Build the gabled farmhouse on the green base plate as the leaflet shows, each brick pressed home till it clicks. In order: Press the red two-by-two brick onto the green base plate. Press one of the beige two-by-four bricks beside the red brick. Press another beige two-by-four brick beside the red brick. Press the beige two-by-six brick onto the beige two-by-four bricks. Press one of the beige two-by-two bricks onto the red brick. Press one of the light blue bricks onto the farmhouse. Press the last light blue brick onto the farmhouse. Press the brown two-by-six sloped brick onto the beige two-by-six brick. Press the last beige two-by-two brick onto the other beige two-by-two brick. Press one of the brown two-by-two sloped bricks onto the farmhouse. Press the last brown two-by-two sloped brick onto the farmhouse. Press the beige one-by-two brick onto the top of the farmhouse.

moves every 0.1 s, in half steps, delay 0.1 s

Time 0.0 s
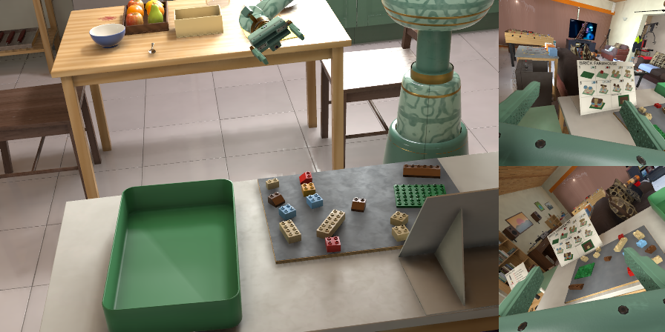C531 R509686711537506407414541469110e541651802 L702674665472507404405508529110e752606714

hold
B501498499
B503491497
B506482494
B509473490
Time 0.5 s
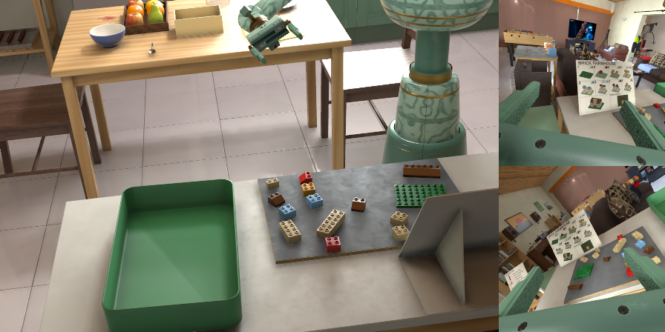C531 R507685712536507407414541469110e540651802 L699674664471507405405507529110e750606713

B512465487
B514458485
B516452482
B517446480
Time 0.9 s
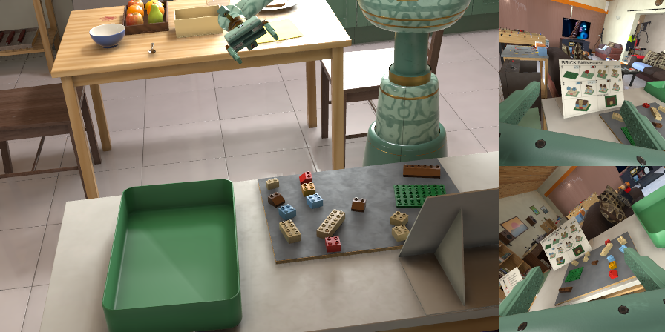C531 R488686716533506406413541473110e527651804 L678674661467507406406508533110e733606708

B519442479
B520440478
B520438478
B519439478
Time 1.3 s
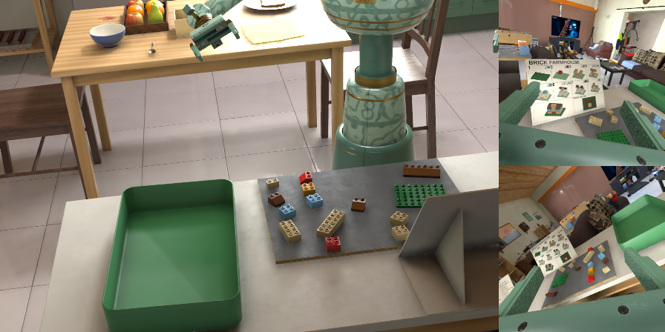C531 R460686724527506404411541478110e505651809 L646674657461507408408508539110e705606701

B519441479
B518444480
B517449481
B515455483
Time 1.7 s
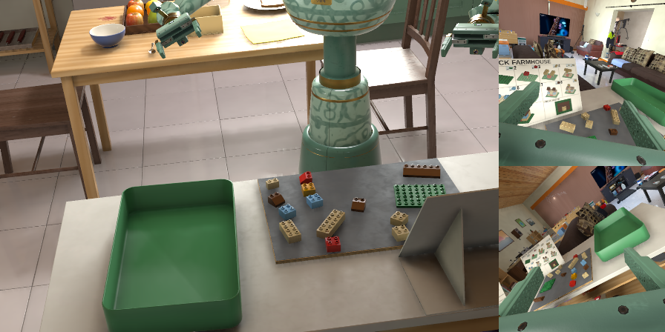C531 R432686734521506402410541484110e482651816 L614674655456507411411508545110e675606695

B513462486
B510469489
B507478493
B504487496
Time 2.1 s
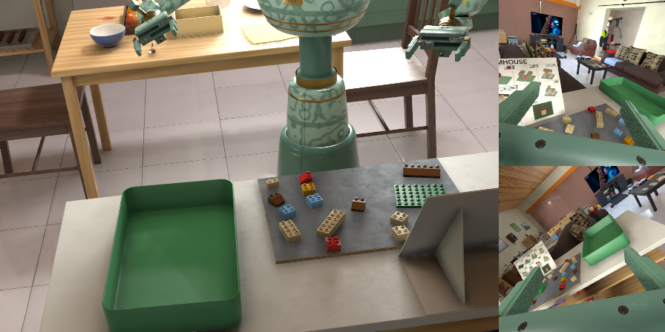C531 R416686741517506402410541487110e468651822 L594674655452507412413508548110e655606692

hold
hold
hold
hold
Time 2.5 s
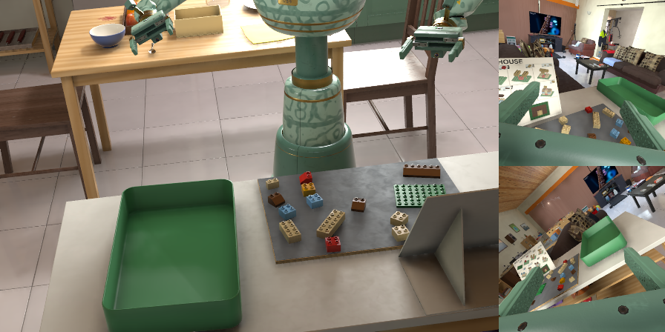C531 R414686742516506402410541488110e465651823 L592674655452507413413508548110e651606692

hold
hold
hold
hold
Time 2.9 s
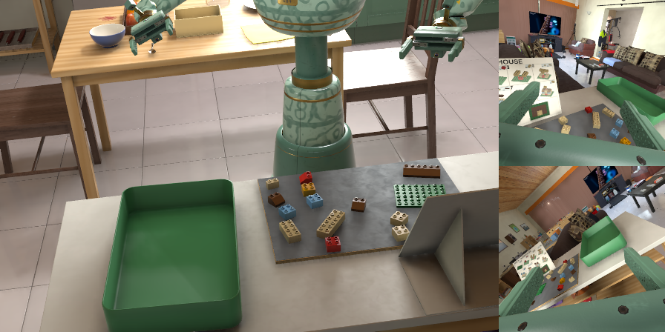C531 R414686742516506402410541488110e465651823 L592674655452507413413508549110e651606692

R500498500 L500498500
Re502504504 Le499500494
Re503510505 Le499500489
Re505516507 Le498502483
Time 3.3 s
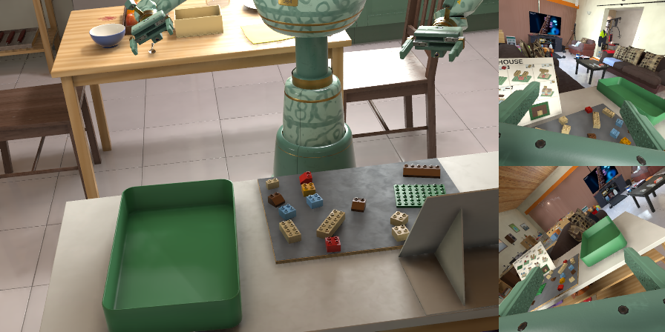C531 R414686742516506402410541488110e465651823 L592674655452507413413508548110e651606692

Re505518509 Le496502479
R500498500e505522509 L500498500e495502475
Re505524509 Le493502471
Re507526511 Le490504468
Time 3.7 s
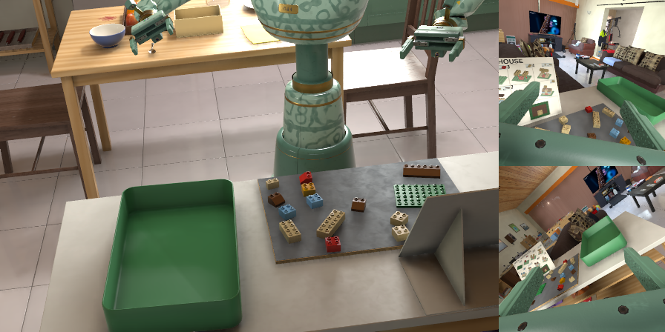C531 R414685742516507402410541488110e466655825 L592674655452508413413508549110e651606687

R500498500e506528512 Le487506466
Re504530511 Le483506463
Re505532509 L498498499e482506462
Re505532509 Le479508462
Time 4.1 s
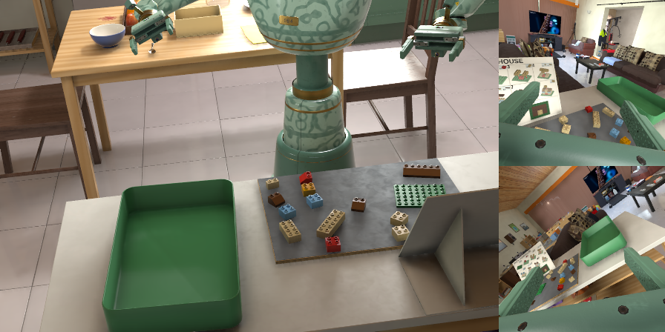C531 R414685742516507402410541488110e467661827 L592674655452508413413508549110e648607680

Re502532510 Le478510464
Re501532508 L499500502499500502500e477510465
Re502532507 Le477510468
Re501532506 Le479510472
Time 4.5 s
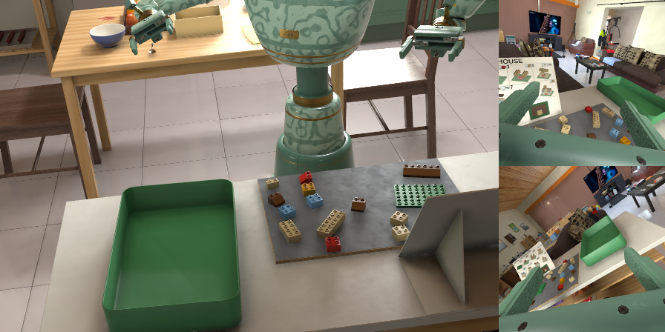C531 R414685742516507402410541488110e468668829 L592674655452508413413508549110e643609671

Re501528506 Le481508479
R500500500e499524504 Le484506485
Re500520503 Le489506488
Re499516502 L498500499e492506491
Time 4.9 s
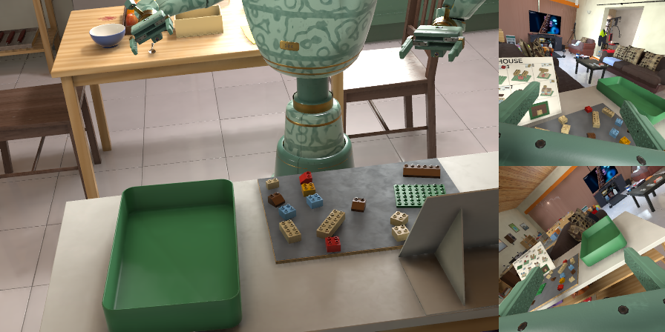C531 R414686742516507402410541488110e468674831 L592674655452508413413508549110e638610666

R500500500 Le494506495
L500502500
hold
hold
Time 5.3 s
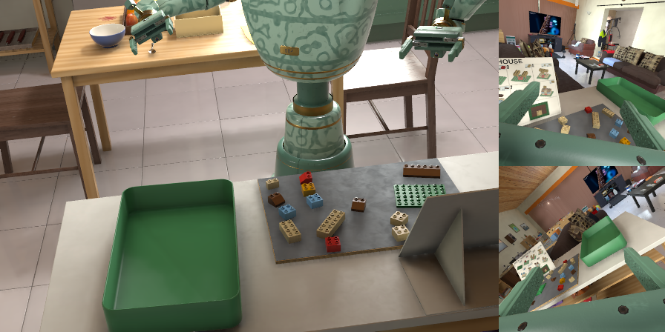C531 R414685742516507402410541488110e468677831 L592674655452507412413508548110e636611665

hold
L500500500 E502500
E516497
E544491
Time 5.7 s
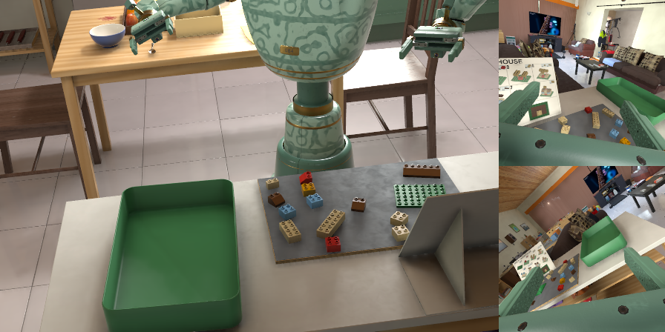C531 R414686742516506402410541488110e468676831 L592674655452507412413508548110e637611665

E578484
E610478
E632474
E642472
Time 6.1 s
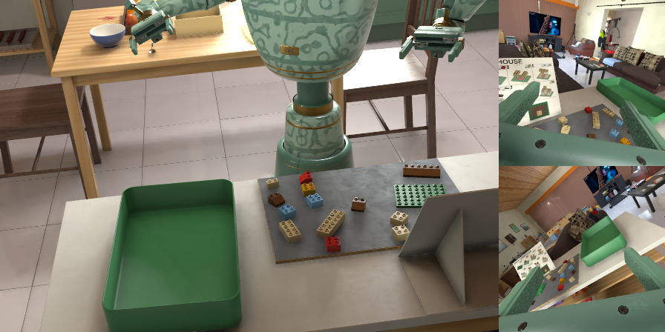C531 R414686742516506402410541488110e468676831 L592674655452507412413508548110e637611665

E638472
E621476
E592481
E556489
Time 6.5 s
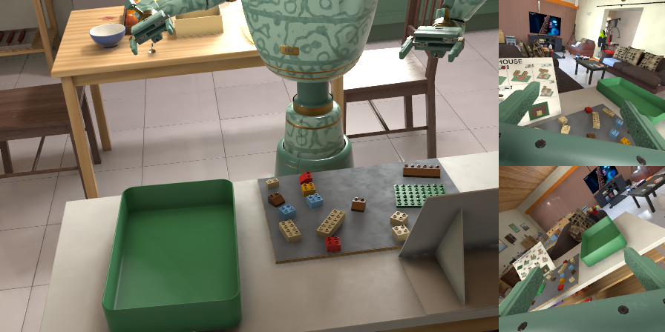C531 R414686742516506402410541488110e468676831 L592674655452507412413508548110e637611665

hold
hold
hold
hold
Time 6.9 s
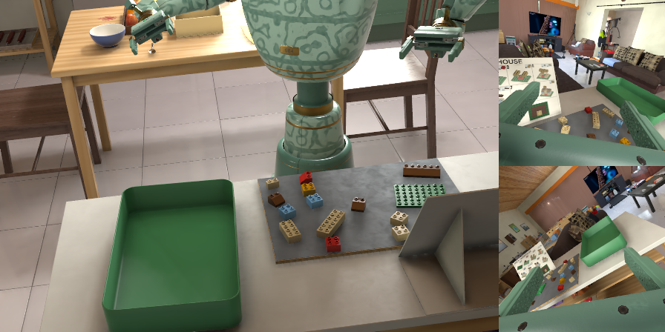C531 R414686742516506402410541488110e468676831 L592674655452507412413508548110e637611665

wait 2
R500502500
R500510500e495502507 L500510500e503506505
R500524500e489506514 L500524500e509518510
R500530500e490512512 L500530500e508524512
R500524500e492510509 L500524500e509520510
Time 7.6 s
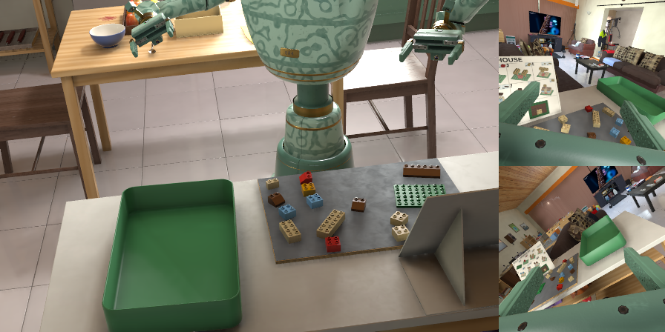C531 R414688742516507402410541488110e467677833 L592677655452507413413508548110e638613666

R500510500e495500507 Le507508509
hold
hold
hold
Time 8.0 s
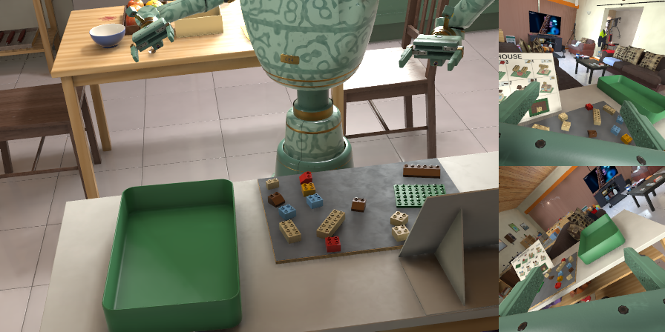C531 R414691741516506402410541488110e466678834 L592679655452507413413508548110e639616668

hold
hold
L496500501498502498500
L487500504493506493500
L479502505490510488500
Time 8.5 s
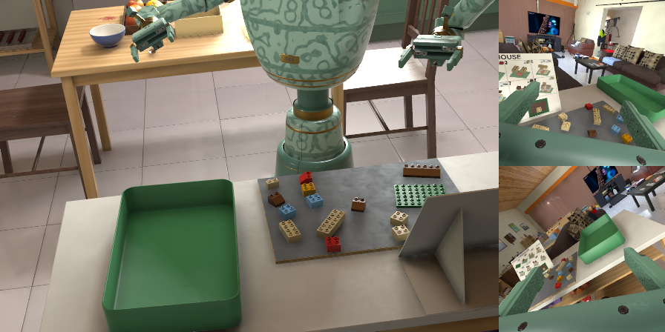C531 R414691742516506402410541488110e466678834 L591680655451507413413509549110e639616668

L471504505487516484500
L464504508481520479500
L457504513476522474500e510514514
L451506516470524471500e515516519
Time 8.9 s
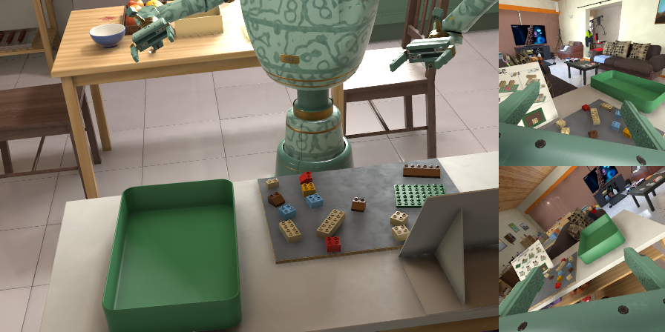C531 R414691741516506402410541488110e466678834 L585680657442504419423527557110e640618668

L444510519463528467500
L440512520458530462500
L435516524452532459500
L433520527447534456500
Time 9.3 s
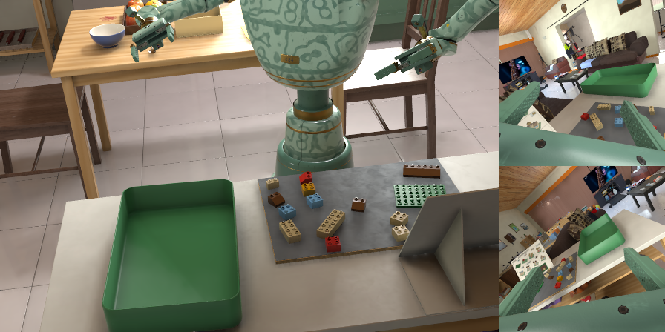C531 R414691742516506402410541488110e466678834 L572683661427499432446561557110e643622672

L430524529439536453500
L430528529433536452500
L430536529427538451500
L433542527421538450500
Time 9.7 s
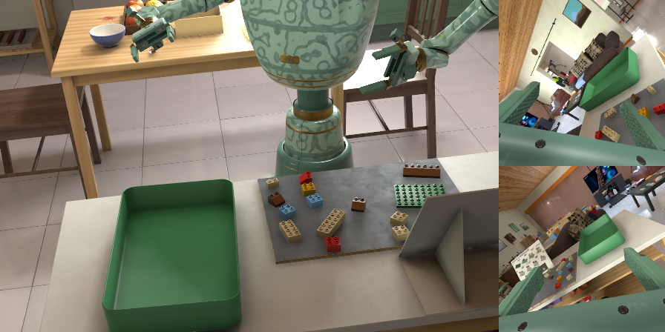C531 R414691742516507402410541488110e466678834 L557688667412499453484595528110e645629674

L435546524415538451500
L438552516411538450500
L444558509407540450500
L449562502405542451500e490544500
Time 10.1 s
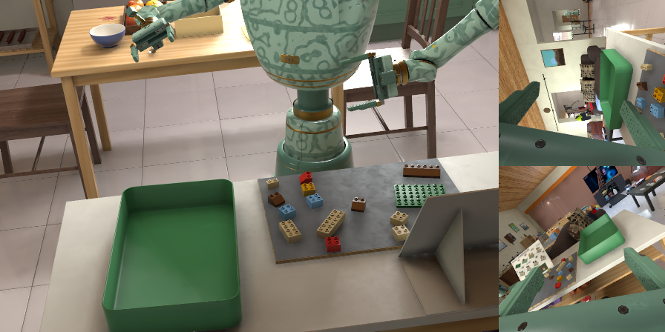C531 R414691742516507402410541488110e466678834 L543699671403510477518592464110e646639677

L455564492405542451500
L461564481405542451500
L469564470405544451500
L472560459407544452500
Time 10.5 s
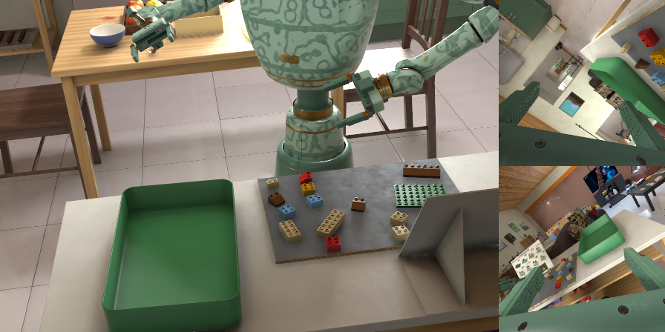C531 R414691742516507402410541488110e466678834 L534713669406532492520536409110e644650678

L478556450409546452500e477546492
L486548441413546453500e473542489
L493540436417548451500e471542489
L498532431421546450500e469540489
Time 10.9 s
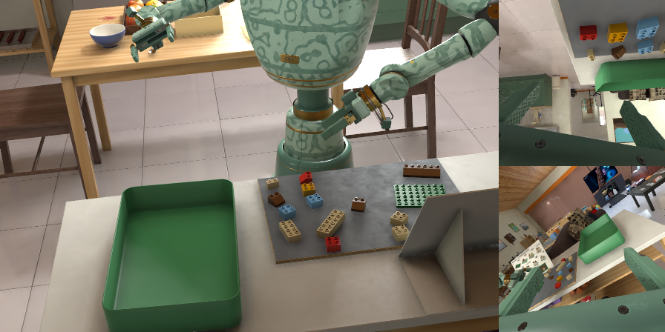C531 R414691741516507402410541488110e466678834 L529724658419557492486468406110e638660676

L502524427427546449500e467540488
L507516424433546450500e466536486
L512508427440544449500e464534486
L514498429446542450500e464530486
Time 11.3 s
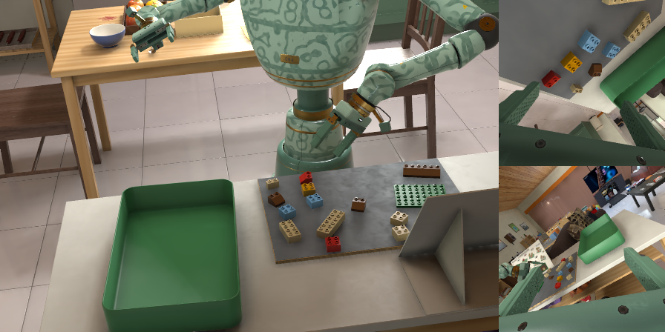C531 R414691742516506402410541488110e466678834 L530729642438576481441439446110e632668673

L516492432453540452500e464526486
L517488438459538453500e464524484
L518482442463536455500e466520486
L519478446469534458500e468518486
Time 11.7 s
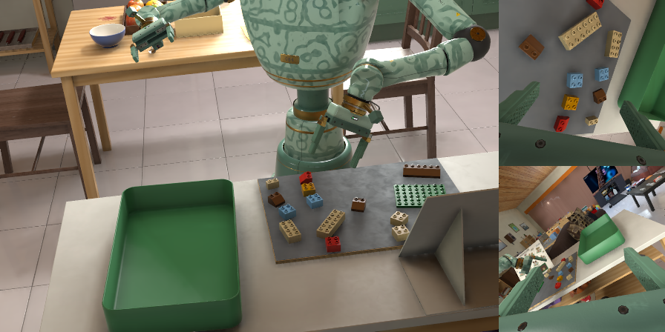C531 R414691741516506402410541488110e466678834 L533727628459586468412454488110e624673670

L518476452474530461500e470514487
L517478460480526464500e472514487
L514478466481522468500e473510489
L513478472484518473500e477508492
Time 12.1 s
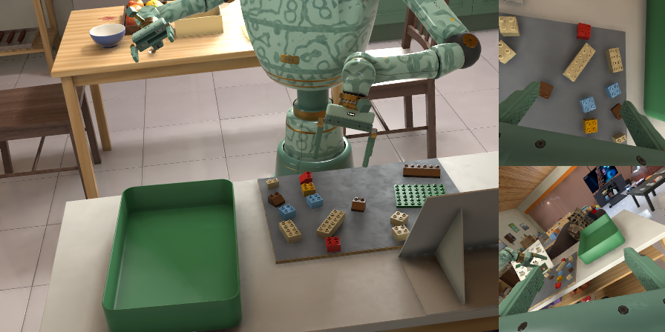C531 R414691741516506402410541488110e466678834 L536722618476588459403480516110e618676667

L510480477490514478500e481506493
L509484481493512483500e485506493
L506490487494508487500e489504496
L505494493495504491500e494502497
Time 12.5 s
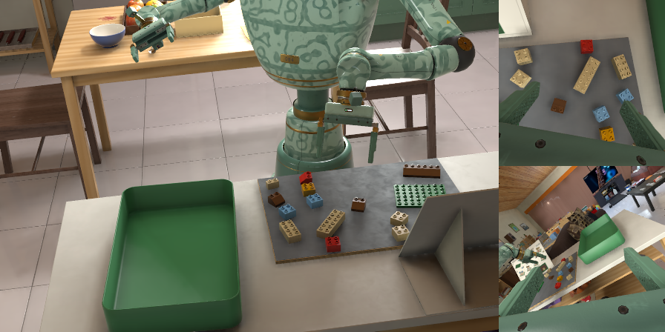C531 R414691741516506402410541488110e466678834 L539718613484588455404497527110e614678666

hold
hold
hold
L496508489500498500478
L490520474502494500460
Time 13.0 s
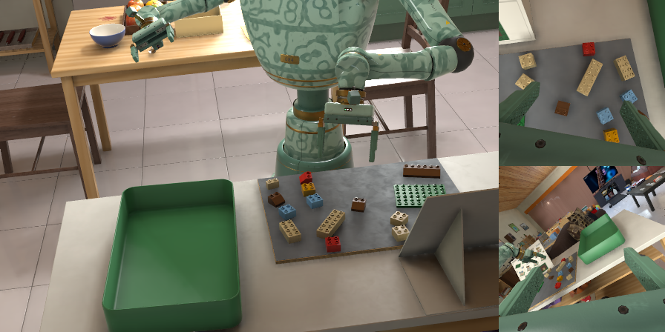C531 R414691741516506402410541488110e466678834 L539717612486587453404500528110e613678665

L483536457502488500465
L479548442502482500473
L476552435502480498500
L475552433502480498500
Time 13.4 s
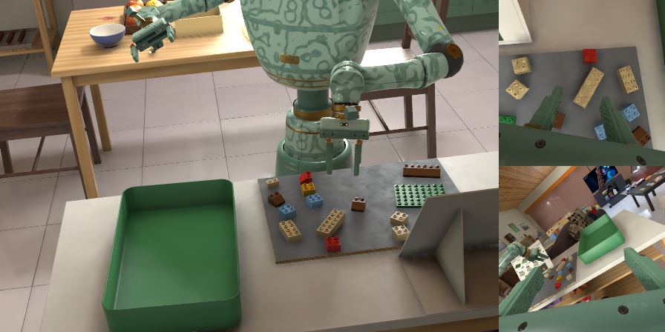C531 R414691742516507402410541488110e466678834 L536725604490588454402500520044e605681663

L475552433502480500500
L477554433500480500500
L476552435500482500500
L479550442500484500500
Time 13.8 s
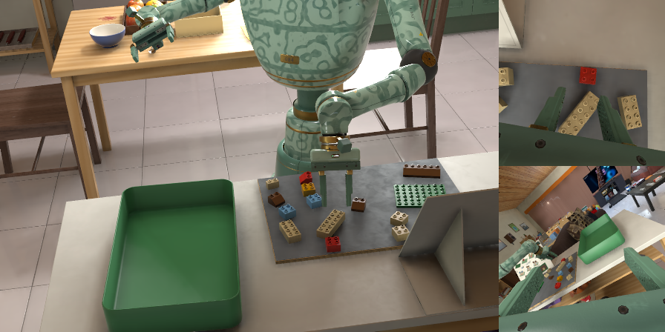C531 R414691741516507402410541488110e466678834 L530736589498589455400500505044e588682659

L486540463500490502500
L494528485
L501516496498498500500
hold
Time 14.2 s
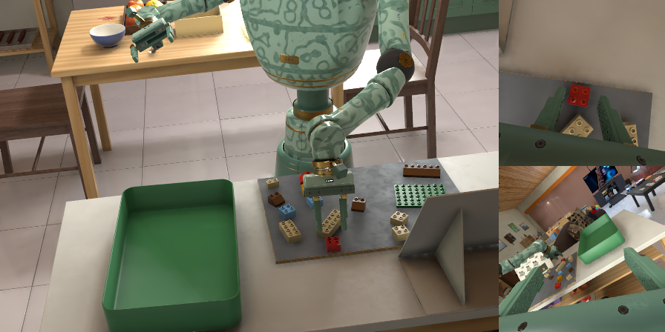C531 R414691741516507402410541488110e466678834 L527745580501590456400500497044e575680656

hold
hold
L500508498500500502500
L503520494
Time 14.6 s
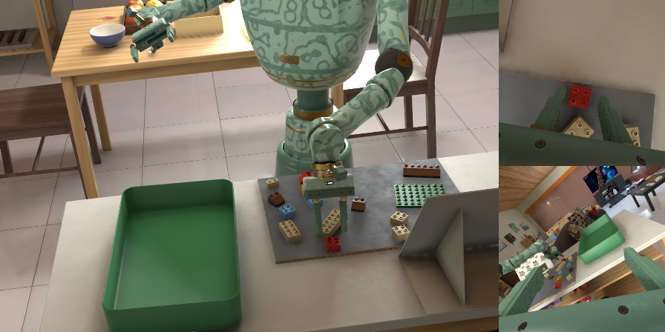C531 R414691741516506402410541488110e466678834 L527746580502589455400501497044e574680656

L501526496
L500528500
L500524500
L502520500
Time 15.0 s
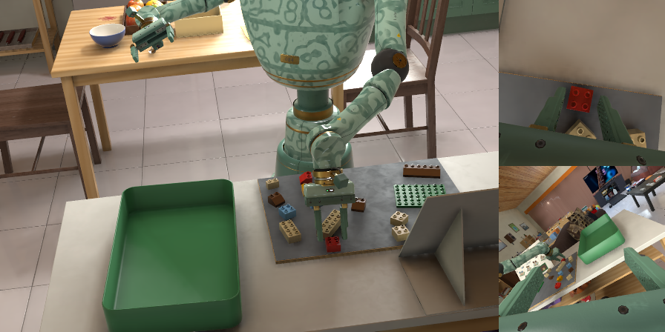C531 R414691741516506402410541488110e466678834 L527751579501589455400500497044e571680656

hold
hold
hold
L500500500500500500460
L500500500500500500460
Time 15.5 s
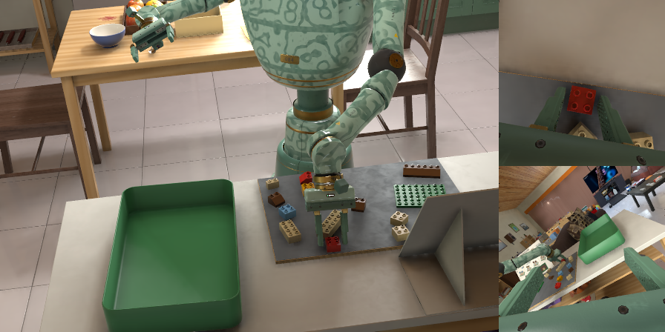C531 R414691741516506402410541488110e466678834 L527754579501589455400500497044e570680657

L500500500500500500460
hold
hold
hold
L500498500500500500467
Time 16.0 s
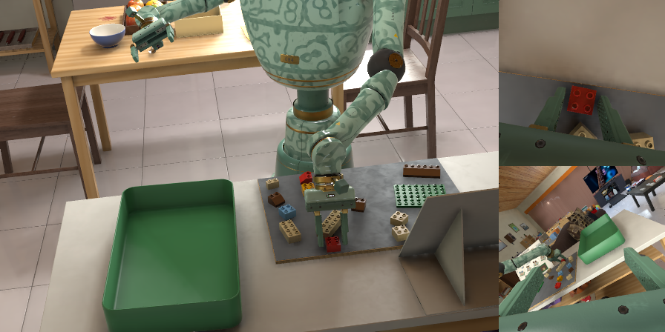C531 R414691741516506402410541488110e466678834 L527754579501589455400500497032e570680657

hold
L500496500
L500480500
L504462503
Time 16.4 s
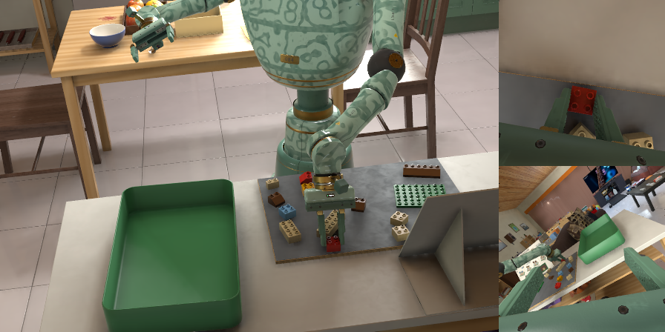C531 R414691741516506402410541488110e466678834 L527754579501589455400500497030e570680657

L519444517
L541438533500502500500
L564458551502504500500
L581486562502506500500
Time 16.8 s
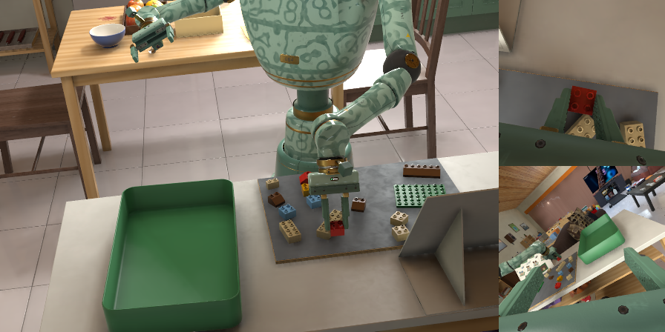C531 R414691741516506402410541488110e466678834 L532743583501589455400500497030e582682658

L586502569502506500500
L587506572502506500500
L587506572500506498500
L589506572500506500500e601472548
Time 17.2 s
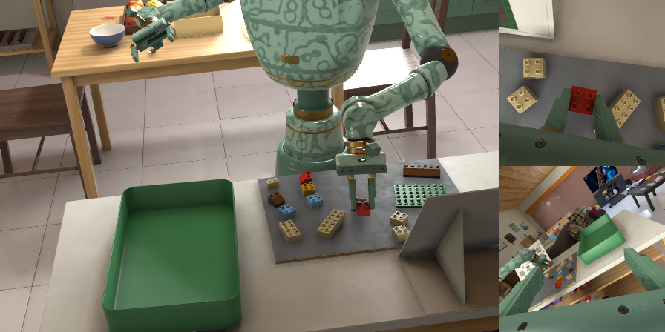C531 R414691741516506402410541488110e466678834 L549742597499589455400499502030e607682666

L587508572502506500500
L589508572502506500500
L589508572500506500500
L587506572500506500500
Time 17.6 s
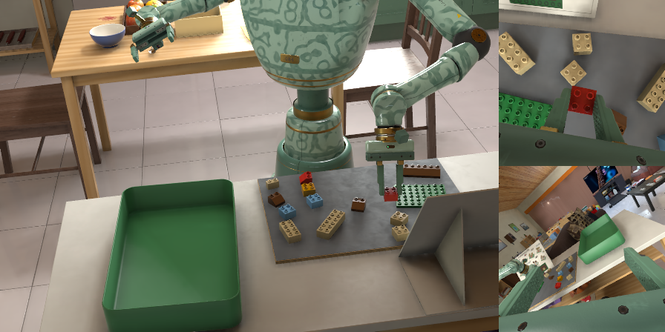C531 R414691742516506402410541488110e466678834 L568743612497589455400499506030e628674675

L584508569500506498500
L577510562502506498500
L550520541
L521526520
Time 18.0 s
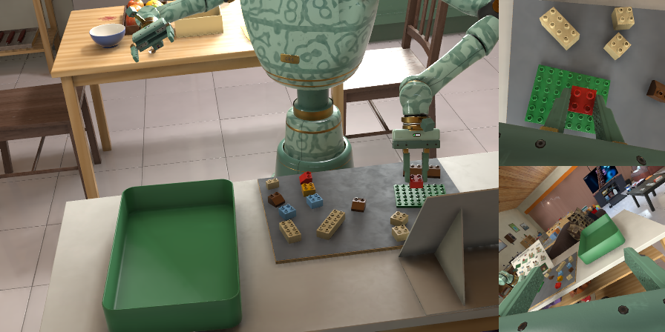C531 R414691742516506402410541488110e466678834 L586745627495589455401500510030e642656680

L507520507500500500500
hold
hold
hold
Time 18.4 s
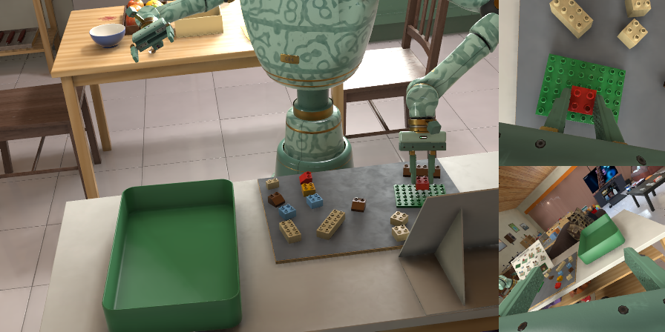C531 R414691741516506402410541488110e466678834 L589749629495589456401500511030e643656681

L497506504
L495514507
L497516506
L500512502
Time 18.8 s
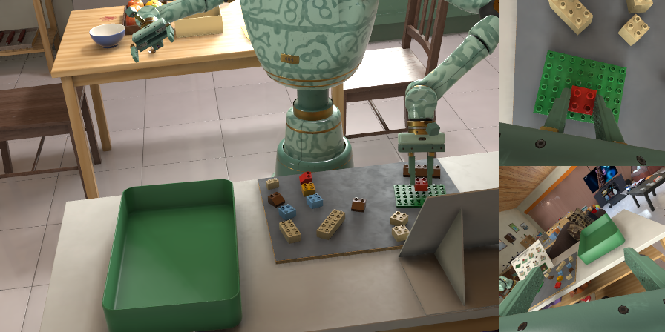C531 R414691742516506402410541488110e466678834 L588751630495589456401500511030e643658681

L500510500
L500508500
hold
L500502502
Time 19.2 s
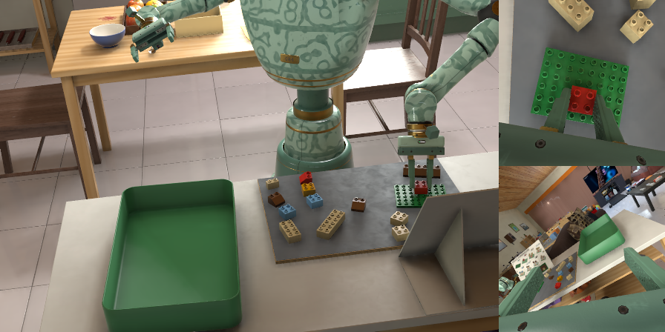C531 R414691742516506402410541488110e466678834 L588752630495589455401500511030e642660682

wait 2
L500510502502500500500
L500516502
L500520502504500501500
L500520502
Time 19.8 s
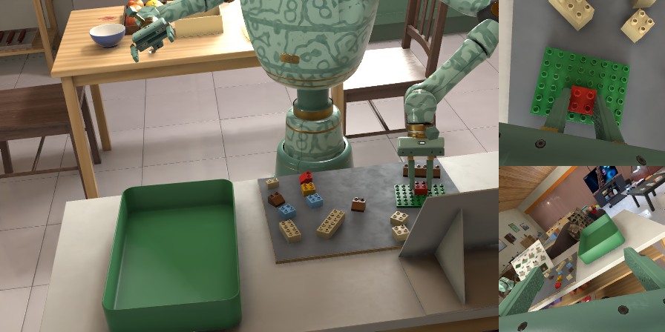C531 R414691742516506402410541488110e466678834 L588753630495589455401500511030e642661682

L500522502
hold
hold
L500512502
L500504502500500500510
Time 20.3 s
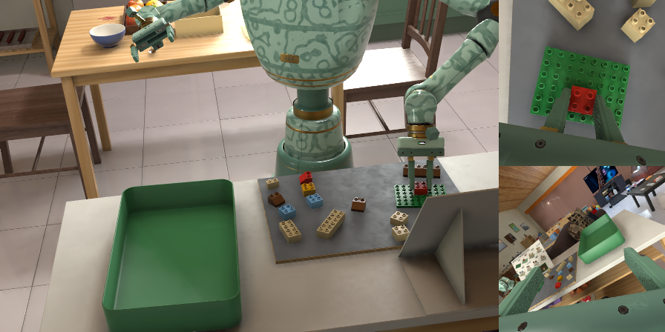C531 R414691742516506402410541488110e466678834 L588753630495590456401500511030e642661682

hold
L500502500
hold
L500498500
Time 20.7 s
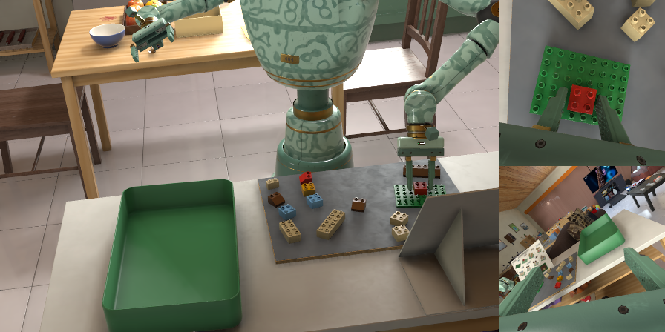C531 R414691742516506402410541488110e466678834 L588753630495589456401500511040e642661682

L500482500
L498464498502498500500
L487448494504490501500
L472440487508482499512
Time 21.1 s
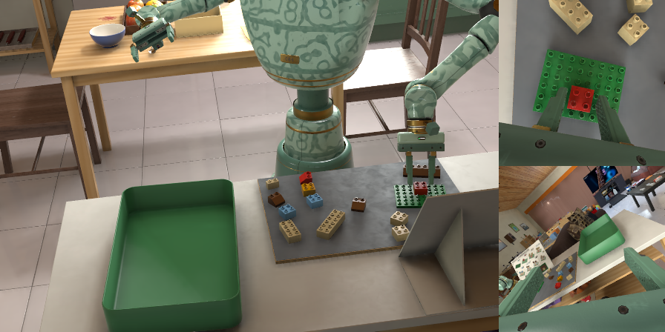C531 R414691742516506402410541488110e466678834 L588748630495590457400500509040e642657681

L460458483512474500500
L453484480516468501512
L449498479516466501500e449582491
L448502481516466503512
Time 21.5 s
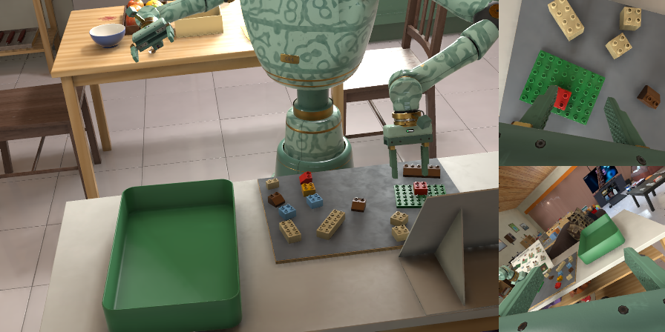C531 R414691742516506402410541488110e466678834 L579741626503594465401499489064e638662678

L448502481515466505500
L449500479515466505500
L449500479515466505500
L449502479513466506500
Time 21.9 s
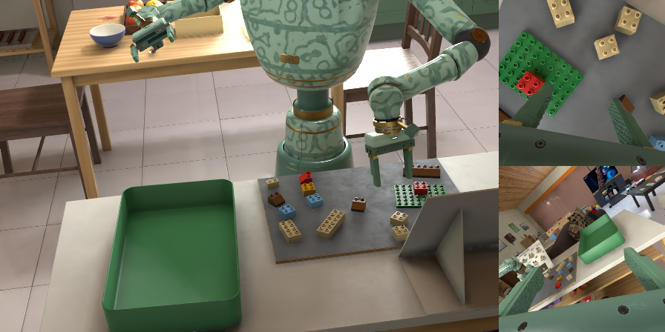C531 R414691742516507402410541488110e466678834 L568741622508597478407499464076e625676674

L449502479513466506500
L450500481513466508500
L450500481512466510500
L451500479512468510500
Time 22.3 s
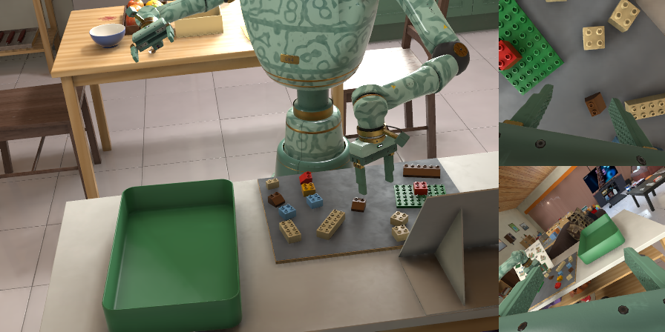C531 R414691741516507402410541488110e466678834 L557742618507599490419500442076e612682668

L449500479512468510500
L449500479510466510500
L449500479508466512500
L451500479508466514500
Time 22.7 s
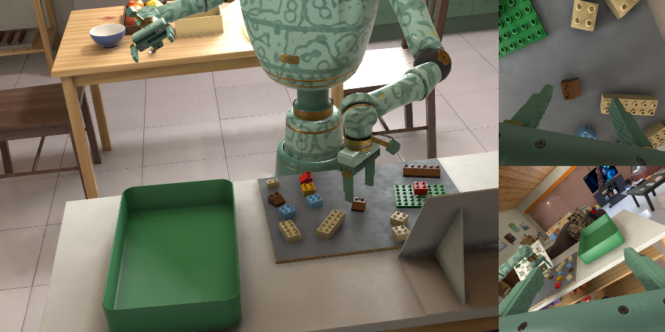C531 R414691741516507402410541488110e466678834 L546742613501600500436500423076e599684664

L451500479508466514500
L451500479508468514500
L449500479506468515500
L451500479504466515500
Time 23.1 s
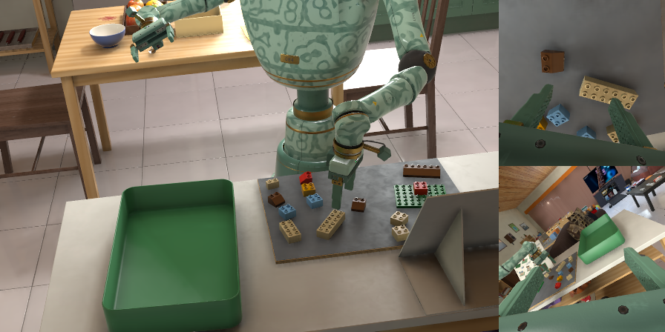C531 R414691741516507402410541488110e466678834 L535742608490599505456500410076e589684660

L451500479504466515500
L451500479504466515500
L449500479503466517500
L449502479501466516500
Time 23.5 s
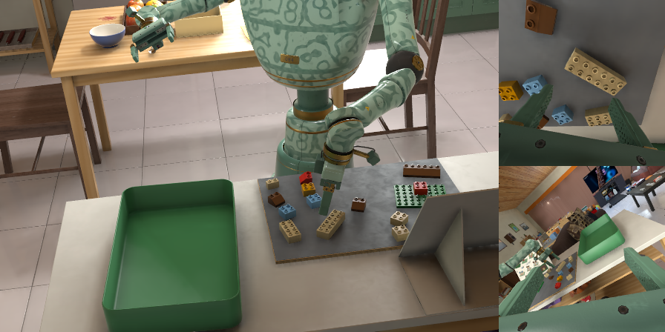C531 R414691741516506402410541488110e466678834 L524742604478597505481500402076e581683659

L451502479499466516500
L451500479499468516500
L451500479497468516500
L451500479497466516500
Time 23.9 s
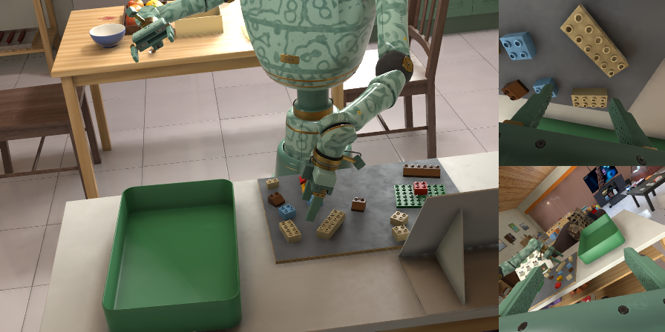C531 R414691742516506402410541488110e466678834 L513743599466594499505501400076e575683659

L453500480496466513500
L456502482496470513500
L469512489496480510500
L487520494497490506500
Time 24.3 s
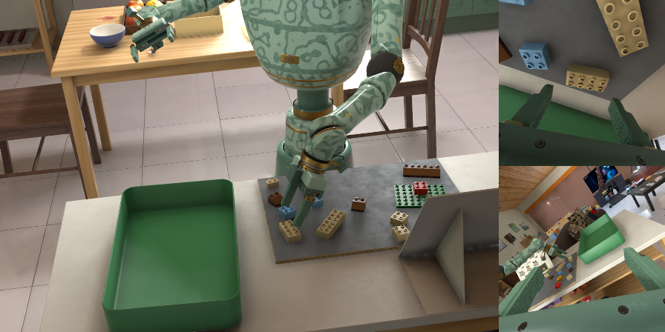C531 R414691742516506402410541488110e466678834 L503743596458590488528501404076e569683660

L496514497
hold
hold
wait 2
L503510496
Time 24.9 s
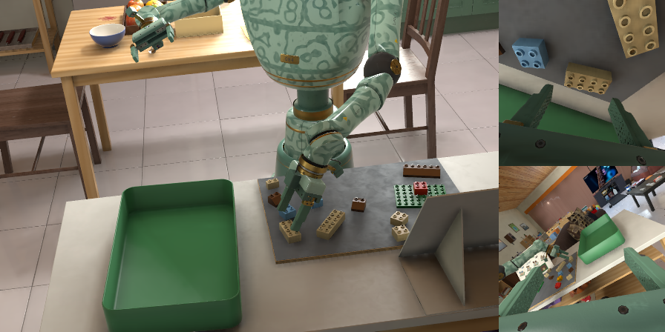C531 R414691742516506402410541488110e466678834 L502746595457589486531500405076e568684661

L505520495
L503526496
L500528500
L500524502
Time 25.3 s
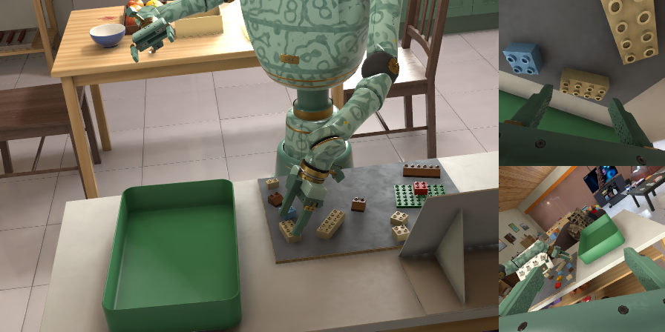C531 R414691741516506402410541488110e466678834 L503749594457589486531500405076e566683660

L502518500
L502510500
L500502500
hold
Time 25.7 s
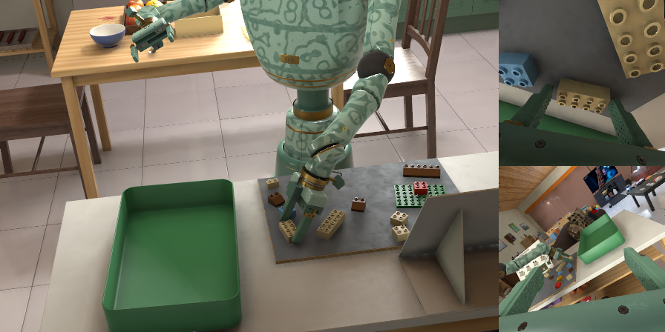C531 R414691741516506402410541488110e466678834 L503754594457589486531500405076e564682660

L500498500500502498460
L500500500500502498460
L500500500500500500460
L500500500500498500490
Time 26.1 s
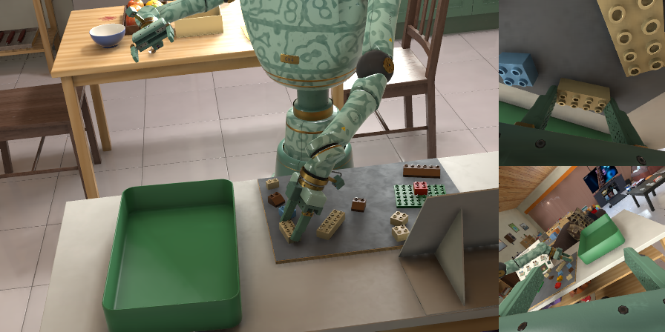C531 R414691741516506402410541488110e466678834 L503754594457590487530500405062e563682660

L502496500500500500490
L500482500500500500490
L504466501
L517446507500502500500
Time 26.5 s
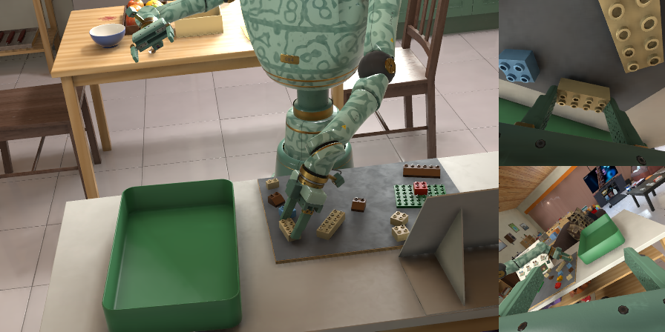C531 R414691741516506402410541488110e466678834 L503751594458589486530500405062e564682660

L538434517500506502500
L564450529500512502500
L585478539502514500500
L592494542502516500500
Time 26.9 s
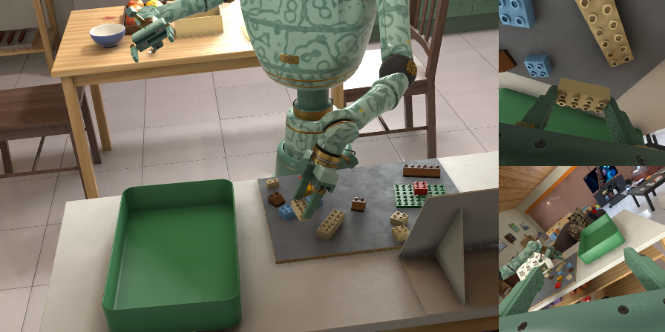C531 R414691742516506402410541488110e466678834 L513740599456589488525499403062e578687663

L596500543502516500500e587512535
L596502543502516500500
L596502543502516500500
L596500543502516500500
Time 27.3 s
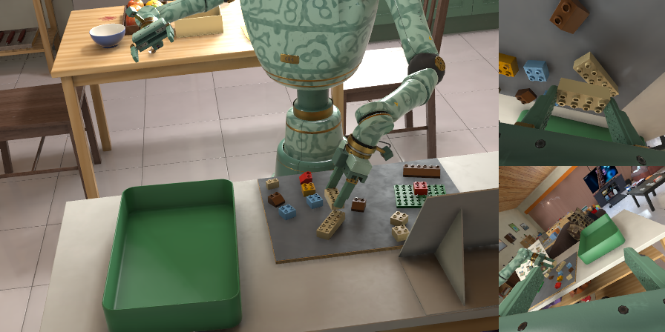C531 R414691742516506402410541488110e466678834 L533740608456589493514499401062e597689670

L597500541502514500500
L596502543500514500500
L596502543500516500500
L596500543502516500500e568474540
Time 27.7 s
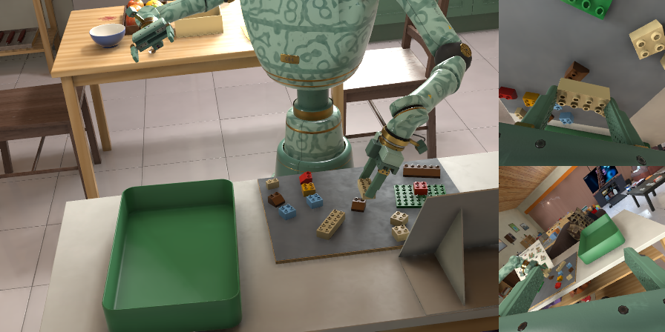C531 R414691741516506402410541488110e466678834 L554740617455589498504499400062e616686677

L596500543502516500500e562474541
L593504540500516500500
L583508536500514500500
L555518523
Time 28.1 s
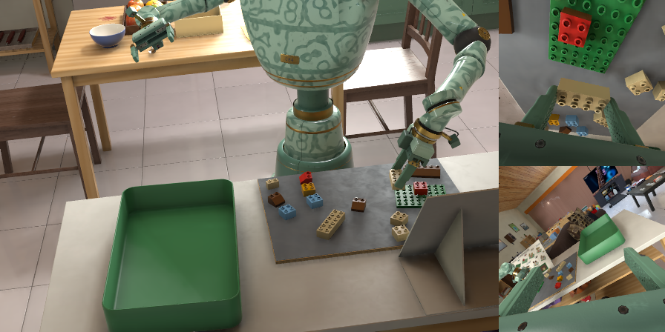C531 R414691742516506402410541488110e466678834 L573741626455589503492499400062e630680686

L525524510
L506518503
hold
hold
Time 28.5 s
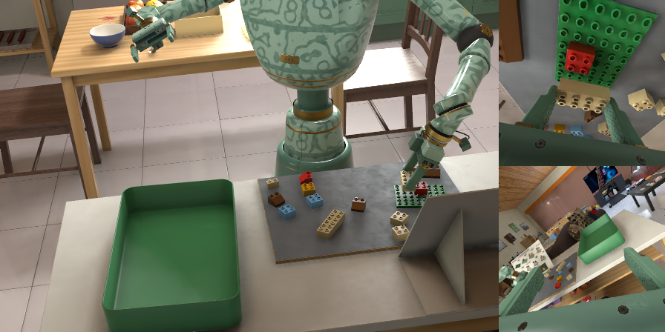C531 R414691741516506402410541488110e466678834 L578745628455589505490500401062e632679690

hold
L498506498500502498500
L496512497500504498500
L498516498
L502520500
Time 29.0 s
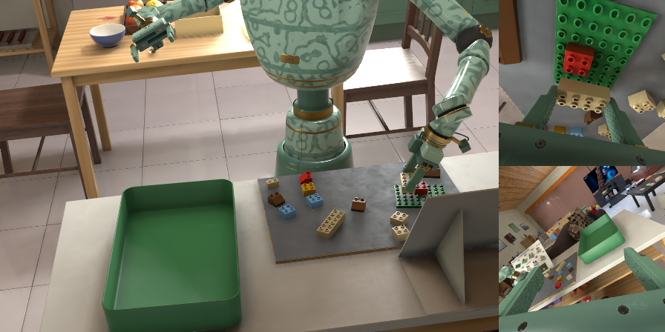C531 R414691742516506402410541488110e466678834 L578746628456590505489500401062e631680689

L506520501
L508518501
L506514499
L502510498
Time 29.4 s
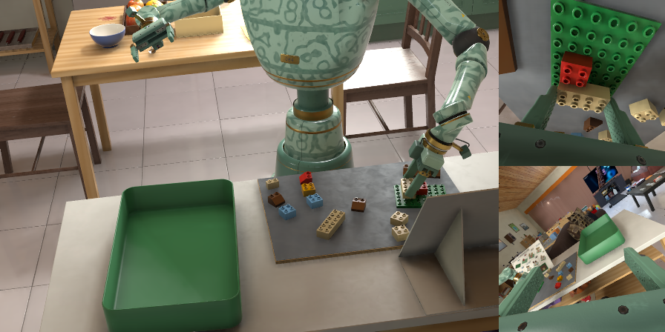C531 R414691742516506402410541488110e466678834 L579750627456590505488500401062e630682689

L500506500
hold
hold
L500510502
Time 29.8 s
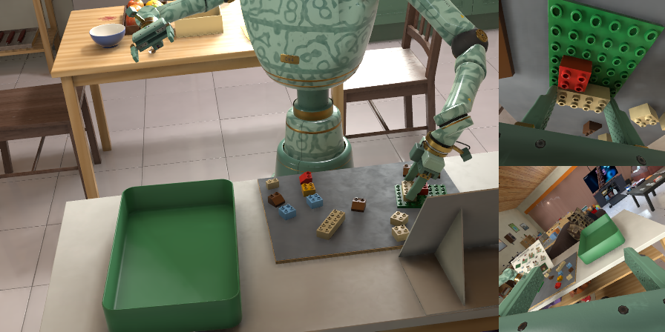C531 R414691742516506402410541488110e466678834 L579752627456590505488500401062e629682689

L500518502500500498500
L500526502501500496500
L502532502
L502528502
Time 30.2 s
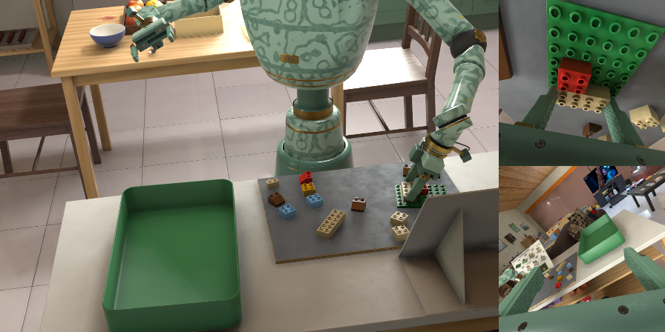C531 R414691742516506402410541488110e466678834 L579752627456590505488500401062e628683689

L502528502501500496500
hold
hold
L502514502
L502504502500500498510
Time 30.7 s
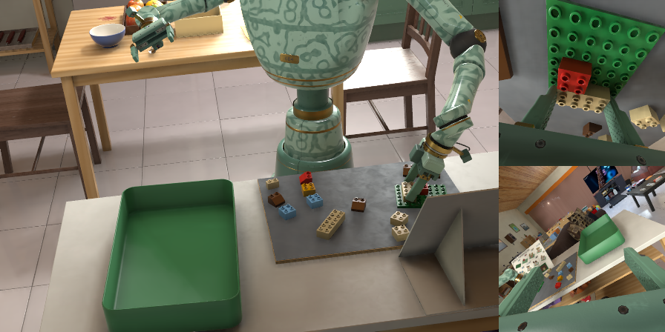C531 R414692742516506402410541488110e466678834 L579752627456590505488500401062e628683689

L500502502
hold
L498496500500500500500
L500494500
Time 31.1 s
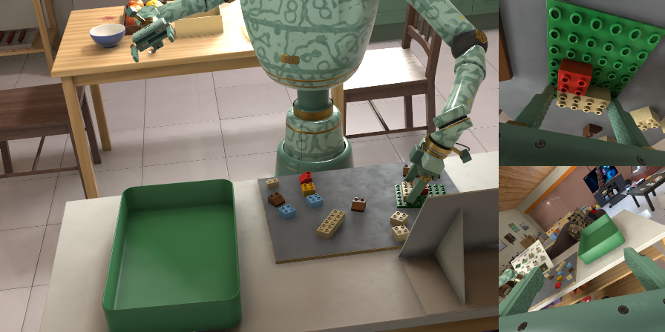C531 R414691742516506402410541488110e466678834 L579753627456590505488500401072e629683689

L500480498
L502464498500498498500e514486500
L506448491499490496500
L512442480499482492500
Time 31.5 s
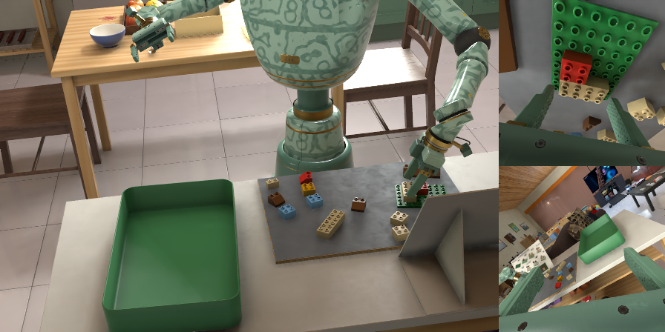C531 R414691741516506402410541488110e466678834 L580747627457590504490500401072e630681689

L515462470500474488500
L518488465500468486503
L519502463502466486500
L519502463503468484500
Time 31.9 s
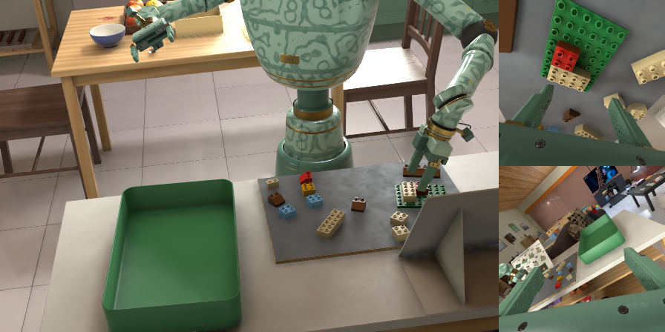C531 R414691741516506402410541488110e466678834 L583741620465594496511500401075e634676687

L520504463503468484500
L520504465505466485500
L518504465505466485500
L519504463505466485500e474508473
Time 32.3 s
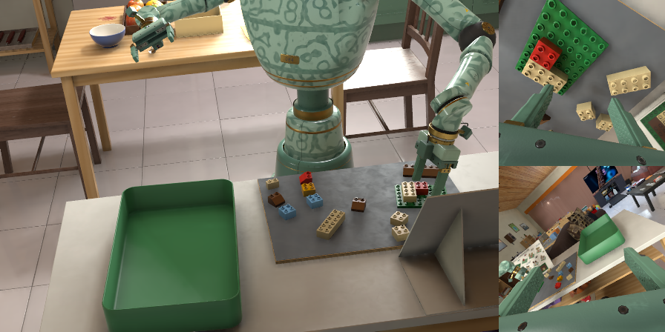C531 R414691742516506402410541488110e466678834 L587742612478597492535500406075e631676682

L519504463506466487500
L520504465508466487500
L518504465508466487500
L518504465508466487500
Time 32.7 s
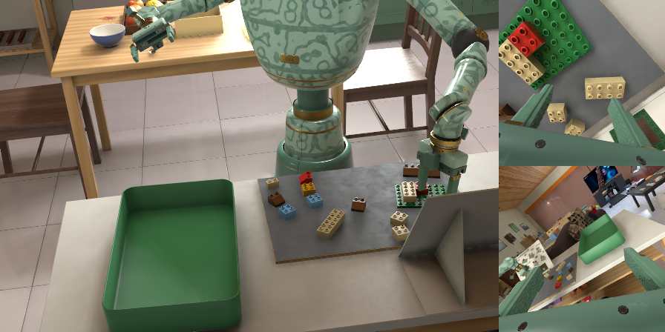C531 R414691741516506402410541488110e466678834 L591743604490599493558501418075e625677675

L518504465510468488500
L518506468510472490500
L512512478505480493500
L506520491503490496500
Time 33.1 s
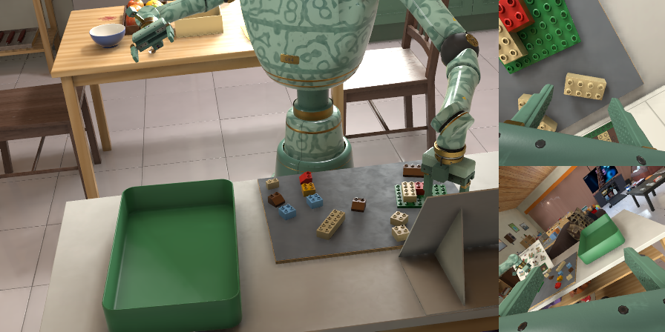C531 R414691741516507402410541488110e466678834 L595744597499600499574500433075e616677667

L502514498500496498500
hold
L500500500
hold
L500502500
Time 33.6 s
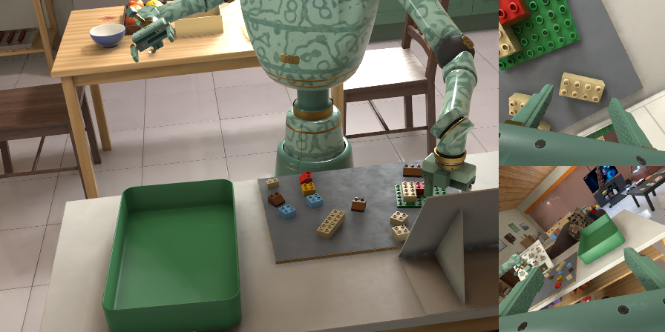C531 R414691742516506402410541488110e466678834 L595747596500600500577500436075e613677665

L500510500
L500520502
L500528502
L500532502
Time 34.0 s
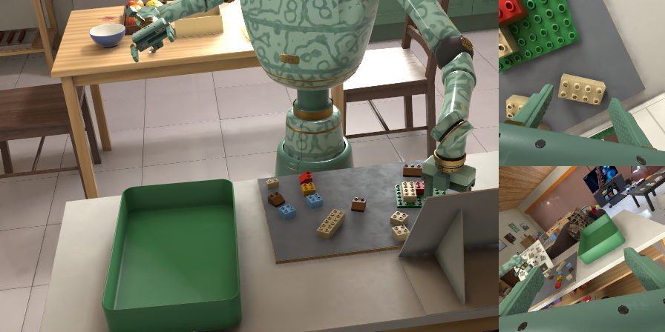C531 R414691742516506402410541488110e466678834 L595749596500600500576500436075e612678665

L500528500
L500520500
L500510500
hold
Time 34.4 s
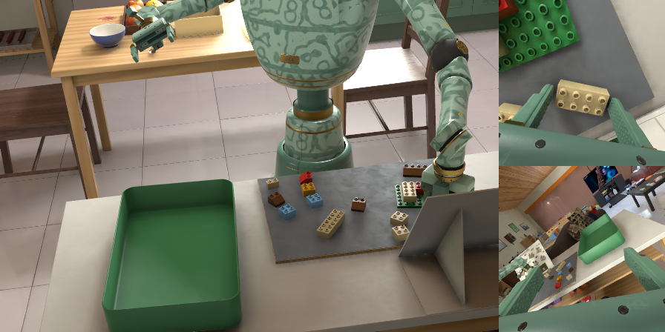C531 R414691741516506402410541488110e466678834 L595755596500600500576500436075e609679664

hold
L500500500500500500460
L500500500500500500460
L498500500500500500490
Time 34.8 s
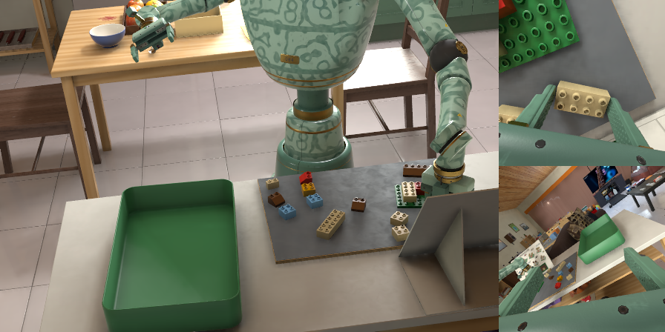C531 R414691742516506402410541488110e466678834 L595756596500600500576500436063e609680664

L500500502500500500490
L500496502500500500490
L500482500
L500464500500502500500
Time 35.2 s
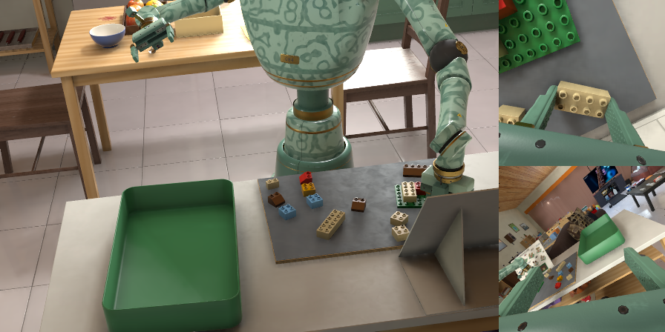C531 R414691741516506402410541488110e466678834 L595755596500600500576500435062e609680665

L501444506502508500500
L501434516502516500500
L502450527502524500500
L501476533502530500500
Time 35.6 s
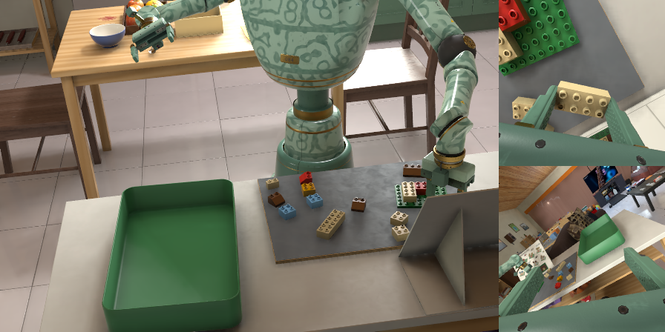C531 R414691741516506402410541488110e466678834 L595745598500600500572500431062e616677666

L500494535502534500500
L500498536500536500500
L502498537500536500500
L502500537502536500500
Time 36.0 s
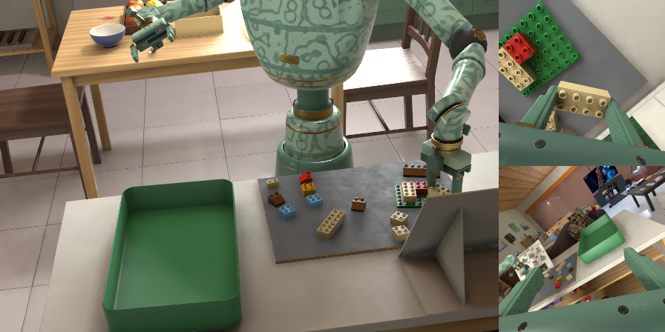C531 R414691741516506402410541488110e466678834 L595742605500600500554500416062e623675671

L500500535502534500500
L500500535500534500500
L502498535500534500500e522494524
L500500536500534500500
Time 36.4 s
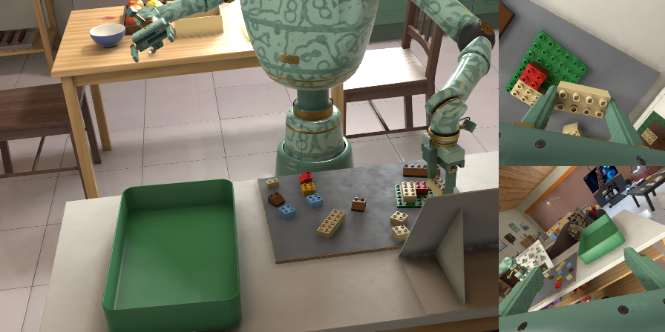C531 R414691741516506402410541488110e466678834 L596742613501600500530500404062e629673676

L500500536502534500500
L500500535502534500500
L501500533500534500500
L501506531500530500500
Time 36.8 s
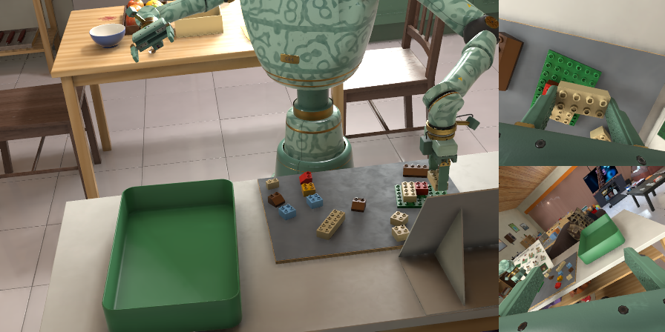C531 R414691742516506402410541488110e466678834 L596742621500600500504500400062e634671680

L501516520500520500500
L500524510
L499518504502502500500
hold
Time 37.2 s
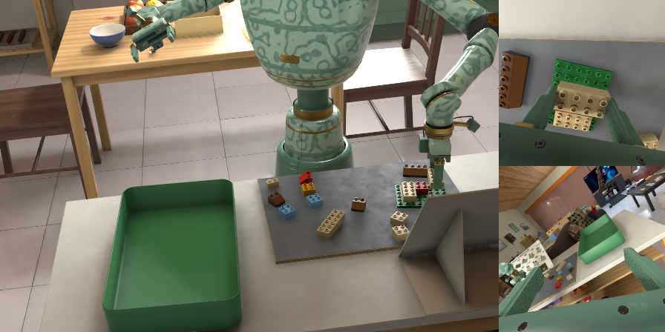C531 R414691742516506402410541488110e466678834 L596745625500600500489500401062e635671683

L500500500500500500500
hold
L502500500
L506508501498500502500
L510518502498498502500
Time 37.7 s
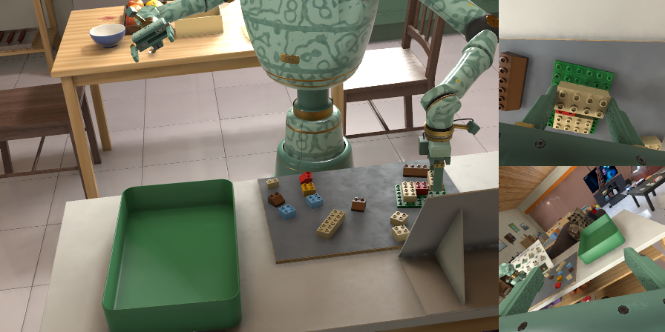C531 R414691742516506402410541488110e466678834 L596746625500600500489500401062e635671683

L508522503
L502520500
L494518499
L490518500
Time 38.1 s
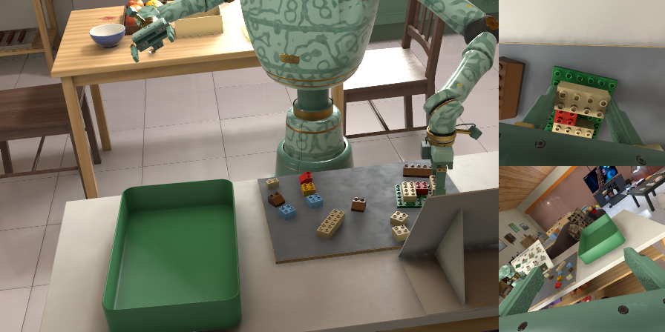C531 R414691742516506402410541488110e466678834 L597750626499600500489499401062e635673684

L493516503
L498510502
L500504500
hold
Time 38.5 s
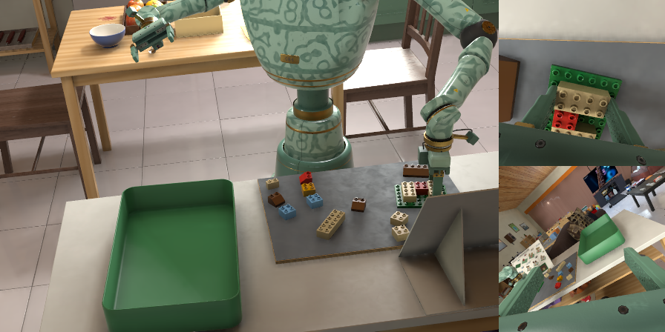C531 R414691742516506402410541488110e466678834 L596753626499600499489499401062e633675684

hold
L500510500
L500520500
L500526500
L500530500
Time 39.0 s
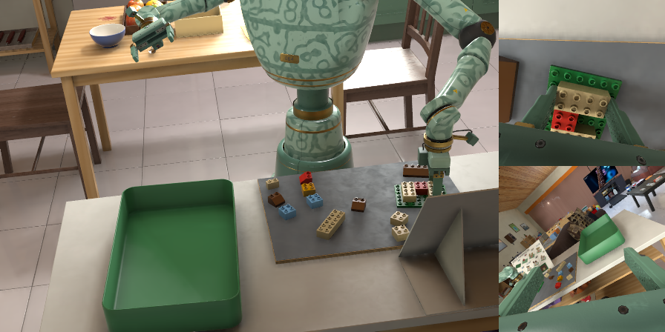C531 R414691742516506402410541488110e466678834 L596754626500600499489499401062e632676684

L500530500
hold
hold
hold
L500516500e496512511
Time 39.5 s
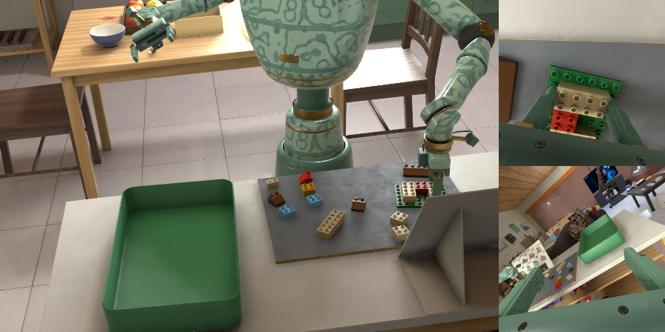C531 R414692742516506402410541488110e466678834 L596754626500600500489500401062e632676684

L501504496500500500500
hold
R500500500
hold
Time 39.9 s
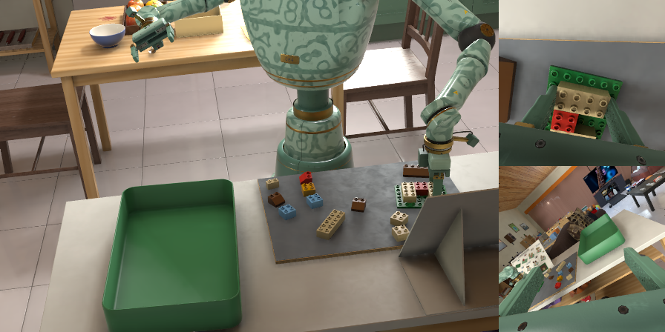C531 R414691741516506402410541488110e466678834 L596754625500600500489500401062e632677684

hold
L500504500500500500510
hold
hold
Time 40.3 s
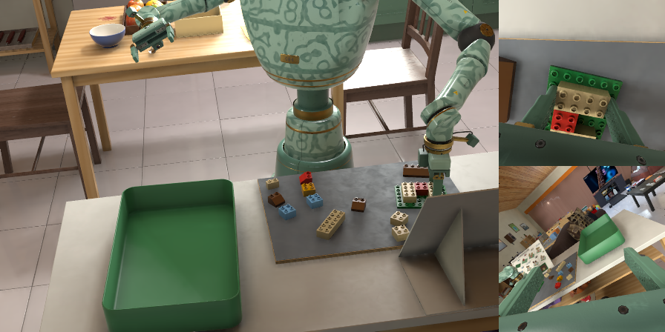C531 R414692742516506402410541488110e466678834 L596754625500600500489500401067e631677684

hold
L502492500
L500476500
L489456494500502498500
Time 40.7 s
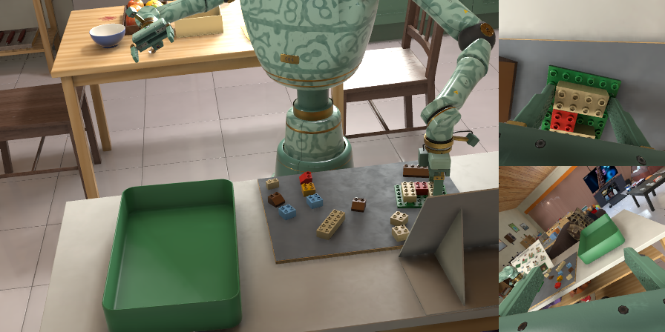C531 R414692742516506402410541488110e466678834 L596753625500600500489500401072e632677684

L467442488501506494500
L443450478500510490512
L422474471498514486500
L409494464497518483515
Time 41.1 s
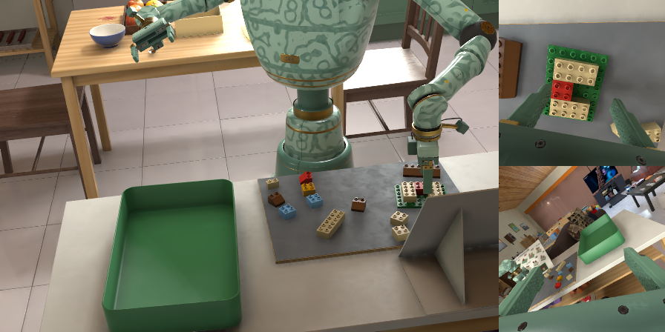C531 R414691742516506402410541488110e466678834 L587743622505600499484500401084e631674679

L405500464497518483500
L405500464495518483513
L407500464495518483500
L406500466495518483500
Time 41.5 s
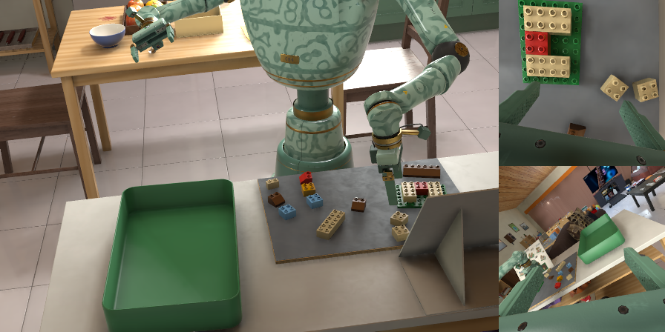C531 R414692741516507402410541488110e466678834 L567743614518598495471500404109e612682669

L406500466493518483500
L404502466491518482500
L404502466491518482500
L406502466492518485500
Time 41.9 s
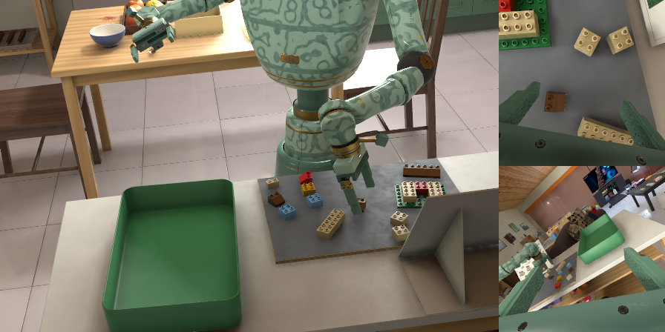C531 R414692742516507402410541488110e466678834 L547743606530595487458501409109e589684661

L410504467492518486500
L429510474492514488500
L460518485495510495500
L487520496496504499500
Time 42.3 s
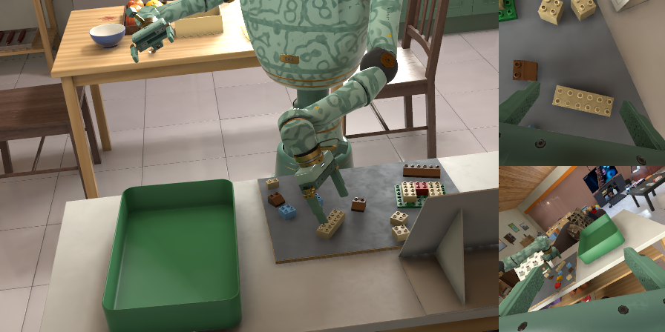C531 R414692741516507402410541488110e466678834 L530744600537590479449501414109e565679657

L500512500
hold
hold
hold
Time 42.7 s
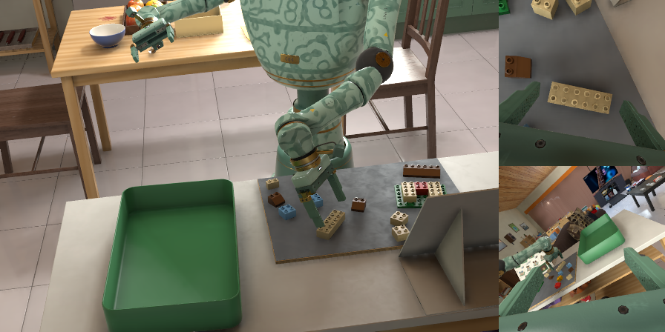C531 R414692742516506402410541488110e466678834 L529746599537590477448500415109e562679657

hold
L502502500
hold
hold
L500500502
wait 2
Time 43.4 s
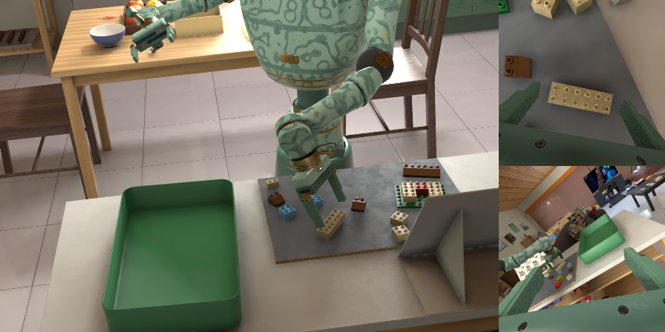C531 R414692742516506402410541488110e466678834 L529747600537590477448500415109e563679657

L500510498
L500520498
L500524498
L500526498
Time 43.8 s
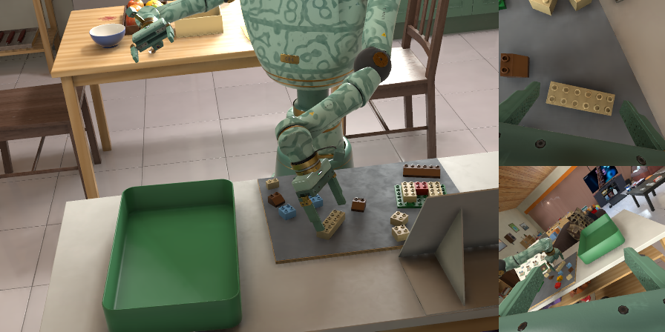C531 R414692742516506402410541488110e466678834 L529749599537590478448500415109e561679658

L502524500
L500518500500502500500
L500510500
L500502500500500500500
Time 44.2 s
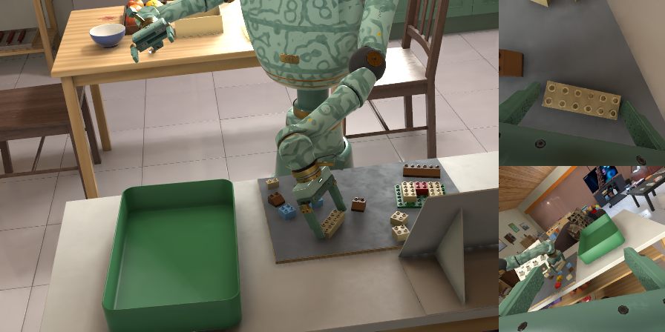C531 R414692742516506402410541488110e466678834 L529754599537590477447500415109e558678658

hold
L500500500500500500460
L500500500500500500460
L500498500500500500460
L502498500500500500490
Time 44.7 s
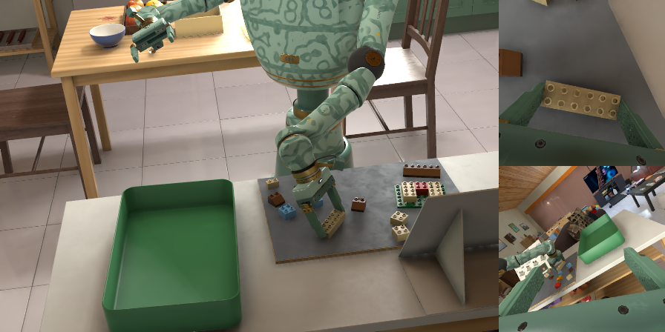C531 R414692742516506402410541488110e466678834 L529754599537590478448500415095e557678658

L502496500500500500490
L500484502500500500490
L502466502
L513444504500506500500
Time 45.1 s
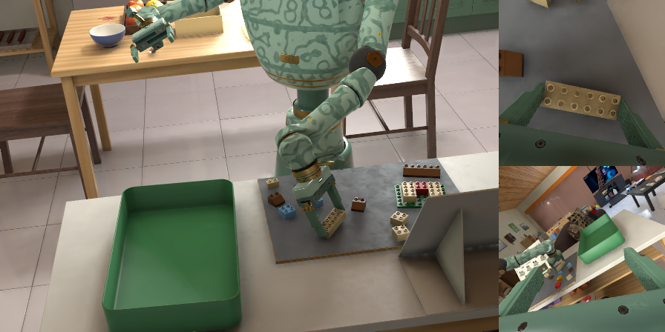C531 R414692742516506402410541488110e466678834 L529753599537590477447500415094e559679658

L529434509500516500500
L548450516500524500500
L559476522502530498500
L565492525502534498500
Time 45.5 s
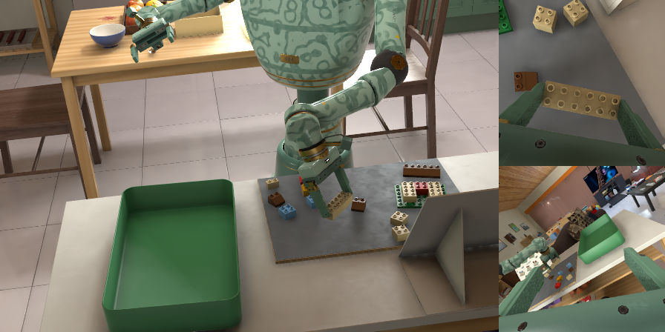C531 R414692742516506402410541488110e466678834 L535741601534590473439499421094e574682658

L565498525500536500500
L565500525500536500500
L565500525502536498500
L565498525502536498500
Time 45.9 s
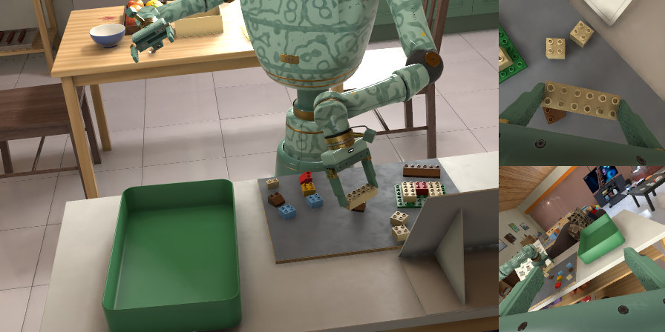C531 R414692742516506402410541488110e466678834 L548740607526590465420499440094e596683662

L565498525500536500500
L565498525500536500500
L565498523502536500500
L565498523502536500500
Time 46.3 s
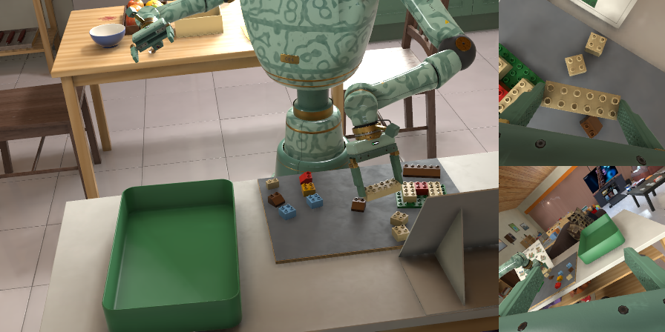C531 R414692742516506402410541488110e466678834 L562740612516590459407500463094e617676666

L565500525500536500500
L563498525500534500500
L563498525500534500500
L561500523500534500500
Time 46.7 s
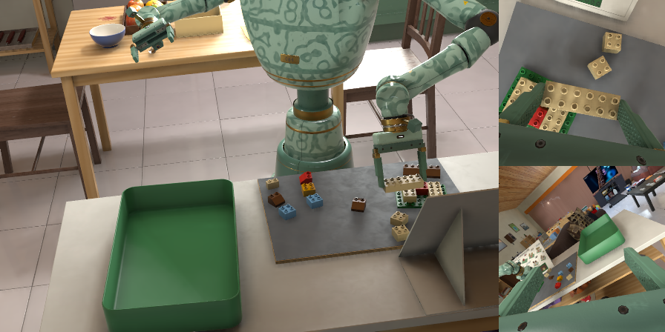C531 R414692742516506402410541488110e466678834 L576740617505590457401500489094e633662670

L555504522500532500500
L536514514502520500500
L517524507502508500500
L506518501500502500500
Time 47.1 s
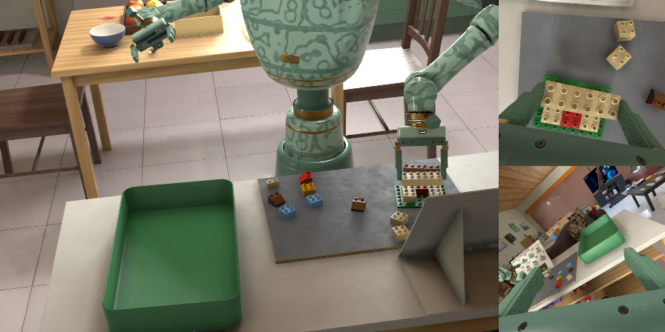C531 R414691742516506402410541488110e466678834 L587741622496590457401500510094e641649673

L500506500
hold
hold
hold
hold
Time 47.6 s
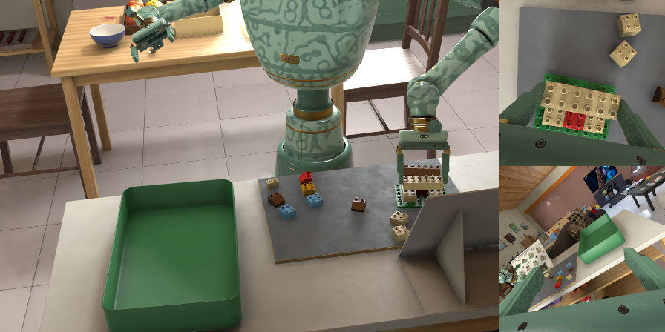C531 R414692742516506402410541488110e466678834 L587744622495590457401500511094e640650673

hold
L498498500
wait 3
L502506500
L506514501502498500500
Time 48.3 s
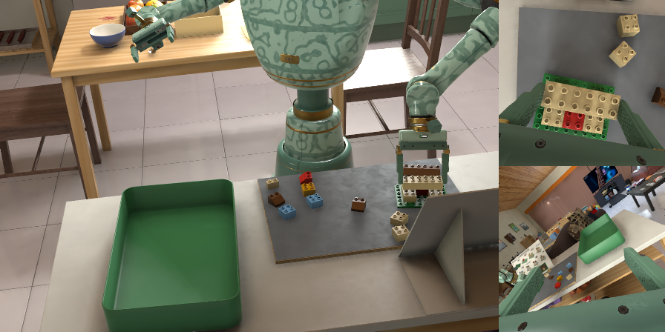C531 R414692742516506402410541488110e466678834 L587743622495590457401500511094e640650673

L504518501
L502514500
L500510500
L500508502
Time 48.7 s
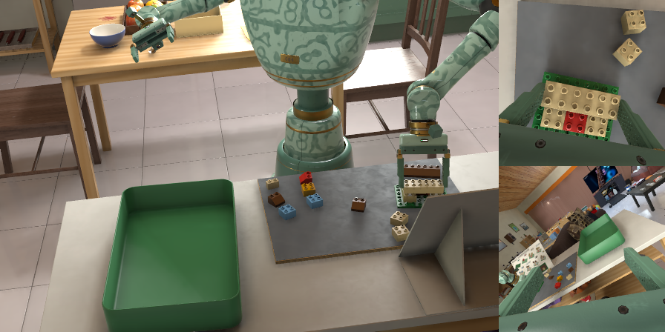C531 R414692742516506402410541488110e466678834 L588747622496591458401500510094e640652673

hold
hold
L499502504
L501502504
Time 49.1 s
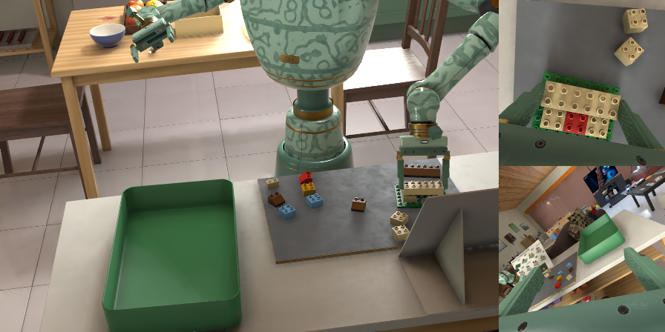C531 R414692742516506402410541488110e466678834 L588747622496591458401500510094e640653673

L501502504
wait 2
L500504502
L500510502
L500518502502500500500
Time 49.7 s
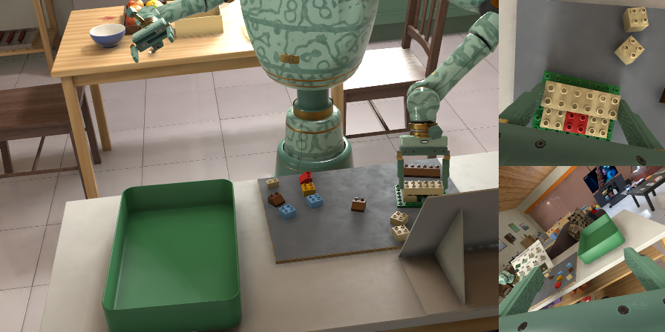C531 R414692742516506402410541488110e466678834 L588748622496590458401500510094e640653673

L500526502
L502530502504500501500
L502528502
hold
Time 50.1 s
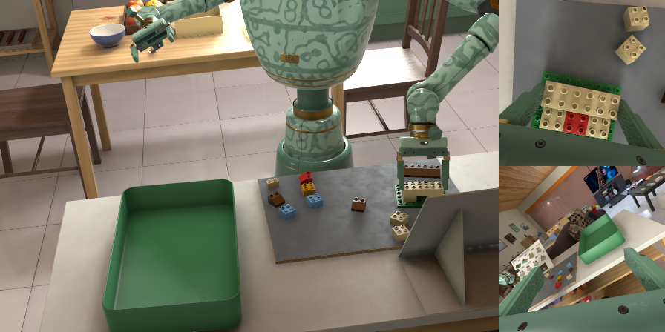C531 R414692742516506402410541488110e466678834 L588748622496590457401500510094e639654674

hold
L502516502
L502504502502500500510
L500502502502500500509
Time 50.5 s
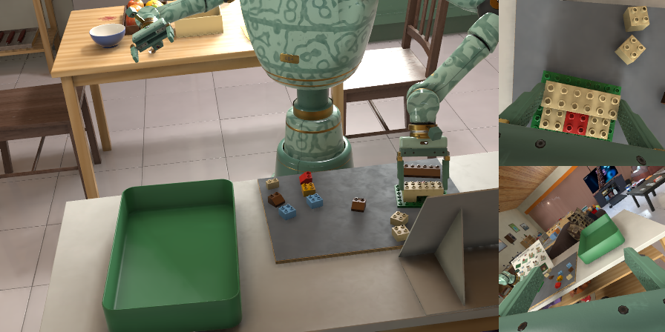C531 R414692742516506402410541488110e466678834 L588748622496590457401500510094e639654674

hold
hold
L500494500
L502482500
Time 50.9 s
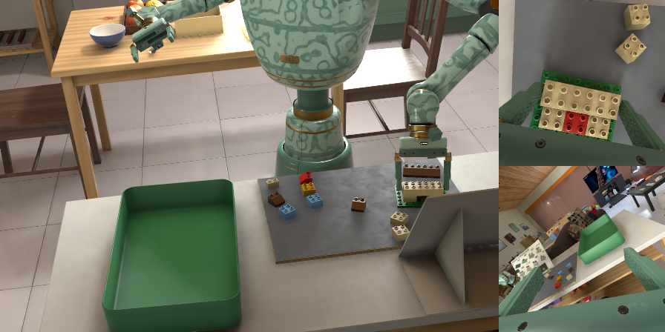C531 R414691742516506402410541488110e466678834 L588749623496591458401500510103e639654674

L498466498
L490450488500508500500
L480444476500518500481
L470464464500526500500
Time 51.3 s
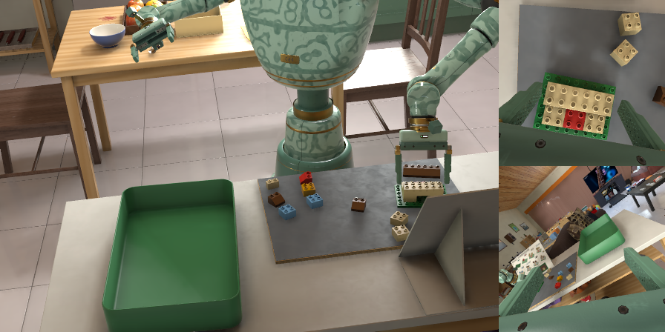C531 R414691742516506402410541488110e466678834 L587742622495591458401500512103e641649673

L463492457502532500476
L459506455502534500500
L459508453500534500480
L459510455500534500500
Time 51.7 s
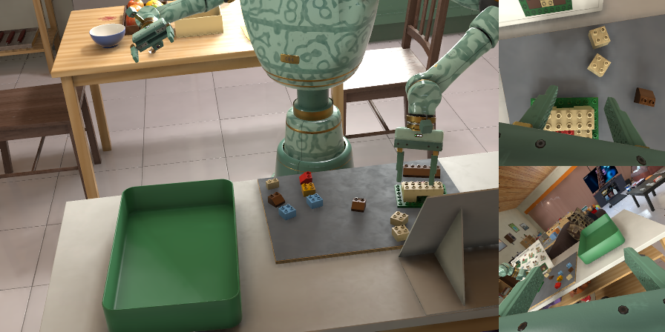C531 R414692742516506402410541488110e466678834 L579738613486591461406500534065e638651670

L461512455500534500500
L461514457500534500500
L464516459500530500500
L478522474500518500500
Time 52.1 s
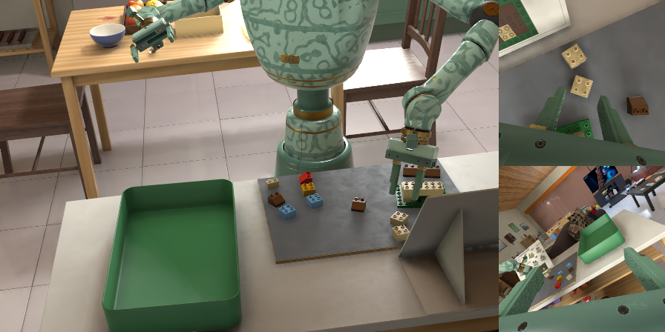C531 R414692742516506402410541488110e466678834 L571741603476591466418499557045e631658666

L493526491500508500500
L500518500
hold
hold
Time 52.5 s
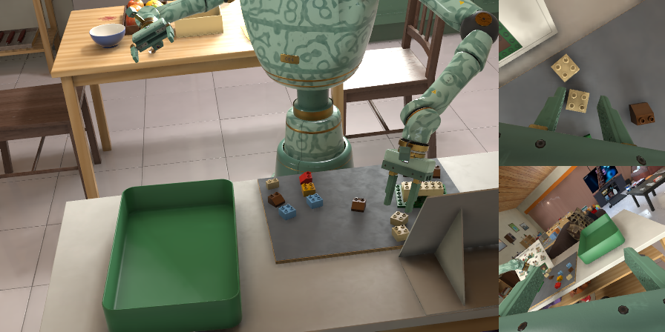C531 R414692742516506402410541488110e466678834 L568746600473591469423499564045e627663664

hold
L506510503
L509522506498498500500
L507530505
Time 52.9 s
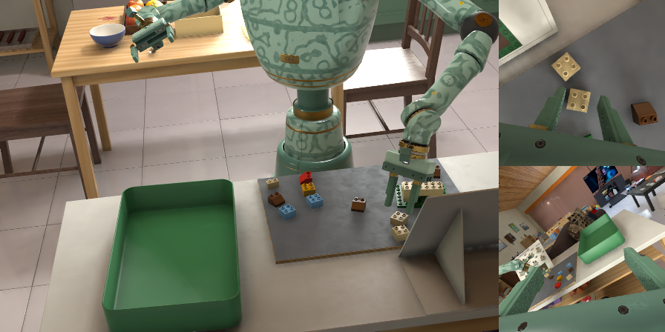C531 R414692742516506402410541488110e466678834 L568747600474591468423499563045e627663664

L504532503
L500528500
L500520500500500498500
L500510500
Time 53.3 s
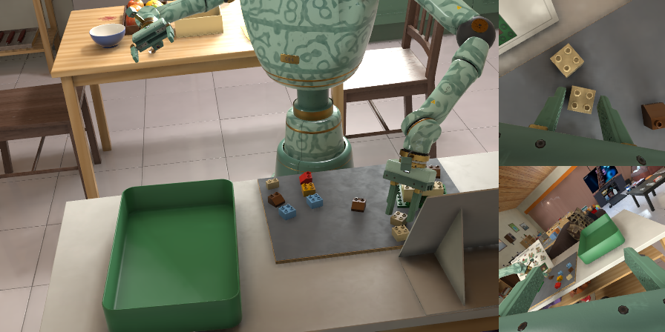C531 R414692742516506402410541488110e466678834 L569754601474591468422500563045e625666665

L500502500
hold
L500500502500500500460
L500500500500500500460
L500500500500500500460
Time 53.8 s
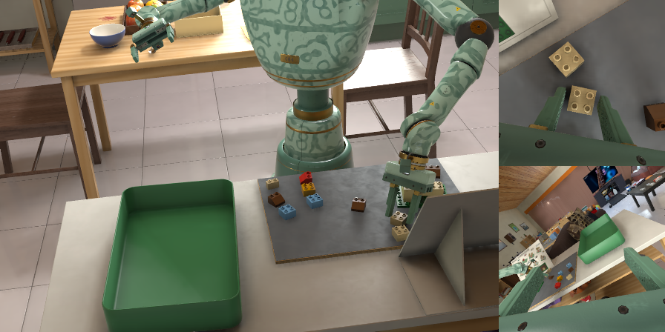C531 R414692742516506402410541488110e466678834 L569755601474591468422500563042e624667665

L500498500500500500490
L500496500500500500490
L500482500500500500490
L502464502
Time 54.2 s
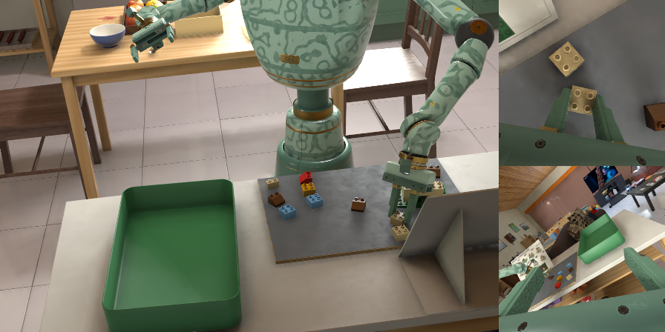C531 R414692742516506402410541488110e466678834 L569754601474591468422500563030e624667665

L508440512500494500500
L514428523500486502500
L526442541500478502500
L535466557500470500500
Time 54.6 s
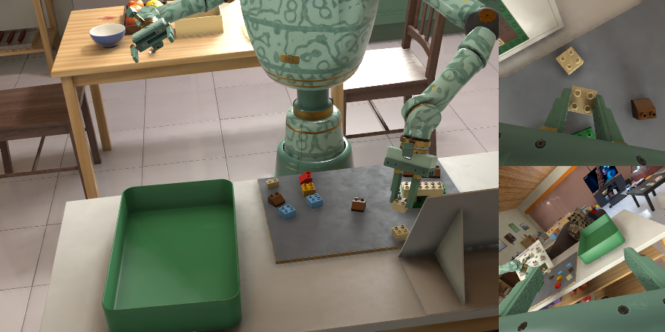C531 R414692741516506402410541488110e466678834 L571743603476591466419500559030e631659666

L538482561502466500500
L540490564502464500500
L540494564500464500500
L540494564500466500500
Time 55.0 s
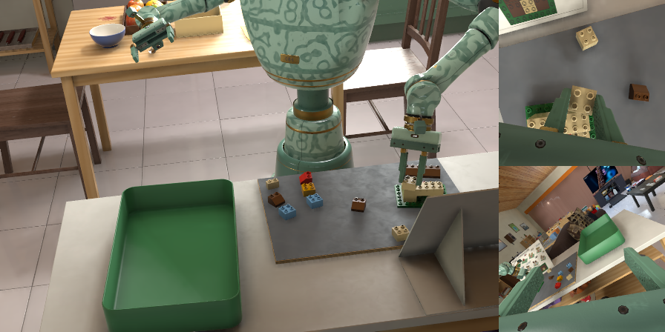C531 R414692742516506402410541488110e466678834 L579738615484591462408500538030e639650670

L538494561502466500500
L535498555502468500500
L523512534500480500500
L511524516500492498500
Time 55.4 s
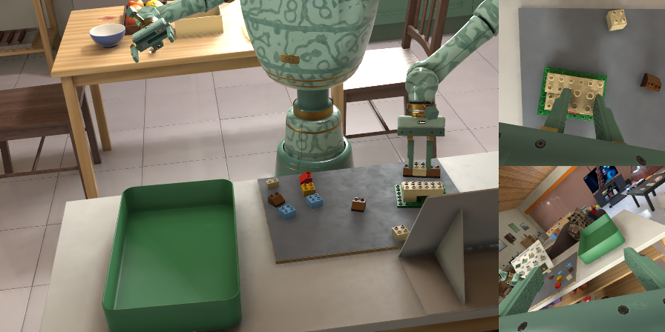C531 R414692742516506402410541488110e466678834 L587737628494591459401500514030e643642673

L503520505
hold
hold
hold
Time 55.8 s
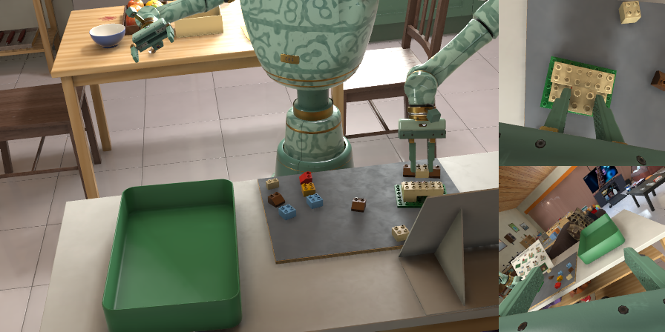C531 R414692741516506402410541488110e466678834 L588740630496591459401501510030e643644674

L501506504500498502500
L503516507500496502500
L503520505
L502520500
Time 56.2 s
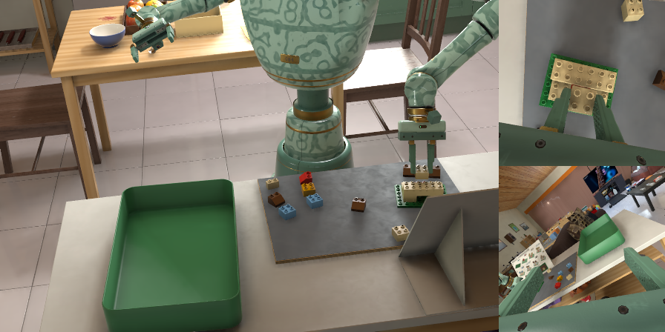C531 R414692742516506402410541488110e466678834 L588742631496591459400500509030e642645674

L500520498
L499518496
L499514496
L500510498
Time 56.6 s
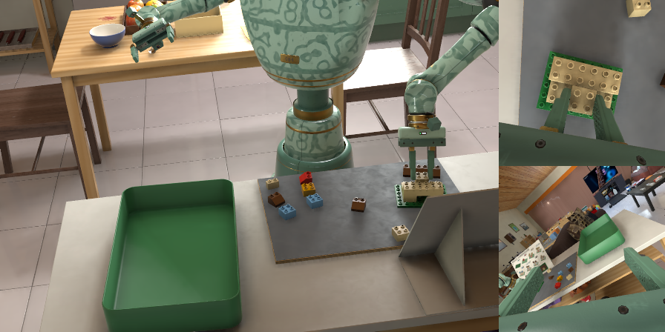C531 R414692742516506402410541488110e466678834 L588746630496591459400500509030e642649674

L502506500
hold
hold
L500508500
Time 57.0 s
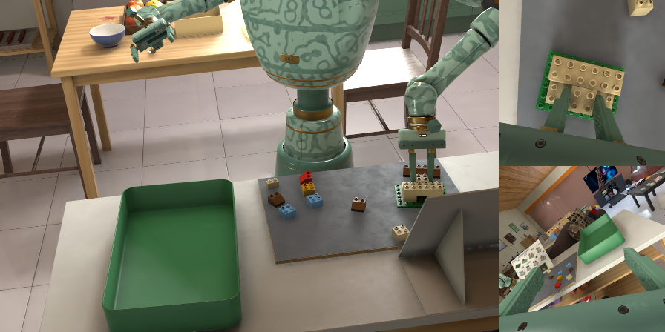C531 R414692742516506402410541488110e466678834 L589747630496591459400500509030e641650674

L500514500502498500500
L500518500
L500518500504500501500
L500520500
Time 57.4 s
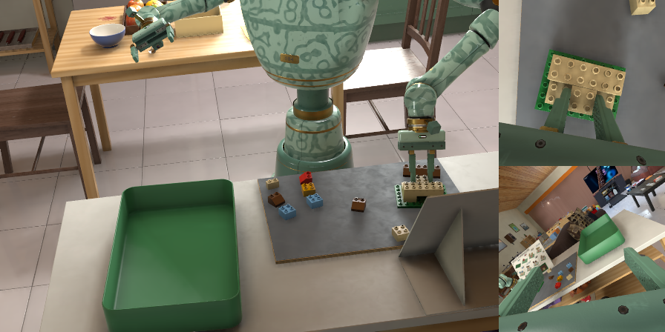C531 R414692742516506402410541488110e466678834 L588748630497591459400500508030e641651674

hold
hold
L500510502500500500500
L500502502500500500510
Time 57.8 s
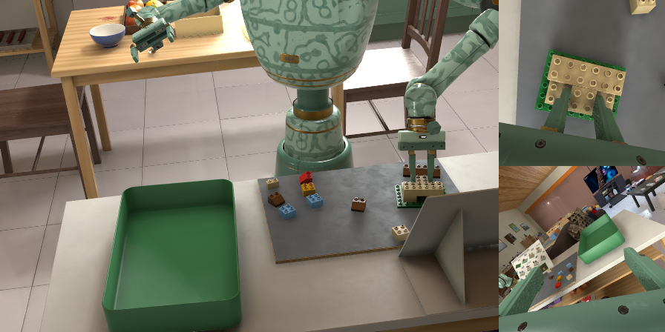C531 R414692742516506402410541488110e466678834 L588748630497591459400500509030e641651674

L500500500500500500509
hold
hold
L500496500
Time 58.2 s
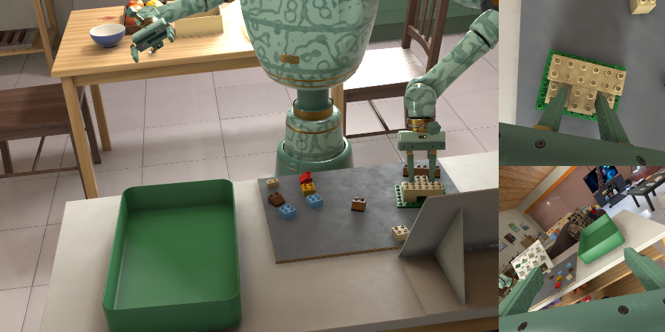C531 R414692742516506402410541488110e466678834 L588748630497591459400500508039e641651674

L500482500
L496464499
L472448495504508501500
L447444491508518499497
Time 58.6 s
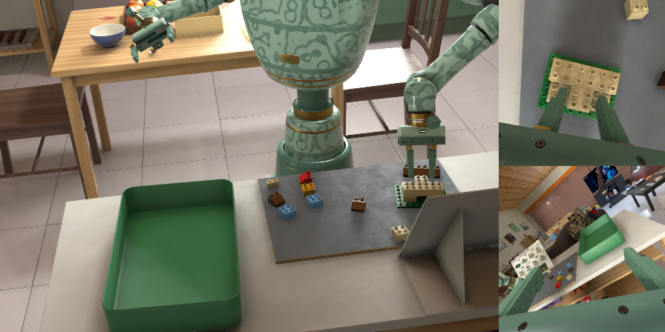C531 R414691742516506402410541488110e466678834 L588743630496591459400500509039e642648674

L419464484512526498500
L401488483514530498500
L394502482515534496500
L394506482513534494494
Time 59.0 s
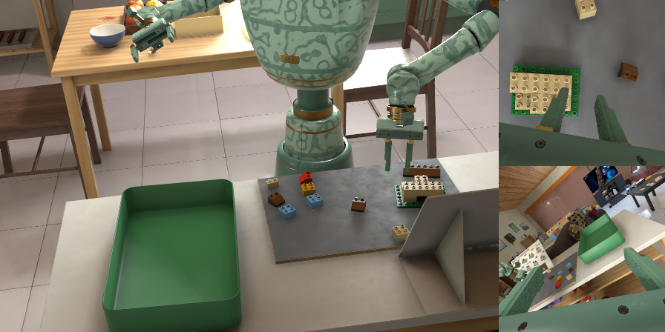C531 R414692742516506402410541488110e466678834 L570737627490595469404500529036e637653670

L394506482513534494500
L395506482513534494500
L395506482513534494500
L395506484514534492500
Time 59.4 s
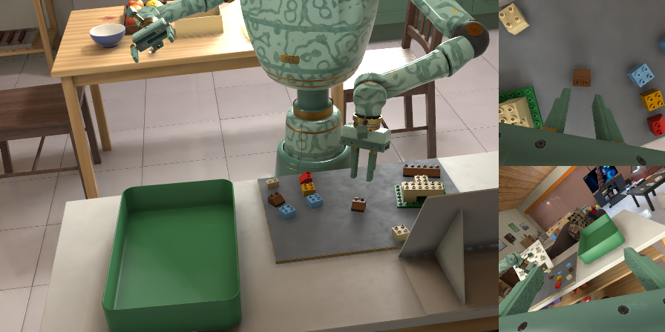C531 R414692742516507402410541488110e466678834 L547739623489598482415500553030e621668663

L395504484512534492500
L395504482510534491500
L395506482510534490500
L395506482510532490500
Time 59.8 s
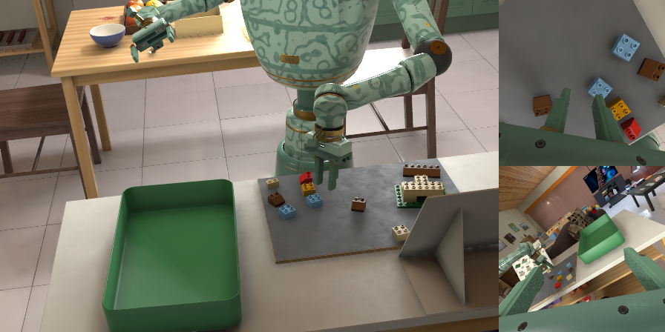C531 R414692742516507402410541488110e466678834 L524740619492599493431500573030e597674655

L399506485508532489500
L411510485506530491500
L445520491503518494500
L476526496498506498500
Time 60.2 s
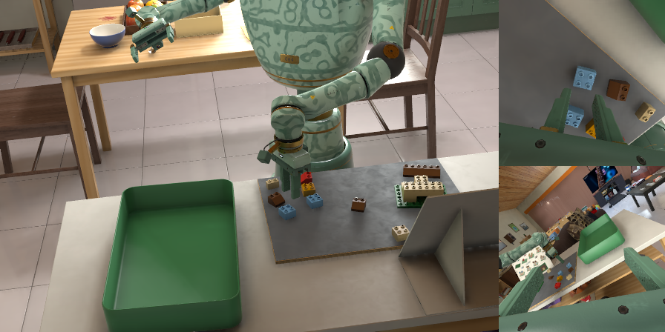C531 R414692742516507402410541488110e466678834 L504742616499600501450499587030e568674652

L496518497
hold
L502502500500500500500
hold
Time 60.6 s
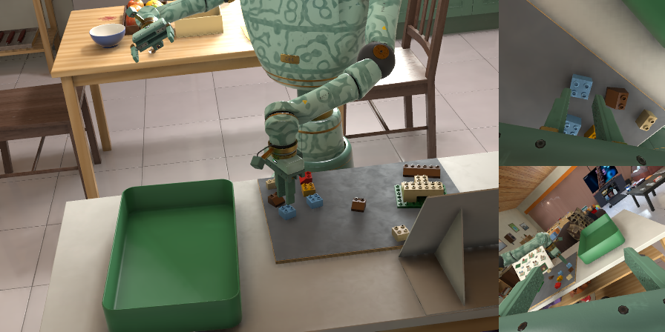C531 R414692742516506402410541488110e466678834 L503745616500600500451500587030e563674653

hold
L502510498
L505520497
L502524498
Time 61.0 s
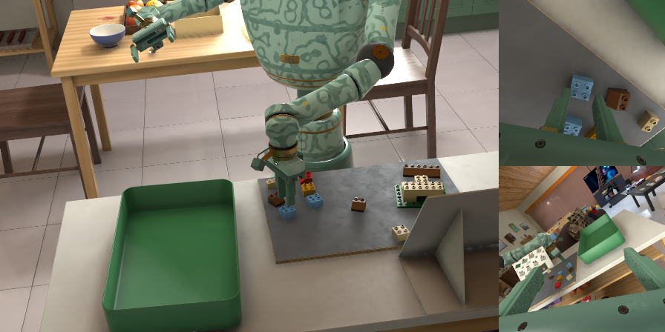C531 R414692742516506402410541488110e466678834 L503747616500600500451500587030e562674653

L502522498
L500516500
L500512500
hold
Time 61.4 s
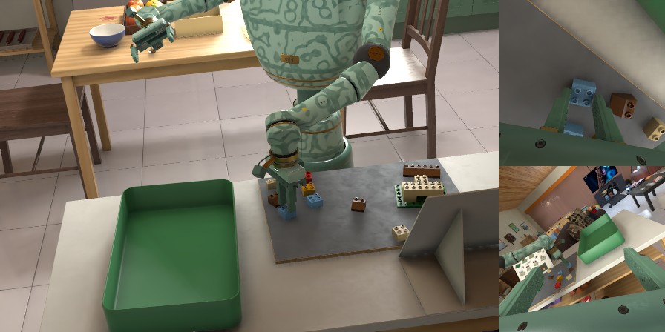C531 R414692742516506402410541488110e466678834 L503751615500600500451500587030e560675655

hold
hold
L502500500500500502470
hold
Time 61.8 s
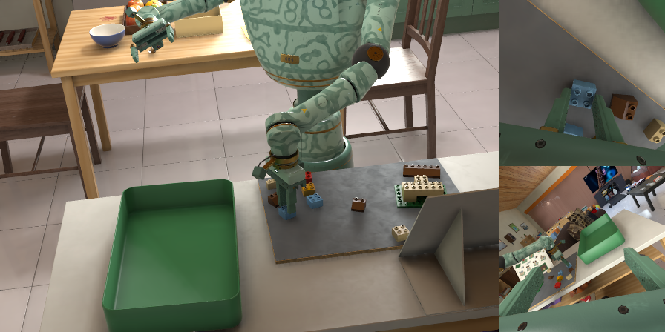C531 R414692742516506402410541488110e466678834 L503752615500600500451500587030e560675655

hold
hold
L500496500
L500482500
L502464500
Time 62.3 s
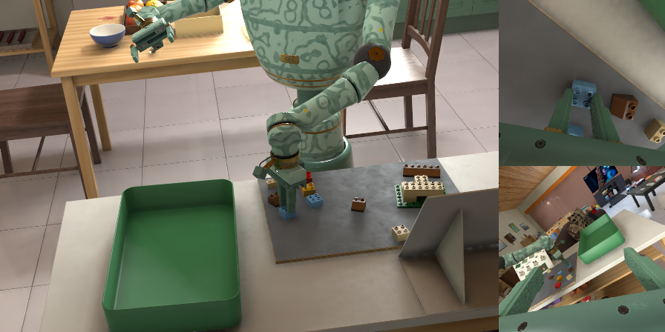C531 R414692742516506402410541488110e466678834 L503752615499600500451500587024e561675655

L515442505500494500500
L533430508500488500500
L563446513502478498500
L586468519502470498500
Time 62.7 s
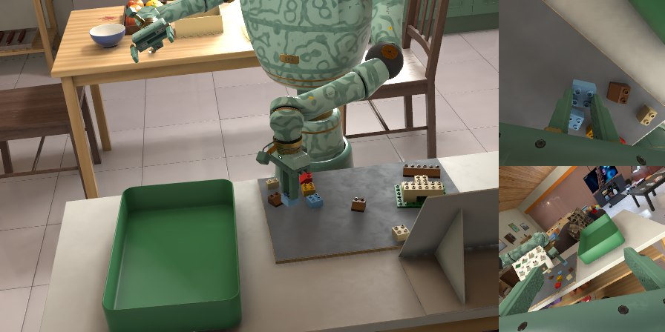C531 R414692742516506402410541488110e466678834 L506740616499600499447501585024e570674652

L598486521502466500500
L600494521502464500500
L598496523502464498500
L598496523502466498500
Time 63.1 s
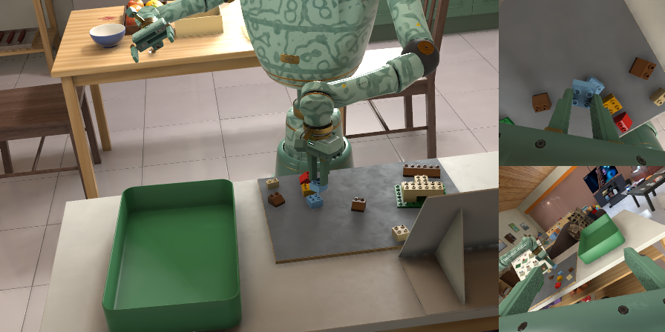C531 R414692742516506402410541488110e466678834 L526736620499600499429500570024e591673652

L600496523502466500500
L600496521502464500500
L600496521502464498500
L600498521502464498500
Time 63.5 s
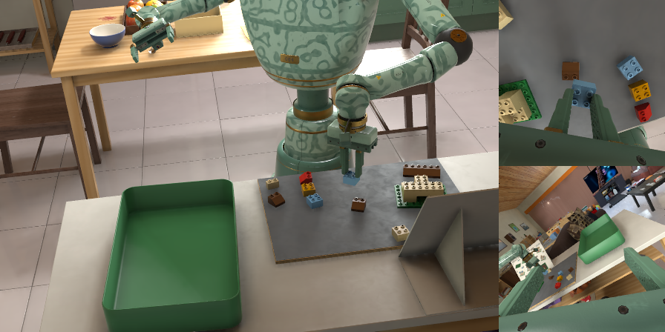C531 R414692742516506402410541488110e466678834 L547735625499600499413500550024e611668656

L600496521500464500500
L598496521500466500500
L594498520500468500500
L586502519502470500500
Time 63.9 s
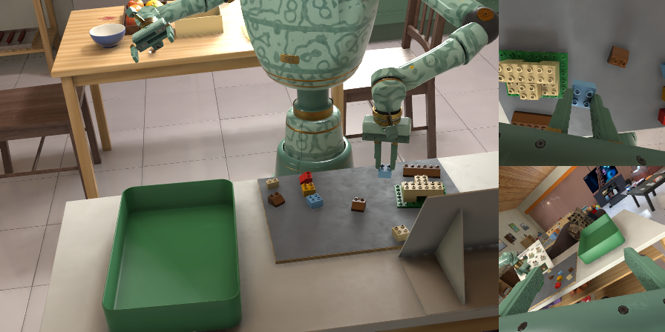C531 R414692742516506402410541488110e466678834 L568734629500600499403500525024e629658663

L555512511502480500500
L524522504
L506518501500498498500
hold
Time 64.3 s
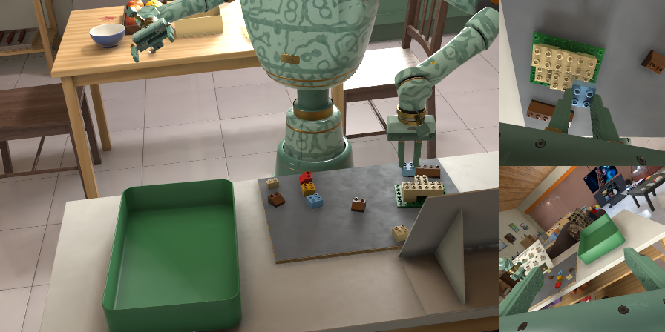C531 R414692742516506402410541488110e466678834 L580737632499600500401499510024e636652667

hold
hold
L499508504
L499514508500502500500
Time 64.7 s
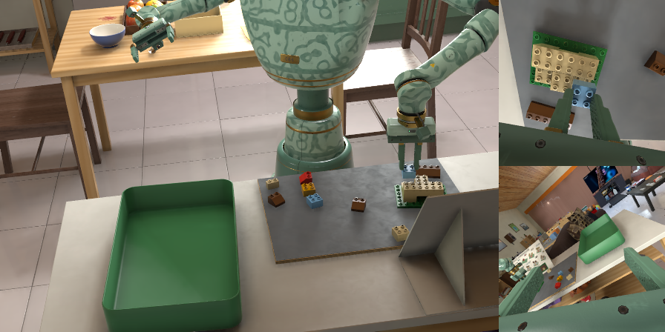C531 R414692742516506402410541488110e466678834 L580738632500600500400500510024e635652667

L499518506
L500520502
L503520494
L506518491
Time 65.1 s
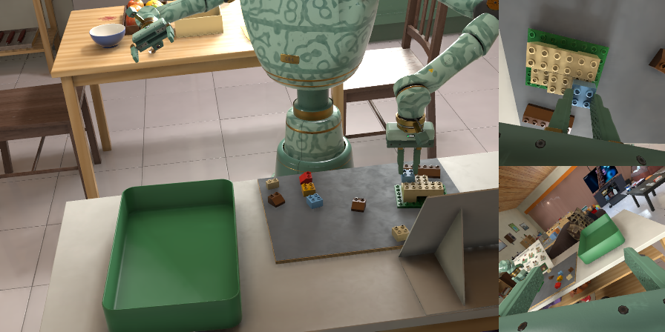C531 R414692742516506402410541488110e466678834 L580742633500600500401500511024e635654668

L503514492
L500510498
hold
hold
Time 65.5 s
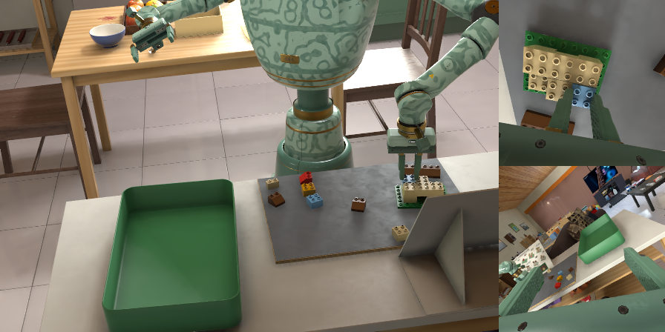C531 R414692742516506402410541488110e466678834 L581745631500600500401500511024e634656667

L500500500500500500510
L500500500500500500505
L502498500
L500488500
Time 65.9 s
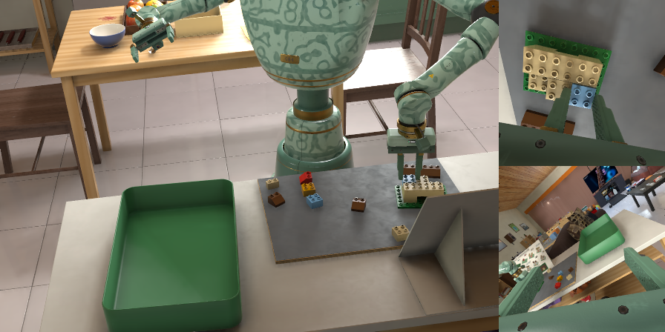C531 R414692742516506402410541488110e466678834 L581745631500600500401500511029e634656667

L500480500
L500484500
hold
hold
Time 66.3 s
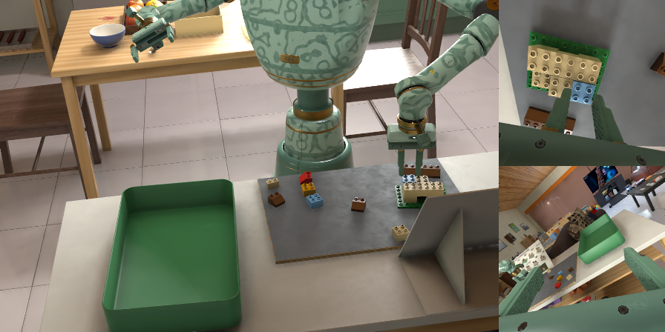C531 R414692742516506402410541488110e466678834 L581742631500600500401500511029e634654667

L500500500500500500483
hold
hold
hold
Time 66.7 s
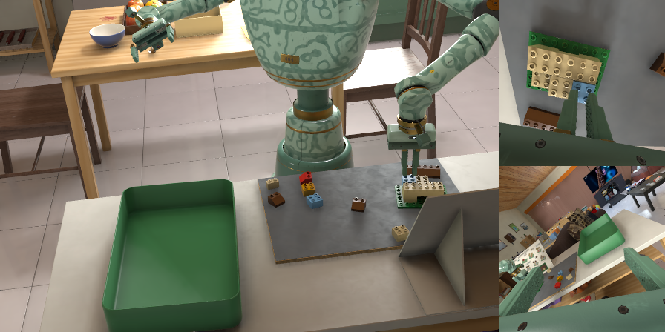C531 R414692742516506402410541488110e466678834 L581742631500600500401500511012e634654667

hold
L500508500
L500516500
L500518502
L502516500
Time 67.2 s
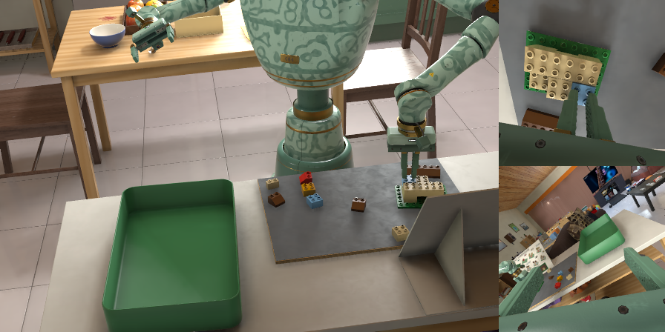C531 R414692742516506402410541488110e466678834 L581744631500600500401500511012e634656667

L502520500
L502522500
hold
hold
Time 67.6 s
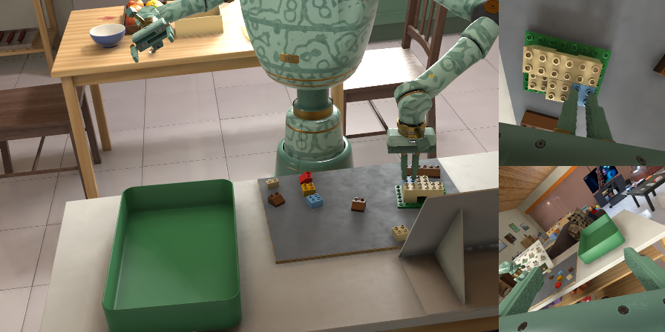C531 R414692742516506402410541488110e466678834 L581745631500600500401500511012e634656667

hold
L502504500
L496486499
L474466498500494500500
L446454495500488502506
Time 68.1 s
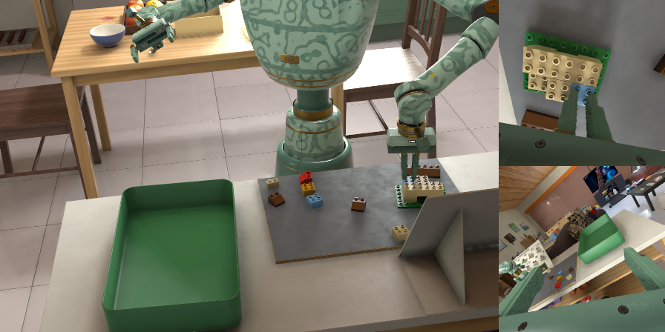C531 R414692741516507402410541488110e466678834 L580744631500600500401500511012e634656667

L420470495500482500500
L406494492500478500506
L402506490500478500500
L402506490500478500506
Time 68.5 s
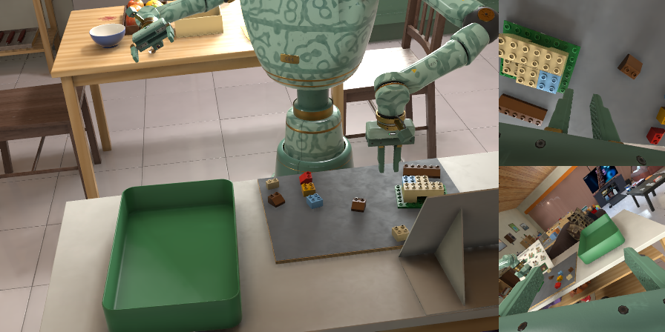C531 R414692742516506402410541488110e466678834 L565738630499600500400499498024e626662663

L400506491500478500500
L400506491500478500500
L400506491498476500500
L402508492498476500500
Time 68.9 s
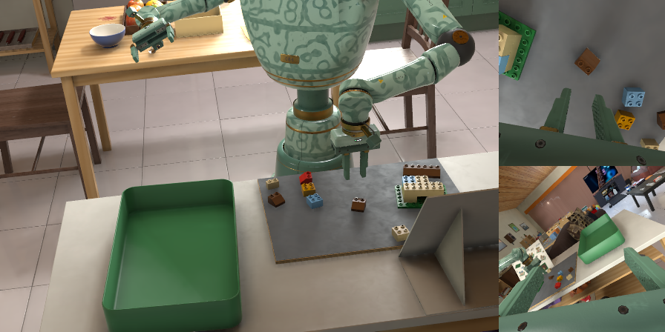C531 R414692742516507402410541488110e466678834 L544740628500600500402500482030e609671657

L406510492500478500500
L416512494500482500500
L446518495498488502500
L478524498
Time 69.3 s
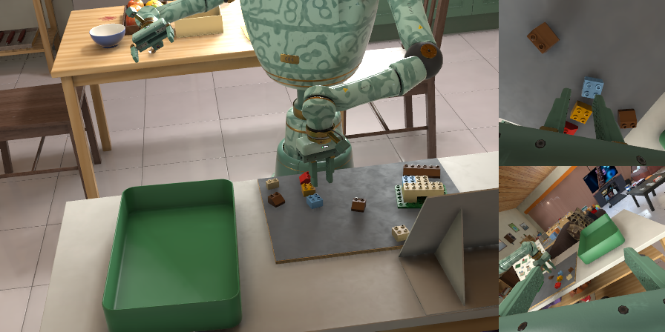C531 R414692742516507402410541488110e466678834 L524742626500600501406501466030e589676654

L498518500
hold
hold
L500500500
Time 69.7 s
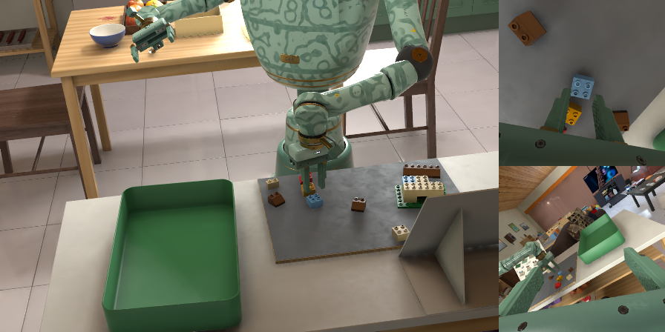C531 R414691742516506402410541488110e466678834 L521745626500600500407500464030e586678655

L500502500
L500512500
L502520500
L502524502
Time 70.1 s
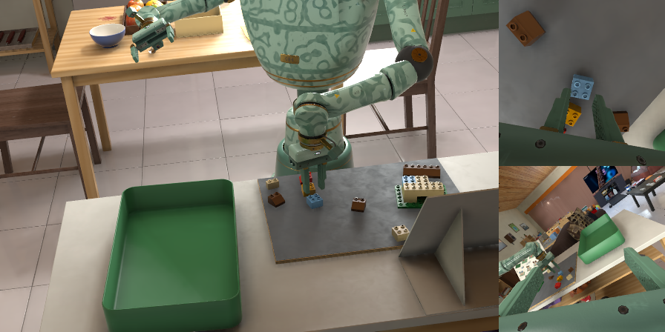C531 R414692742516506402410541488110e466678834 L521746626500600499407499464030e586678655

L500522500500502500500
L500516500
L500512500500500500500
hold
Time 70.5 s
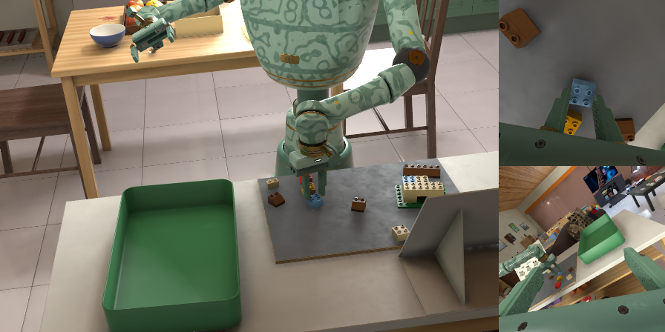C531 R414692742516506402410541488110e466678834 L521751626500600500406500465030e585680656

hold
hold
L502500500500500500469
hold
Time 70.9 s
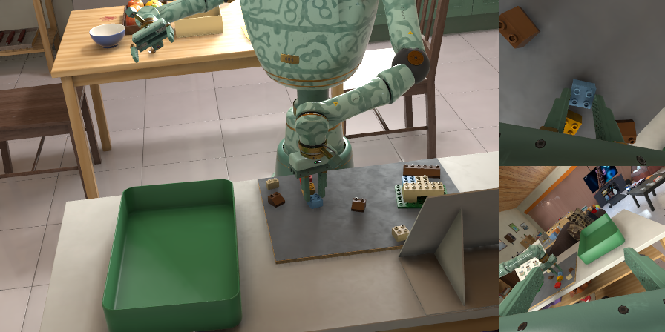C531 R414692742516506402410541488110e466678834 L521752626500600500406500465030e584680657

hold
hold
L500490500
L500472500
L510450502500502500500
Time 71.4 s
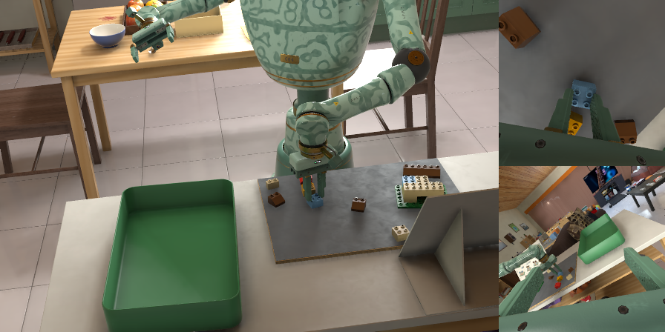C531 R414692742516506402410541488110e466678834 L521751626500600500407500465024e585680656

L528430503500504500500
L557434501502510500500
L586458504502516498500
L605480506502518498500
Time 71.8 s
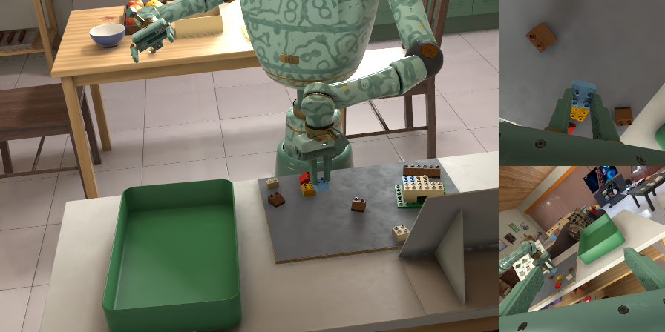C531 R414692742516506402410541488110e466678834 L527739626499600499405499468024e594675654

L610490507502520500500
L612494507502520500500
L610496507500520500500
L611496505500520498500
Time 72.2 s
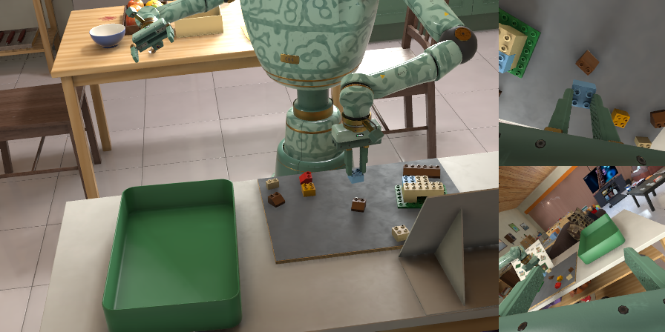C531 R414692742516506402410541488110e466678834 L550736627499600500402499482024e615667658

L611494505500520498500
L608494506500518500500
L610494507500518500500
L608494506500520500500
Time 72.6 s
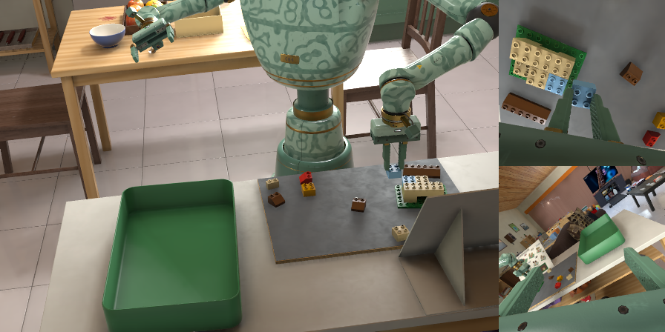C531 R414692742516506402410541488110e466678834 L573735628500600500400500496024e631656665

L603496503500518500500
L581506503500514498500
L544518501
L516522501
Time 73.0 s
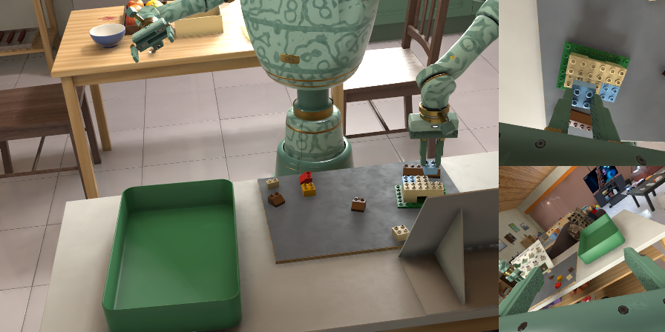C531 R414691742516506402410541488110e466678834 L594735629500600500400500509024e641642670

L504512501500502500500
hold
hold
hold
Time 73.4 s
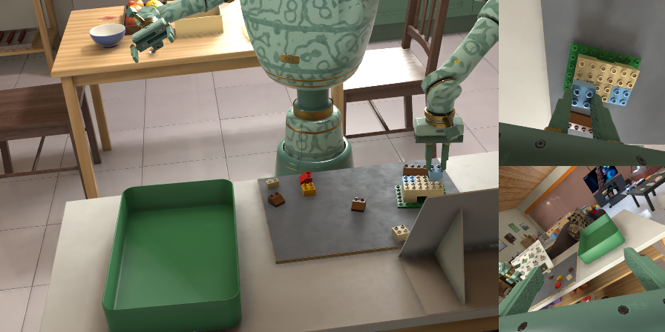C531 R414692742516506402410541488110e466678834 L597738629500600500401500511024e641643671

L503508505
L507516509
L505520509
L502520502
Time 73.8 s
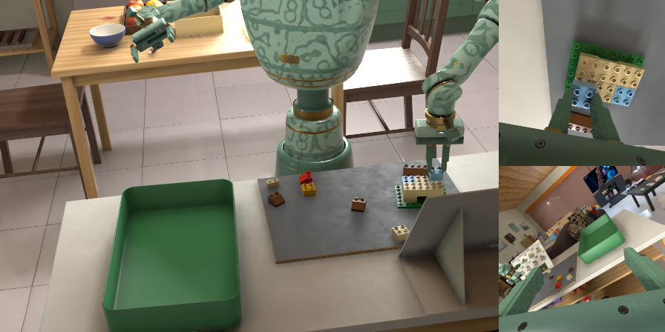C531 R414692742516506402410541488110e466678834 L597740631500600500401500511024e641643671

L497520495
L493518493
L495512495
L498508498
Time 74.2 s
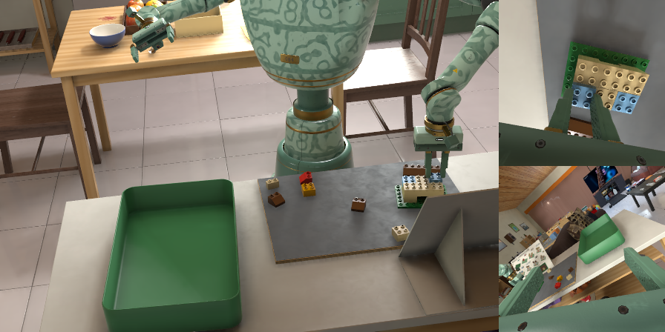C531 R414692742516506402410541488110e466678834 L596744630500600500401500511024e640647670

L500504500
hold
hold
L500500500500500500510
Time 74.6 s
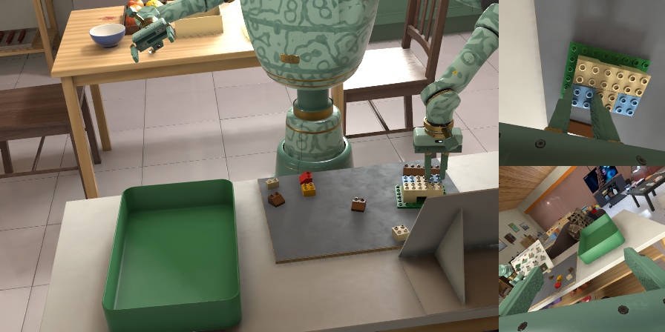C531 R414692742516506402410541488110e466678834 L596745630500600500401500511024e639648670

L500500500500500500505
L500498500
L500488500
L500478500
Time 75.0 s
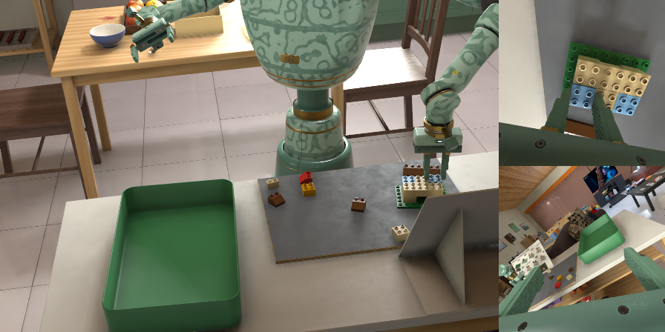C531 R414692742516506402410541488110e466678834 L596745630500600500401500511029e639648670

L500484502
L500494502
hold
L500500498500500500483
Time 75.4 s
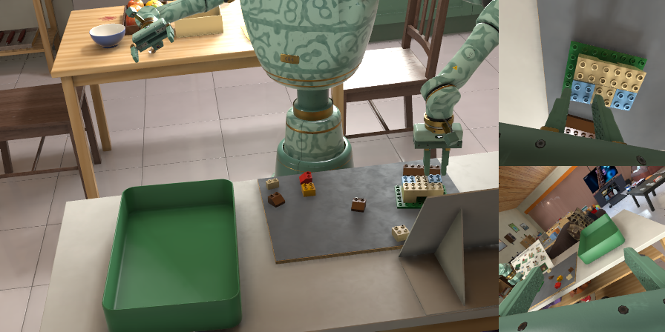C531 R414692742516506402410541488110e466678834 L596742630500600500401500511029e640646670

hold
hold
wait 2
L500508500
L500516500
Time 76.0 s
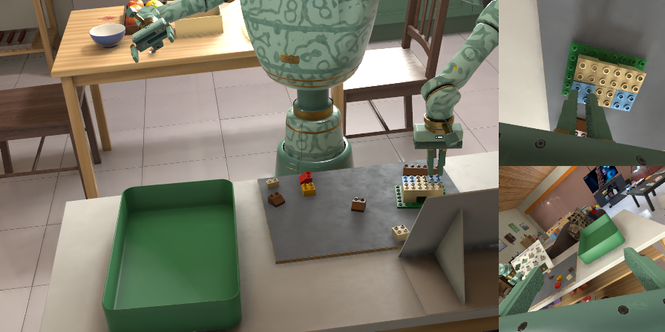C531 R414692742516506402410541488110e466678834 L596742630500600500401500511012e640646670

L500518502
L500516502
L500518502
L500520500
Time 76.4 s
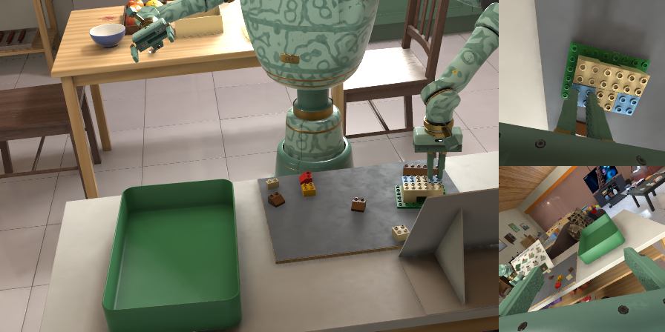C531 R414692742516506402410541488110e466678834 L596745630500600500401500511012e639648670

L500520502
hold
hold
L500502502
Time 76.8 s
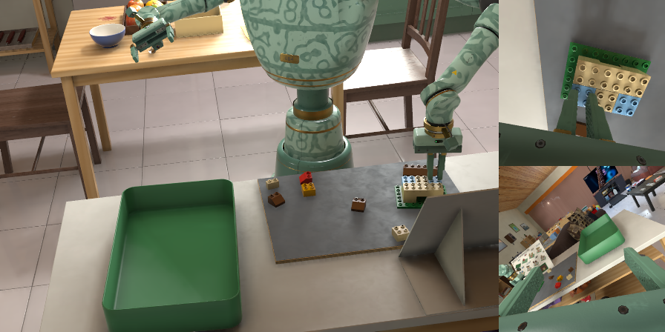C531 R414692742516506402410541488110e466678834 L596745629500600500401500511012e639648670

L501482506
L498464524488502502500
L496458550475506502532
L492476572469510503500
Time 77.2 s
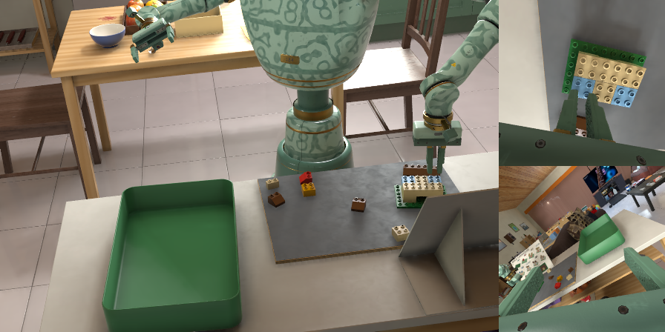C531 R414692741516507402410541488110e466678834 L596740633499600494401500512012e641643671

L491500580467512505540
L491518580466512506532
L490524569468510507540
L491530543481506507532
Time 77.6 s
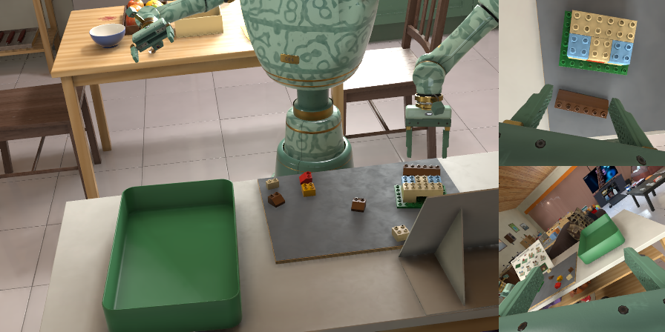C531 R414692741516506402410541488110e466678834 L595741650495595471402501519091e645634674

L495532515
L500522500
hold
hold
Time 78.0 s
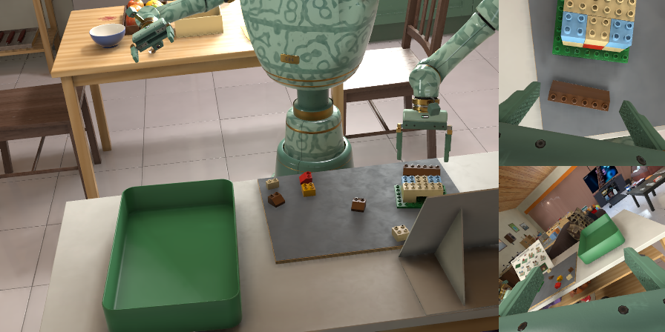C531 R414692741516507402410541488110e466678834 L594746653492593465402499521108e645639675

L500498500
L500500500
L500510502
L499520504498498498500
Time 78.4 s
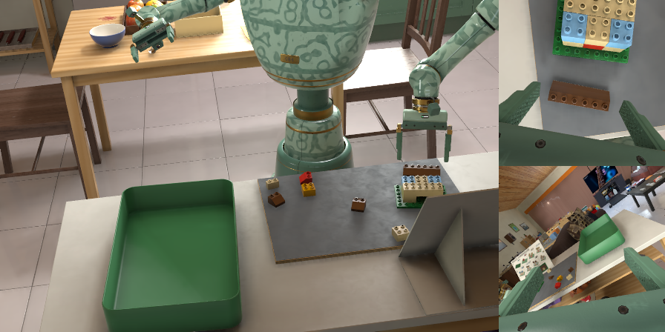C531 R414692742516506402410541488110e466678834 L594746653492593465402500521108e645639675

L499528504
L500530502500500500500
L500528500
L500520500
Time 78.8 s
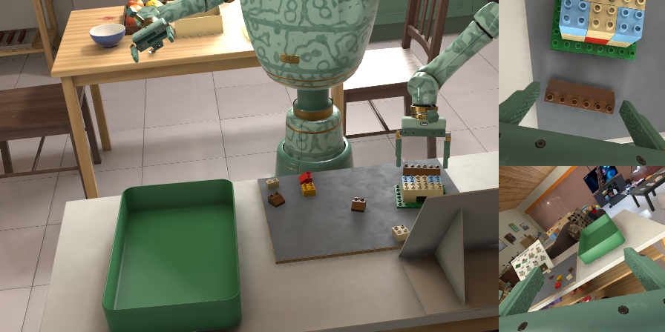C531 R414692742516506402410541488110e466678834 L594752654493593465402500520108e644645676

L500510500
hold
hold
L500500500500500500460
L500500500500500500460
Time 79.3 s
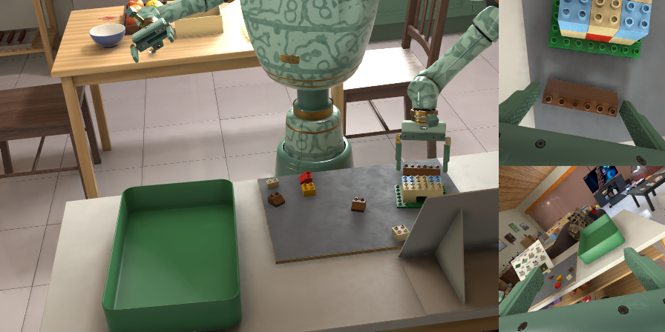C531 R414692742516506402410541488110e466678834 L594754654493593465402500520108e644647676

L500500500500500500460
L500500500500500500490
L500496500500500500490
L500484500500500500490
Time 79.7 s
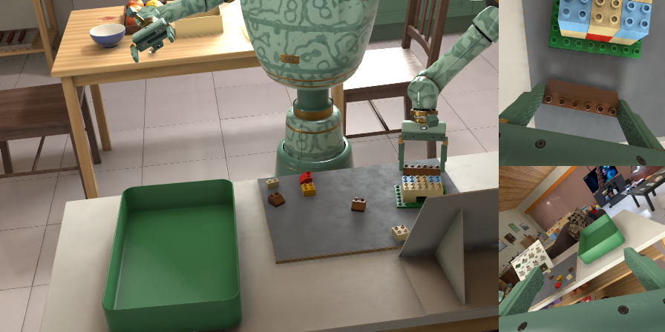C531 R414692742516506402410541488110e466678834 L594754654493593465402500520094e644647676

L500466498
L497442491500498500500
L493428479
L490438450500496500500
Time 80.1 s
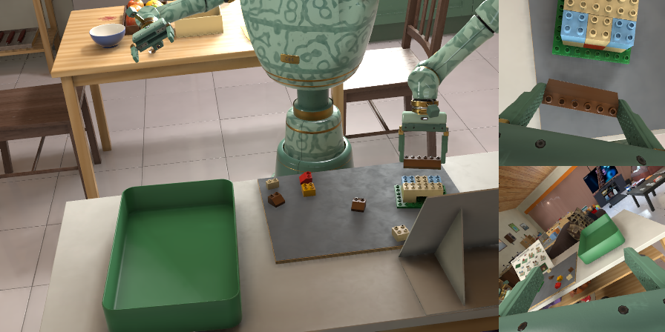C531 R414692742516506402410541488110e466678834 L593745653493593465402500520094e644641676

L486458425500494500500
L482474412500492500500
L481482410500492500500
L482488412500492502500
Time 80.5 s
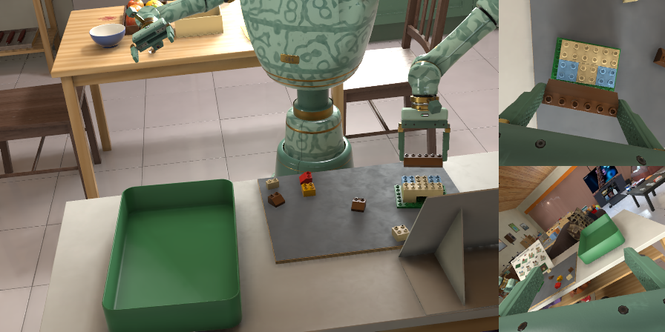C531 R414692742516506402410541488110e466678834 L590737637495593465401500515094e644636674

L483494420498494502500
L488508449498496500500
L495520479
L501516496
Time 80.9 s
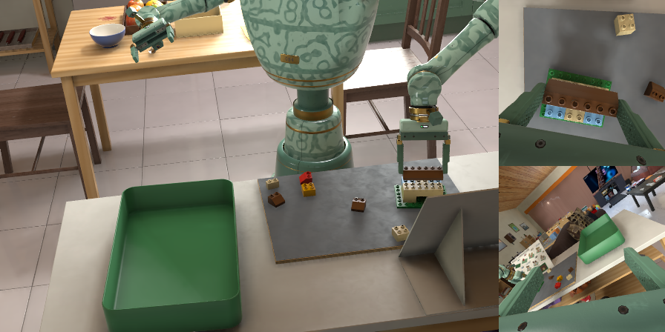C531 R414692741516507402410541488110e466678834 L587738623496593464401500511094e641644672

hold
hold
hold
L502506500
L502512500
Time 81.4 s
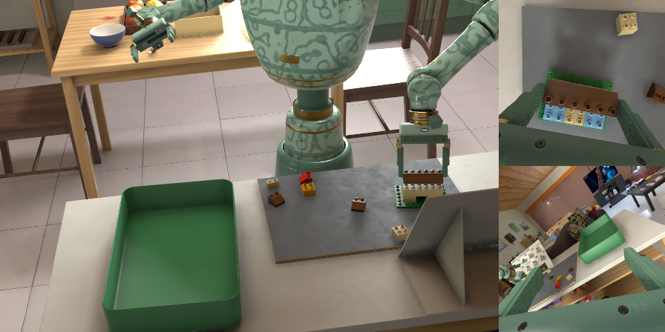C531 R414692742516506402410541488110e466678834 L587739623496593464401500511094e641646672

L502514500
L502512502
L500510502
L500508500
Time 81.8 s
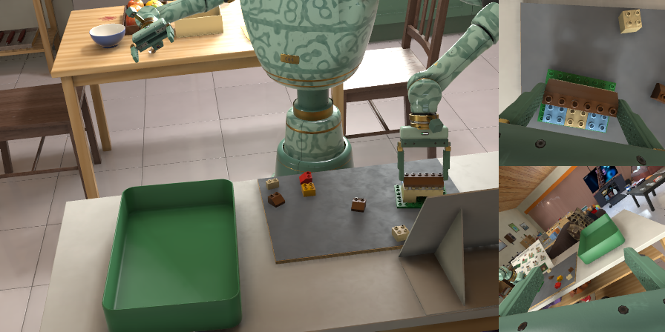C531 R414692742516506402410541488110e466678834 L588742623496593464401500511094e640647672

hold
L500502500502500500500
hold
hold
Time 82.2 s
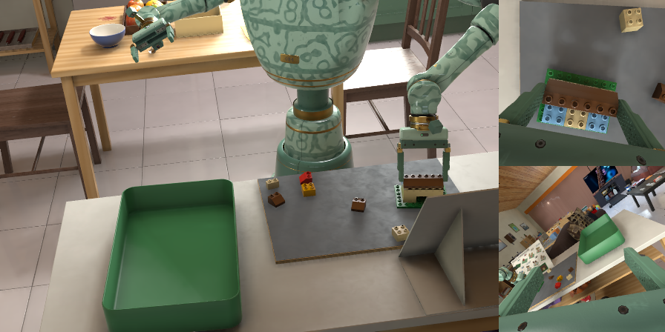C531 R414692742516506402410541488110e466678834 L588742623496593464401500511094e640648672

L500514500
L500524500502500500500
L500530500504500499500
L502540500
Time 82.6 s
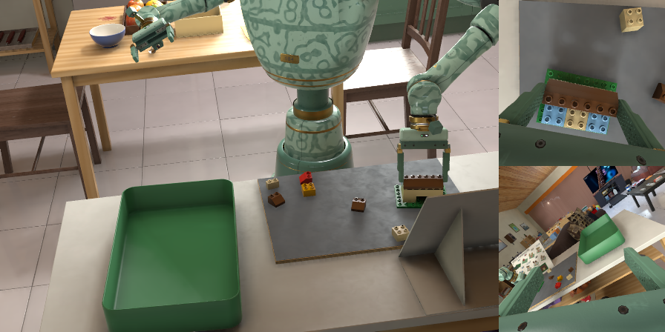C531 R414692742516506402410541488110e466678834 L587743623496593464401500511094e640649672

L502536502
L501502496500500500500
hold
hold
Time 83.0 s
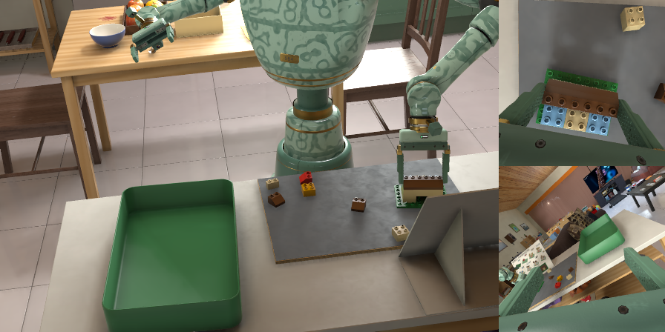C531 R414692742516506402410541488110e466678834 L587744623496593464401501511094e640649672

hold
hold
hold
L502502500502500500510
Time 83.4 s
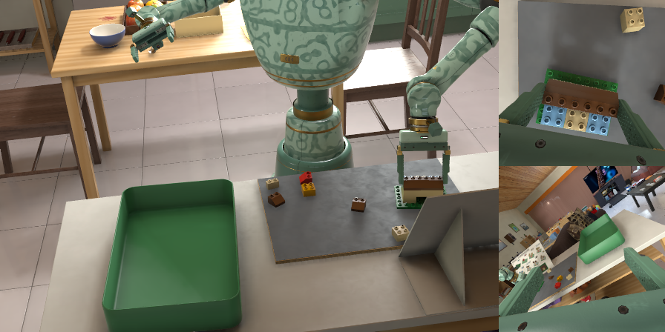C531 R414692742516506402410541488110e466678834 L587744622496593464401501511094e640649671

hold
L500502500
hold
L500492500
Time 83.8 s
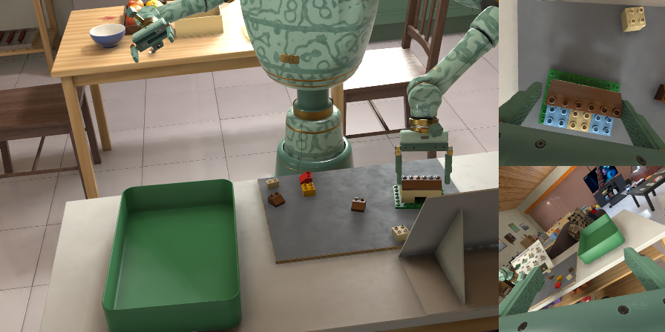C531 R414692742516506402410541488110e466678834 L588744622496593465401500511104e640649671

L500474500
L494458489498498500500
L482450464498490500500
L468458440498482500480
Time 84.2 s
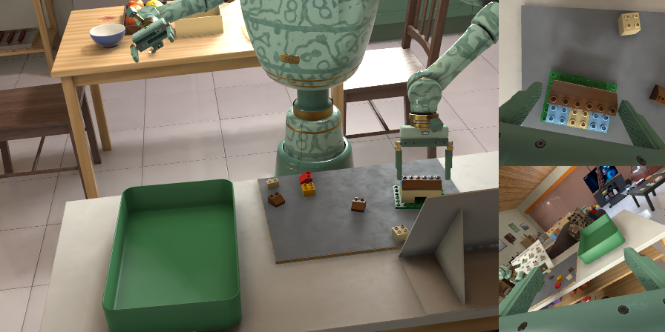C531 R414691742516506402410541488110e466678834 L587739621497593464401501511104e640647671

L455486419496476499500
L449510406494472501465
L448520402494472501500
L451524406494472499481
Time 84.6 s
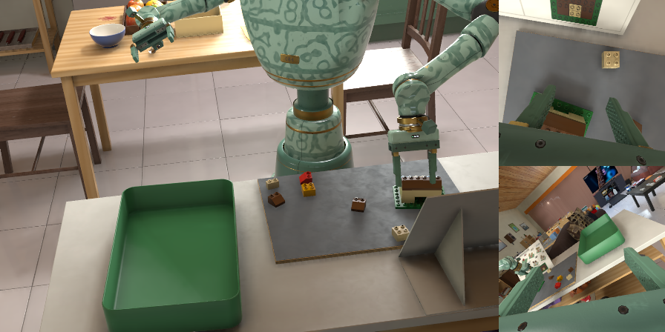C531 R414692742516507402410541488110e466678834 L578735605503592462400500494064e631658666

L453532417494474499500
L462538435494480499500
L481540466
L497534491
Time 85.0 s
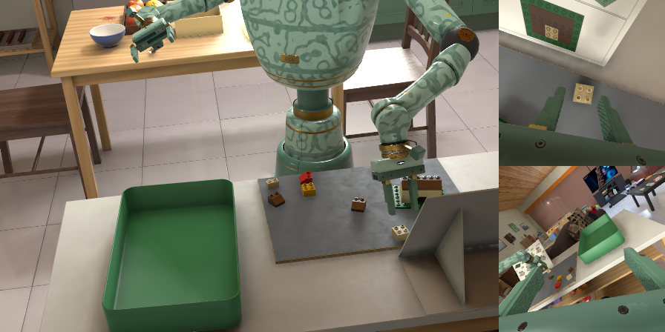C531 R414692741516507402410541488110e466678834 L568742587510591460403500477045e612671659

hold
L502504502498500500500
hold
hold
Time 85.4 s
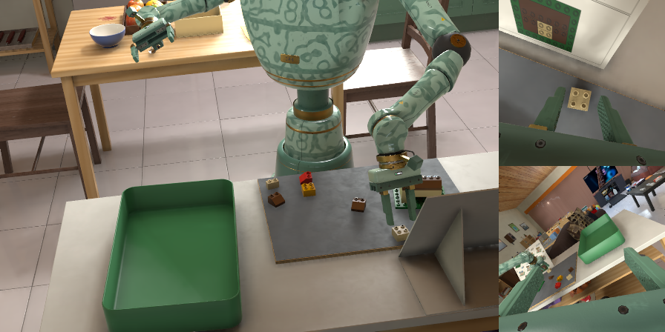C531 R414691742516506402410541488110e466678834 L568746586511591459403500476045e609673659

L502510502
L501522504498500500500
L499530504
L500532502
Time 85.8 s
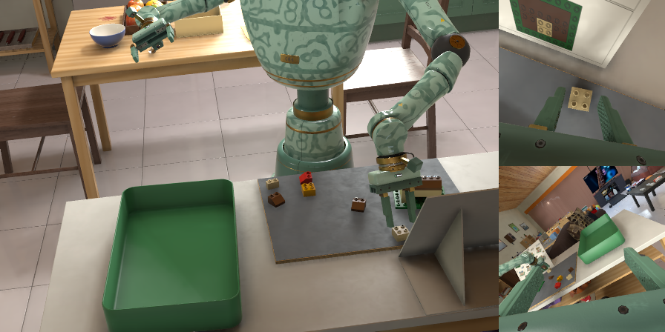C531 R414692742516506402410541488110e466678834 L568748586511590458403500475045e608674659

L500528500
L502520500
L500510502
L500504502
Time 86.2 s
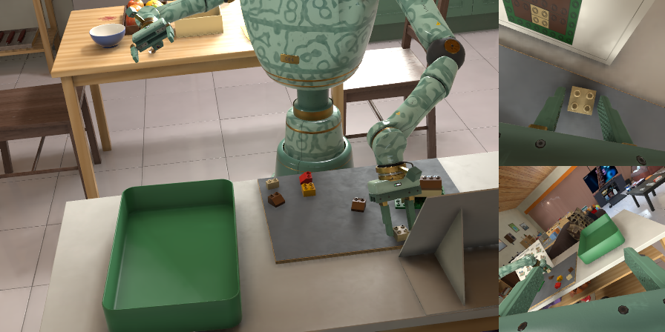C531 R414692742516506402410541488110e466678834 L568754586511590458403500476045e606676660

hold
L500500500500500500460
L500498500500500500460
L500498500500500500460
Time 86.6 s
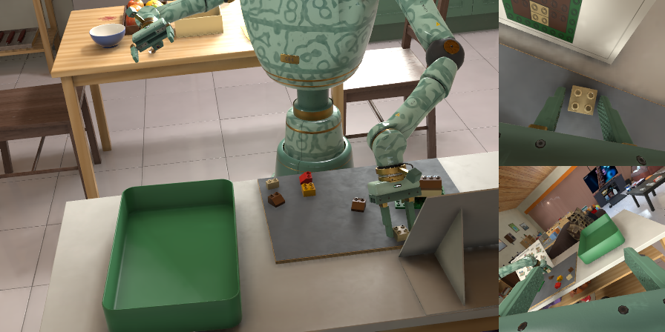C531 R414692742516506402410541488110e466678834 L568755587511590458403500475039e606676660

hold
L500496500
L500482500
L502462502
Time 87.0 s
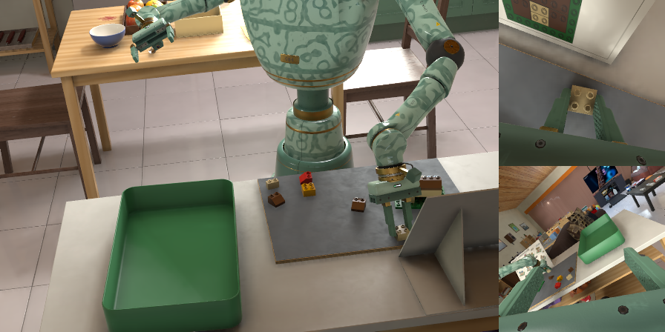C531 R414692742516506402410541488110e466678834 L568755587511590458403500476031e606676660

L504436511500502500500
L510420524500506500500
L524430549500512500500
L536452575502518500500
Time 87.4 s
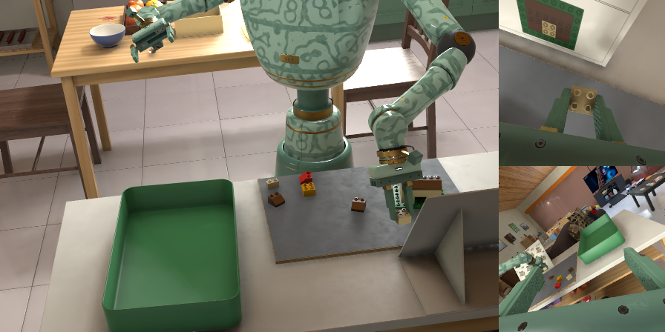C531 R414692741516506402410541488110e466678834 L569742589510590457403500478031e614671660

L542472590502522500500
L543482594502522500500
L545486595502522500500
L545488595502524498500
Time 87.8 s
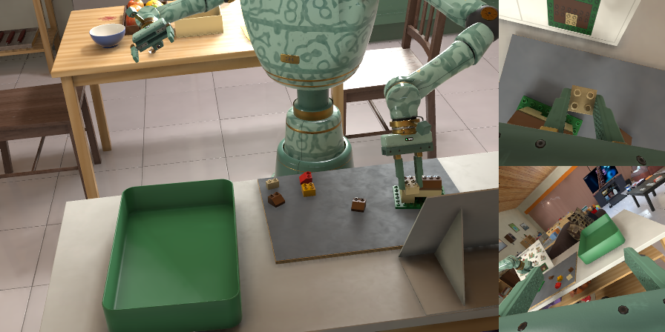C531 R414692742516506402410541488110e466678834 L577735607504590456400500492031e632658667

L543490594502524500500
L538494586502522500500
L525510557502514500500
L510522524500506500500
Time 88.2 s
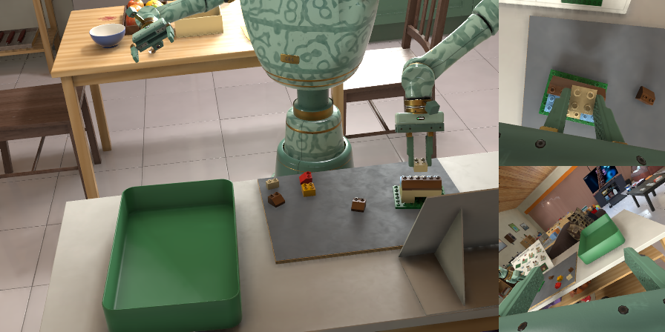C531 R414692742516506402410541488110e466678834 L586732626497590457400500508031e643641673

L503518507
hold
L502500500
hold
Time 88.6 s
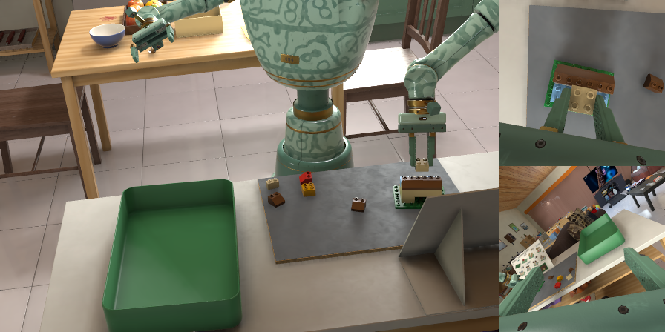C531 R414692741516506402410541488110e466678834 L588735629495590457401500511031e643640673

L500502500
R500500500 L497508504
L497516508502500500500
L497520506
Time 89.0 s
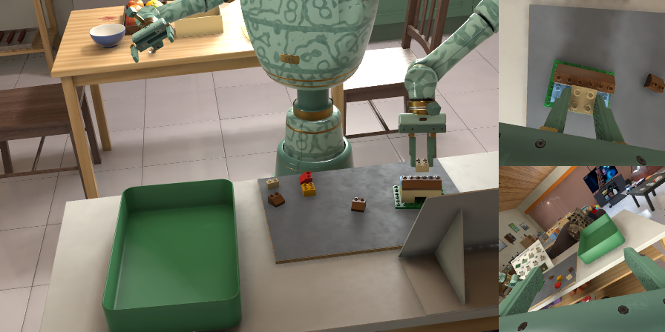C531 R414692742516506402410541488110e466678834 L588736630495590457401500511031e643641673

L498522502
L501520496
L501518496
L501514496
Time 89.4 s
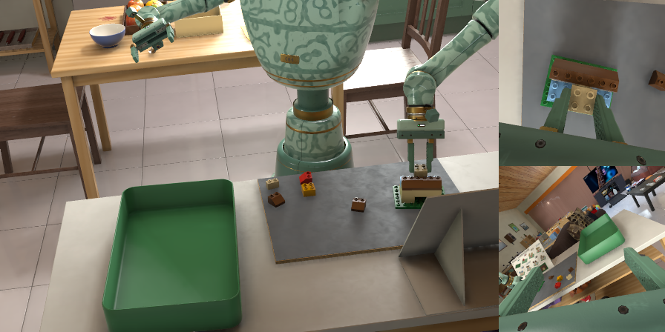C531 R414692742516506402410541488110e466678834 L587741630495590458401500511031e642645673

L500510500
L500506500
L500502500
hold
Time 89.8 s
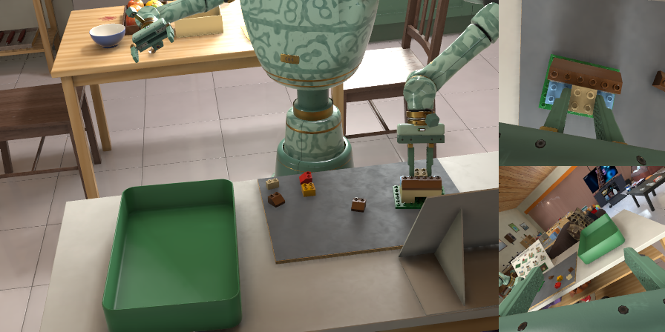C531 R414692742516506402410541488110e466678834 L587743630495590458401500511031e642647673

hold
L500508500
L500514500
L500518500502500500500
L500520500
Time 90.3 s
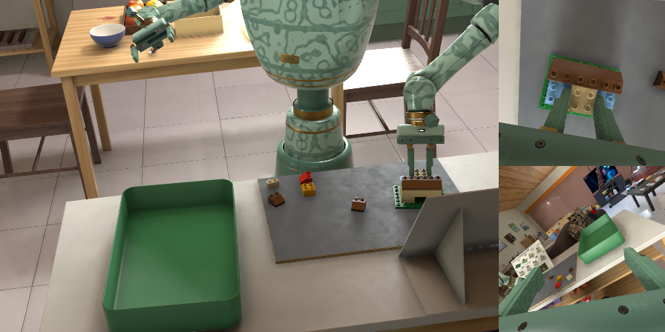C531 R414692742516506402410541488110e466678834 L587744630495590457401500511031e642648674

hold
hold
L500512500
L500504500502500500510
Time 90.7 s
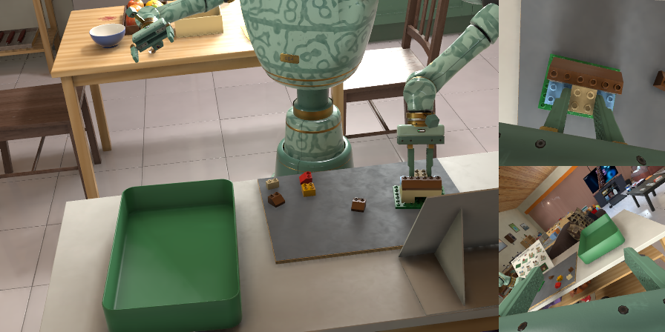C531 R414692742516506402410541488110e466678834 L587744630495590457401500511031e641648674

L500502500502500500509
hold
L500502500500500500500
L500500500
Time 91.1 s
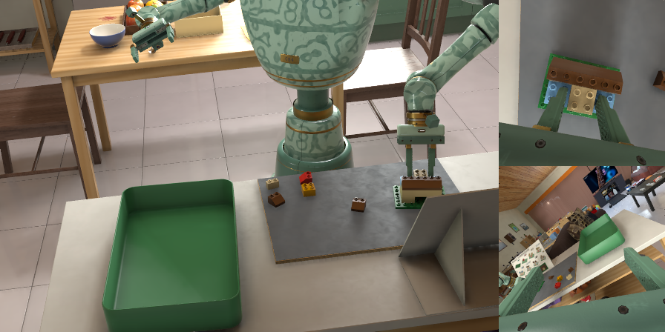C531 R414692742516506402410541488110e466678834 L587744630495591458401500511040e642648673

L500486500
L496466499
L476448500502494498500
L451444502506488499497
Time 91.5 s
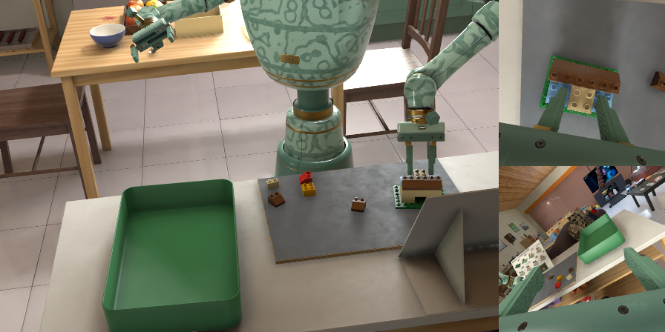C531 R414692742516506402410541488110e466678834 L587740630495590458401500511040e642645673

L427464502510484500500
L409490501514480500497
L398504501514476500500
L396508503514476500497
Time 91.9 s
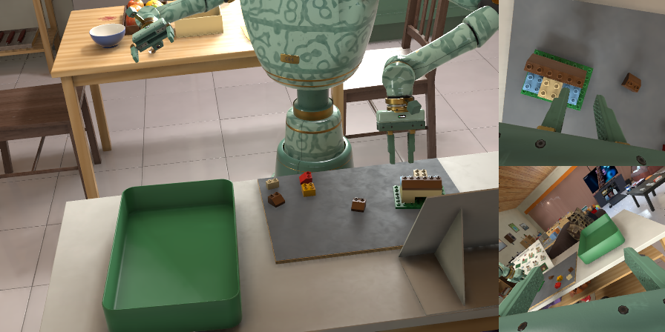C531 R414692742516506402410541488110e466678834 L573733630500593464400500500034e637654670

L396508503514476502500
L398508503514478502500
L398508503514478502500
L398508503514476502500
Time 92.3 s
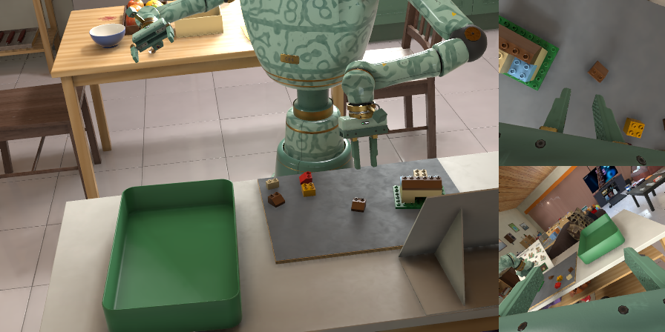C531 R414692742516507402410541488110e466678834 L551735630504597474402500482031e618673664

L398506503513476504500
L398506505513476504500
L398508503513476506500
L396508503511478506500
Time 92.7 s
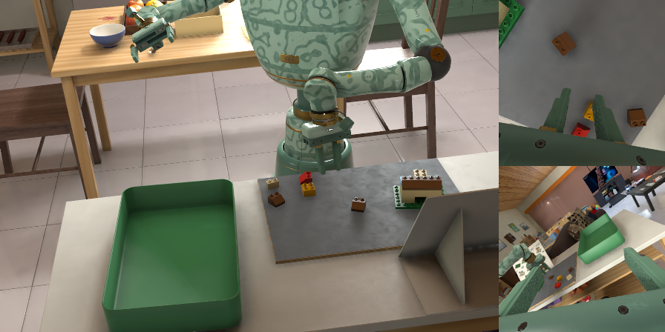C531 R414692742516507402410541488110e466678834 L529736631506599486406501465031e595681659

L396508503511478508500
L398508503511476508500
L408518503511478508500
L423530501509482508500
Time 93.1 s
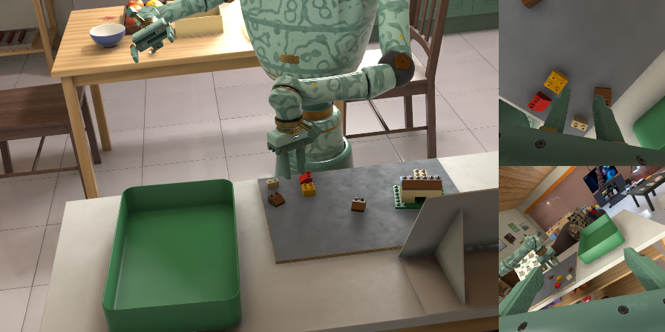C531 R414692742516507402410541488110e466678834 L506738632503600496414501449031e573682658

L455536501
L486532500
L502520498
hold
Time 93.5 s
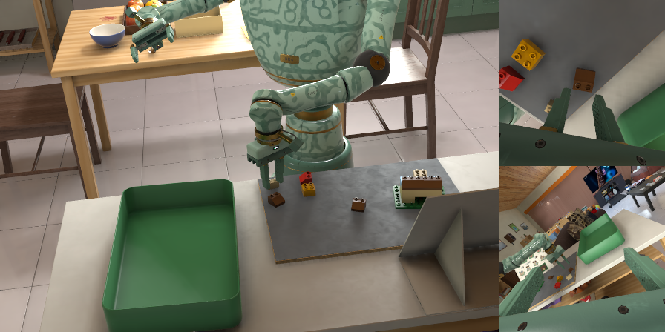C531 R414692742516506402410541488110e466678834 L495745632501600501418501443031e561682661

hold
L500500500
L500502500500498500500
L503510496500496500500
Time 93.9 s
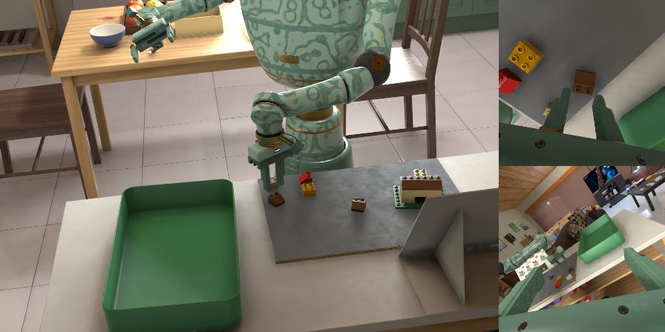C531 R414692742516506402410541488110e466678834 L496746632500600500418500443031e561682661

L503520492500494502500
L501522494
L500520498
L500516500
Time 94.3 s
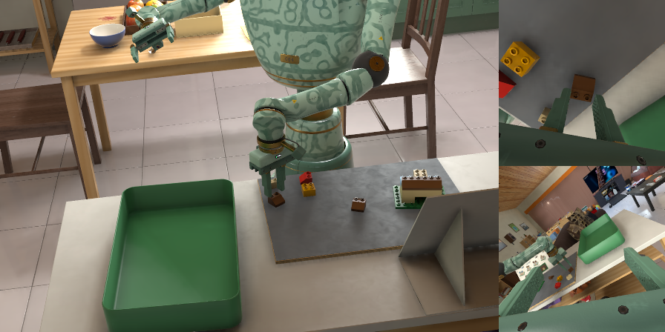C531 R414692742516506402410541488110e466678834 L496750631500600500420500440031e561683661

L502512500
hold
hold
L500500500500500500469
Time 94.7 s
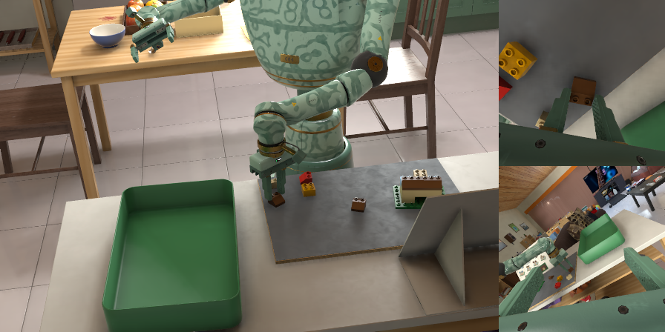C531 R414692742516506402410541488110e466678834 L496752631500600500420500440031e560683662

hold
hold
hold
L502498500
L502482500
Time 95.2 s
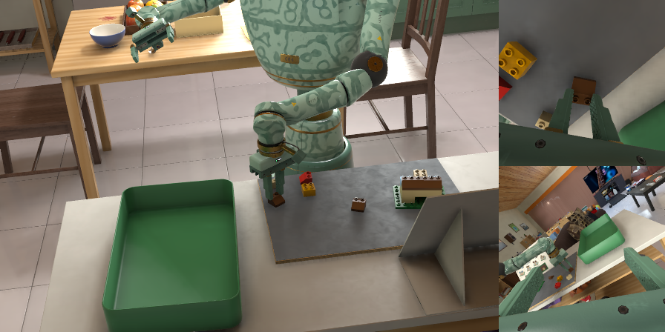C531 R414692742516506402410541488110e466678834 L496752631500600500420500440024e560683662

L502460500500498500500
L508434499500492500500
L518418499500486500500
L537434498500474498500
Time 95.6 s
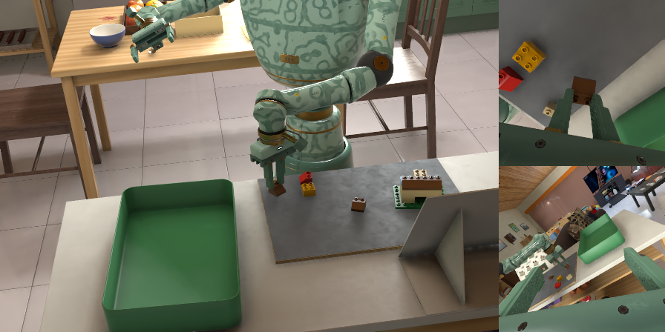C531 R414692742516506402410541488110e466678834 L497742631499600499422499437024e563682660

L551464498502466498500
L557486499502462498500
L557494499502460500500
L557496499500460500500
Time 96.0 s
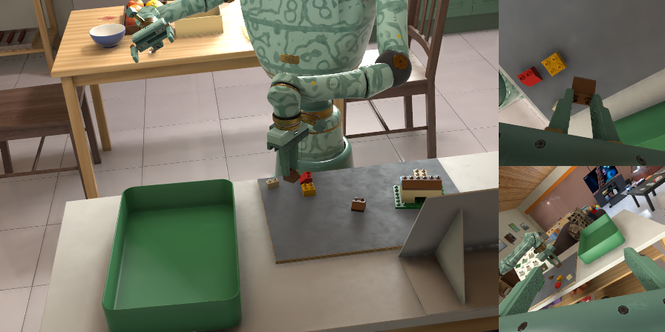C531 R414692742516506402410541488110e466678834 L508734631500600500440500420024e574682658

L557496498500460498500
L557498499502462498500
L557498499502462500500
L555496499500462500500
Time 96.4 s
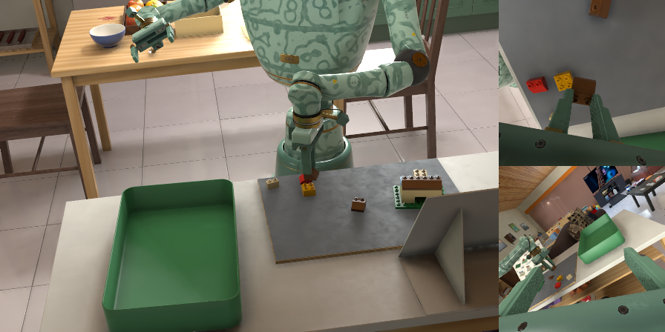C531 R414692742516506402410541488110e466678834 L520734630500600500466500406024e585682658

L555496499500462500500
L555496499500462500500
L557496499500462500500
L557496499500462498500
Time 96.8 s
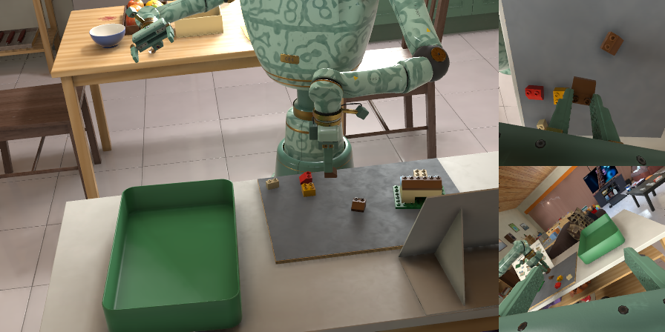C531 R414692742516506402410541488110e466678834 L532733630499600499494499400024e597680659

L557496499502462498500
L555496497502460500500e546490514
L555496497500460500500
L557496499500462500500
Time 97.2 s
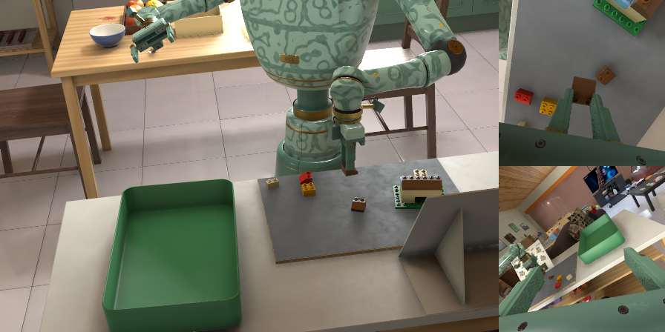C531 R414692742516506402410541488110e466678834 L544732630500600500524500403024e608677662

L557496499500462500500
L557496499500462500500
L555496497500462500500
L555498499500462500500
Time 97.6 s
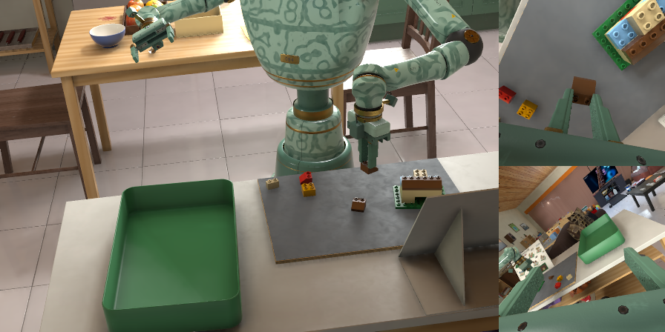C531 R414692742516506402410541488110e466678834 L556731629500600500550500414024e618673665

L555496499500462500500
L557496499500462500500
L557496499500462500500
L557496498500462498500
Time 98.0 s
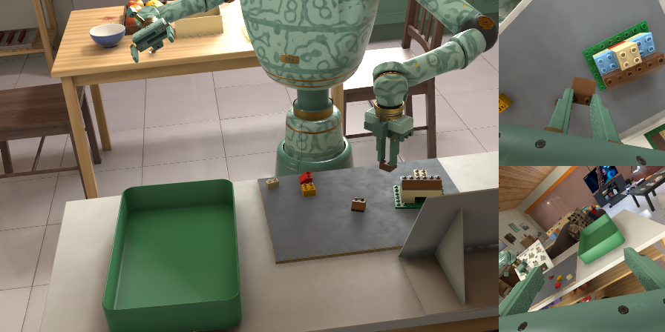C531 R414692742516506402410541488110e466678834 L568731629500600500573500431024e627667668

L557496498502462500500
L555496499500462500500
L555496499500462500500
L557494499500462500500
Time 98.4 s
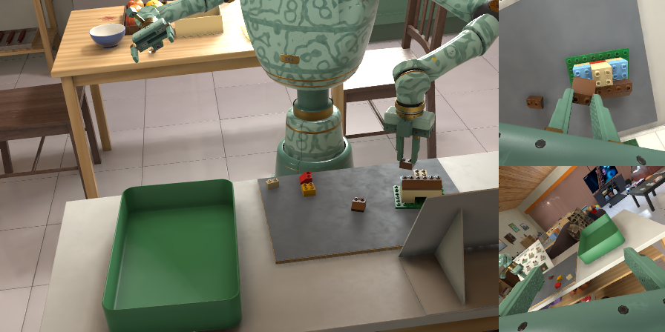C531 R414692742516506402410541488110e466678834 L580730629500600500589500455024e635658671

L557496499500462500500
L555498499500462500500
L549502498500466500500
L533512499500478500500
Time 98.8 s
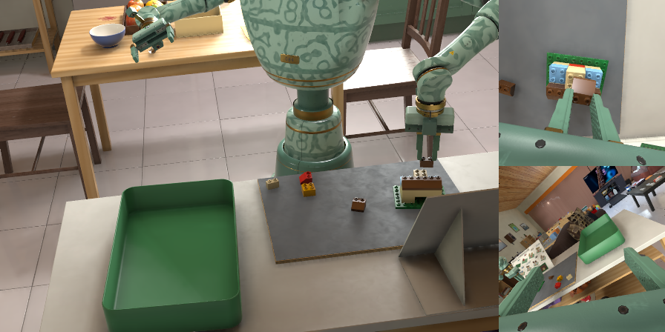C531 R414692742516506402410541488110e466678834 L592730629500600500598500482024e641647673

L514522500500490500500e501514508
L504518501
hold
hold
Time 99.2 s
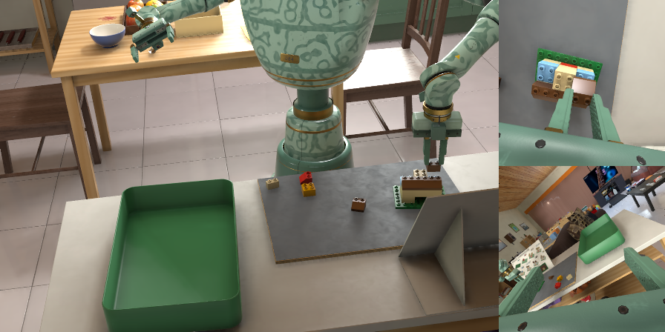C531 R414692742516506402410541488110e466678834 L595733628500600500599500489024e642647674

hold
L506506501500504500500
L510512504500506500500
L506518503
L500520500
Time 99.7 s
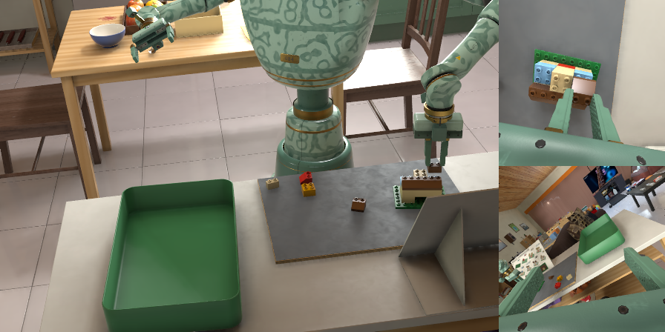C531 R414692742516506402410541488110e466678834 L596735629500600500599500487024e642647674

L497518495
L493516493
L495514495
L498512500
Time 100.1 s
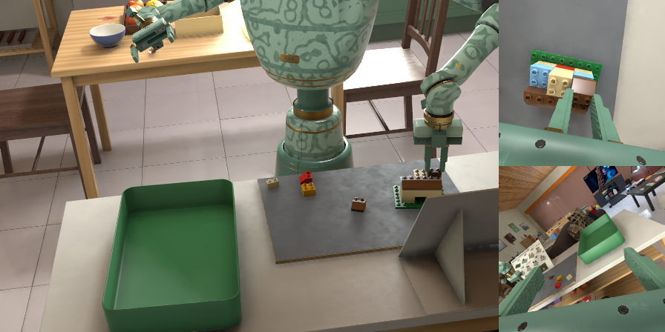C531 R414692742516506402410541488110e466678834 L595739628500600500599500487024e641652675

hold
L500502500
hold
hold
hold
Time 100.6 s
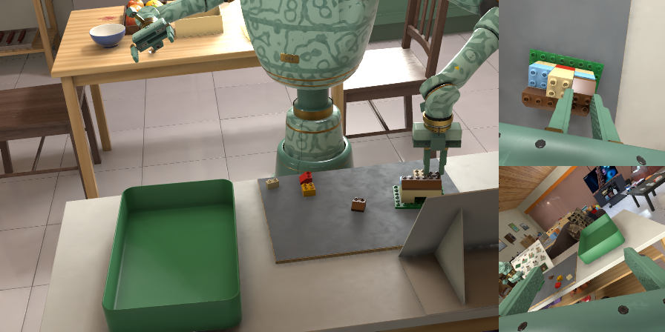C531 R414692742516506402410541488110e466678834 L595740628500600500599500487024e640653675

L500502502
L499502504
hold
L499502504
L499502504
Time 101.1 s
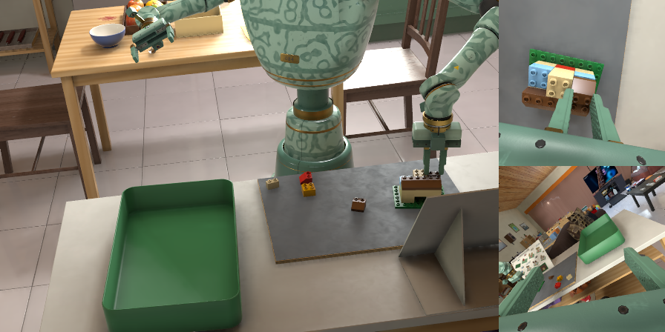C531 R414692742516506402410541488110e466678834 L595740628500600500599500487024e640653675

L499502504500500498510
L500502502500500498505
hold
hold
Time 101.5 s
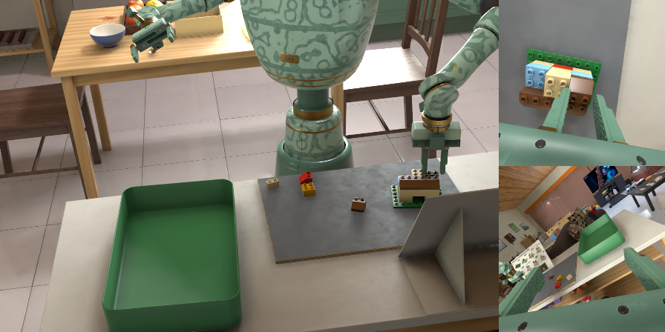C531 R414692742516506402410541488110e466678834 L595740628500600500599500487029e640653675

L502500500
L502490500494500501500
L500480500489500502500
L500482500492502501500
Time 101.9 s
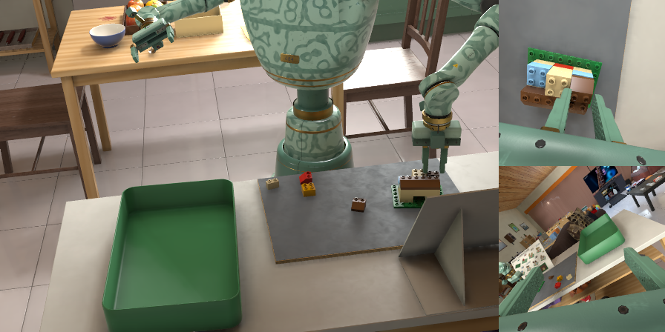C531 R414692741516506402410541488110e466678834 L595739628500600497599500487029e641652675

hold
L500500500500500500500
L500500500500500500483
hold
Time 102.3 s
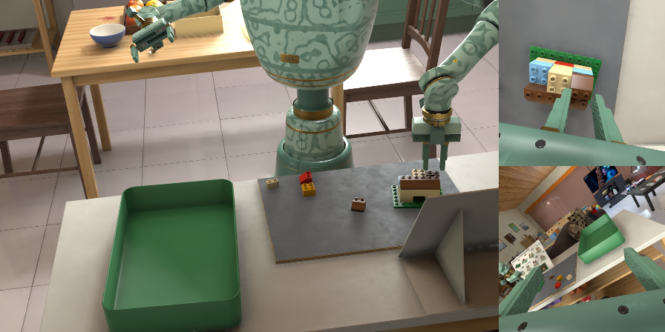C531 R414692742516506402410541488110e466678834 L595737628499600495599500486028e642648675

hold
hold
L500500500
L500508500
L500516500
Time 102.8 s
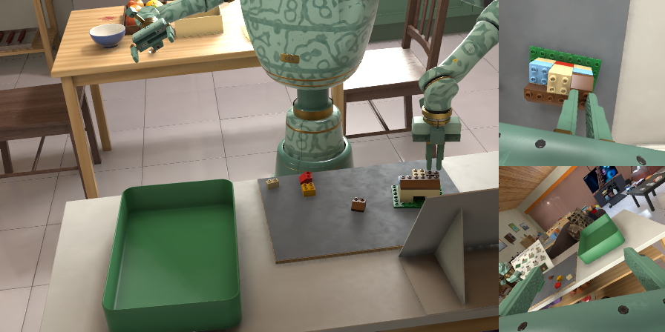C531 R414692742516506402410541488110e466678834 L595737628500600495599500486012e642648675

L500518500
L500518500
L502520500
L502522500
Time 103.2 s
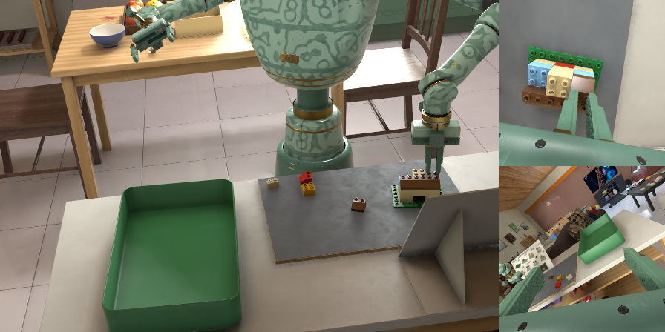C531 R414692742516506402410541488110e466678834 L595740628499600494599500486012e641651675

hold
L502522500
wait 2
L502504500
L498486500
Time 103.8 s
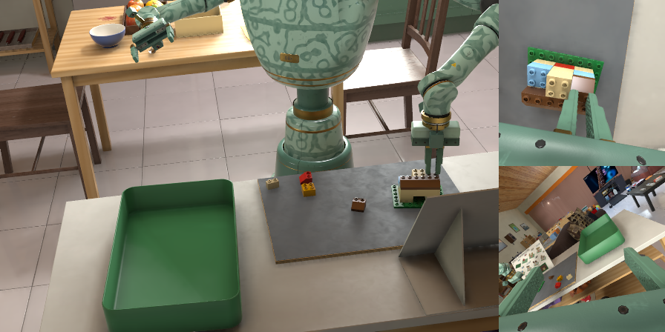C531 R414692742516506402410541488110e466678834 L595740628499600494599500486012e641652676

L473468493502502500500
L445458491502506500507
L421476487502510498500
L408500482504512499506
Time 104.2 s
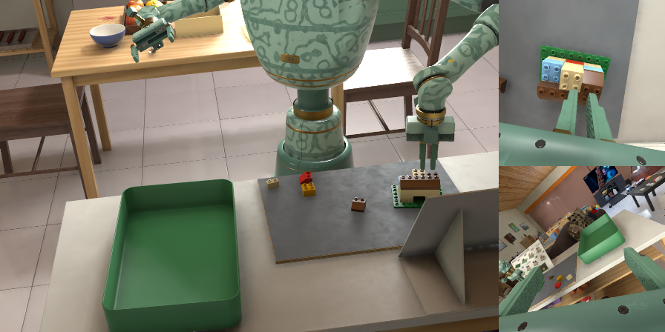C531 R414692742516506402410541488110e466678834 L589735627499600495599500484019e640653674

L400512479504512499500
L400514481502512498506
L399514483502512500500
L403514484502512500500
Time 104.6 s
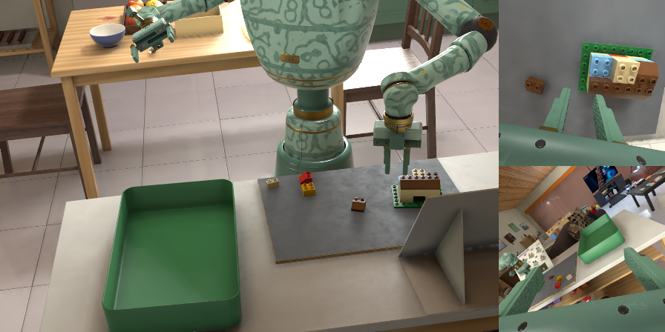C531 R414692741516507402410541488110e466678834 L568736623500600498597500475031e625669668

L414524483502512500500
L427536486502510500500
L459538493
L486532498498502500500
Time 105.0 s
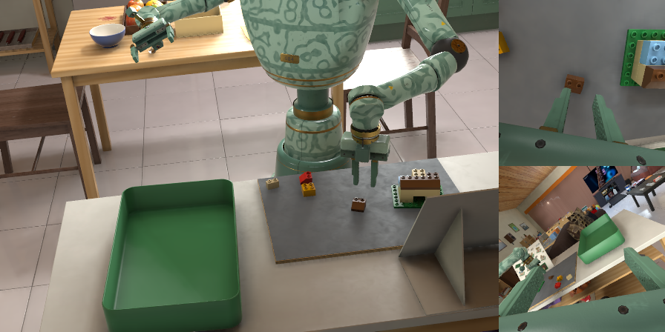C531 R414692741516507402410541488110e466678834 L550741620500600500594500467031e607678663

L502520500
hold
hold
hold
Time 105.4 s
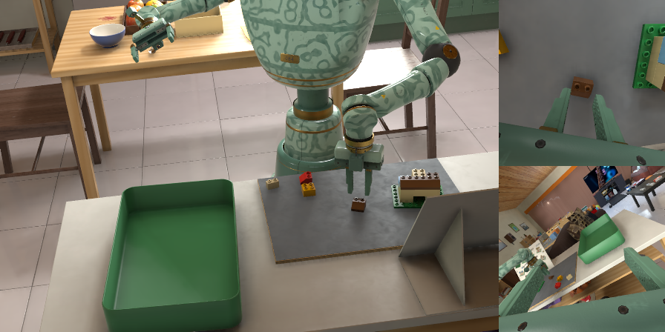C531 R414692742516506402410541488110e466678834 L548746619500600500594500466031e605680663

L502512502
L502522502500498500500
L500524502
L500520500
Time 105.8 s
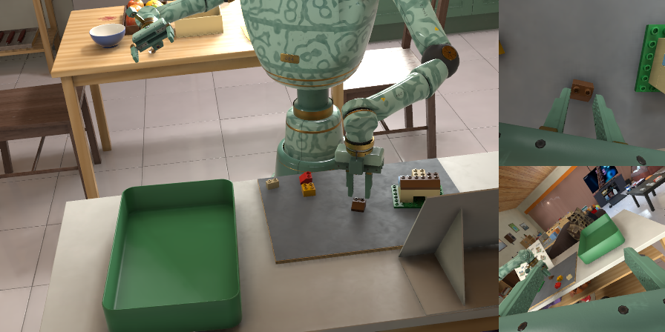C531 R414692742516506402410541488110e466678834 L548749620500600500594500467031e604681664

L500516500
L500512500
L500506500
hold
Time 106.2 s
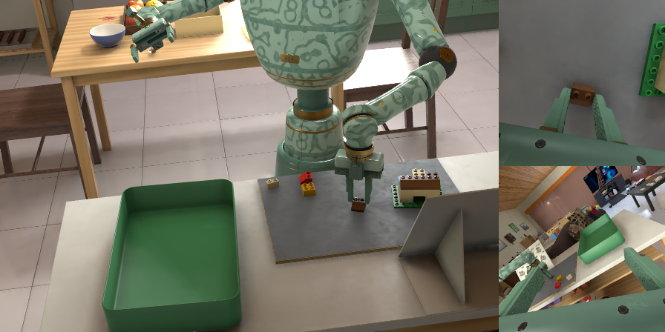C531 R414692742516506402410541488110e466678834 L548752619500600500594500467031e603683665

L500500500500500500469
hold
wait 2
L502498500
L502482500
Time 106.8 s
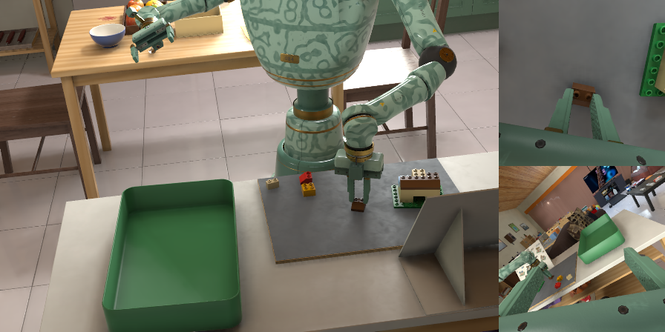C531 R414692742516506402410541488110e466678834 L548752619500600500594500467024e603683664

L500462500
L502434500500506500500
L504418501502514500500
L508434503502524500500
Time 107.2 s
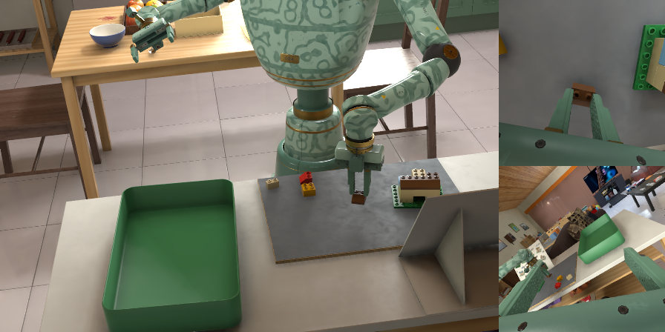C531 R414692742516506402410541488110e466678834 L548744620500600499594500465024e606680663

L511464504502534500500e517488497
L513484504500538500500
L515492505500538500500
L515496507500538500500
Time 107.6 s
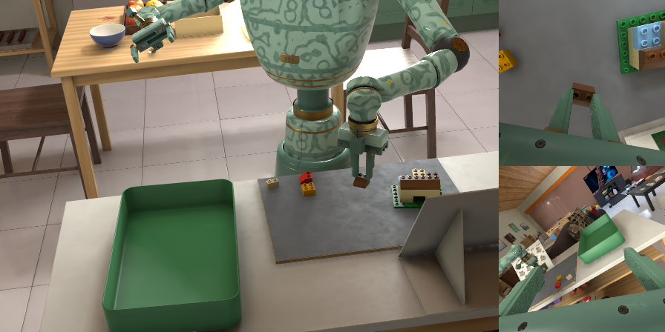C531 R414692742516506402410541488110e466678834 L550735620500600500584500445024e610676662

L513498506500538498500
L513498504500538498500
L513496504502538500500
L513496506502538500500
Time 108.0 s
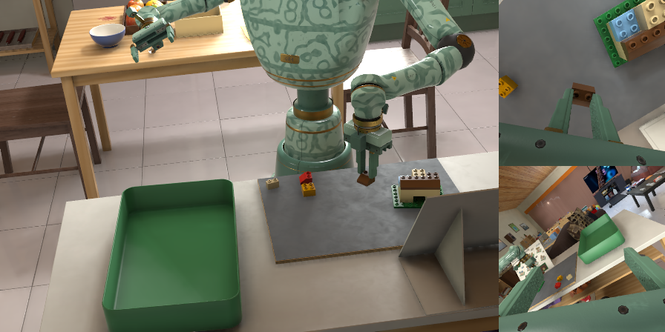C531 R414692742516506402410541488110e466678834 L553734621500600500565499424024e613675662

L515496507500538500500
L515498505500538500500
L513498504500536500500
L513496504500536500500
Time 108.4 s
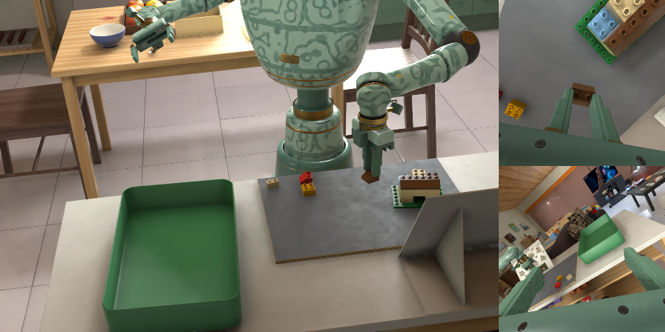C531 R414692742516506402410541488110e466678834 L556733623500600500540500409024e616673663

L513496506500538500500
L513496506500538500500
L513496504500538500500e513498508
L513496504500538500500e512500510
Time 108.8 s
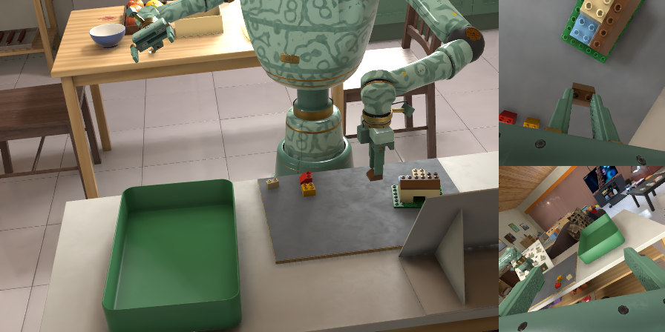C531 R414692742516506402410541488110e466678834 L559733624500600500513500401024e619671664

L515498507500538500500
L515498505500538500500
L513496504500536500500
L511496504500536500500
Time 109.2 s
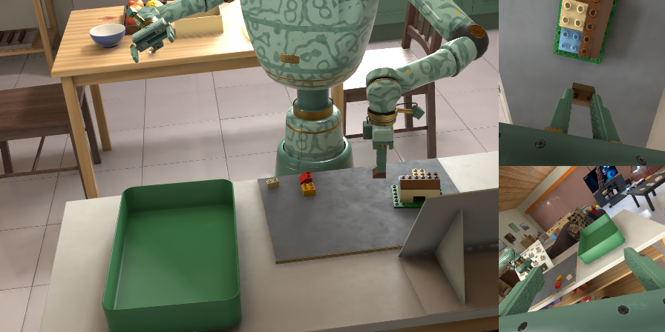C531 R414692742516506402410541488110e466678834 L562732625500600500484500401024e622671666

L513498506500538500500
L515498507500538500500
L515496507500538500500
L513496504500538500500
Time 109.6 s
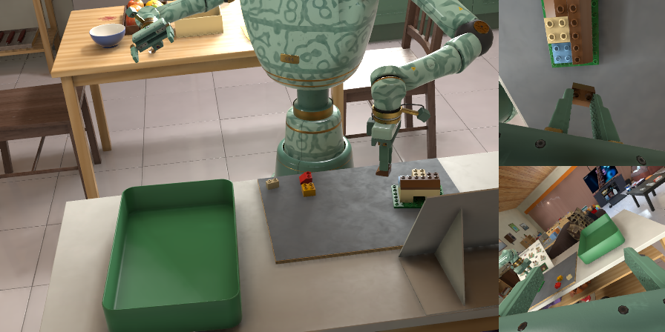C531 R414692742516506402410541488110e466678834 L565732626500600500458500409024e625669667

L513496504500538500500
L513496504500536500500
L513496504500536500500
L513496504500538500500
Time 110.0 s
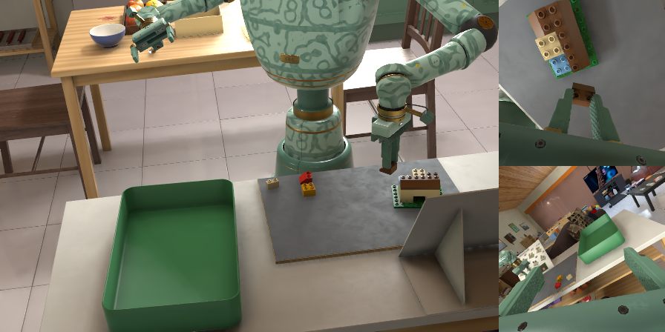C531 R414692742516506402410541488110e466678834 L568731627500600500434500425024e627666668

L513498506500538500500
L515498507500538500500
L515496505500538500500
L513496504500538500500
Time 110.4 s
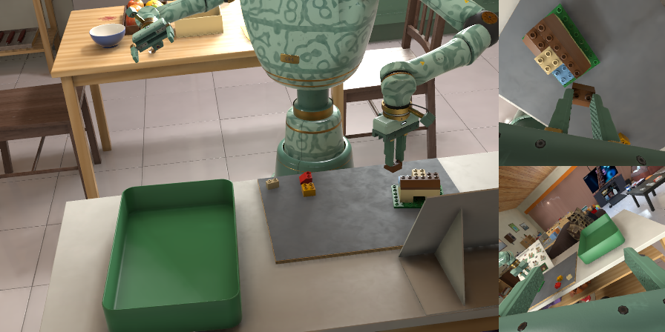C531 R414692742516506402410541488110e466678834 L571730628500600500415500447024e630664669

L513496506500536500500e509496508
L513496506500536500500
L513498504500538500500
L513496504500538500500
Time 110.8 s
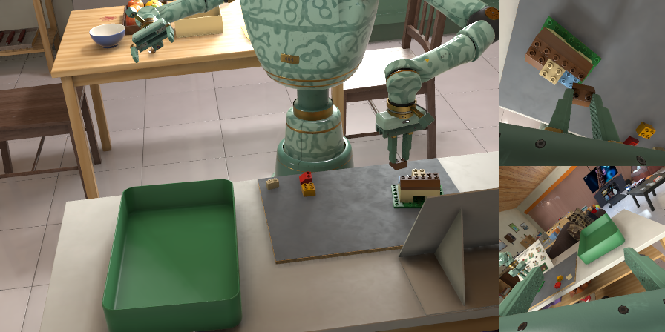C531 R414692742516506402410541488110e466678834 L574730629500600500404500472024e633662670

L515496507500538498500
L513498506500536500500
L511502504500532500500
L508514503500522500500
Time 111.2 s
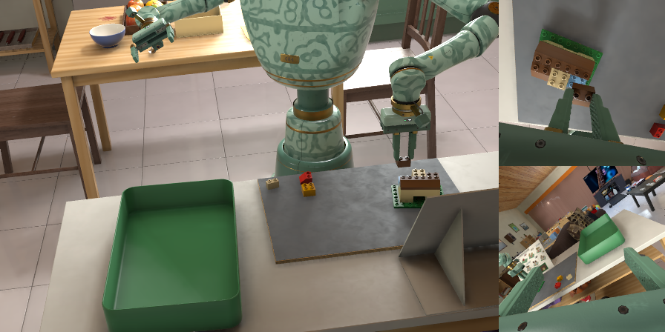C531 R414692742516506402410541488110e466678834 L577729630500600500400500500024e635659671

L504524501500510500500
L502520500
hold
hold
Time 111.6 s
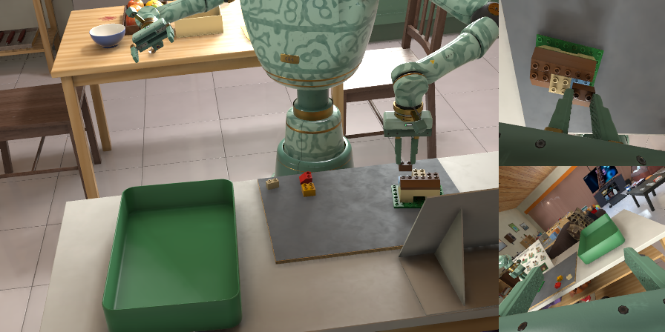C531 R414692742516506402410541488110e466678834 L578733630500600500401500511024e635660672

hold
L501506504500502500500
L501514506
L501518504
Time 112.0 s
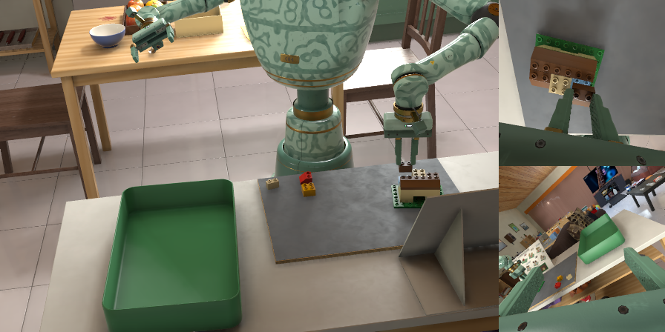C531 R414692742516506402410541488110e466678834 L578734631500600500401500511024e635660672

L502520500
L503520494
L503518492
L503512494
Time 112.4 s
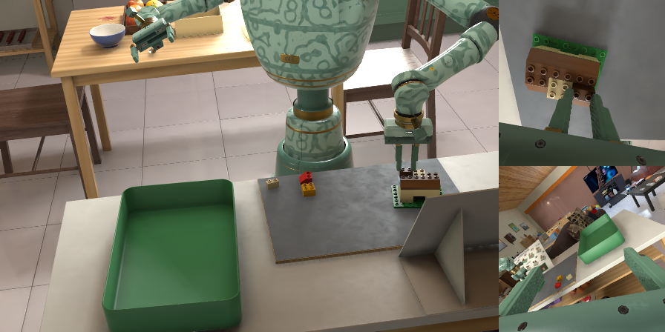C531 R414692742516506402410541488110e466678834 L579738631500600500401500511024e634663673

L500508498
L500504498
hold
hold
L500502500
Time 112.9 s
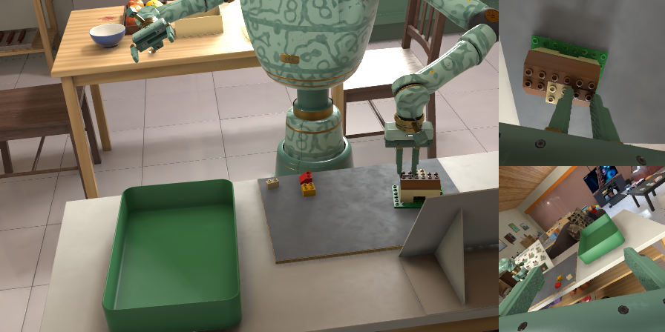C531 R414692742516506402410541488110e466678834 L579740630500600500401500511024e633664673

L500502500500500500510
L500502500500500500505
hold
hold
L500500500
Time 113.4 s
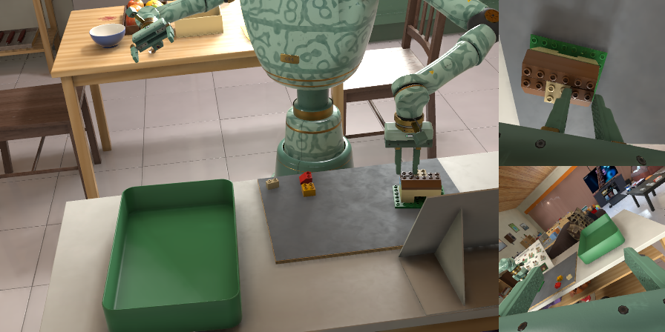C531 R414692742516506402410541488110e466678834 L579740630500600500401500511029e633664673

L500490500494500501500
L500478500489500502483
L500482500491500503500
hold
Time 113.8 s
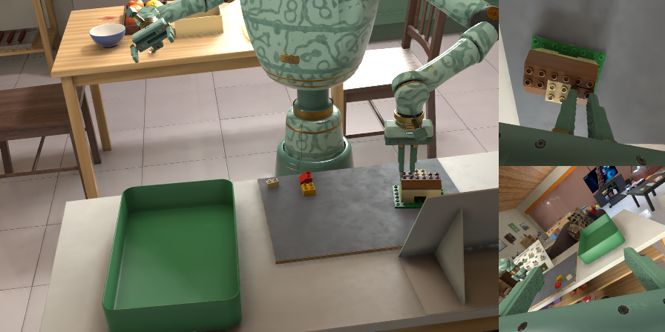C531 R414692741516506402410541488110e466678834 L579738630499600496401500511012e635662673

L500508500
L500516500
L500520502
L500518502
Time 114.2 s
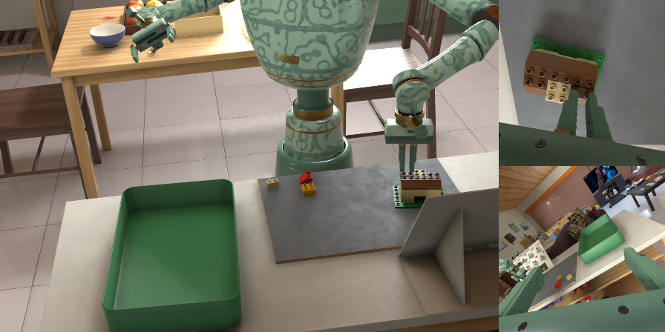C531 R414692742516506402410541488110e466678834 L579739630499600495401499511012e635662674

L502520502
L502522502
hold
hold
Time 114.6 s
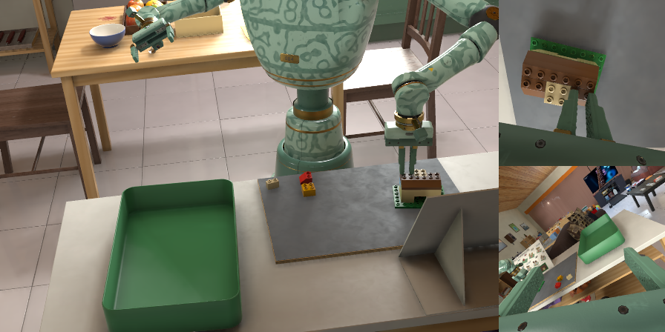C531 R414692742516506402410541488110e466678834 L579740630499600494401500511012e635663674

hold
L500502500
L496484501
L468464507498494502500
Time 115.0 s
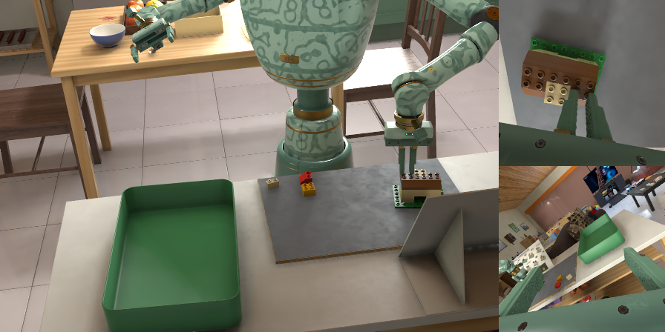C531 R414692742516506402410541488110e466678834 L579740630499600495401500511012e635663674

L437456516492490501511
L411474521490488500500e459550491
L399496521488484500511e439572492
L397508521488484500500e424576491
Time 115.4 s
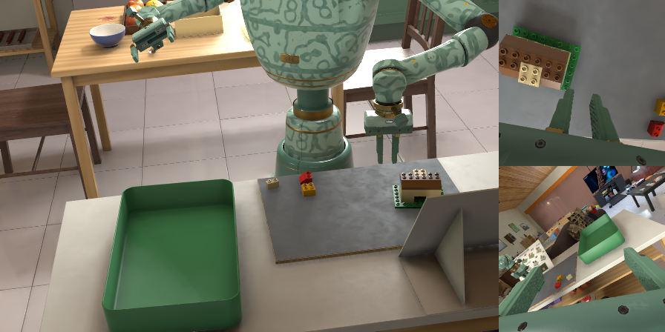C531 R414692742516506402410541488110e466678834 L564733633499599489400500504034e631667672

L395508523488484500510e416570492
L394508525488484498500e408566495
L394508525486484498500e401560497
L394508525486484498500e398554503
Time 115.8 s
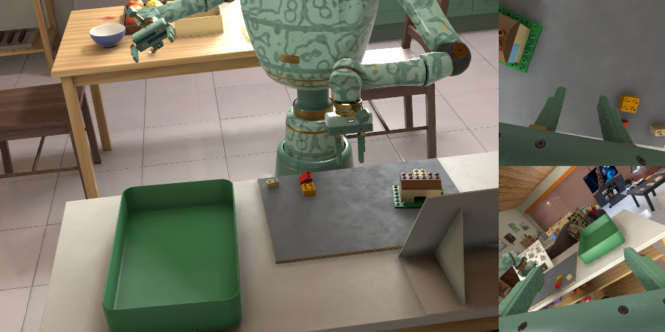C531 R414692742516507402410541488110e466678834 L542735638502598480400500491044e613682670

L397508523486484498500e393546508
L396508525488484498500e390538512
L396508525488486498500e390530516
L397508523486486498500e389522520
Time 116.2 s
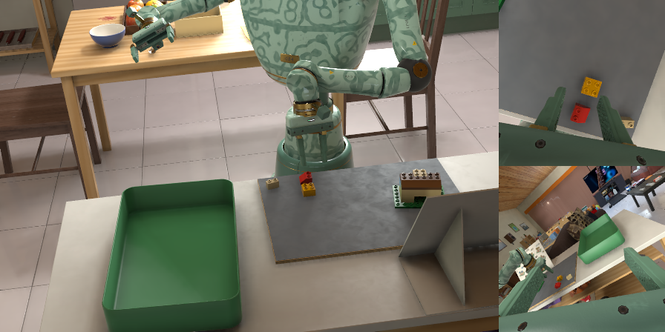C531 R414692742516507402410541488110e466678834 L519737643507595471402500479044e590692672

L399510523486484498500
L409522523488486498500
L424532518490490498500
L456536511494494499500
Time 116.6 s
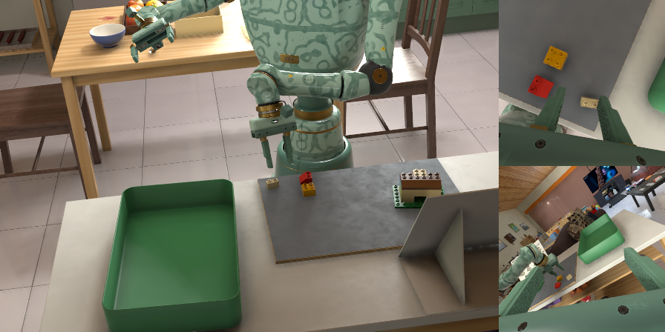C531 R414692742516506402410541488110e466678834 L499740648513592463405501469044e566695676

L485534504
L502524500
hold
hold
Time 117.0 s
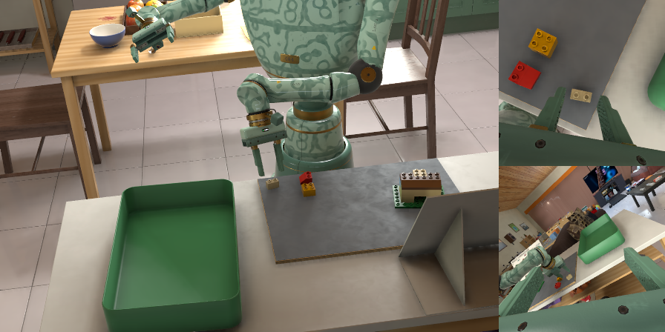C531 R414692742516506402410541488110e466678834 L495746649514591462406500467044e559694677

hold
L501510496
L501520494
L501526494
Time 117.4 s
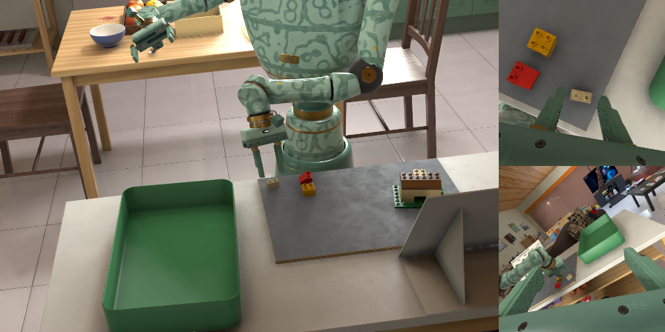C531 R414692742516506402410541488110e466678834 L495748648513591462406500467044e560694677

L500528498
L500526500
L502520502
hold
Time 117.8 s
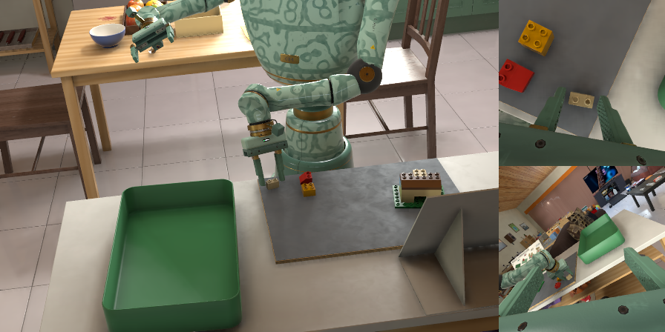C531 R414692742516506402410541488110e466678834 L495753648514591462406500467044e559694677

hold
L500500500
L500500500500498500460
L500500500500498500460
L500500500500500500460
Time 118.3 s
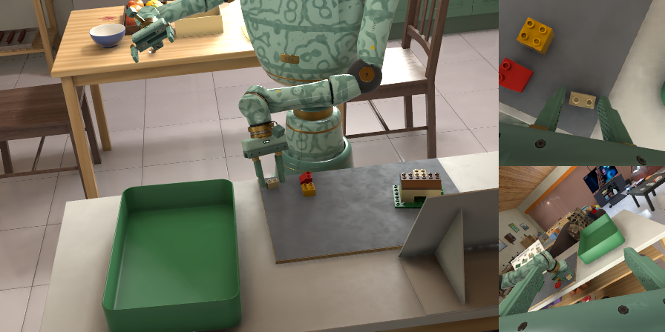C531 R414692742516506402410541488110e466678834 L495754648514592462406500467044e559694677

L500500500500500500490
L500496500502500500490
L500482500502500500490
L502462500
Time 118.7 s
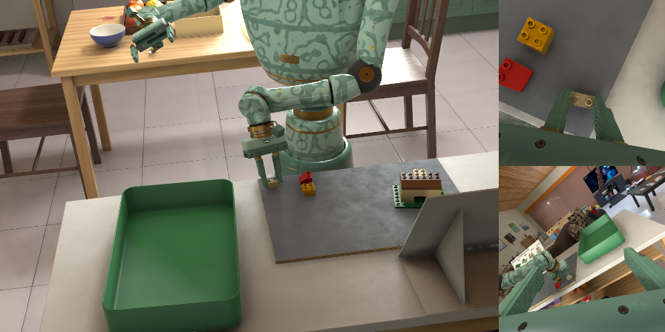C531 R414692742516506402410541488110e466678834 L495754648514592463406500467030e559694677

L512436498500502500500
L527420494500504500500
L559432490498508500500
L586456484498512498500
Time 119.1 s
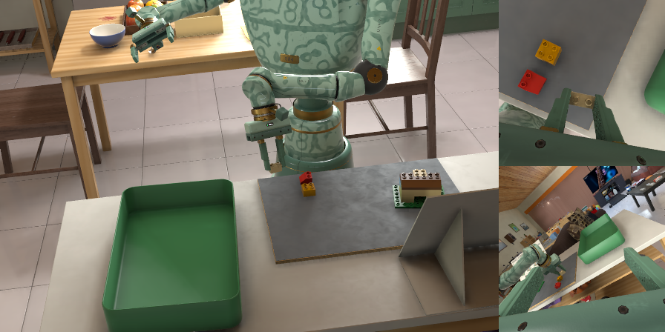C531 R414692742516506402410541488110e466678834 L499740647511592462405499469030e563695677

L601476481500512498500
L607488480500514498500
L607492480500514498500
L607492482500514498500
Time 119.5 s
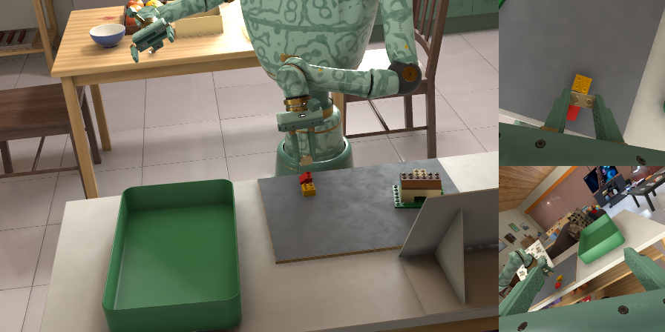C531 R414692742516506402410541488110e466678834 L520735643508592461402499479030e584695674

L607492482500514500500
L605492481500514500500
L605492481500516500500
L605494481500516498500
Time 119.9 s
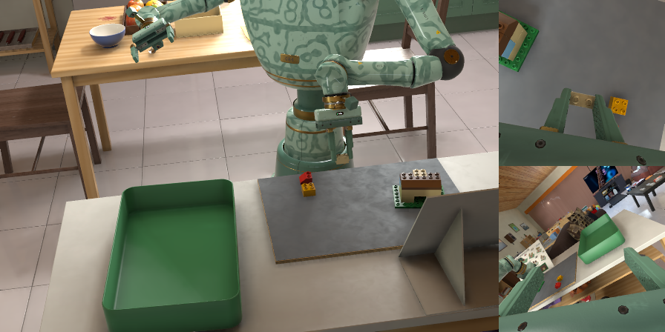C531 R414692742516506402410541488110e466678834 L543733640504592460401499490030e609685672

L607492480500514500500
L605492481500514500500
L605492481500516500500
L605492481500516500500
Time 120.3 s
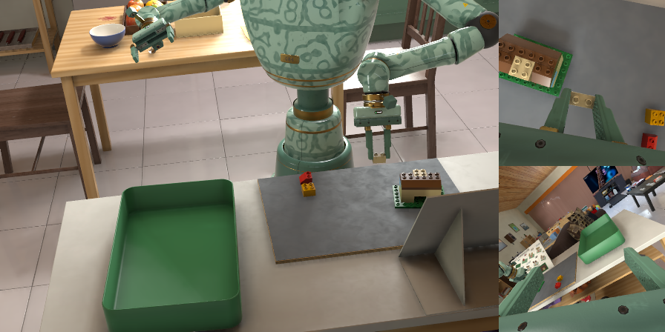C531 R414692742516506402410541488110e466678834 L565732636499592460400500501030e632666672

L600492483500514500500
L590496483500512500500
L559510490502508500500
L527522496
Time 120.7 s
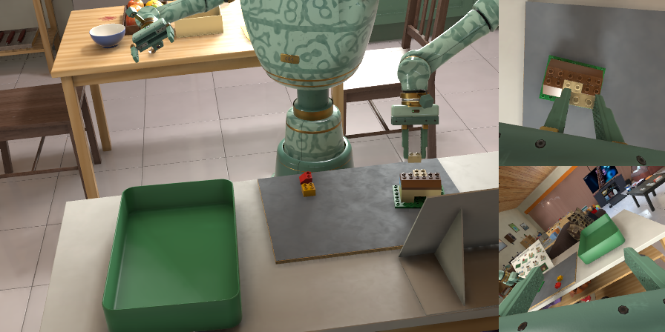C531 R414692742516506402410541488110e466678834 L585731632496591460401500511030e643641673

L506518499
hold
hold
hold
L502506502
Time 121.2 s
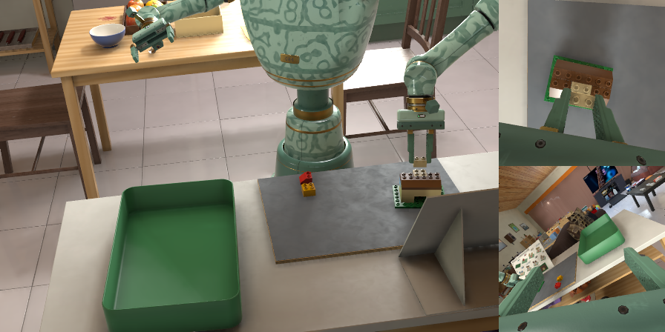C531 R414692742516506402410541488110e466678834 L587734632495592461401500511030e643640674

L504514503500498500500
L502514502
L500512502
L500510500
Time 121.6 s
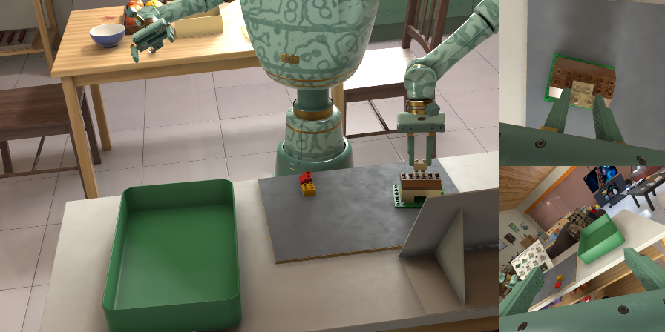C531 R414692742516506402410541488110e466678834 L587737632496592461401500511030e643642674

L500508500
hold
hold
L500508502
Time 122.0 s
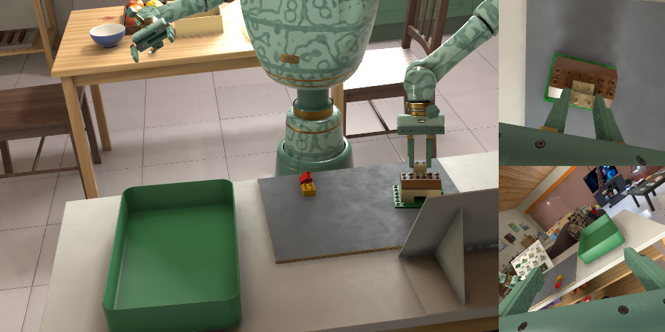C531 R414692742516506402410541488110e466678834 L587738632496592460401500511030e643643674

L500514502
L500516500502500500500
L502516500
hold
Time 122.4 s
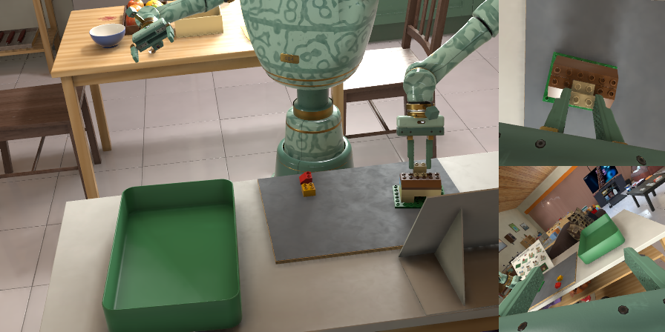C531 R414692742516506402410541488110e466678834 L587739632496592460401500511030e643644674

hold
L502510500
L500504500502500500510
L500502500
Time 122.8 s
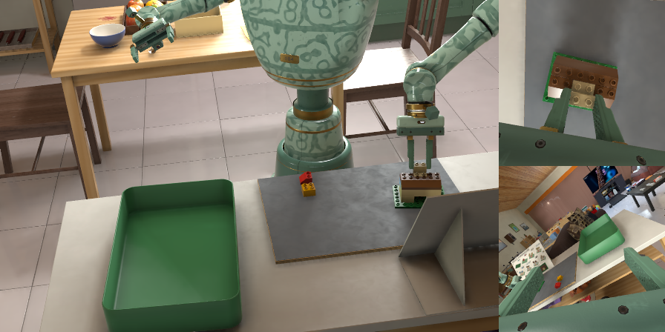C531 R414692742516506402410541488110e466678834 L587739632496592460401500511031e643644674

hold
hold
L500496500
L500488500
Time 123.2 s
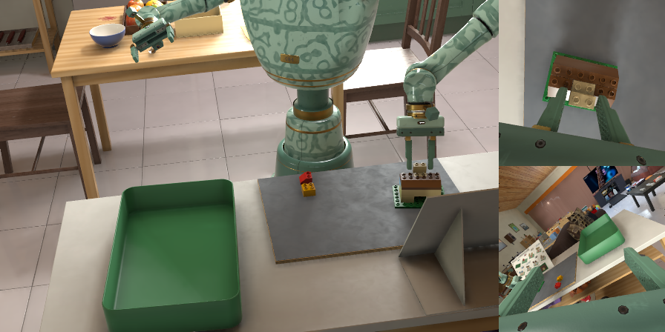C531 R414692742516506402410541488110e466678834 L587739632496592461401500511040e643644674

L500474500
L500454500
L500438500500500500506
L500432500
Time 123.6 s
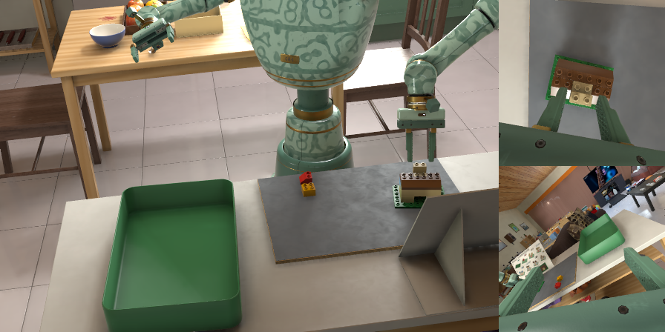C531 R414692742516506402410541488110e466678834 L587732632496592461401500511041e644639674

L500438500500500500514
L500454500
L500470500
L500484500
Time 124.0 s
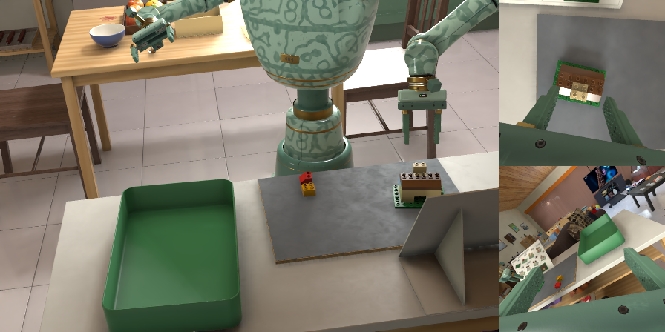C531 R414692742516506402410541488110e466678834 L587720632496592461401500511060e644627673

hold
hold
hold
hold
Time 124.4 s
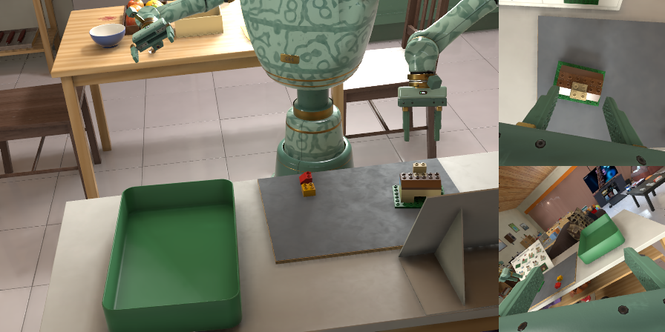C531 R414692742516506402410541488110e466678834 L587719632496592461401500511060e644625673

hold
hold
hold
hold
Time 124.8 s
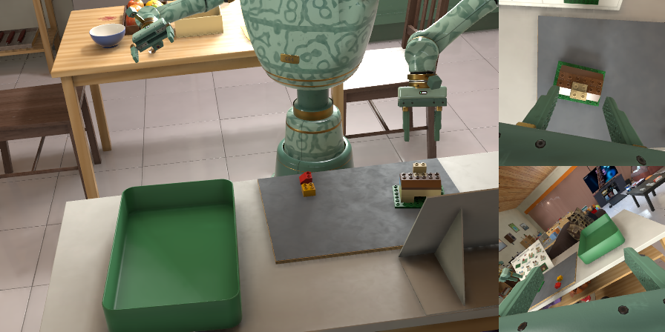C531 R414692742516506402410541488110e466678834 L587719632496592461401500511060e644625673

hold
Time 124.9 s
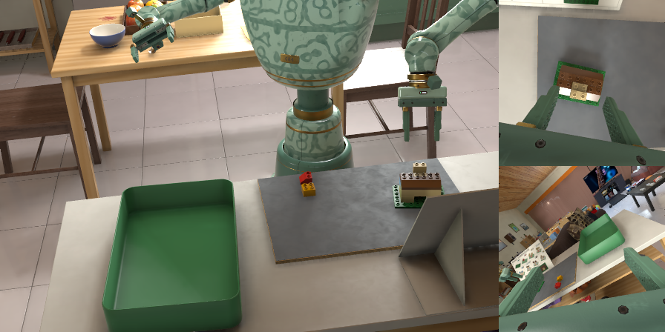C531 R414692742516506402410541488110e466678834 L587719632496592461401500511060e644625673

hold
hold
hold
hold
hold
L500500500
done
